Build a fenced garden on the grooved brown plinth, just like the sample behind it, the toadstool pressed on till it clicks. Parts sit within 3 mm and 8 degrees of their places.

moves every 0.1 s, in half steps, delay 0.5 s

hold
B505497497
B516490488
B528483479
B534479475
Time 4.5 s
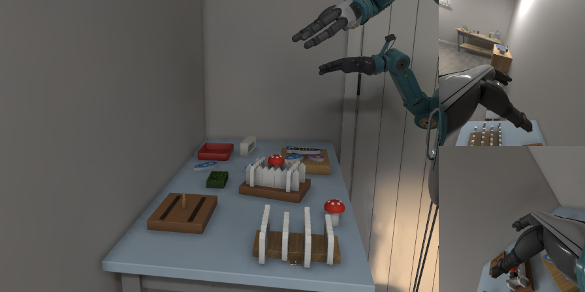C514 R593524580436514425424505565096t515488623i521606624m504606625e689568623 L545497468413550499499500600096t515512623i521394624m504394625e604460429

B531481477
B520488486
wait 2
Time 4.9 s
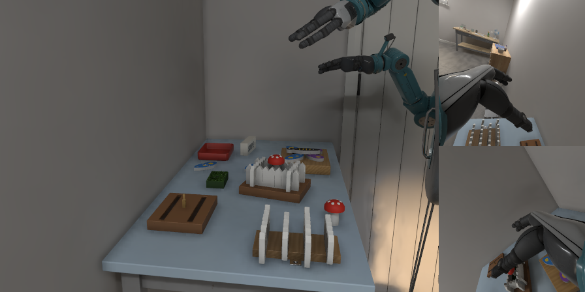C514 R593523589433514427427505568096t515488623i521606624m504606625e689568630 L540497479413550502502500600096t515512623i521394624m504394625e598460438

hold
hold
hold
hold
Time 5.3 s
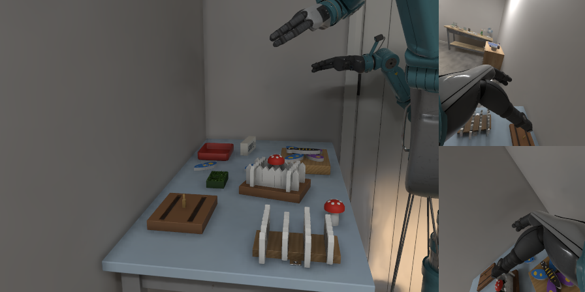C514 R592524605430514430430505571096t515488623i521606624m504606625e690568640 L534497497413550505507500600096t515512623i521394624m504394625e590460453

hold
Le493506497
Le480518492
Le474522492
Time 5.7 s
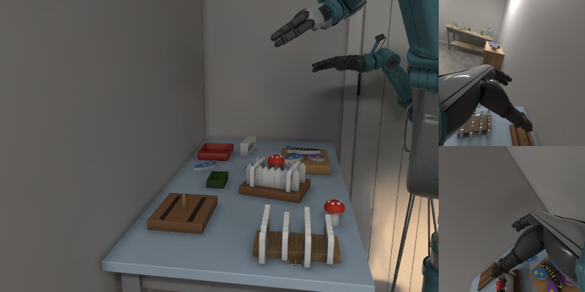C514 R592524603430514430430505571096t515488623i521606624m504606625e690568639 L535497496413550506507500600096t515512623i521394624m504394625e590460452

hold
hold
hold
hold
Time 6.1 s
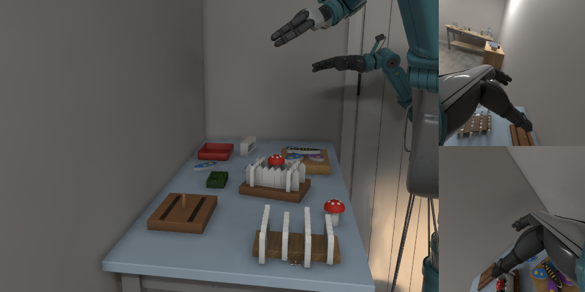C514 R592524603430514430430505571096t515488623i521606624m504606625e690569639 L535497496413550506507500600096t515512623i521394624m504394625e588462451

hold
hold
hold
hold
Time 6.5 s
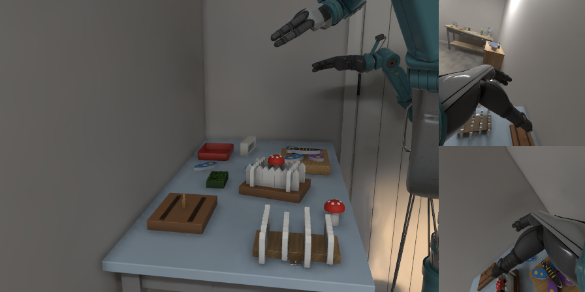C514 R592524603430514430430505571096t515488623i521606624m504606625e690568639 L535497496413550506507500600096t515512623i521394624m504394625e586463451

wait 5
L500502500
L498508501505500496500
L497518502511500492500
L494530505518502487500e493516487
L493542507525502480500e494518482
L495554514535502473500e494524477
L499562523545500470500e491530474
L502568533554500466500e487540472
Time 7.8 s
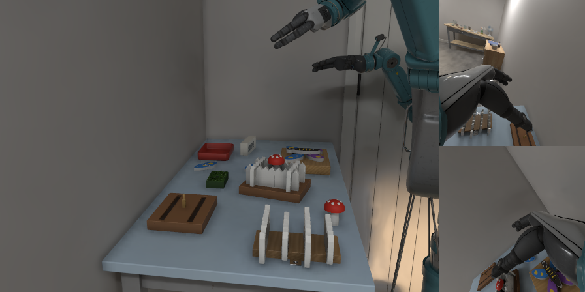C514 R592524603430514430430505571096t515488623i521606624m504606625e690568639 L534499496415552508506496600096t515512623i521394624m504394625e586464450

L507568547562498460500e487544468
L512562558572496456500e486550471
L517552572579494453500e485558469
L518536586587490450500e482566468
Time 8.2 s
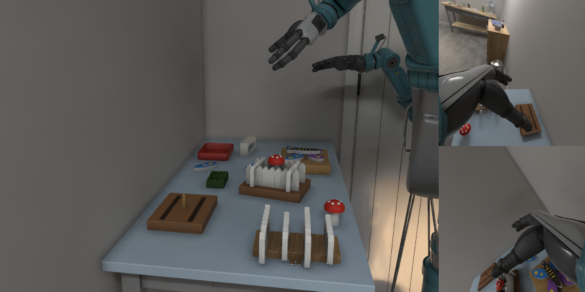C514 R592524603430514430430505571096t515488623i521606624m504606625e690568639 L534511500425563523504470595096t515512623i521394624m504394625e584469445

L517512596595484447500e480572472
L510486599599478443500e480578475
L495460595604474440500e479584481
L475438585607468433500e476590488
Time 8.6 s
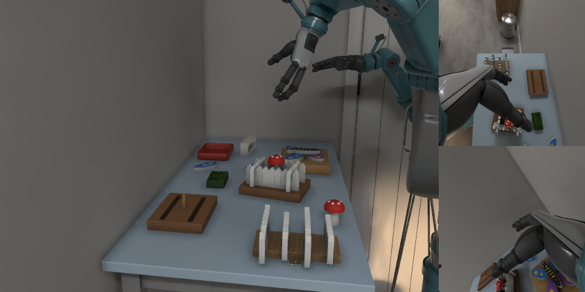C514 R592524603430514430430505571096t515488623i521606624m504606625e690568639 L537524513445563554485429568096t515512623i521394624m504394625e581480439

L452422567606462428500e475594496
L427418545605458424500e476600505
L403428523602454419500e474598512
L381450502594452412500e477594519
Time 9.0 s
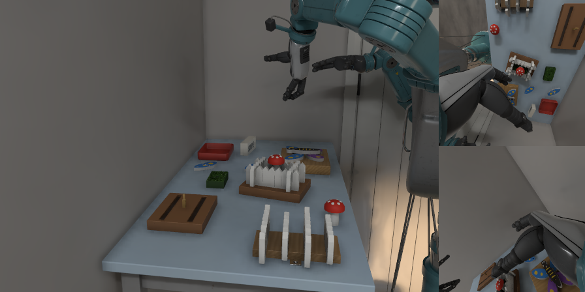C514 R592524603430514430430505571096t515488623i521606624m504606625e690569639 L539521535455533583444417502096t515512623i521394624m504394625e576495434

L363482485588450407500e477592529
L356520478581450404500e476590539
L362562476572452401500
L377602483562454398500
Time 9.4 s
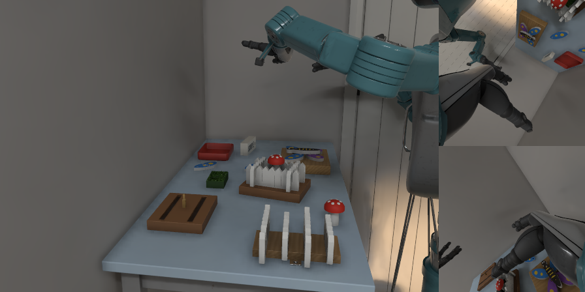C514 R592523603430514430430505571096t515488623i521606624m504606625e690568639 L524503545437500577424483438096t515512623i521394624m504394625e571514435

L399634496551458397500e483572554
L429658511542462398500
L462672525532468401500
L494674539523472405500
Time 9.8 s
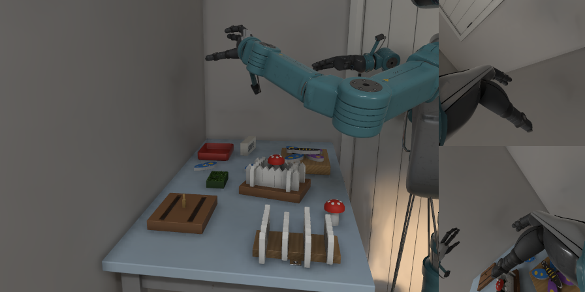C514 R592523603430514430430505571096t515488623i521606624m504606625e690568639 L494507541416516553470567432096t515512623i521394624m504394625e567532442

L517660547516476412500
L526628546511478423500
L526596540506480434500e487516557
L530574538502482442500e485506551
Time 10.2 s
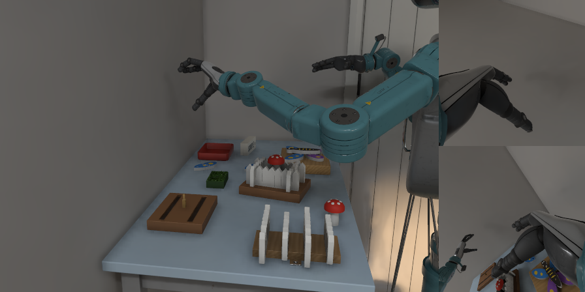C514 R592524603430514430430505571096t515488623i521606624m504606625e690569639 L478541542433561543546579459096t515512623i521394624m504394625e564546454

L533558535499486451500e487504547
L535548531498490460500e490504541
L532536527497492465500e493500535
L528526522497494472500
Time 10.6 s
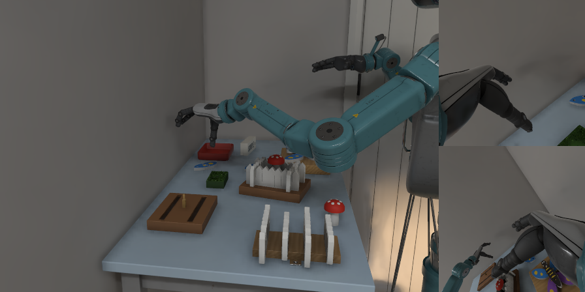C514 R592524603430514430430505571096t515488623i521606624m504606625e690568639 L484571551471586541588541476096t515512623i521394624m504394625e562554467

L522518516496496481500
L514510509497498490500
L508504504499500496500
hold
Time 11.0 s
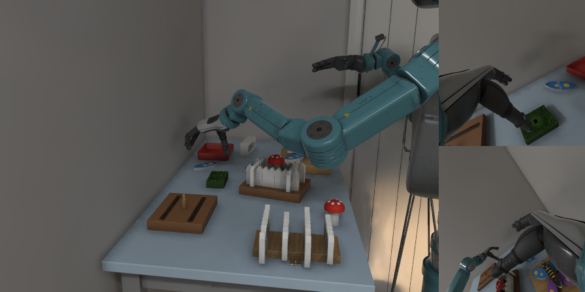C514 R592524603430514430430505571096t515488623i521606624m504606625e690568639 L492582558497592539598510484096t515512623i521394624m504394625e560554476

hold
Lm500501500
L498504501t500498501i500502501
L499508498t500491503i500505502m500503501
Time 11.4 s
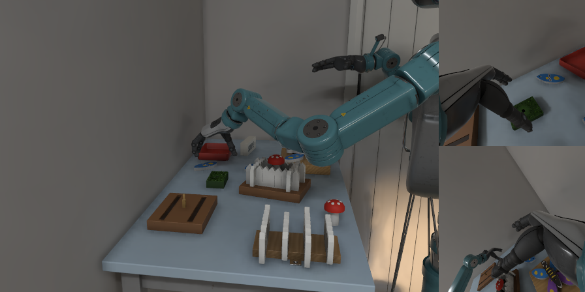C514 R592524603430514430430505571096t515488623i521606624m504606625e690568639 L496585560505593537599500486096t515512623i521394624m504394625e559555479

L500510500t500496501i500504501m500504500
L500510500t500492502i500505501m500504500
L500510500t500500499i500499500m500500499
L500510500t500498500i500498499m500505500
L500510500t500499499
L500510500t500497500m500505500
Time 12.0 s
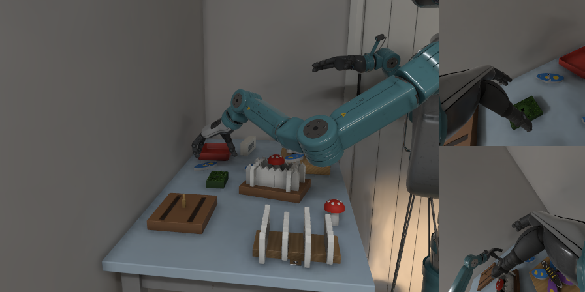C514 R592524603430514430430505571096t515488623i521606624m504606625e690568639 L496586560505593537599500486096t515507625i521398625m504396626e559555479

L500510500t500497500m500504500
L500510500t500496500i500499498m500505500
L500510500t500498500i500496499m500501500
L500510500t500488501i500502500m500504500
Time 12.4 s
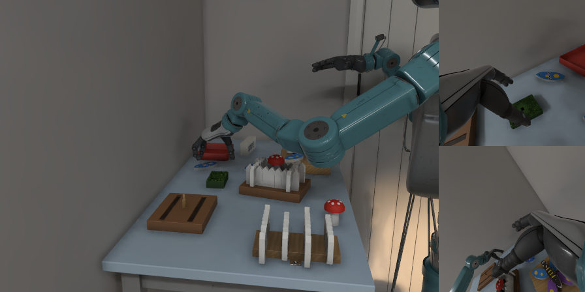C514 R592524603430514430430505571096t515488623i521606624m504606625e690568639 L496588560505593537599500486088t515504625i521403627m504400625e560556479

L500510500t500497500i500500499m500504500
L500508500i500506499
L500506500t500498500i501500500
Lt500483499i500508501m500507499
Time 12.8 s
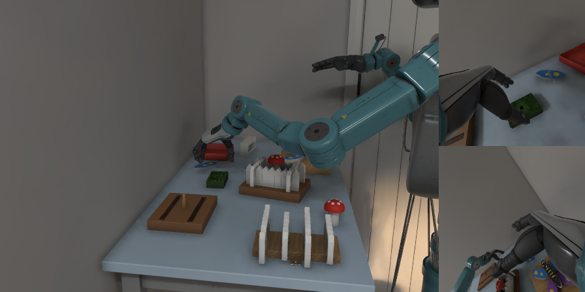C514 R592524603430514430430505571096t515488623i521606624m504606625e690568639 L496590560505593537599500486080t515500625i521404627m504406625e560557480

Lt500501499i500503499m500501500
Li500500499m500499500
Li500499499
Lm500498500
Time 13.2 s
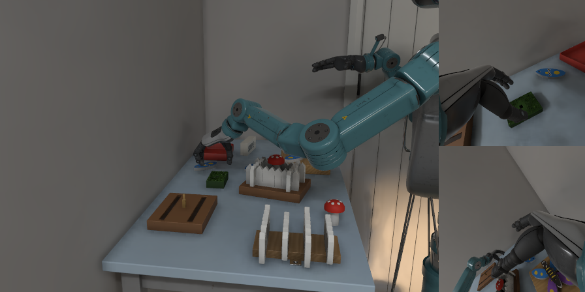C514 R592524603430514430430505571096t515488623i521606624m504606625e690568639 L496592560505593537599500486073t515495625i521407626m504410625e561557480

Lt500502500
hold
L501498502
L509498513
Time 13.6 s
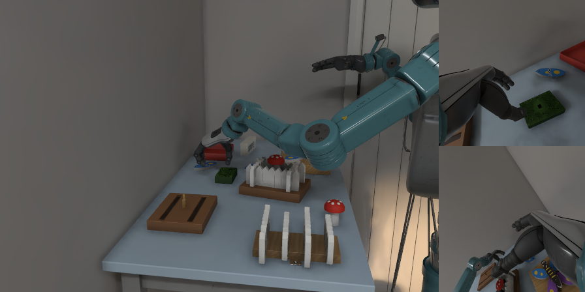C514 R592524603430514430430505571096t515488623i521606624m504606625e690568639 L496592560505593537599500486069t515493624i521409626m504411625e561557480

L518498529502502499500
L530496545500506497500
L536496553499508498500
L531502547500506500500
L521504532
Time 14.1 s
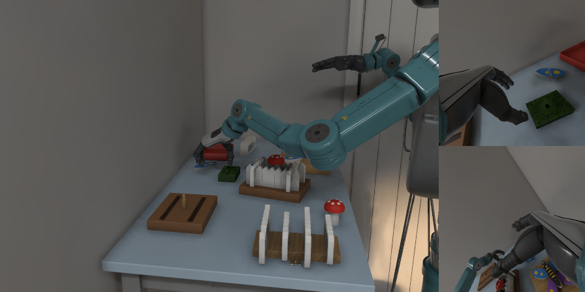C514 R592524603430514430430505571096t515488623i521606624m504606625e690568639 L496592561505593537599500486072t515497624i521410625m504410625e561558480

L509504516500502500500
hold
hold
hold
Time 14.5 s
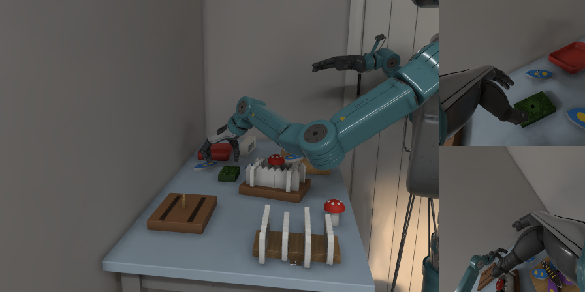C514 R592524603430514430430505571096t515488623i521606624m504606625e690568639 L503592570508593537598499482072t515497624i521410625m504410625e561559486

hold
hold
L504518502
L506536505e506508501
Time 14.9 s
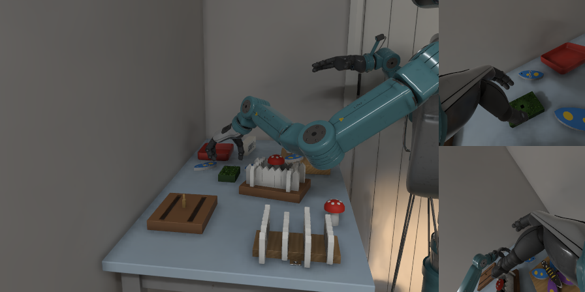C514 R592524603430514430430505571096t515488623i521606624m504606625e690568639 L505592573508593537598499480072t515497624i521410625m504410625e561560488

L506548508
L502548506
L502546503
L502536499
L500520500500500503500
L500508500
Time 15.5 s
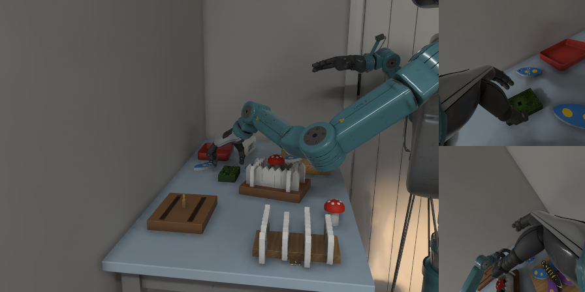C514 R592524603430514430430505571096t515488623i521606624m504606625e690568639 L506598574508593537598499480072t515497624i521410625m504410625e563561488

hold
hold
Lt500495500i500502500m500503500
Lt500493500i500505500m500505500
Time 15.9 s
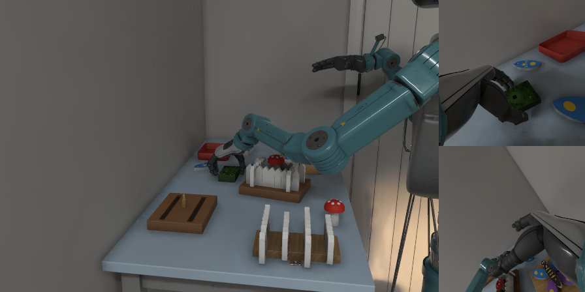C514 R592524603430514430430505571096t515488623i521606624m504606625e690568639 L506606574507593537598500480072t515497624i521410625m504410625e564564489

Lm500505500
Lt500494500i500505500m500505500
Lt500495500i500505500m500505500
Lt500496500i500505500m500505500
Lt500496500i500505500m500505500
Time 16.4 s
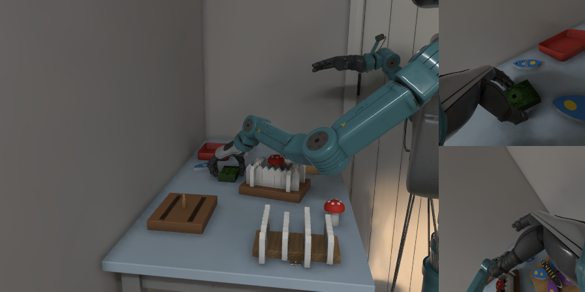C514 R592524603430514430430505571096t515488623i521606624m504606625e690568639 L506606574507593537598500480066t515493624i521412625m504413625e565564489

Lt500501500i500505500m500499500
Lt500497500i500501500m500501500
Lt500492500i500503500m500502500
Lt500486499i500506499m500504499
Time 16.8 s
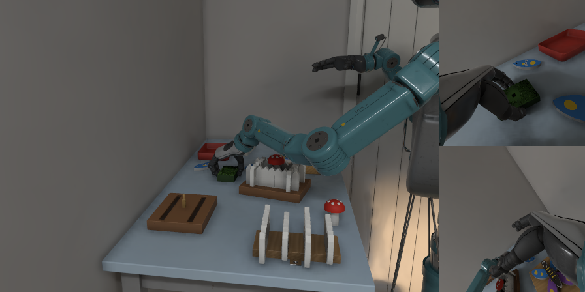C514 R592524603430514430430505571096t515488623i521606624m504606625e690568639 L506606574507593537598500480055t515487624i521418625m504418625e565564489

hold
Li500508499m500505499
hold
hold
L500480500t501488498
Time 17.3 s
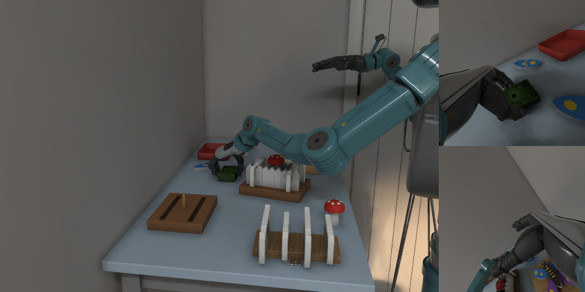C514 R592524603430514430430505571096t515488623i521606624m504606625e690568639 L506606574507593537598500480052t515486624i521420626m504419625e565564489

L498458497
L495436489
L490422475
L482424454
L475436432e482464444
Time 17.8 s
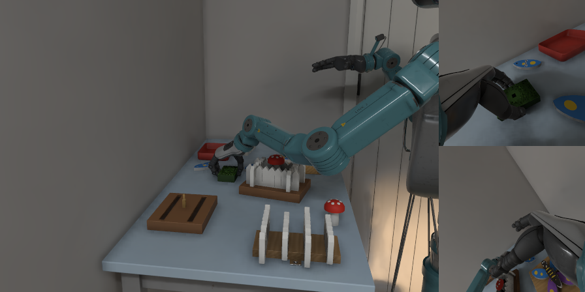C514 R592524603430514430430505571096t515488623i521606624m504606625e690568639 L506605574507593536598500480052t515486624i521420625m504419625e564564489

L468458415
L463478404
L461492398500498497500
L461498395
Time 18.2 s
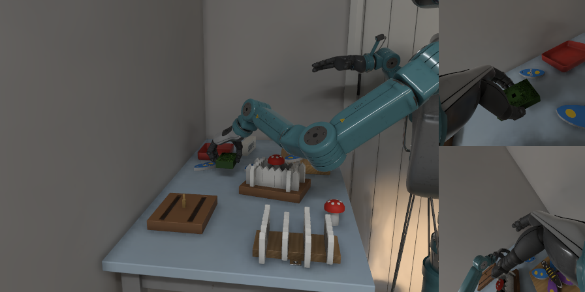C514 R592524603430514430430505571096t515488623i521606624m504606625e690568639 L504590569507593537598501481052t515486624i521420625m504419625e561559484

L460500393500498500500
L458500394
L460500396500498500500
L462500399
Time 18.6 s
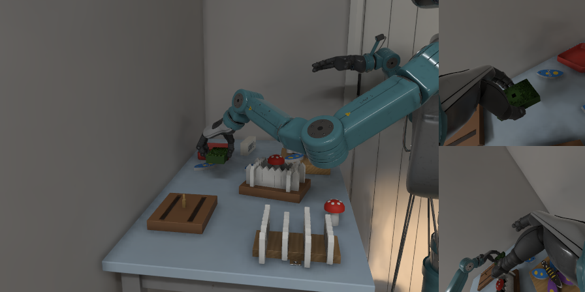C514 R592524603430514430430505571096t515488623i521606624m504606625e690569639 L496584549507593537598500481052t515486624i521420625m504419625e560552469

L464502403
L466506409498498501500
L469510419
L472514431500498500500
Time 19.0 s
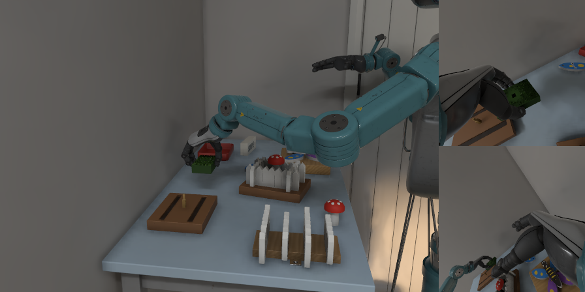C514 R592524603430514430430505571096t515488623i521606624m504606625e690569639 L487584526507593537598500482052t515486624i521420625m504419625e563547456

L482522451
L489524471
L496516488
L498506497
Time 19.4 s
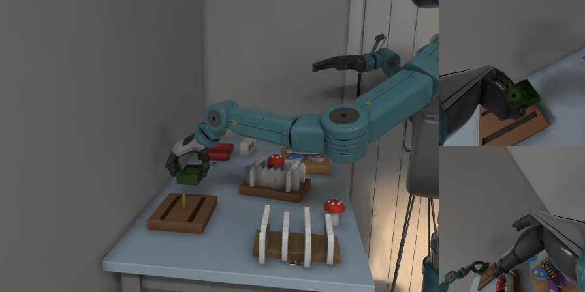C514 R592524603430514430430505571096t515488623i521606624m504606625e690569639 L479585507506593537599500483052t515486624i521420625m504419625e565543450

hold
hold
hold
L501502502
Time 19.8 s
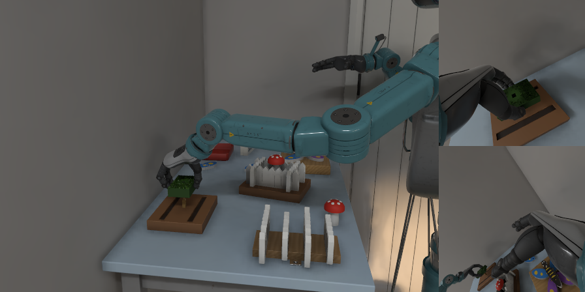C514 R592524603430514430430505571096t515488623i521606624m504606625e690569639 L477589500506593537599500483052t515486624i521420625m504419625e565544451

L501506502500502500500
L501510502
L500512500
L500512500
L500512500
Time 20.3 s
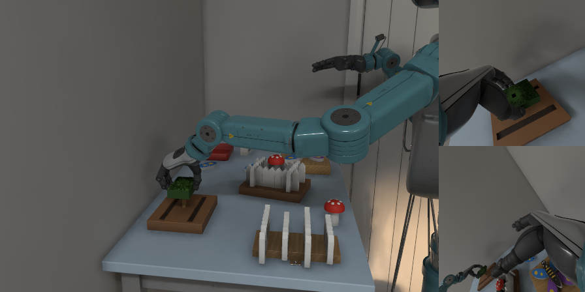C514 R592524603430514430430505571096t515488623i521606624m504606625e690569639 L477589500506593537599500484052t515486624i521420625m504419625e565544451

L500512500
L500512500
L500510500
L500512500
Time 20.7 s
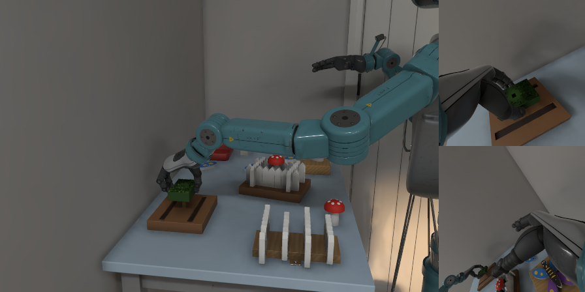C514 R592524603430514430430505571096t515488623i521606624m504606625e690569639 L477592500506593537598500483052t515486624i521420625m504419625e565545451

L500512500
L500512500
L500510500
L500512500
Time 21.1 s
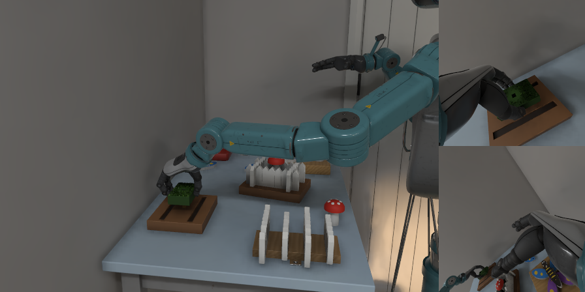C514 R592524603430514430430505571096t515488623i521606624m504606625e690569639 L477594500506593537598500483052t515486624i521420625m504419625e565546452

L500512500
L500512500
L500510500
L500510500
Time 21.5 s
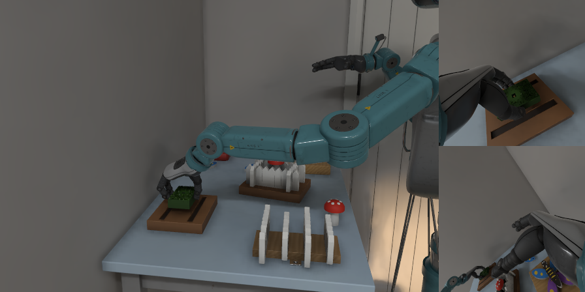C514 R592524603430514430430505571096t515488623i521606624m504606625e690569639 L477596500506593537598500483052t515486624i521420625m504419625e565547453

L500508500t502488499i499508499
hold
L500502500
hold
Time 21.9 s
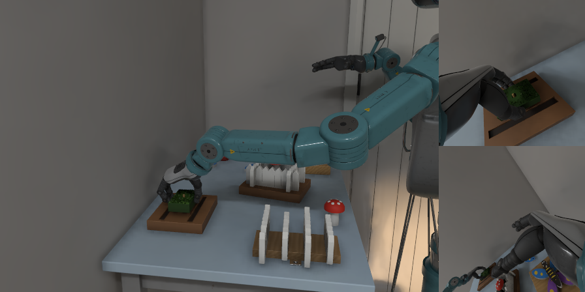C514 R592524603430514430430505571096t515488623i521606624m504606625e690569639 L477599500506593537598500483052t515486624i521420625m504419625e565548453

hold
hold
Lt500494500i500504500m500502500
Lt500499500i500500501m500500501
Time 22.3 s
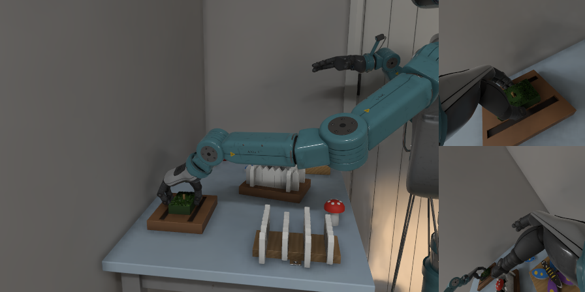C514 R592524603430514430430505571096t515488623i521606624m504606625e690569639 L477600500506593537598500483054t516487624i521419626m504419626e565549454

Lt500501500i500499500m500499500
Lt500501500i500499500m500498500
Lt500502500i500498500m500498500
Lt500503500i500497500m500497500
Lt500507500i500493500m500494500
hold
Lt499504500
hold
Lm500499500
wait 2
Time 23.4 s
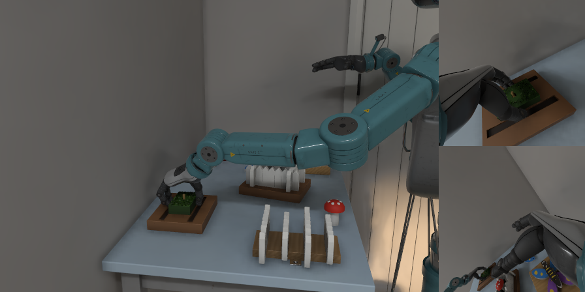C514 R592524603430514430430505571096t515488623i521606624m504606625e690569639 L477600500506593537598500483067t516494624i521412626m504413625e565549454

L500482500e499486491
L500462500
L500442500
L500432500
L500438500
L500456500
L500478500
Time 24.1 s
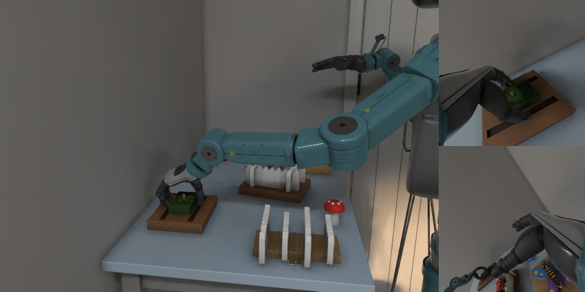C514 R592524603430514430430505571096t515488623i521606624m504606625e690569639 L477597500506593537598500483069t515495624i521411626m504411625e565546452

hold
hold
L500500500
hold
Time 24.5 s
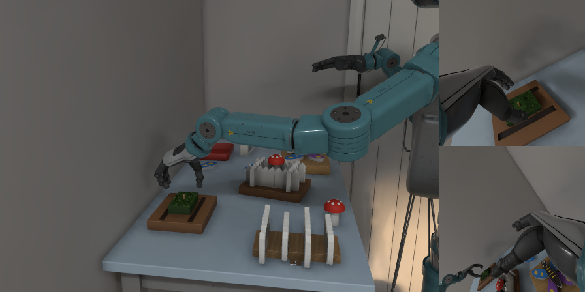C514 R592524603430514430430505571096t515488623i521606624m504606625e690569639 L477585500506593537598500483069t515495624i521411626m504411625e564541450

L504500502500502500500
L511502509497506500500
L524504517494510499500e506512498
L536506523492514499500e512522499
L546508523489518498500e516528498
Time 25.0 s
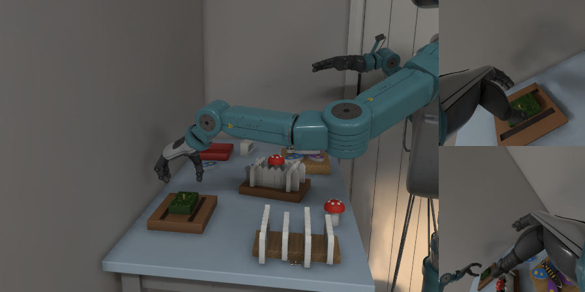C514 R592524603430514430430505571096t515488623i521606624m504606625e690569639 L477583500506593537598500483069t515495624i521411626m504411625e564541449

L554504517486518501500e520530493
L561502510483518500500e526534491
L565496495480516502500e531536488
L564490476477514506500e538536485
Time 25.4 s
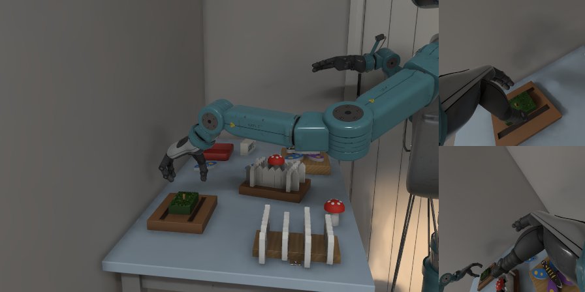C514 R592524603430514430430505571096t515488623i521606624m504606625e690568639 L482584503509594533597499476069t515495624i521411626m504411625e566543449

L563484457474508509500e543536481
L562478438471502508500e548532478
L561474424470496509500e551528475
L558470413468490511500e553520474
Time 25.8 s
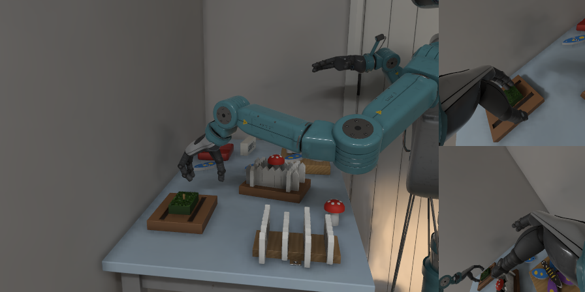C514 R592524603430514430430505571096t515488623i521606624m504606625e690569639 L495584504511597520593497464069t515495624i521411626m504411625e571550447

L558466409468484511500e553514474
L558464409468482511500e550508474
L554464414470482509500
L548466426474484509500
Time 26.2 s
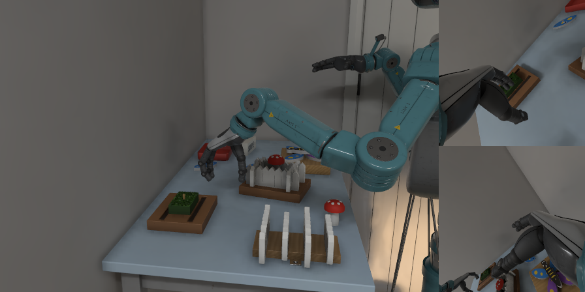C514 R592524603430514430430505571096t515488623i521606624m504606625e690569639 L507580491503600500593497463069t515495624i521411626m504411625e582558442

L541472441479484505500
L531480458485488503500
L517488476491494501500
hold
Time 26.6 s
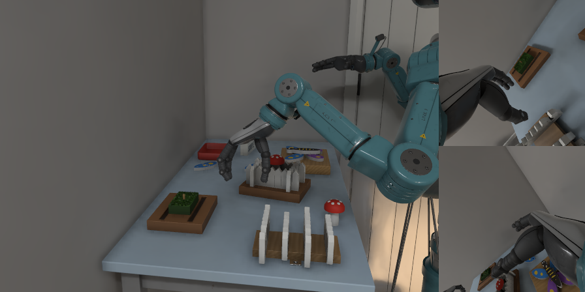C514 R592524603430514430430505571096t515488623i521606624m504606625e690568639 L519572471496597478597499475069t515495624i521411626m504411625e593560436

hold
hold
L500506500t500498500
L500514500t500494500i500503500m500502500
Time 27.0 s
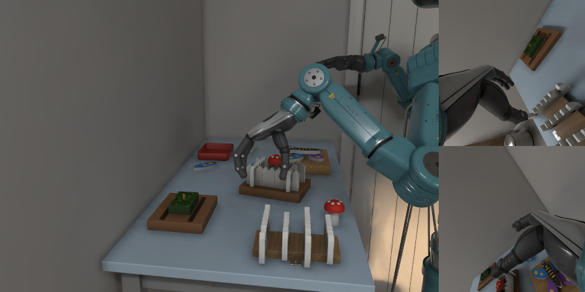C514 R592524603430514430430505571096t515488623i521606624m504606625e690568639 L526567461494594467599500483069t515495624i521411626m504411625e599560434

L500518500500498500500t500497500i500501500
L500518500t500495500i500504500m500505500
L501520502i500504500m500505500
L500520500t500495500m500505500
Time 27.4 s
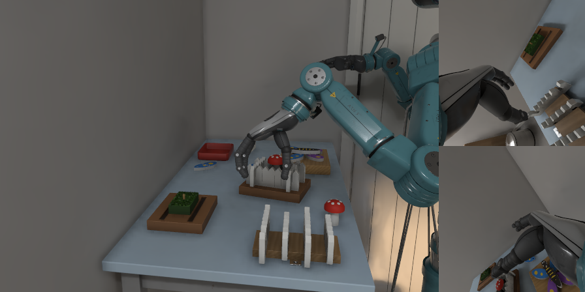C514 R592524603430514430430505571096t515488623i521606624m504606625e690568639 L526567460494594466599500483069t515495624i521411626m504411625e599560434

L500518500i500504500m500505500
L500518500t500496500i500504500m500505500
L500518500t500497500i500505500m500504500
L500518500t500496500i500505500m500505500
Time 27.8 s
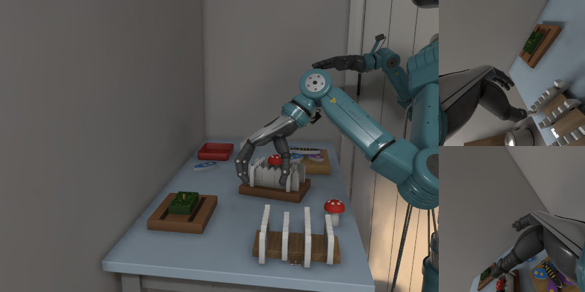C514 R592524603430514430430505571096t515488623i521606624m504606625e690568639 L526571460495594466599500484060t515490624i521415626m504416625e601562434

L500518500t500496500i500505500
L500518500i500502500
L500518500t500499500i501502500m500502500
L500518500t500496500i501506500m500505500
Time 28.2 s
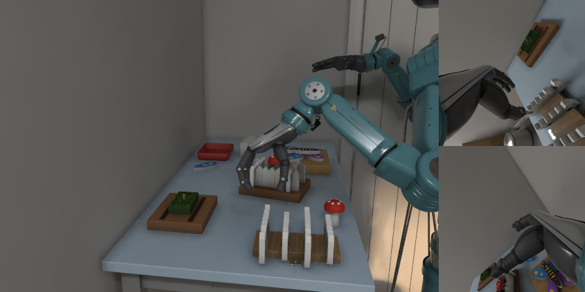C514 R592524603430514430430505571096t515488623i521606624m504606625e690568639 L526575460495594466599500484050t515485624i521420626m504421626e603563434

L500518500i500506500
L500518500t500496500i500506500m500505500
L500518500t500496500
L500516500t500499500m500501500
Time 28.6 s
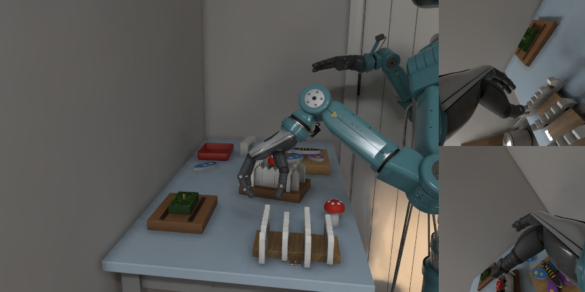C514 R592524603430514430430505571096t515488623i521606624m504606625e690568639 L526579460495594466599500484043t515482624i521424626m504425625e605565435

L500510500t500495499i500504499m500502499
Lt499500500i500501500m500501500
Lt500496499i500503499m500502499
Lt500500501i500498500m500499500
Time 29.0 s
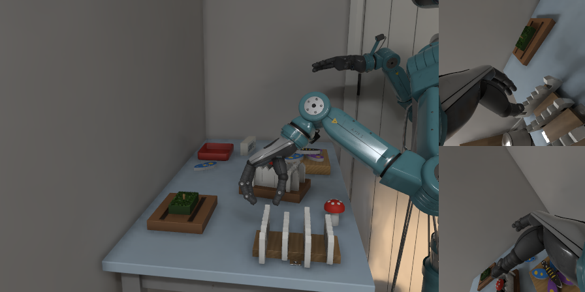C514 R592524603430514430430505571096t515488623i521606624m504606625e690568639 L526583460495594466599500484032t516478624i521431626m504431625e607566435

hold
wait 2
L500514500
L500530500497500500500
L502538499
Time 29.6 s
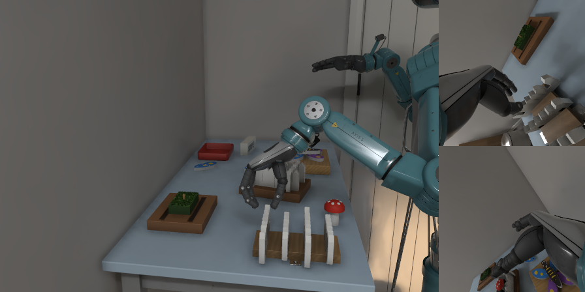C514 R592524603430514430430505571096t515488623i521606624m504606625e690568639 L526584460495594466599500484027t515474624i521433625m504432625e608566435

L500538500500502500500t500495499i500502500m500502500
L500536500t500493499i500504500m500504500
L500530500m500504500e512502499
L502518499t500496500i500504500m500504500
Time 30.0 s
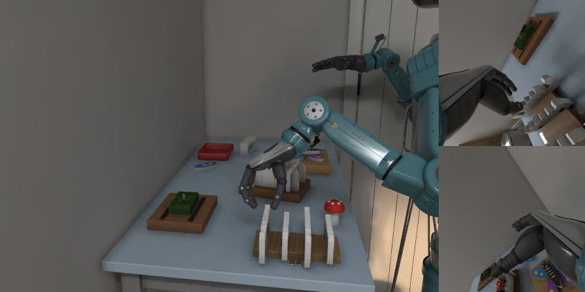C514 R592524603430514430430505571096t515488623i521606624m504606625e690568639 L526586460495594466599500484029t515475625i521432625m504431625e609567436

Lt500497500i500504500m500504500
Lt500497500i500504500m500504500
Lt500497500i500504500m500504500
Lt500497500i500504500m500504500
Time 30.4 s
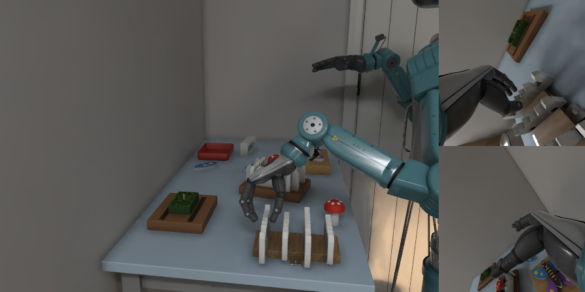C514 R592524603430514430430505571096t515488623i521606624m504606625e690568639 L526594460495594466599500484021t515470624i521434625m504434625e612569437

Lt500497500i500504500m500504500
Lt499501500m499500500
Lt500496498i500502499m500500499
Lt501491497i499504498m500501499
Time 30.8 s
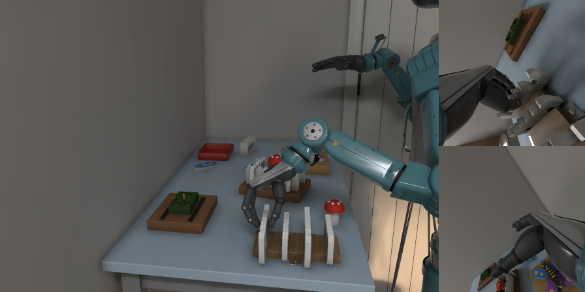C514 R592524603430514430430505571096t515488623i521606624m504606625e690568639 L526596460495594466599500484013t516466624i521439625m504439625e612569436

Lt501487496i499506498m500503499
L500496500t501489497
L500482500m500504499
L498464501i500507497
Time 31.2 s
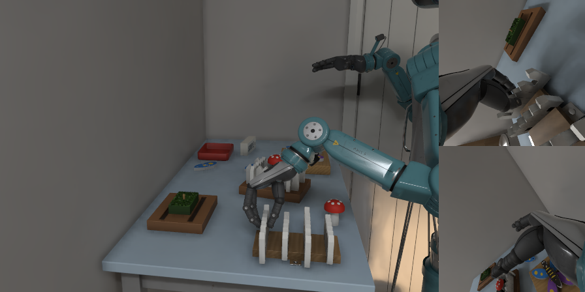C514 R592524603430514430430505571096t515488623i521606624m504606625e690568639 L526596460495594466599500484011t515467625i521442626m504441625e612569436

L498440501
L498424501
L489420508
L472428520
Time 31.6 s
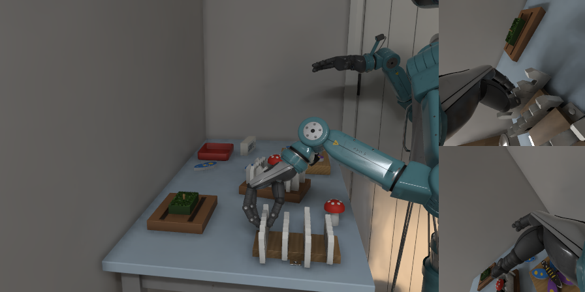C514 R592524603430514430430505571096t515488623i521606624m504606625e690568639 L526595460495594466599500484008t515464624i521442625m504441625e612568436

L447452536
L427476550497500500500
L417490560
L414496562498500501500
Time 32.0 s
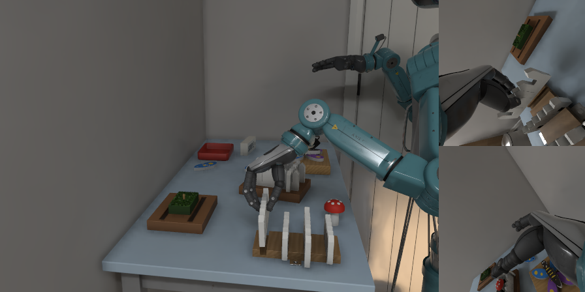C514 R592524603430514430430505571096t515488623i521606624m504606625e690568639 L525582461494594466599500483008t515464624i521442625m504441625e604564435

L411500562
L411500562498502501500
L411500562
L411502562500502503500
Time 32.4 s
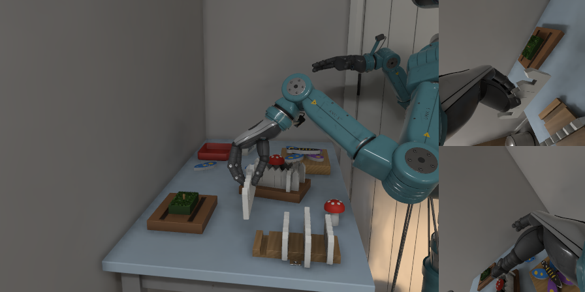C514 R592524603430514430430505571096t515488623i521606624m504606625e690569639 L513573469495593464599499484008t515464624i521442625m504441625e585555437

L415506564500502503500
L420508563
L426512558498502504500
L435520550
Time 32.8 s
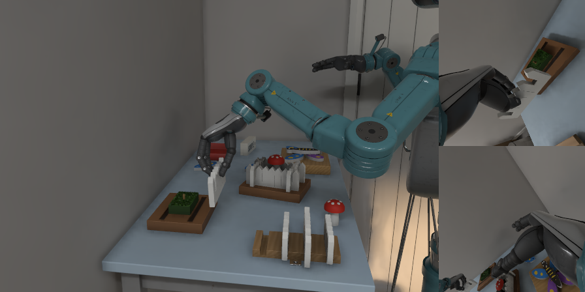C514 R592524603430514430430505571096t515488623i521606624m504606625e690568639 L495572482495593462599498484008t515464624i521442625m504441625e568548449

L448530540
L460538534
L476544522498504501500
L489546513
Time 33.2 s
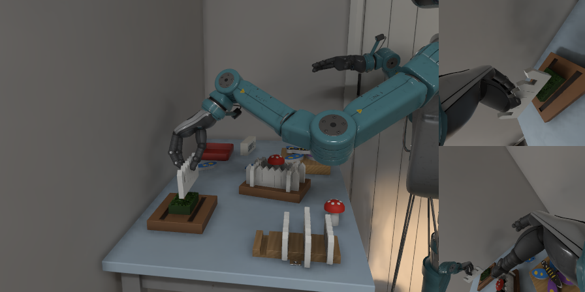C514 R592524603430514430430505571096t515488623i521606624m504606625e690568639 L477573494495592462599499484008t515464624i521442625m504441625e558548469

L496542505
L500536503501500502500
L501522502
Lm501504498
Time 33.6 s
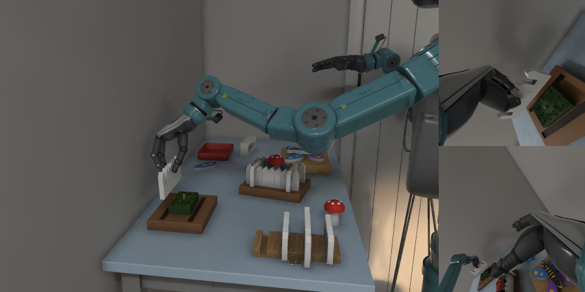C514 R592524603430514430430505571096t515488623i521606624m504606625e690568639 L467579502495592461599499484008t515464624i521442625m504441625e555547481

hold
hold
hold
L500502500498500501500
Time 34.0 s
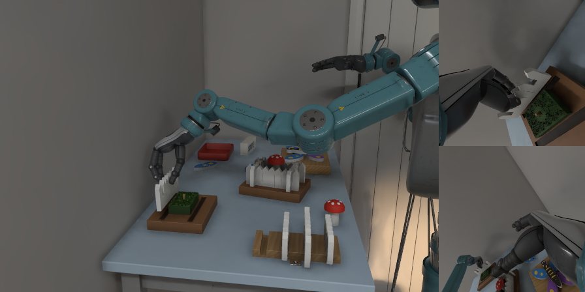C514 R592524603430514430430505571096t515488623i521606624m504606625e690568639 L466588503494592461599499483008t515464624i521442625m504441625e556550482

L504504499498502504500
L507506500498502504500
L509508499498502504500
L507508500498500504500
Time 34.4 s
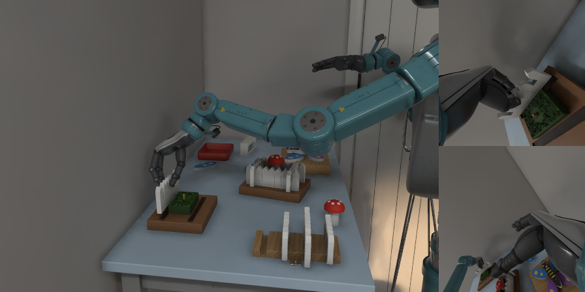C514 R592524603430514430430505571096t515488623i521606624m504606625e690568639 L466588503494592461599500483008t516464624i521442625m505442625e556550481

L504508499498500504500
L502508499
L502510499
L501508502
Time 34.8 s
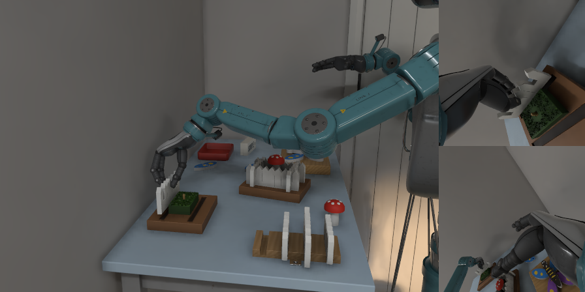C514 R592524603430514430430505571096t515488623i521606624m504606625e690568639 L467589503491591460598502482008t516464624i521442625m505442625e557552479

L500504507
L500502507
L501504502504498499500
L500506497506498498500
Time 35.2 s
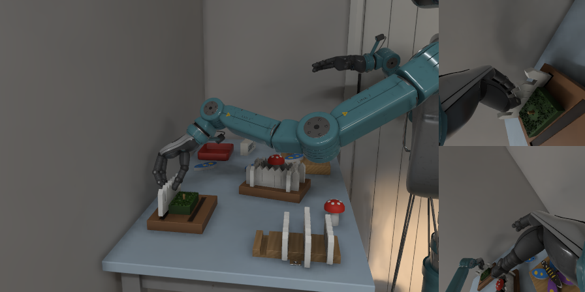C514 R592524603430514430430505571096t515488623i521606624m504606625e690568639 L468590502489591459598504482008t516464624i521442625m505442625e558553478

L499506496506504498500
L499504498504506499500
L499504498503500500500
hold
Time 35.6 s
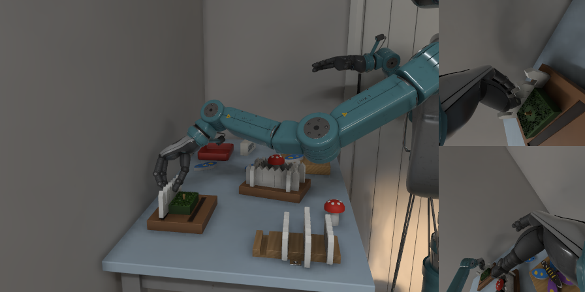C514 R592524603430514430430505571096t515488623i521606624m504606625e690568639 L468591503489591459598504482008t515464624i521442625m505442625e558553479

L500502500502498499500t502490497i500505499
hold
hold
hold
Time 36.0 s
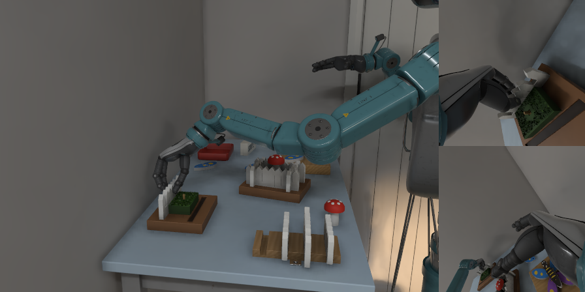C514 R592524603430514430430505571096t515488623i521606624m504606625e690568639 L468592503489592463598504481008t515464624i521442625m505442625e559554478

hold
Lt501495499i500503499m500502499
Lt500499500i499500500m500501500
Lt500501500i500499500m500499500
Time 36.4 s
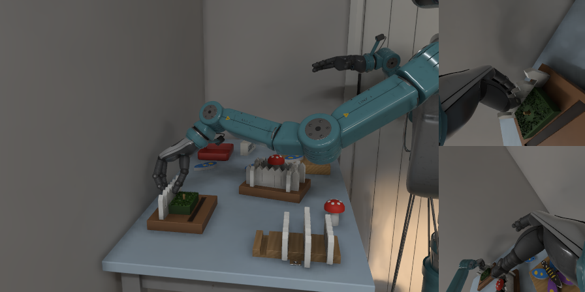C514 R592524603430514430430505571096t515488623i521606624m504606625e690568639 L468592503490593464598504482009t515465624i521441625m505441625e559553478

Lt500501500i500498500m500498500
Lt500502500i500498500m500497500
Lt500503500i500497500m500497500
L500500500t500506500i500494500m500494500
hold
Lt500504500i500496500
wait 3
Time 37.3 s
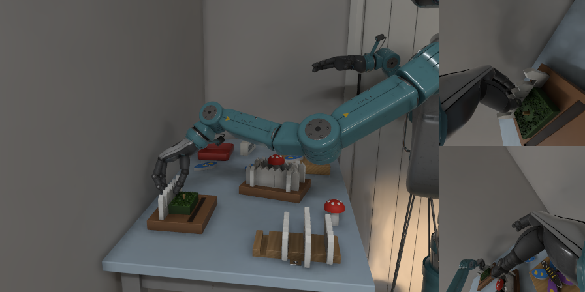C514 R592524603430514430430505571096t515488623i521606624m504606625e690568639 L468593503490593464598503482015t515468624i521438625m505438625e559554478

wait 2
L500486500
L500470500
L500452500
L500444500
L500450500
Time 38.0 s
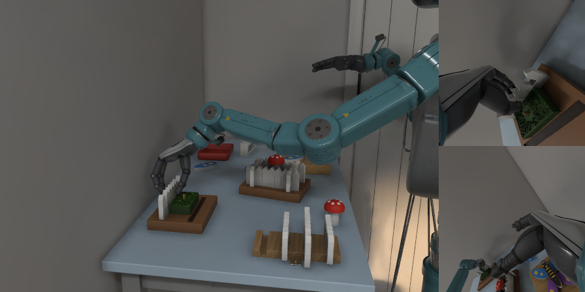C514 R592524603430514430430505571096t515488623i521606624m504606625e690568639 L468593503490593464598503482025t515473624i521433625m505433625e559554478

L500466500
L500482500
hold
hold
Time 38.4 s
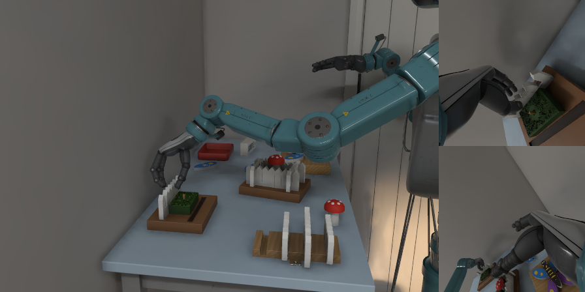C514 R592524603430514430430505571096t515488623i521606624m504606625e690568639 L468585503490593464598504482025t515473624i521433625m505433625e557551477

hold
R500496500 L500496500
R502486499e505482504 L500486500e502488503
R502472499e510464503 L500472500e505474506
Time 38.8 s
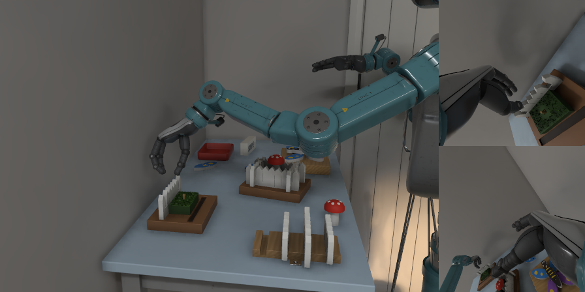C514 R592524603430514430430505571096t515488623i521606624m504606625e690568639 L468579503490593464598503482025t515473624i521433625m505433625e556549477

R502460499e511450502 L502458499e507462510
R502452499e508444504 L502450499e507458510
R500446500e504442505 L500446500e505456511
R500452500e504448502 L500452500e505456511
R500458500e509452499 L500460500e506458508
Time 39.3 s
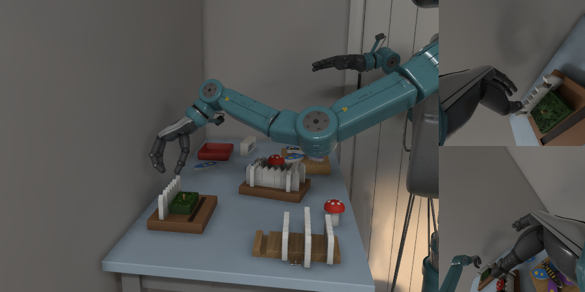C514 R592521603430514430430505571096t515488623i521606624m504606625e691565640 L468577503490593464598503482025t515473624i521433625m505433625e557546478

R500460500e510454497 L500462500e506458508
R500460500e508454497 L500460500e506456508
R500460500e508454497 L500460503e505456506
R498462501e508456497 L500460500e505456506
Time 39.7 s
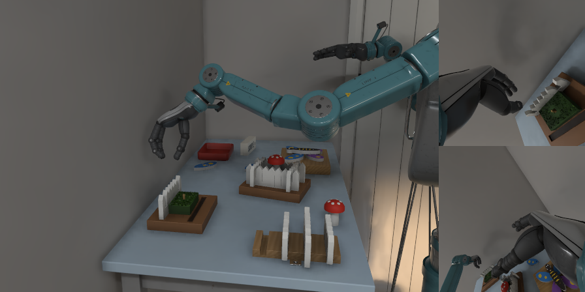C514 R592511603430514430430505571096t515488623i521606624m504606625e692553641 L468566502490593464598504482025t515473624i521433625m505433625e558537480

R498462501e508456497 L500462500e506458505
R500462500e508456497 L500462500e505458506
R500460500e507454500 L498460501e506458508
R498462501e507456500 L500462500e506458508
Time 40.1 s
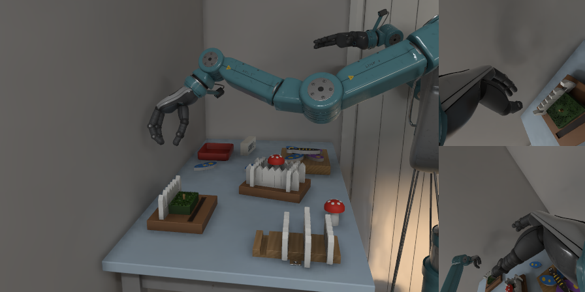C514 R592502603430514430430505571096t515488623i521606624m504606625e693542640 L468557503490593464598503482025t515473624i521433625m505433625e559527482

R498464501e508458497 L500466500e506458508
R500474500e514460495 L500474500e507460510
R500486500e510474497 L498486501e506476508
hold
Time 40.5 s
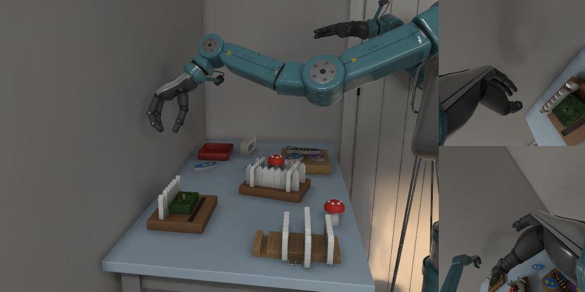C514 R592493603430514430430505571096t515488623i521606624m504606625e694533640 L468549503490593464598503482025t515473624i521433625m505433625e560518484

hold
hold
hold
hold
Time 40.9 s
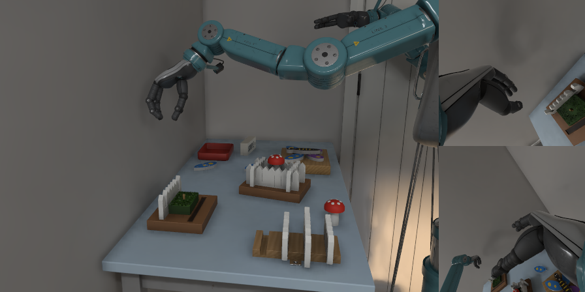C514 R592487603430514430430505571096t515488623i521606624m504606625e697525639 L468542503490593464598503482025t515473624i521433625m505433625e561510486

L514504492
L530512483
L549524469
L568530461502500499500
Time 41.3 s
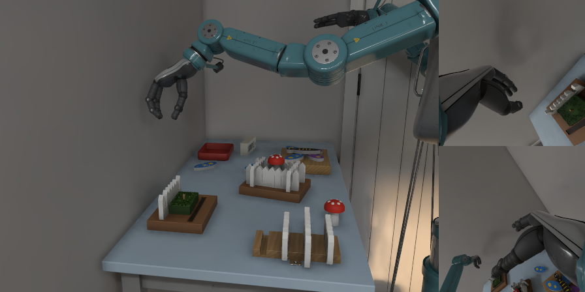C514 R592487603430514430430505571096t515488623i521606624m504606625e697525639 L468542503490593464598503482025t515473624i521433625m505433625e561510486

L579536455
L584538452502498496500
L585538451502498496500
L584538452
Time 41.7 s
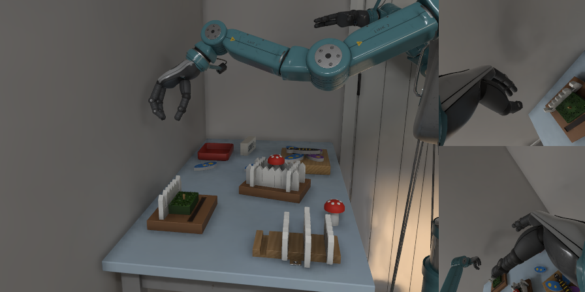C514 R592487603430514430430505571096t515488623i521606624m504606625e697525639 L472544500490593464598504482025t515473624i521433625m505433625e565517479

L584540452503498498500
L585540451
L585540451
L585540451502498496500
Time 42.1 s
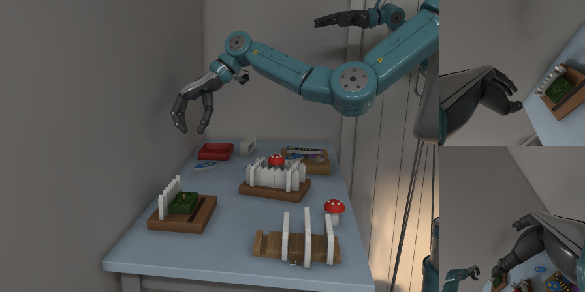C514 R592487603430514430430505571096t515488623i521606624m504606625e697525639 L489551491491593465598503482025t515473624i521433625m505433625e577527461

L585540451
L584538452
L582538453500500497500
L582538453
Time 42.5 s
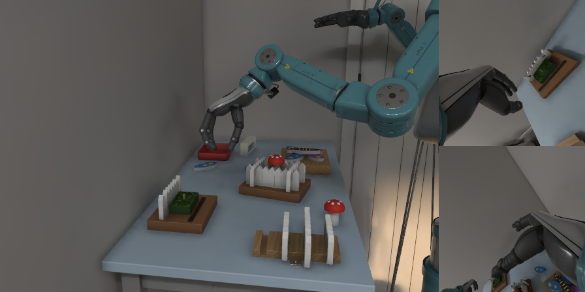C514 R592487603430514430430505571096t515488623i521606624m504606625e697525639 L507560480491594467598503483025t515473624i521433625m505433625e593533446

L577538457500498497500
L571540459502498499500
L565542463
L555542467500500497500
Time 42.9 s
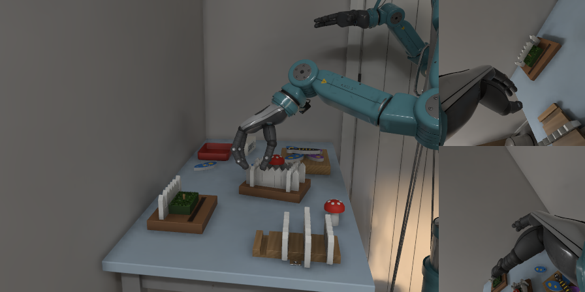C514 R592487603430514430430505571096t515488623i521606624m504606625e697525639 L525568470493594468599502483025t515473624i521433625m505433625e612535437

L538538478
L519532489
L508518497
L502506499
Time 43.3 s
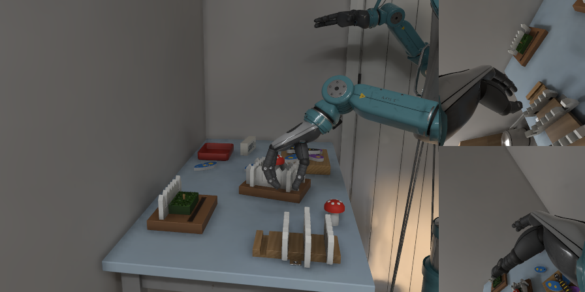C514 R592487603430514430430505571096t515488623i521606624m504606625e697525639 L541576460494595469599501484025t515473624i521433625m505433625e632533432

hold
hold
hold
L501514502
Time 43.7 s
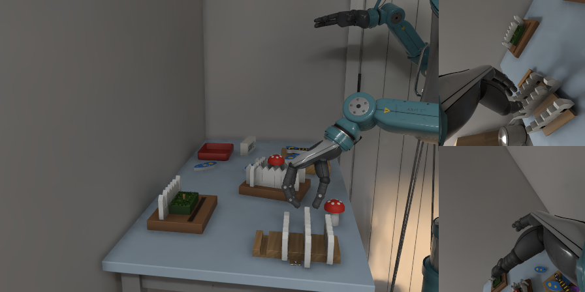C514 R592487603430514430430505571096t515488623i521606624m504606625e697525639 L549584456495595469599500484025t515473624i521433625m505433625e639533432

L501530502503500500500
L500538500
L500540500t500497500i500503500m500503500
L500538500t500495500i500505500m500505500
L500530500t500495500i500505500
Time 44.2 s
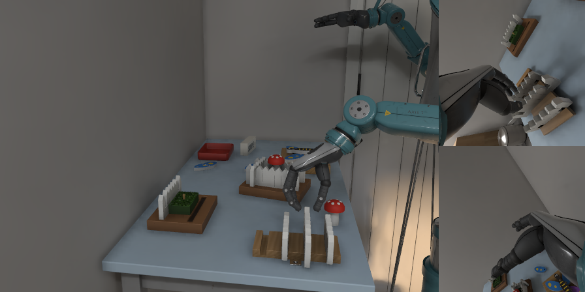C514 R592487603430514430430505571096t515488623i521606624m504606625e697525639 L549584456495595469599500484025t515473624i521433625m505433625e639533433

L500518500t500496500i500505500m499505500
Lt500496500i500505500m499505500
Lt500496500i500505500m500505500
Lt500496500i500506500m500505500
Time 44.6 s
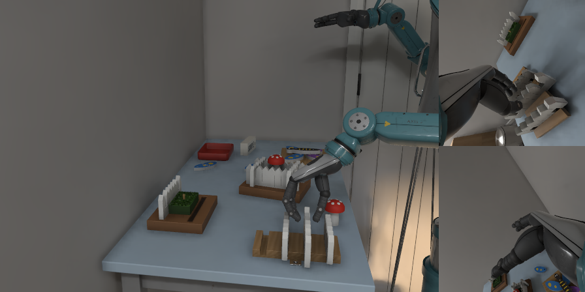C514 R592487603430514430430505571096t515488623i521606624m504606625e697525639 L549593456495595470599500484022t515471624i521435625m505435625e640535435

Lt500498499i500502499m500501499
Lt500493498i499504498m500501499
Lt501488496i499505497m500502498
Lt501487496i499507498m500503499
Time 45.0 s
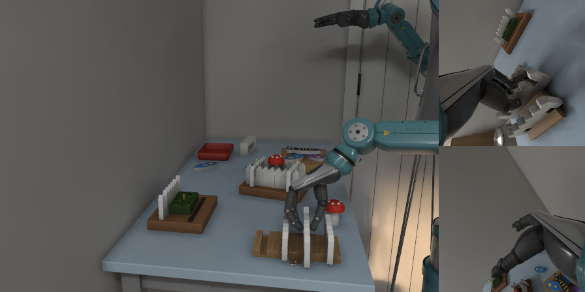C514 R592487603430514430430505571096t515488623i521606624m504606625e697525639 L549596457495595470599500484011t515466624i521441626m504441625e640536436

L500496500m501504498
L500482500i500508497
L500464500
L500442500
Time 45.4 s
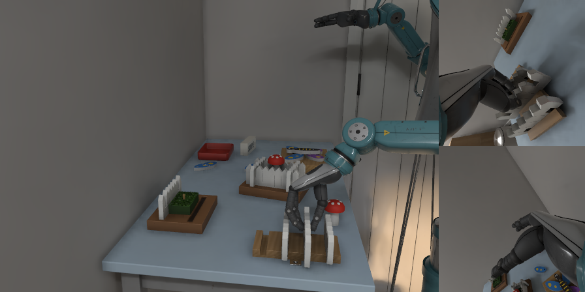C514 R592487603430514430430505571096t515488623i521606624m504606625e697525639 L549596457495595470599500484009t515466624i521443625m504442625e640536436

L498426501e488476474
L492418506e476476473
L481422514
L457438529499500498500
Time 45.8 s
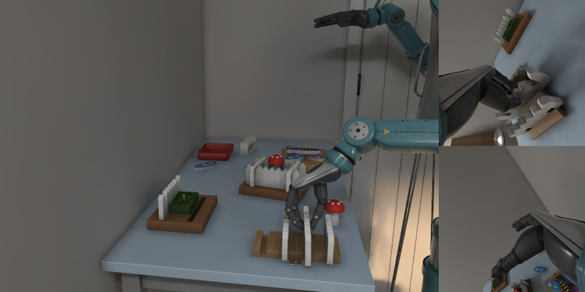C514 R592487603430514430430505571096t515488623i521606624m504606625e697525639 L549593456495595470599500484008t515465624i521443625m505442625e640535435

L436456544
L421474552497500500500
L417488555
L414494559498500501500
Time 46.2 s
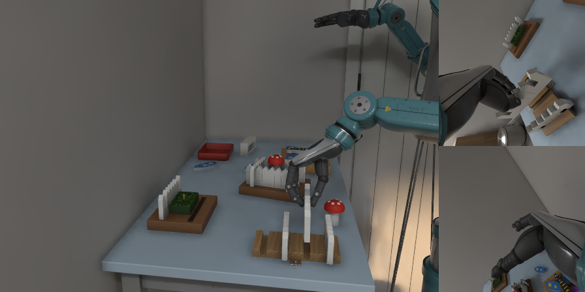C514 R592487603430514430430505571096t515488623i521606624m504606625e697525639 L548577457494595470599501484008t515465624i522443625m505442625e635531430

L413498560498500501500
L412500559
L413500560498502501500
L414500559
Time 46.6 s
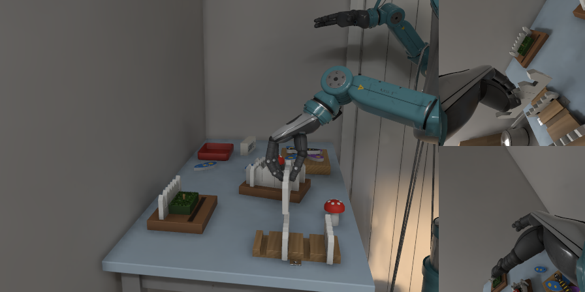C514 R592487603430514430430505571096t515488623i521606624m504606625e697525639 L534569467495595469599500484008t515465624i522443625m505442625e614534435

L416502558498502501500
L422510556
L430516550
L440526543500502503500
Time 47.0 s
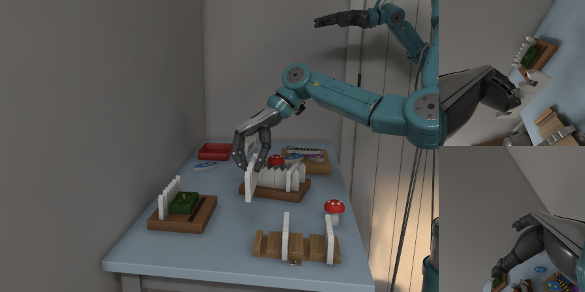C514 R592487603430514430430505571096t515488623i521606624m504606625e697525639 L515569480495594467599499484008t515465624i522443625m505442625e595535448

L450534536
L464544529t502488497i499507498
L478548521
L488550511
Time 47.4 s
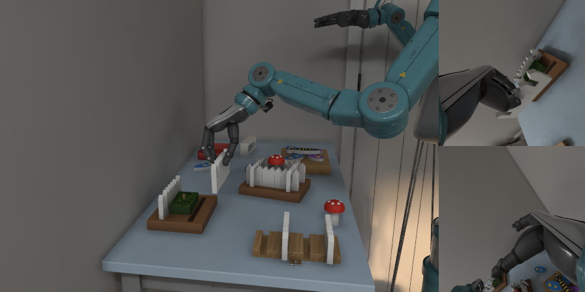C514 R592487603430514430430505571096t515488623i521606624m504606625e697525639 L498570491495594466599499484008t515465624i522443625m505442625e581533464

L496546505
L498542501
L501534502
L501520502
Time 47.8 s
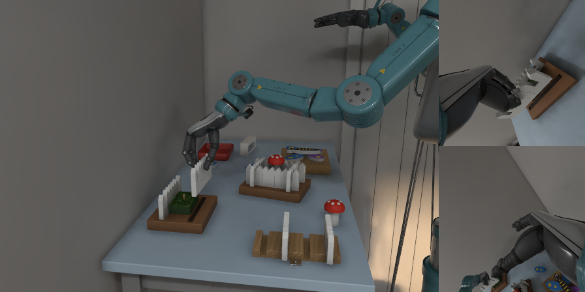C514 R592487603430514430430505571096t515488623i521606624m504606625e697525639 L488577498495594465599499483008t516465624i521443625m505442625e577531475

hold
hold
hold
hold
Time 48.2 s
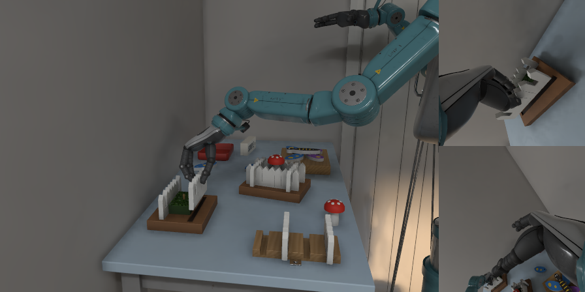C514 R592487603430514430430505571096t515488623i521606624m504606625e697525639 L487586499494594465599500483008t516464625i521442626m505442625e577532478

L499502498
L496504498501502502500
L494506499501504502500
L497510500
L497510500
L500510500
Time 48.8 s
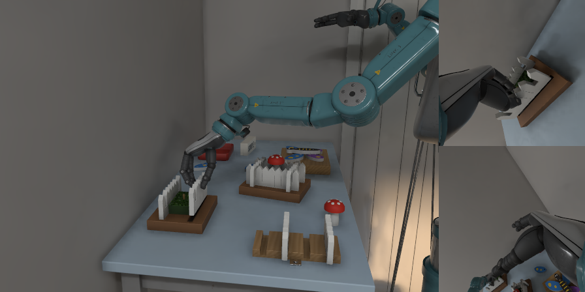C514 R592487603430514430430505571096t515488623i521606624m504606625e697525639 L487588499494594466599500483008t516464625i521442626m505442625e577532478

L500508503
L502504506
L500502507503500500500
L501504502504498499500
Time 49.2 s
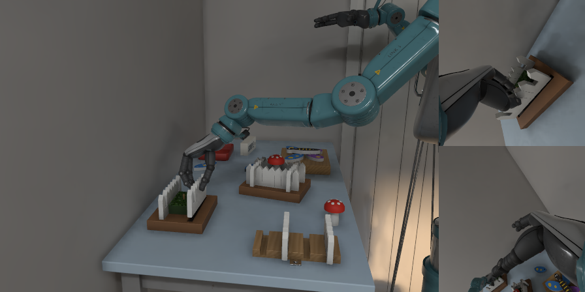C514 R592487603430514430430505571096t515488623i521606624m504606625e697525639 L486590499493594466598501481008t516464625i521442626m505442625e577532478

L499506496506498498500
L499506496507504500500
L499504496
L500502497504500499500
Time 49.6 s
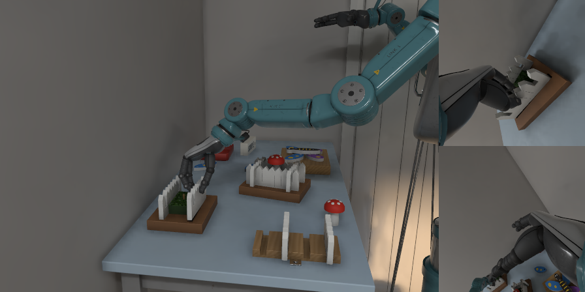C514 R592487603430514430430505571096t515488623i521606624m504606625e697525639 L486591500493594466598501481008t516464625i521442626m505442625e577532479

L499502498
hold
hold
hold
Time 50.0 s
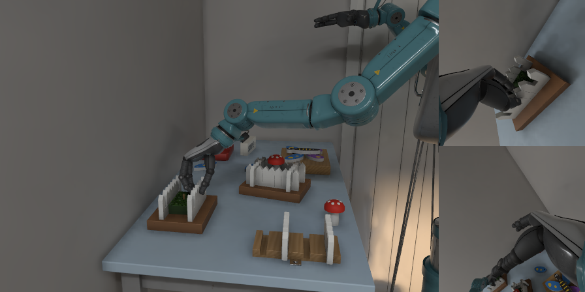C514 R592487603430514430430505571096t515488623i521606624m504606625e697525639 L486592499493595471598501480008t516464625i521442626m505442625e577532478

hold
Lt501489496m499503499
hold
hold
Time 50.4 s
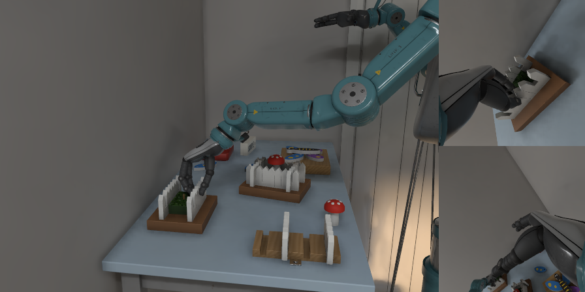C514 R592487603430514430430505571096t515488623i521606624m504606625e697525639 L486592499494596472598501481008t516464624i521442626m504442625e577532478

Lt501494498i500504498m500502499
Lt500500501i501500500m501500500
Lt500501500i500499500m501499500
Lt500501500i500498500m501498500
Lt500502500i499498500m500497500
Lt500502500i500497500m500497500
Lt500507500i500493500m500493500
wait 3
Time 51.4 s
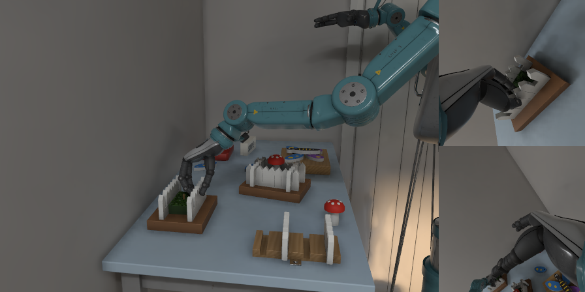C514 R592487603430514430430505571096t515488623i521606624m504606625e697525639 L486592499494596472598501481012t515467625i521440626m505440625e577532478

hold
hold
hold
hold
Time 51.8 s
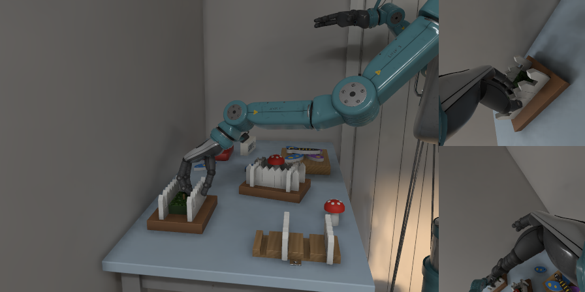C514 R592487603430514430430505571096t515488623i521606624m504606625e697525639 L486592499494596472598501481024t515473625i521434626m505434625e577532478

L500482500
L503462498
L521446488
L541444475500498500500
L564458462
R500500500 L583478450499498498500
L593492445e565508409
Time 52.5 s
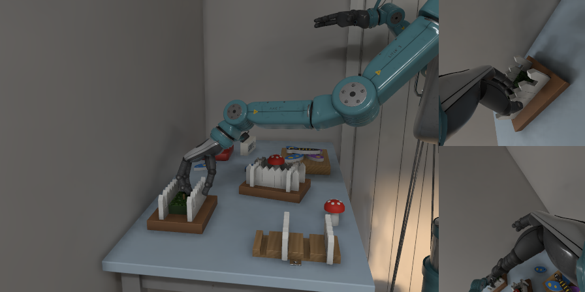C514 R592487603430514430430505571096t515488623i521606624m504606625e697525639 L486590499493596472598501481026t515474625i521433626m505433625e577532476

L597498443
L597500443
L598502441500498497500
L598502441
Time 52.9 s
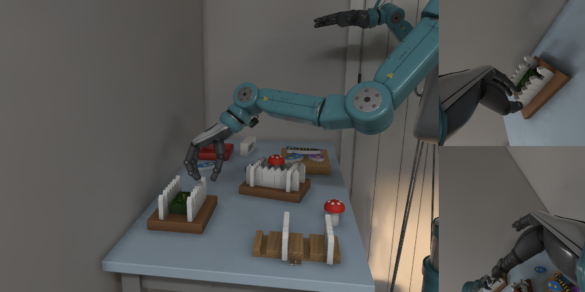C514 R592487603430514430430505571096t515488623i521606624m504606625e697525639 L496580493493596472598502481026t515474625i521433626m505433625e586536461

L598502441499498498500
L597502443
L597502443499498498500
L592504443
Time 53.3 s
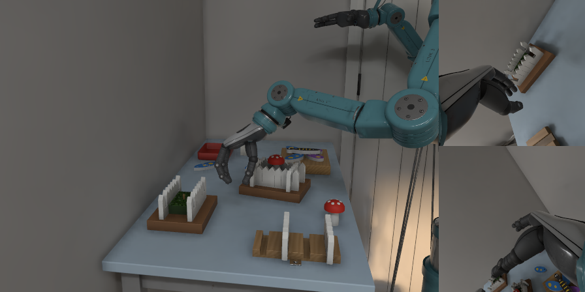C514 R592487603430514430430505571096t515488623i521606624m504606625e697525639 L516579481493596472598501482026t515474625i521433626m505433625e603535443

L586508448499498498500
L579516453
L568522458499498498500
L546528472
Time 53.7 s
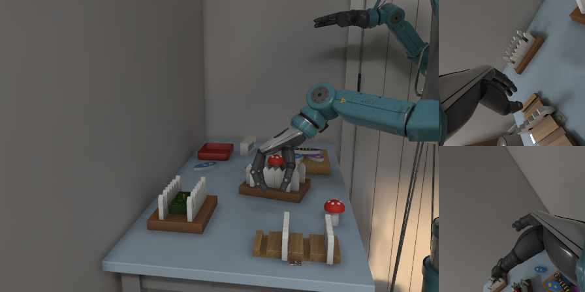C514 R592487603430514430430505571096t515488623i521606624m504606625e697525639 L537579469494596471598501483026t515474625i521433626m505433625e624531431

L524532485e526494501
L511522495
hold
L500502500
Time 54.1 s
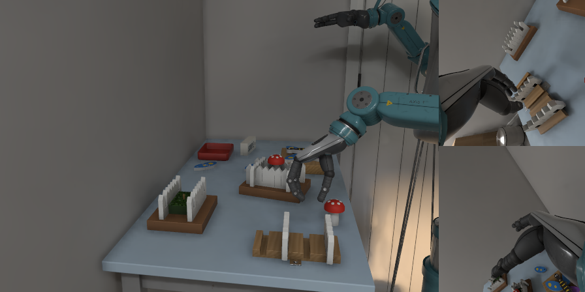C514 R592487603430514430430505571096t515488623i521606624m504606625e697525639 L555581458495596471599500484026t515474625i521433626m505433625e643525426

hold
hold
hold
L498514501
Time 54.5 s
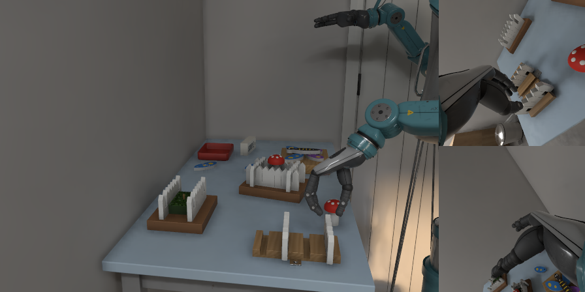C514 R592487603430514430430505571096t515488623i521606624m504606625e697525639 L560586455495596471599500484026t515474625i521433626m505433625e647525427

L498528501
L498536501
L500538500t500495500i500504500m500503500
L500536500t500493500i500506500m500505500
L500530500t500493500i500506500
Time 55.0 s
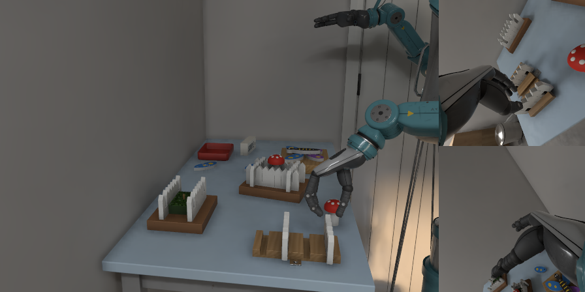C514 R592487603430514430430505571096t515488623i521606624m504606625e697525639 L560587455495596471599500484026t515474625i521433626m505433625e647525427

L500516500t500494500i500506500m500505500
Lt500495500i500506500m500505500
Lt500494500i500506500m500505500
Lt500499499i500501499m500505500
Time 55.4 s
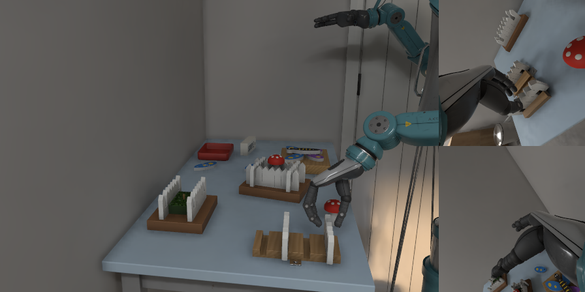C514 R592487603430514430430505571096t515488623i521606624m504606625e697525639 L560595455496596471599500484022t515471625i521435626m505434625e647529430

Lt500494498i499504498m500501499
L500502500t501488496i499507497m500502498
Lt501483494i499510497m500503498
Lt501483494i499511496m500504498
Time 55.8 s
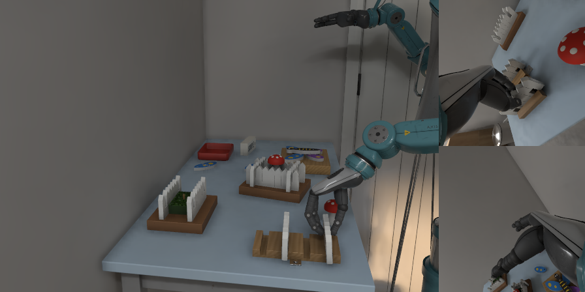C514 R592487603430514430430505571096t515488623i521606624m504606625e697525639 L560597455495596471599500484010t515466625i521441626m505440626e647529431

L500498500
L500488500t502485495
L500474500i500511496
L500454500
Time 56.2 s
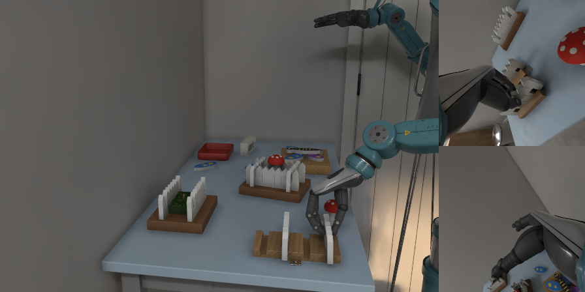C514 R592487603430514430430505571096t515488623i521606624m504606625e697525639 L560598455496596471599500484008t515465625i521442625m505441625e647530431

L500440500
L500434500
L500438500e493470473
L500452500e492476479
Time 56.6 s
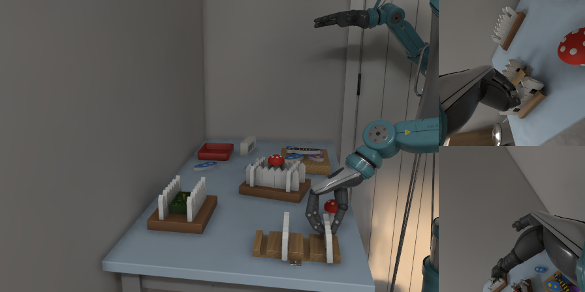C514 R592487603430514430430505571096t515488623i521606624m504606625e697525639 L560596455496596471599500484007t515464624i520443626m504441625e647528430

L500468500
L500484500
L500496500500500500500
hold
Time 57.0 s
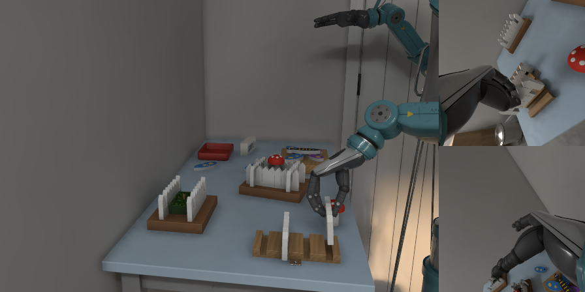C514 R592487603430514430430505571096t515488623i521606624m504606625e697525639 L560583455495596471599500484007t515464624i521443626m504441625e646523425

hold
B500501500
B501508500
L499500498 B502521501
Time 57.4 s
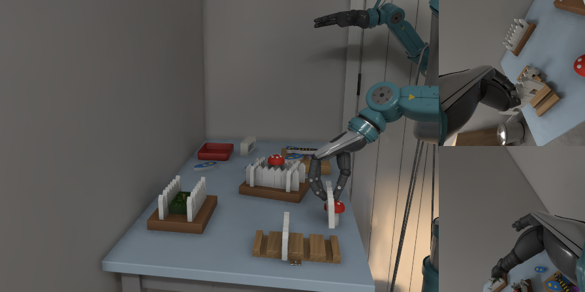C514 R592487603430514430430505571096t515488623i521606624m504606625e697525639 L560577455495596471599500484007t515464624i521443626m504441625e646521424

B504536501
B506547501
B507554501
B508556502
B507554502
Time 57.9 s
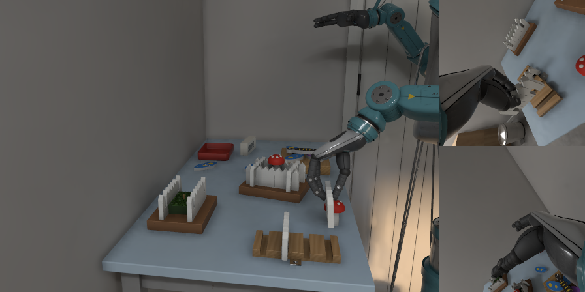C514 R590487601430514430430505571096t515488623i521606624m504606625e694525636 L558577452495595471599500484007t515464624i521443626m504441625e643521421

B506547501
B505536501
B503522501
hold
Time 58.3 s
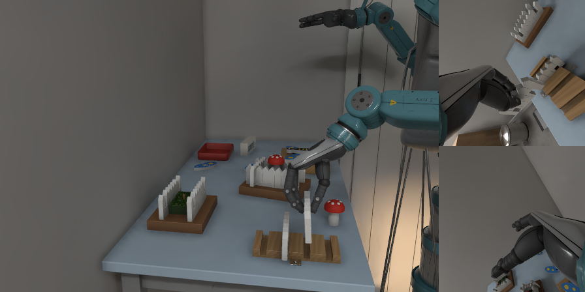C514 R572487584431514429429505571096t515488623i521606624m504606625e677525620 L541577435496596471599500485007t515464624i521443626m504441625e627521405

hold
hold
hold
hold
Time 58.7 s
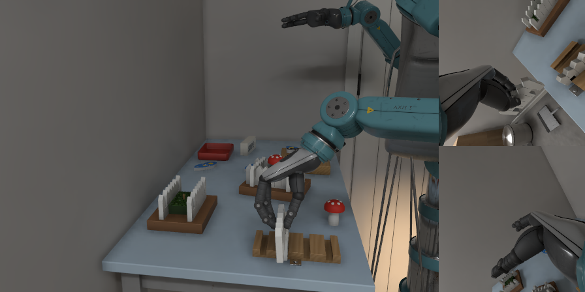C514 R559487571431514429429505570096t515488623i521606624m504606625e664525608 L529578422496596471599500485007t515464624i521443626m504441625e615521392

hold
hold
hold
hold
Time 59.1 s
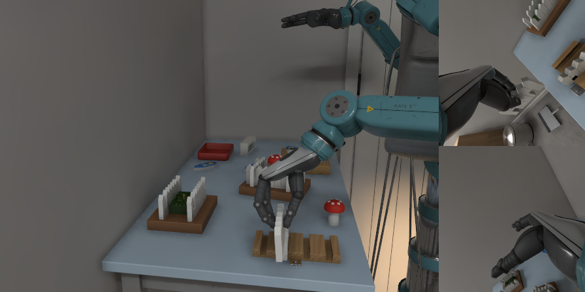C514 R561487572431514429429505570096t515488623i521606624m504606625e665525609 L530577423496596471599500485007t515464624i521443626m504441625e616521393

L495486504500504500500
L491470511500508500500
L479468525500518500500
L468476538500528500500
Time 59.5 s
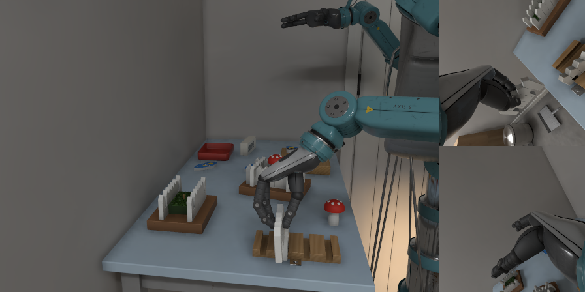C514 R560487572431514429429505570096t515488623i521606624m504606625e665525608 L530577423496596471599500485007t515464624i521443626m504441625e616521393

L460486546500532500500
L457494550500534500500
L457498550500536500500
L456498549500536500500
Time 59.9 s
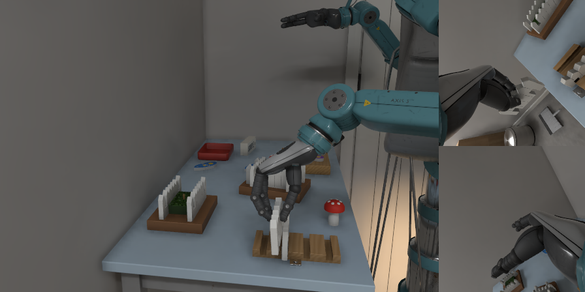C514 R560487572431514429429505570096t515488623i521606624m504606625e665525608 L527573426494596471598500478007t515464624i521443626m504441625e612519390

L458500548502536499500e427472491
L458498548502536499500e425466492
L458500548500536500500e424466498
L456500549501536502500
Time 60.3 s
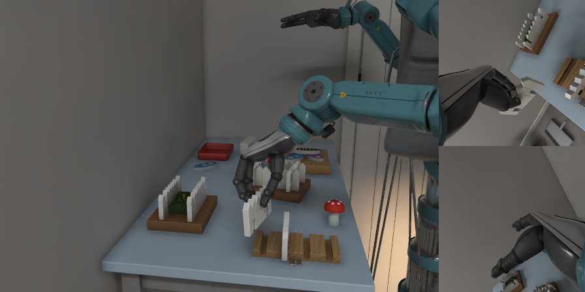C514 R560487572431514429429505570096t515488623i521606624m504606625e665525608 L518571436487595473589500454007t515464624i521443626m504441625e598516388

L457500550501536502500
L457500550500536500500
L457500550502536499500
L459500549502536499500
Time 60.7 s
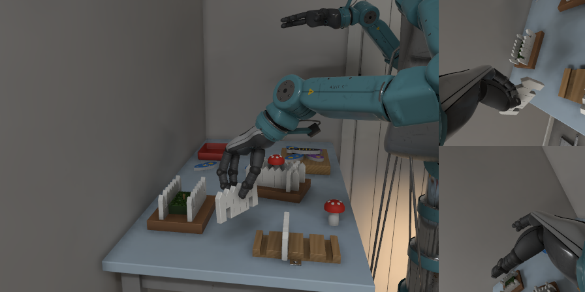C514 R560487572431514429429505570096t515488623i521606624m504606625e665525608 L509571447481595478574499432007t515464624i521443626m504441625e582510387

L465498540500532500500e426444531
L468498531501526502500e454474526
L469500529501522502500e476514522
L466500535500526500500e485550528
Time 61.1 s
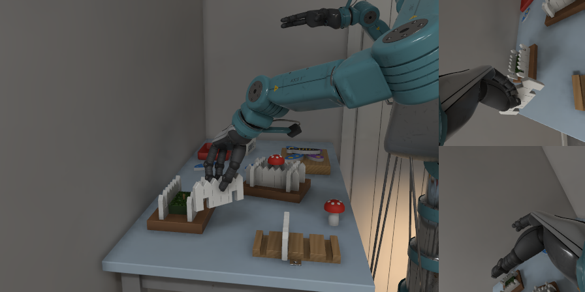C514 R560487572431514429429505570096t515488623i521606624m504606625e665525608 L500571458475596484553499415007t515464624i521443626m504441625e564500390

L461500545500534500500
L457500550502538499500
L456500552500536500500
L456502552501536502500
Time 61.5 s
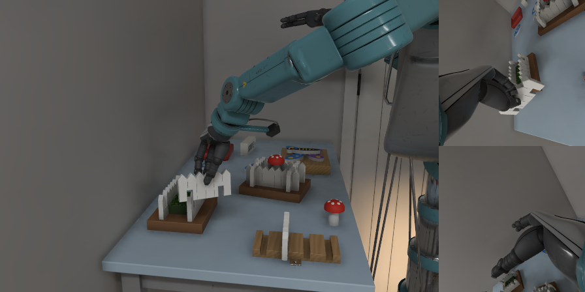C514 R560486572431514429429505570096t515488623i521606624m504606625e664525608 L492571466472595489534499406007t515464624i521443626m504441625e553495396

L456506549501536502500
L462514542500532500500
L470524537498526501500
L482530523500516503500
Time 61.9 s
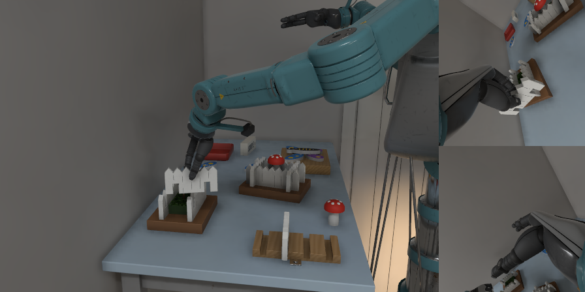C514 R560487572431514429429505570096t515488623i521606624m504606625e665525608 L483571476471596496510499400007t515464624i521443626m504441625e548509407

L493530507
L499520498
L499508498500500500500
hold
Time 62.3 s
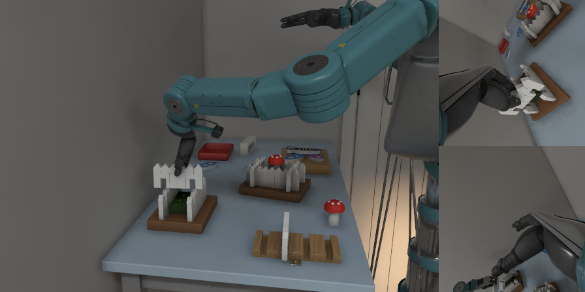C514 R560487572431514429429505570096t515488623i521606624m504606625e665525608 L475574486471596504486500401007t515464624i521443626m504441625e542517423

hold
hold
hold
L502500499
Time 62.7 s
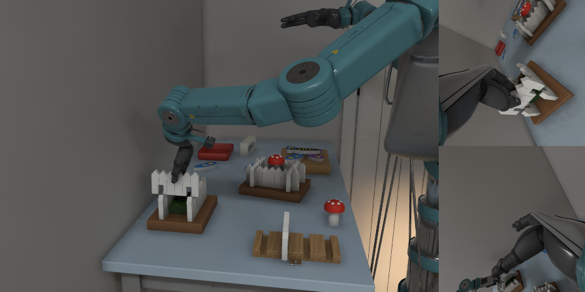C514 R560487572431514429429505570096t515488623i521606624m504606625e665525608 L474579487471596505483500401007t515464624i521443626m504441625e541519427

L503504498506498498500
L505506496510498497500
L505508496509498499500
L503508498506498501500
L502510499
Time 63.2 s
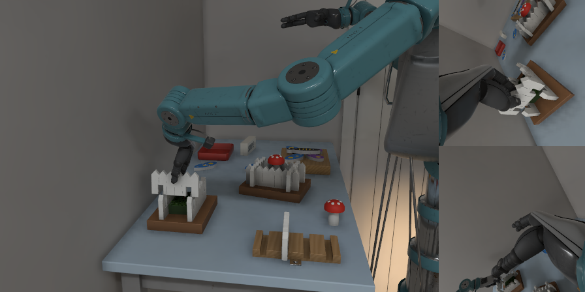C514 R560487572431514429429505570096t515488623i521606624m504606625e665525608 L474578487471596505483500401007t515464624i521443626m504441625e541519427

L502512499502500499500
L500510500
L498510501
L500510500
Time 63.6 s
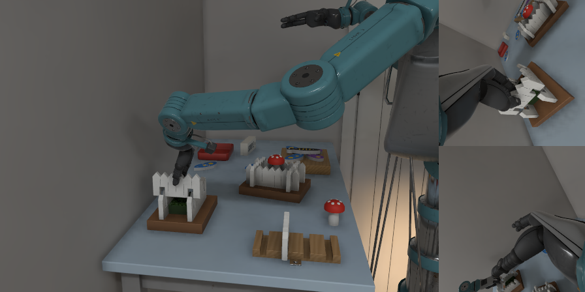C514 R560487572431514429429505570096t515488623i521606624m504606625e665525608 L475580486471595510485506401007t515464624i521443626m504441625e543521426

L500512500
L500512500
L500510500
L500510500
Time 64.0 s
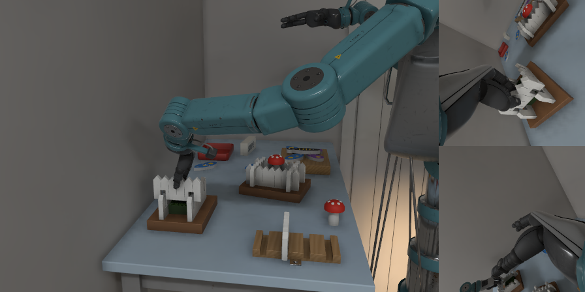C514 R560487572431514429429505570096t515488623i521606624m504606625e665525608 L475582486472595511485507401007t515464624i521443626m504441625e543522427

L500512500
L500510500
L500510500
L500510500
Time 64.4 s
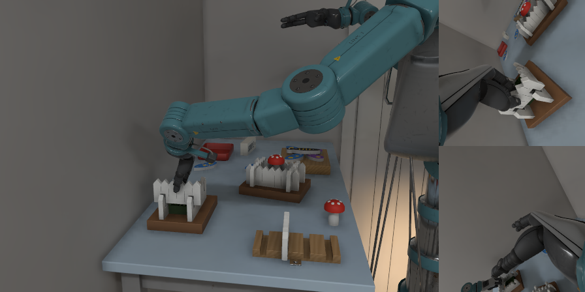C514 R560487572431514429429505570096t515488623i521606624m504606625e665525608 L475585486472595511485507401007t515464624i521443626m504441625e543523428

L500512500
L500512500
L500510500
L500510500
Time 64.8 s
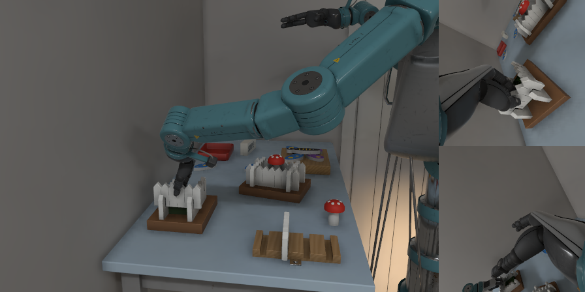C514 R560487572431514429429505570096t515488623i521606624m504606625e665525608 L475587486472595511485507401007t515464624i521443626m504441625e544523429

L500510500
L500510500
L500510500
L500512500
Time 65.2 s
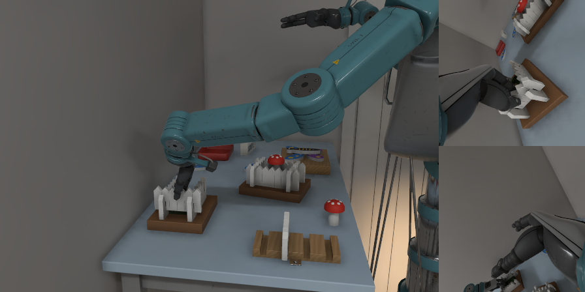C514 R560487572431514429429505570096t515488623i521606624m504606625e665525608 L475589486472595511485507401007t515464624i521443626m504441625e544524430

L500508500t503485495m500505498
L500504500
hold
hold
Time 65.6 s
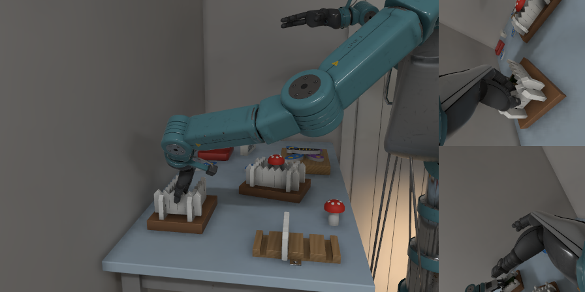C514 R560487572431514429429505570096t515488623i521606624m504606625e665525608 L475592486472595511485507401007t515464624i521443626m504441625e544525432

hold
hold
Lt501492498i499506498m500503499
Lt500499500i500501500m500501500
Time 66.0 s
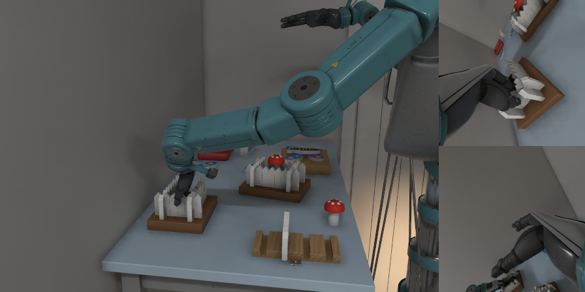C514 R560487572431514429429505570096t515488623i521606624m504606625e665525608 L475593486472595511485507401007t516464625i521443626m504441625e544525432

Lt500501500i500499500m500499500
Lt500501500i500498500m500498500
Lt500501500i500498500m500497500
Lt500502500i500497500m500497500
Lt500508500i500492500m500493500
Lt500507500i500493500m500495500
Lt500505499
hold
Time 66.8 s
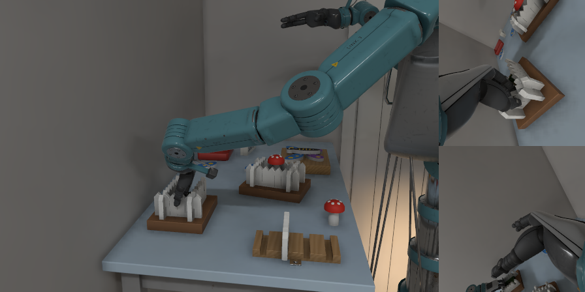C514 R560487572431514429429505570096t515488623i521606624m504606625e665525608 L475593486472595511485507401012t515466625i521440626m504439625e544525432

hold
hold
hold
Li500501499
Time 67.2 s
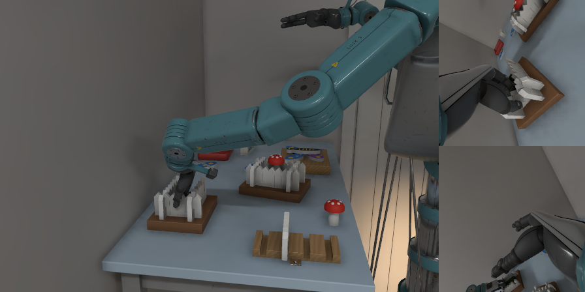C514 R560487572431514429429505570096t515488623i521606624m504606625e665525608 L475593486472595511485507401025t515473625i521433626m504433625e544525432

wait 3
L500482500
L502462499500498500500
L508446494500492500500
L522442489497484500500
L536456484497474500500
L546478482500468500500
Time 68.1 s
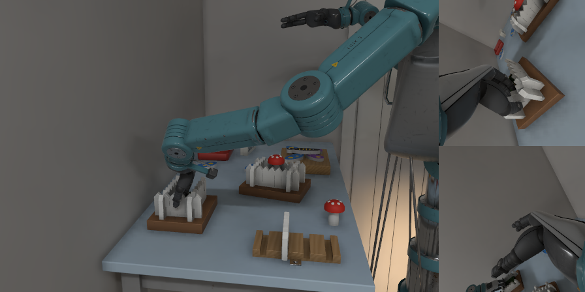C514 R560487572431514429429505570096t515488623i521606624m504606625e665525608 L475592486472595511485507401025t515474624i521434625m504433625e544525432

L550492481502466499500e526464430
L550498481499464498500e523460439
L553500481499464498500
L552500483500464497500
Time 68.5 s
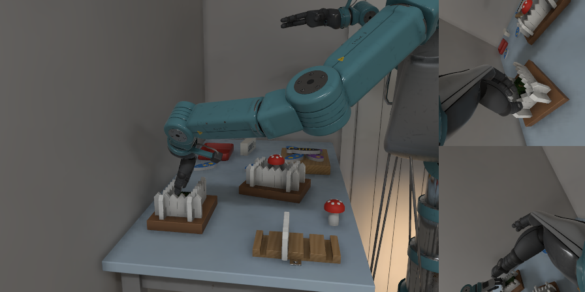C514 R560487572431514429429505570096t515488623i521606624m504606625e665525608 L478581485471595507493505400025t515474624i521434625m504433625e547520418

L552500483500464497500
L550500481499464498500
L549500479499464498500
L546500479497462500500
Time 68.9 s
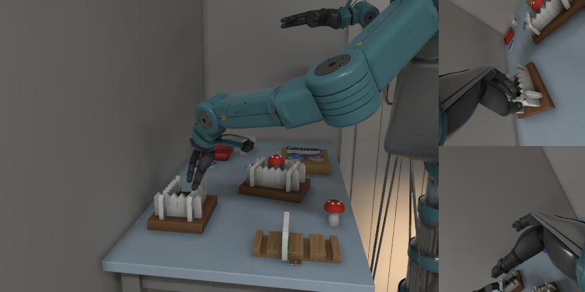C514 R560487572431514429429505570096t515488623i521606624m504606625e665525608 L489580480470595498519504402025t515474624i521434625m504433625e553513405

L548500480497462500500
L549500479497464500500
L549502479497464500500
L548502478497464500500
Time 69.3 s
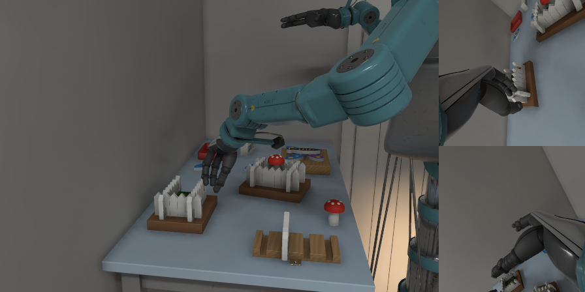C514 R560487572431514429429505570096t515488623i521606624m504606625e665525608 L500579475473596491544504410025t515474624i521434625m504433625e562515399

L549500479497464500500
L549500479497464500500
L549502479497464500500
L548502480499464498500
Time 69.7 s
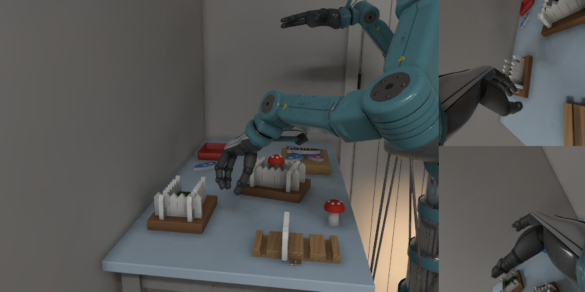C514 R560487572431514429429505570096t515488623i521606624m504606625e665525608 L511579471477596482567502426025t515474624i521434625m504433625e575524398

L548502480499464498500
L549506479497464500500
L548514480497466500500
L542520482497470500500
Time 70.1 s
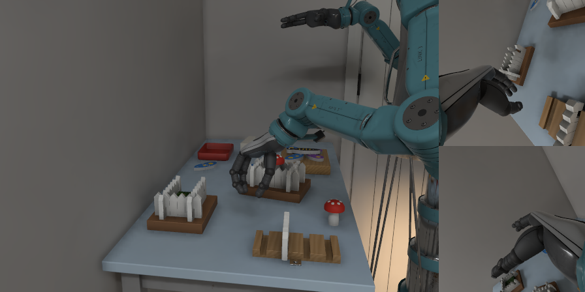C514 R560487572431514429429505570096t515488623i521606624m504606625e665525608 L522579465483596476584501446025t515474624i521434625m504433625e587532401

L528528487497478500500
L515532494499488498500
L504522499
L500508500
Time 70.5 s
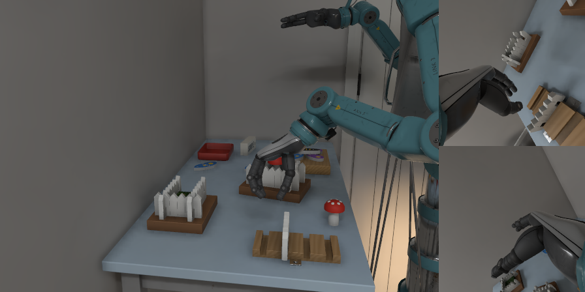C514 R560487572431514429429505570096t515488623i521606624m504606625e665525608 L532580461491595472596501471025t515474624i521434625m504433625e600537405

hold
hold
hold
L499514498
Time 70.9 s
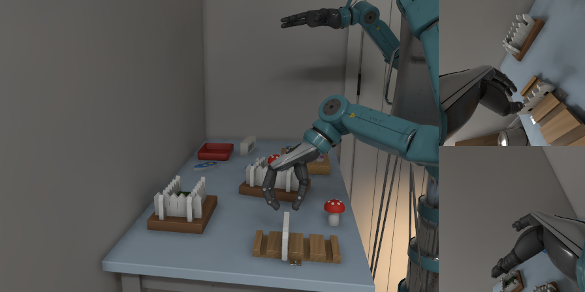C514 R560487572431514429429505570096t515488623i521606624m504606625e665525608 L538586458495595470599500484025t515474624i521434625m504433625e605539408

L497528500
L498538501e500500503
L500538500t500498500i500501500m500503500e500500503
L500536500t500496500i500503500m500505500e502502503
L500530500m500505500
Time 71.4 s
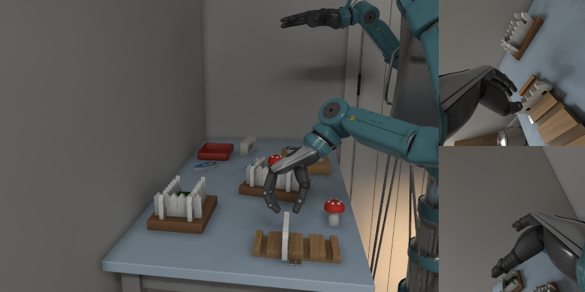C514 R560487572431514429429505570096t515488623i521606624m504606625e665525608 L538587458495595470599500484025t515474624i521434625m504433625e605539408

L500518500t500496500i500503500m500505500
Lt500497500i500503500m500505500
Lt500497501i500503501m500505500
Lt500497501i500503501m500505500
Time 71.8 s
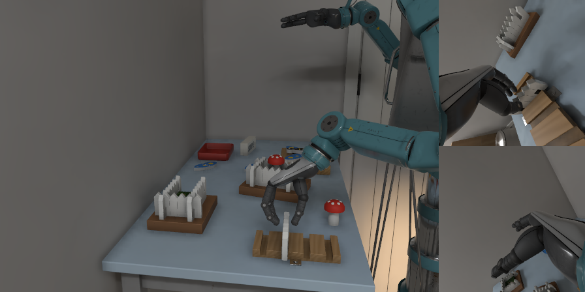C514 R560487572431514429429505570096t515488623i521606624m504606625e665525608 L537595458495595469599500484022t515472624i521435625m504436625e605540409

Lt500496500i500505500m500505500
L500500500498500501500t500500499i500507499m500500499
Li500506499
Lt500497499i500502500m500502499
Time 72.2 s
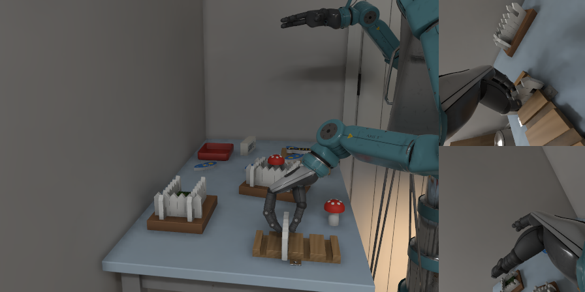C514 R560487572431514429429505570096t515488623i521606624m504606625e665525608 L537598458495595470599500484013t515468624i521438625m504442626e606540410

Lt501490498i499502499m500504499
Lt501485497i499505498m500506499
Lt501483495i499508497m500506498
Li500509496m500507497
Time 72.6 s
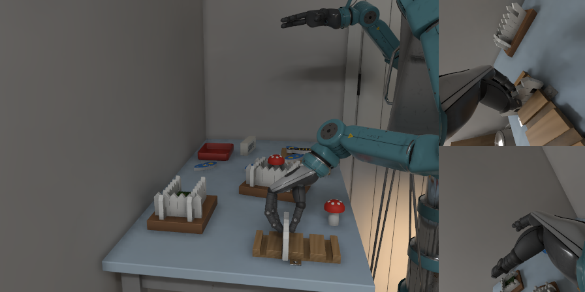C514 R560487572431514429429505570096t515488623i521606624m504606625e665525608 L537598458495595469599500484010t515469625i521444625m504443625e606540410

hold
hold
L500482500m501507497
L500460500
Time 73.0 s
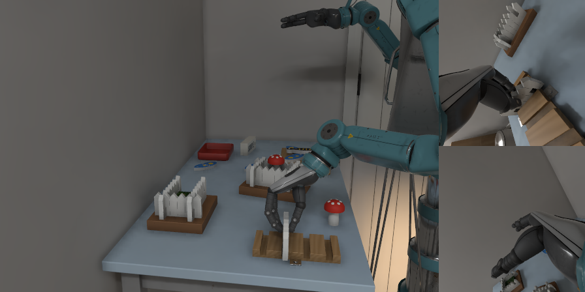C514 R560487572431514429429505570096t515488623i521606624m504606625e665525608 L537598458495595469599500484007t515466625i521444625m504444626e606540410

L497436502500502500500
L489422505500504500500
L476416515500506500500e458500496
L462420522500510500500e436506504
L441436535500516500500
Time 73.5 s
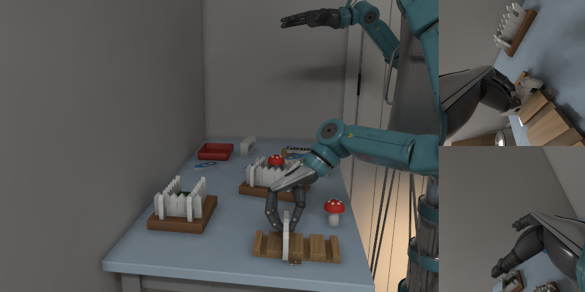C514 R560487572431514429429505570096t515488623i521606624m504606625e665525608 L537595458495595469599500484007t515466625i522444625m504444626e606540409

L426458544499522498500
L414478552500526500500
L409492555500528500500
L411498557500532500500
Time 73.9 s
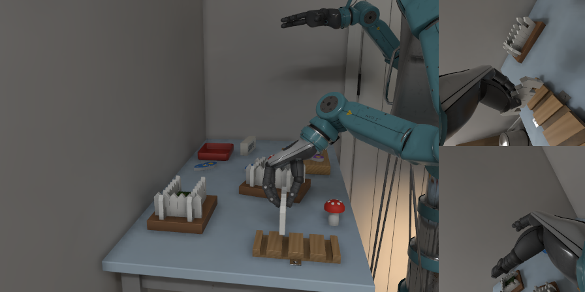C514 R560487572431514429429505570096t515488623i521606624m504606625e665525608 L534578461493595470598501480007t515466625i522444625m504444626e597540408

L413500560503534500500
L419500558503536500500
L426502558501538502500m500508496
L431502555501538502500
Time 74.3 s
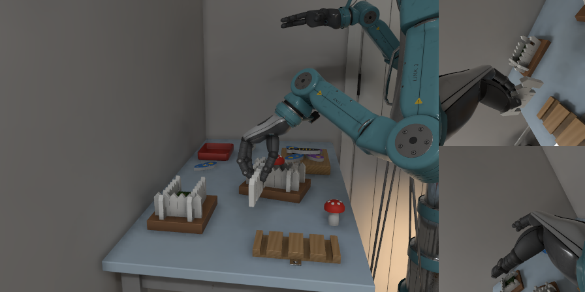C514 R560487572431514429429505570096t515488623i521606624m504606625e664525608 L517571471489595471593500464007t515466625i522444625m504444626e579541415

L439502552503538500500
L445500550503538500500
L451502548501538502500
L457502546500536500500
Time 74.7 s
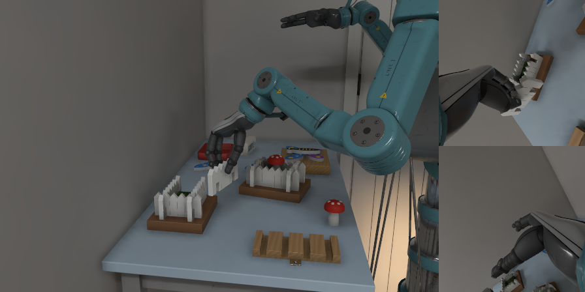C514 R560487572431514429429505570096t515488623i521606624m504606625e664525608 L499570483482595474581499442007t515466625i522444625m504444626e564538423

L460502544502536499500
L465502540502538499500
L470502537501538502500
L475500533501536502500
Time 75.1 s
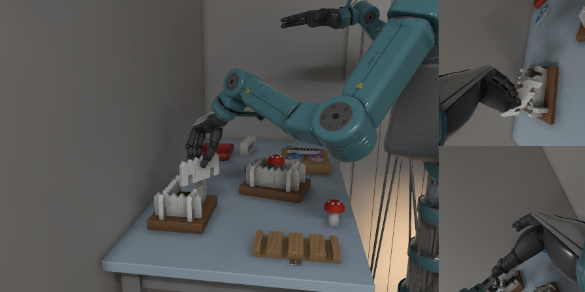C514 R560487572431514429429505570096t515488623i521606624m504606625e664525608 L486570495476595480562500422007t515466625i522444625m503445625e554534429

L482500530502536499500
L491500529502538499500
L500500524501538502500
L512500516501536502500
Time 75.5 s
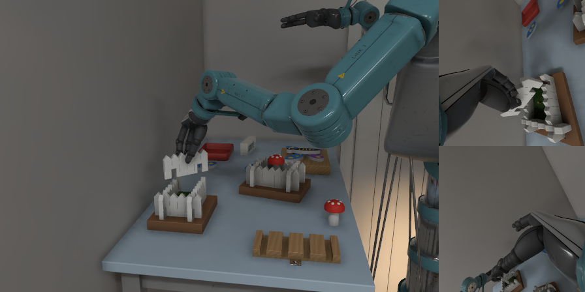C514 R560487572431514429429505570096t515488623i521606624m504606625e664525608 L478571504472595487538499408007t515466625i522444625m503445625e546529436

L520504510500536500500
L525516507500532500500
L522528506500526500500
L512536503
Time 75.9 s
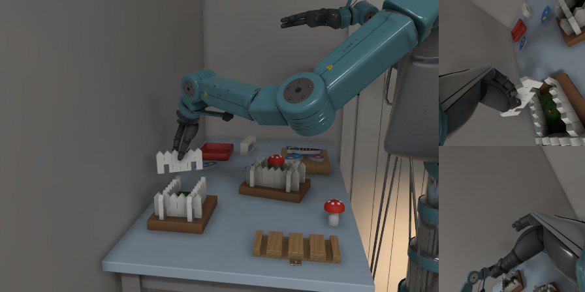C514 R560487572431514429429505570096t515488623i521606624m504606625e664525608 L474571511470595496512500401007t515466625i522444625m503445625e541526441

L504532502500504500500
L502520499500502500500i499508497m501509496
hold
hold
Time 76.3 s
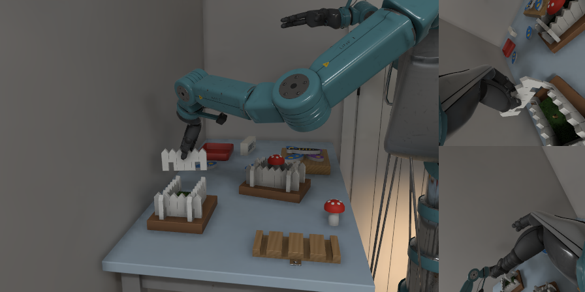C514 R560487572431514429429505570096t515488623i521606624m504606625e664525608 L479573514469595504487500401007t515466625i522444625m503445625e541526442

L500500500
hold
hold
L500502500498502501500
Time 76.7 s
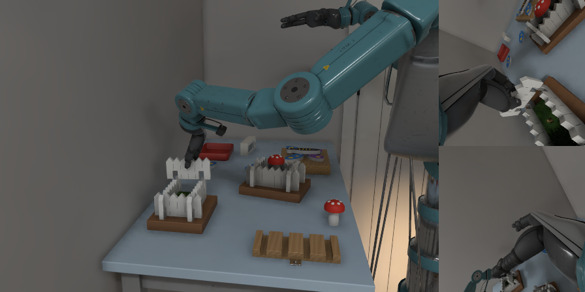C514 R560487572431514429429505570096t515488623i521606624m504606625e664525608 L480578514469595506483500402007t516466625i521444625m503445625e542527443

L501504502494508502500
L501506502494510502500
L500506503494508502500
L501508502497506502500t499485495
L501510502498504501500
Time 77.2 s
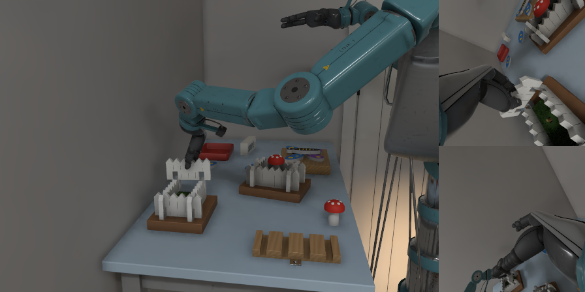C514 R560487572431514429429505570096t515488623i521606624m504606625e664525608 L480578514469595506482500402007t516466625i521444625m503445625e542527443

L500512500
L500510500
L500510500
L500512500
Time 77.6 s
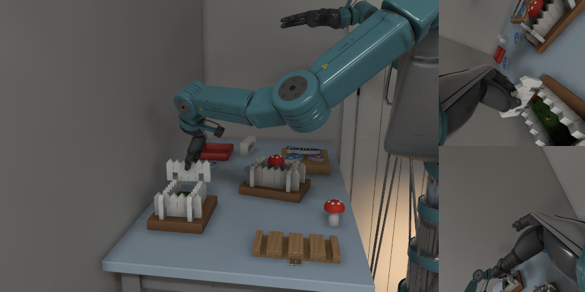C514 R560487572431514429429505570096t515488623i521606624m504606625e664525608 L480580514468595503477496403007t516466625i521444625m503445625e541526445

L500512500
L500512500
L500512500
L500510500
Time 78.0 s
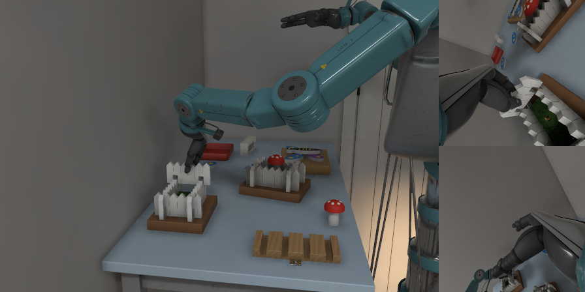C514 R560487572431514429429505570096t515488623i521606624m504606625e664525608 L480582514468595503475495403007t516466625i521444625m503445625e541527446

L500510500
L500512500
L500512500
L500510500
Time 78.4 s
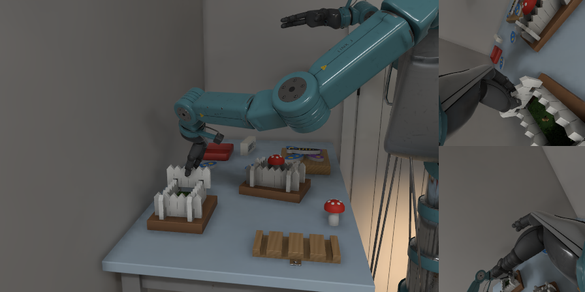C514 R560487572431514429429505570096t515488623i521606624m504606625e664525608 L480584514468595503475495403007t516466625i521444625m503445625e542527447

L500510500
L500512500
L500512500
L500512500
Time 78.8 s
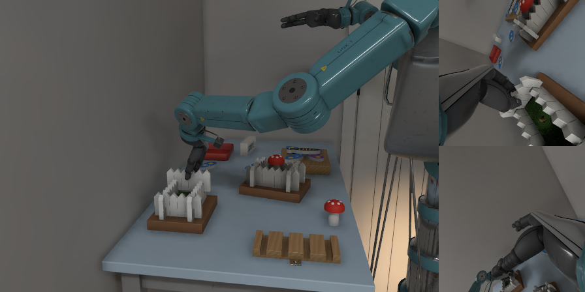C514 R560487572431514429429505570096t515488623i521606624m504606625e664525608 L480587514468595503475495403007t516466625i521444625m503445625e542528448

L500510500
L501510502
L500510500t498485495i499507498
L500512500
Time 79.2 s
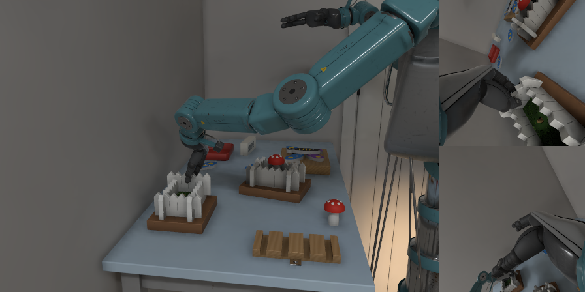C514 R560487572431514429429505570096t515488623i521606624m504606625e664525608 L480589514468595503475495403007t516466625i521444625m503445625e542528449

L500508500
L500504500
hold
hold
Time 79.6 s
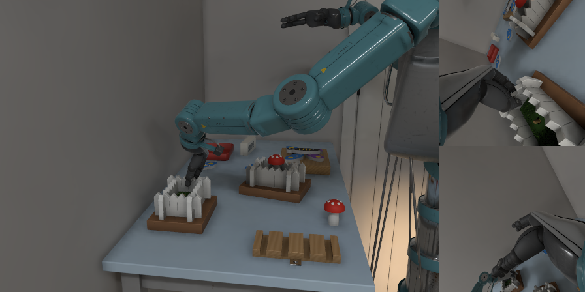C514 R560487572431514429429505570096t515488623i521606624m504606625e664525608 L480592514468595504475495403007t516466625i521444625m503445625e543529450

hold
hold
Lt499492498i500504499m501504498
Lt501500500i500501500m500501500
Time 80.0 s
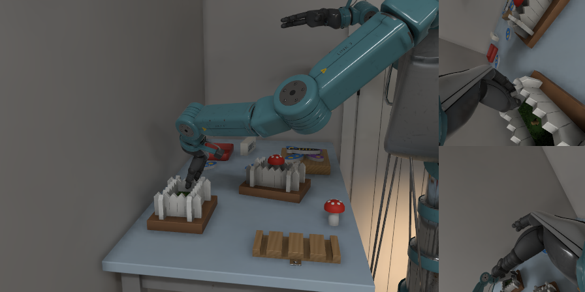C514 R560487572431514429429505570096t515488623i521606624m504606625e664525608 L480593514468595504475495403007t515466625i521444625m503445625e543529451

Lt500501500i500499500m500499500
Lt500501500i500498500m500498500
Lt499501500i500497500m500497500
Lt500502500i500497500m500497500
Lt500508500i500492500m500490500
Lt500505500
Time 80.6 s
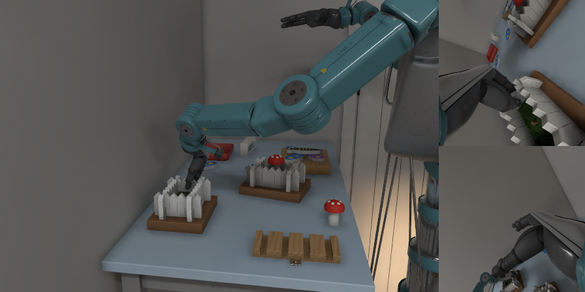C514 R560487572431514429429505570096t515488623i521606624m504606625e664525608 L480593514468595504475495403009t515468625i521443626m503445626e543529451

Lt500502499
hold
hold
Lm501500500
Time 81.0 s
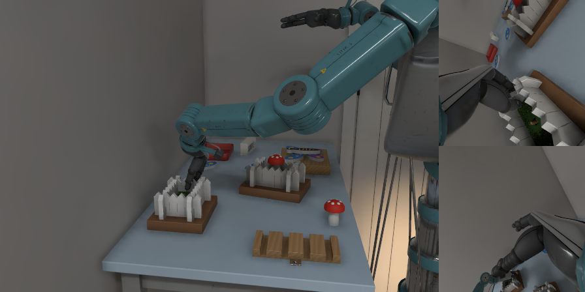C514 R560487572431514429429505570096t515488623i521606624m504606625e664525608 L480593514468595503475495403017t515471625i521439626m503440625e543529451

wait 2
L500482500
L502462499t500501501i500499500m500499500
L515444494
L537440490t500503500i500497500m500497500
L563454482502504499500
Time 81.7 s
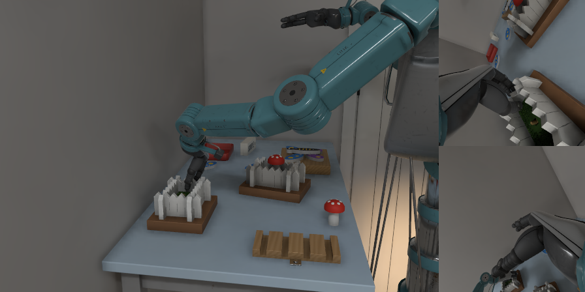C514 R560487572431514429429505570096t515488623i521606624m504606625e664525608 L480593514468595503475495403025t515473624i521434626m504433626e543529451

L587476477500506497500t500501500m500499500
L601490472500506497500t500503500i500496500m500497500
L605496471502506496500t500502500i500498500m500498500
L605500471501506494500t500505500i500495500m500495500
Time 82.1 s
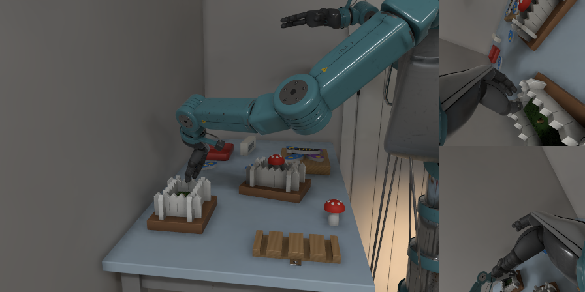C514 R560487572431514429429505570096t515488623i521606624m504606625e664525608 L482584513467595503476495403027t515474625i521433626m504432626e543528442

L607502470501506494500t500502500i500499500m500499500
L607502470t500505500i500495500m500495500
L607502470500506497500t500502500i500499500m500499500
L605500471502506496500t500506500i500494500m500494500
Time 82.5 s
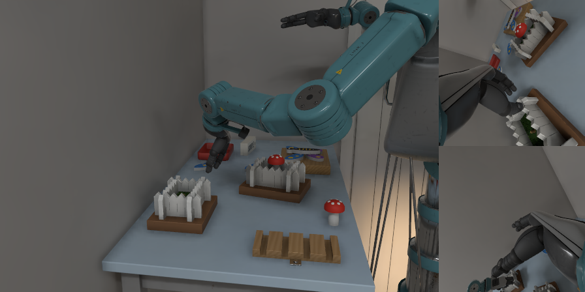C514 R560487572431514429429505570096t515488623i521606624m504606625e665525608 L501579508468595505472496404033t515477625i521429626m504429626e551529425

L605502471502506496500t500502500i500499500m500499500
L603502472500506497500t501506500i500494500m500494500
L602502471499506496500t501502500i500499500m500499500
L599502473499506496500t500506500i500494500m500494500
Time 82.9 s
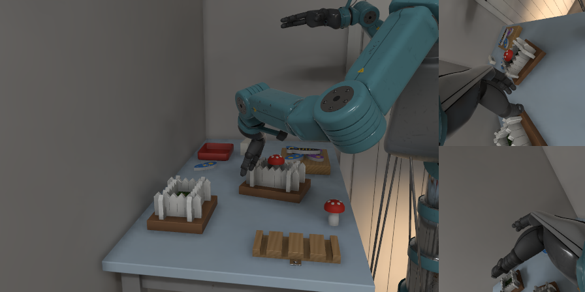C514 R560487572431514429429505570096t515488623i521606624m504606625e665525608 L524579502471595507469497405041t515481625i521425626m504425626e559526411

L595506474500504497500t500502500i500499500m500499500e550490467
L587512474500504497500t500506500i500495500m500494500e553494471
L576518479500504497500t500502500i500498500m500498500e549498479
L554524486t500504500i500496500m500496500
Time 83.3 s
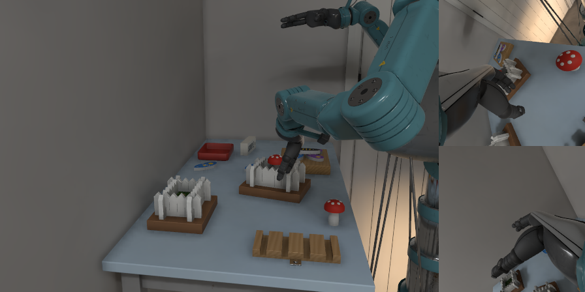C514 R560487572431514429429505570096t515488623i521606624m504606625e665525608 L547579495473596509464498407050t515486625i521421626m504421626e567522400

L529526492t500502500
L512518496
L503508500500502500500
L500502500
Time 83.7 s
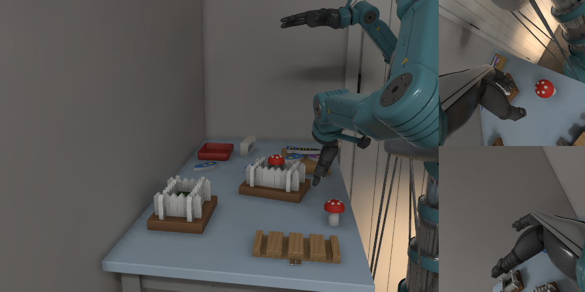C514 R560487572431514429429505570096t515488623i521606624m504606625e665525608 L566581489475596510461499408059t515490625i521417626m504416626e578520394

hold
hold
hold
L500512500
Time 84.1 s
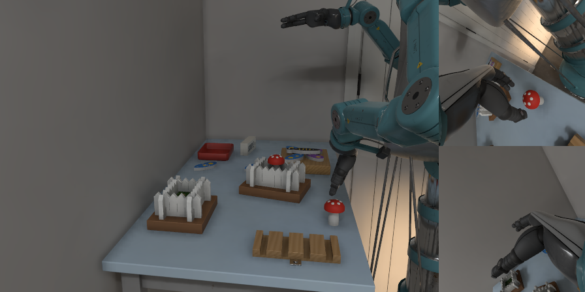C514 R560487572431514429429505570096t515488623i521606624m504606625e665525608 L572585488476597510461500408064t515492625i521414626m504414626e581521393

L500524500
L500532500
L500536500
L500538500500500497500
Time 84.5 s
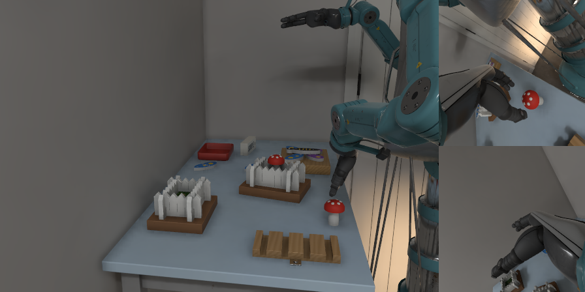C514 R560487572431514429429505570096t515488623i521606624m504606625e665525608 L572585488476596510460500408064t515492625i521414626m504414626e581521393

L500536500
L500530500500500500500
L500524500
L500514500
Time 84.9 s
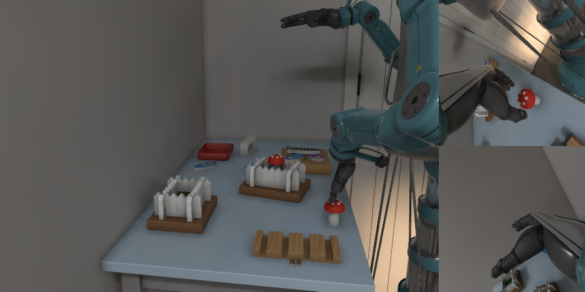C514 R560487572431514429429505570096t515488623i521606624m504606625e665525608 L572592488476597510460500408064t515492625i521414626m504414626e582523395

hold
hold
hold
Lt500496500i500504500m500505500
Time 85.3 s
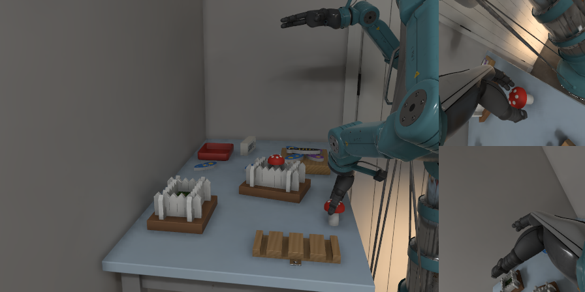C514 R560487572431514429429505570096t515488623i521606624m504606625e665525608 L572598488476597510460500408064t515492625i521414626m504414626e582525396

hold
Lt500496500m500505500
Lt500496500i500504500m500506500
Lt500496500i500504500m500506500
Lt500496500i500505500m500506500
Lt500496500i500505500m500506500
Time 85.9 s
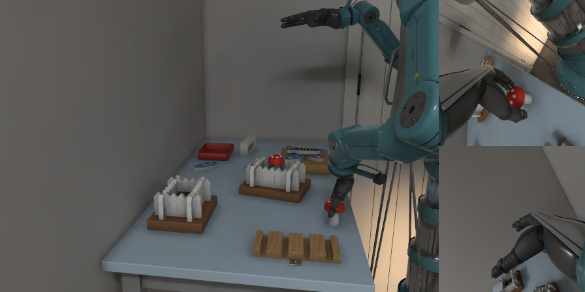C514 R560487572431514429429505570096t515488623i521606624m504606625e665525608 L572599488476597510460500408060t515491625i521416626m504416626e582525396

Lt500496500i500506500m500506500
Lt500501500i500506500m500501500
Lt500492499i500505499m500503499
Lt501483497i500508498m500505498
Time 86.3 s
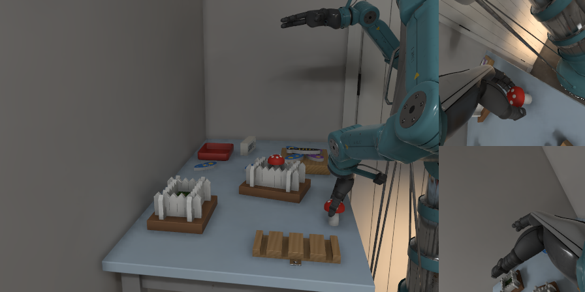C514 R560487572431514429429505570096t515488623i521606624m504606625e665525608 L572599488476597510460500408050t515486625i521421626m504423626e582525396

Lt502476495i500512497m500507497
hold
Lt501477496i499515497m500509498
Lt501478496
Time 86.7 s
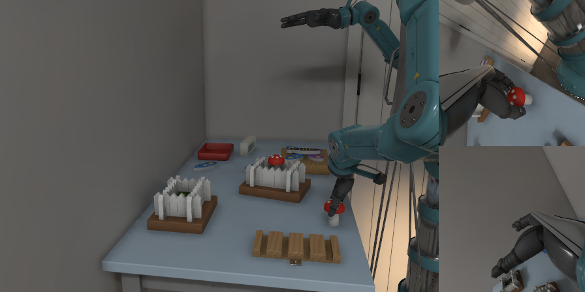C514 R560487572431514429429505570096t515488623i521606624m504606625e665525608 L572599488476597510460500408046t515487625i521425626m504427626e582525396

hold
hold
L500482500
L500460500
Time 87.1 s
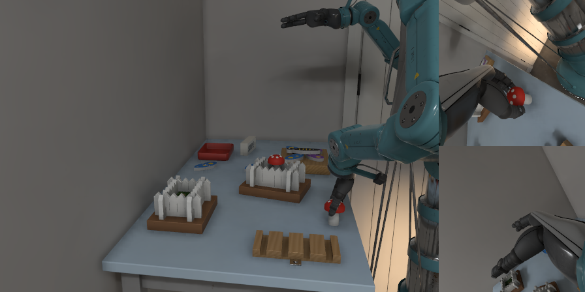C514 R560487572431514429429505570096t515488623i521606624m504606625e665525608 L572599488476597510460500408042t515483624i521425625m504427625e582525396

L496438501e493480487
L487424502500498500500
L474418504500496500500
L457420509500496500500
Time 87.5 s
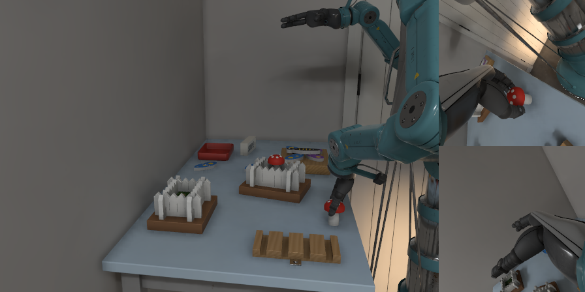C514 R560487572431514429429505570096t515488623i521606624m504606625e665525608 L572599488477597510460500408042t515483624i520426625m504428626e582525396

L436432514500494500500
L420450518500492500500
L405470522500490500500e452500525
L398486522500490500500e458510530
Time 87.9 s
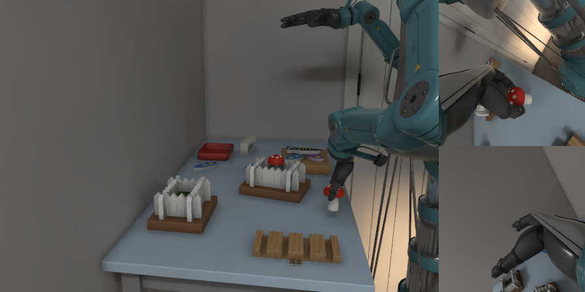C514 R560487572431514429429505570096t515488623i521606624m504606625e665525608 L570584488476597510461500408042t515483624i520426625m504428626e578519393

L395496522500490500500e461516535
L393500523500490500500
L393500523500488500500
L395500522501488502500
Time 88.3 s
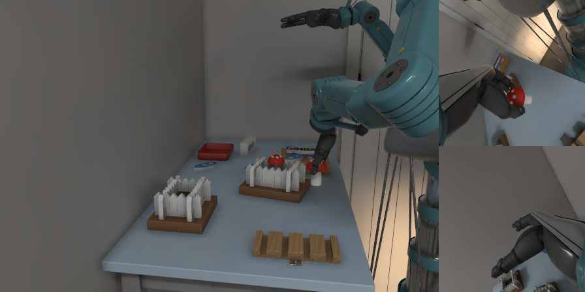C514 R560487572431514429429505570096t515488623i521606624m504606625e665525608 L556571491476597509466500406042t515483624i520426625m504428626e566516396

L395500522501488502500
L395500522501488502500
L394500520500488500500
L395500519498486501500
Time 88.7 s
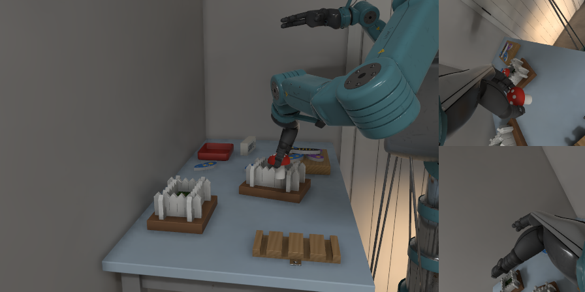C514 R560487572431514429429505570096t515488623i521606624m504606625e665525608 L533570496476597507473500404042t515483624i520426625m504428626e558520405

L394498517500482503500
L396500513501478502500
L406500503501472502500
L422502495498468501500
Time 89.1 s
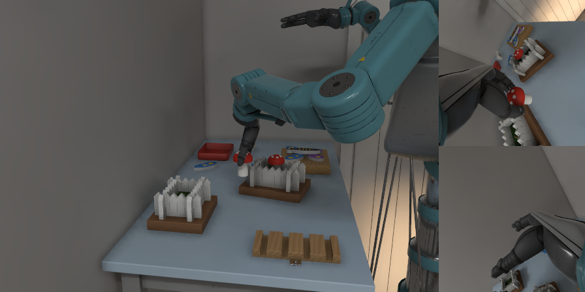C514 R560487572431514429429505570096t515488623i521606624m504606625e665525608 L510570501475597505481500402042t515483624i520426625m504428626e551524417

L448508486498466501500
L472518481500468503500
L486532483500478503500
L493542490500490503500
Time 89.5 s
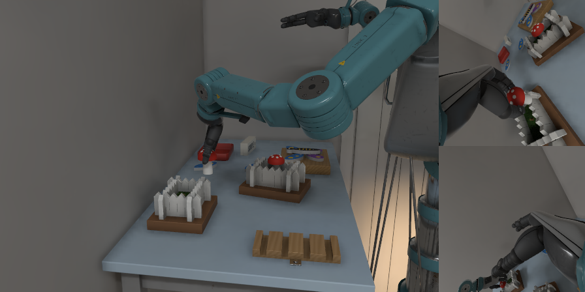C514 R560487572431514429429505570096t515488623i521606624m504606625e665525608 L487570505475597502495501400042t515483624i520426625m504428626e544525430

L498542497
L500536500500498500500
L502520499
L502506499
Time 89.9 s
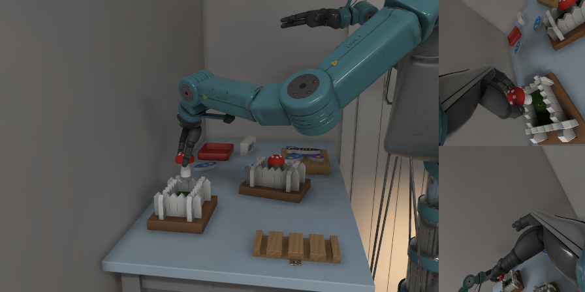C514 R560487572431514429429505570096t515488623i521606624m504606625e665525608 L477573501475597495518500402042t515483624i520426625m504428626e544526432

L500500500
hold
hold
hold
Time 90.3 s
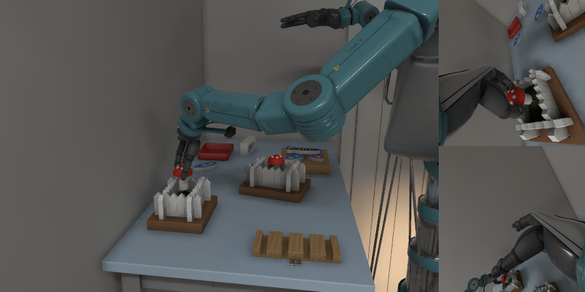C514 R560487572431514429429505570096t515488623i521606624m504606625e665525608 L477581501475597494521500402042t515483624i520426625m504428626e546528434

L499504498
L499508498500502500500
L499510498
L500510500
L500512500
L500512500
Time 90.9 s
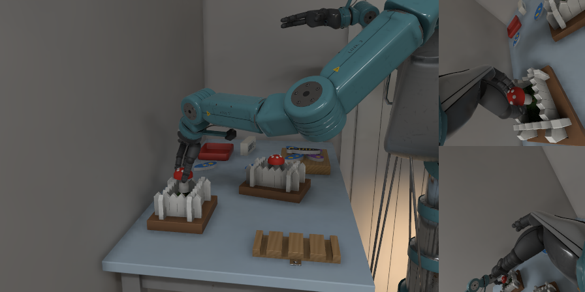C514 R560487572431514429429505570096t515488623i521606624m504606625e665525608 L477582501475597494522500402042t515483624i520426625m504428626e546528434

hold
hold
hold
hold
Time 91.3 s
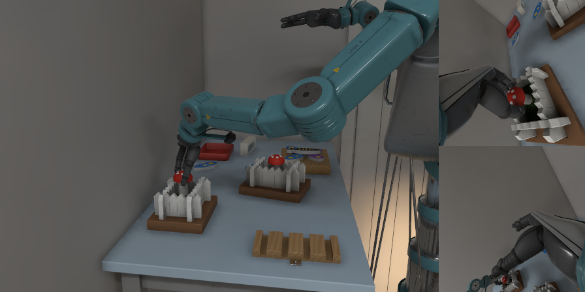C514 R560487572431514429429505570096t515488623i521606624m504606625e665525608 L477584500475597495521500402042t515484624i520426625m504428626e546528434

hold
L500506500
L500508500
L500512500
L500512500
L500514500
L502516499
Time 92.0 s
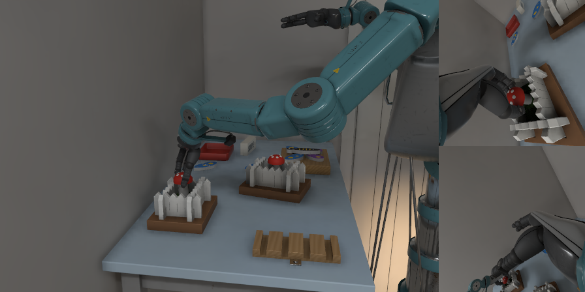C514 R560487572431514429429505570096t515488623i521606624m504606625e665525608 L477585500475597495521500402042t515484624i520426625m504428626e546529435

L502516499
L500512500
hold
hold
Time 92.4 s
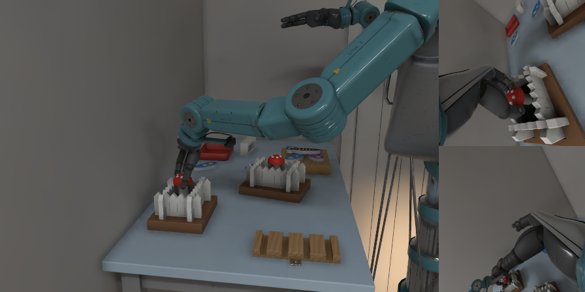C514 R560486572431514429429505570096t515488623i521606624m504606625e665525608 L477586500475597495521500402042t514484624i520426625m504428626e546529435

hold
hold
L498502501
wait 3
L500500500
hold
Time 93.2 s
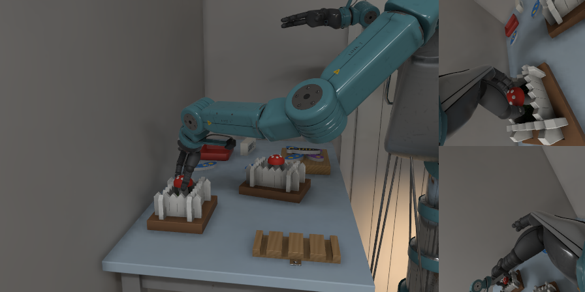C514 R560487572431514429429505570096t515488623i521606624m504606625e665525608 L477587501475597495521500402042t514484624i520426625m504428626e546529435

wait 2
Lt502484497i500509498m501506498
Lt500495500i500503500m500502500
Lt500501500i500499500m500499500
Lt500501500i500499500m500499500
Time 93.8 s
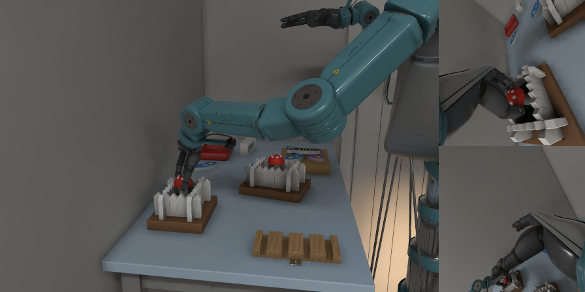C514 R560487572431514429429505570096t515488623i521606624m504606625e665525608 L477587501475597495521500402045t514486625i521426626m504427626e546529435

Lt500501500i500498500m500498500
Lt500501500i500498500m500498500
Lt500505500i500494500m500492500
Lt501507500i500492500m500490500
Lt501504500i500494500
Lt501500500
Lt500498500
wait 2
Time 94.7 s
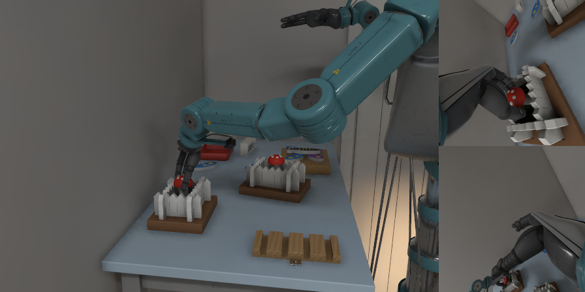C514 R560487572431514429429505570096t515488623i521606624m504606625e665525608 L477587501475597495521500402057t514491625i521419626m504419626e546529435

L500488500
L500472500
L500450497
L505430494
L518424484
L532428472
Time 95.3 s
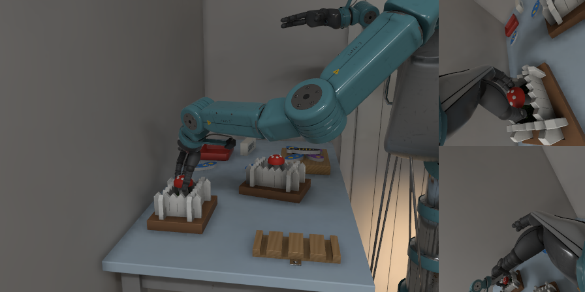C514 R560487572431514429429505570096t515488623i521606624m504606625e665525608 L477587501475597495521500402060t515491625i521416626m504416626e546529435

L542444460
L549462452
L544478461
L530488473
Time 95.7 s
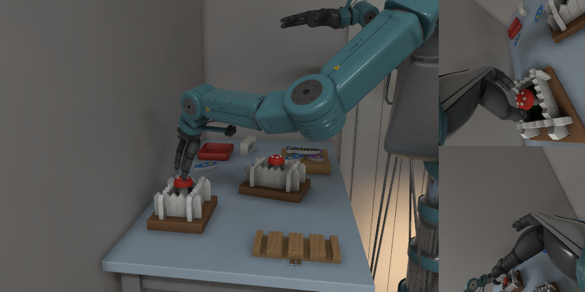C514 R560487572431514429429505570096t515488623i521606624m504606625e665525608 L478574500475597495521500402060t515491625i521416626m504416626e545525429

L513496488
hold
L500500500
hold
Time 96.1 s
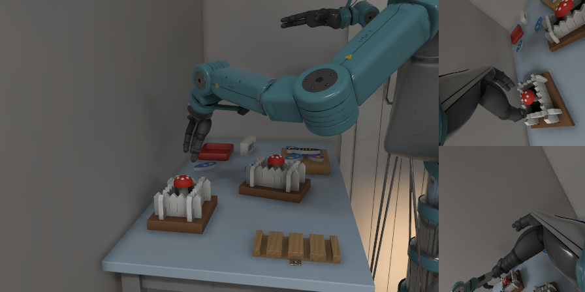C514 R560487572431514429429505570096t515488623i521606624m504606625e665525608 L487563491474597495521500402060t515491625i521416626m504416626e549519415

hold
hold
hold
hold
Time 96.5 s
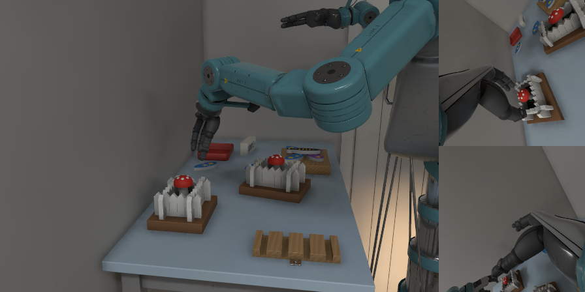C514 R560487572431514429429505570096t515488623i521606624m504606625e665525608 L489562489475597495521500402060t515491625i521416626m504416626e550518412

hold
hold
hold
hold
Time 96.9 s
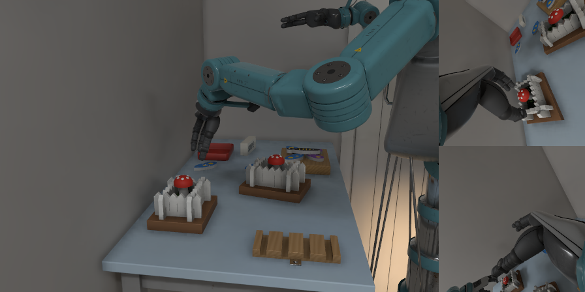C514 R560487572431514429429505570096t515488623i521606624m504606625e665525608 L489562489475597495521500402060t515491625i521416626m504416626e550518412

hold
hold
hold
hold
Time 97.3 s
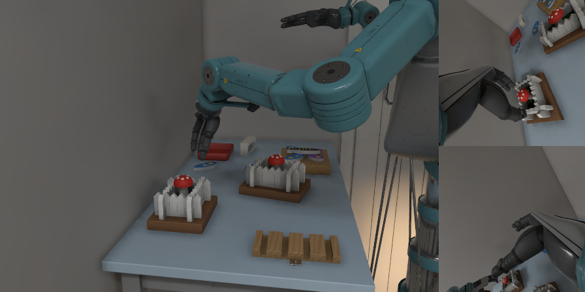C514 R560487572431514429429505570096t515488623i521606624m504606625e665525608 L489562489475597495521500402060t515491625i521416626m504416626e550518412

done
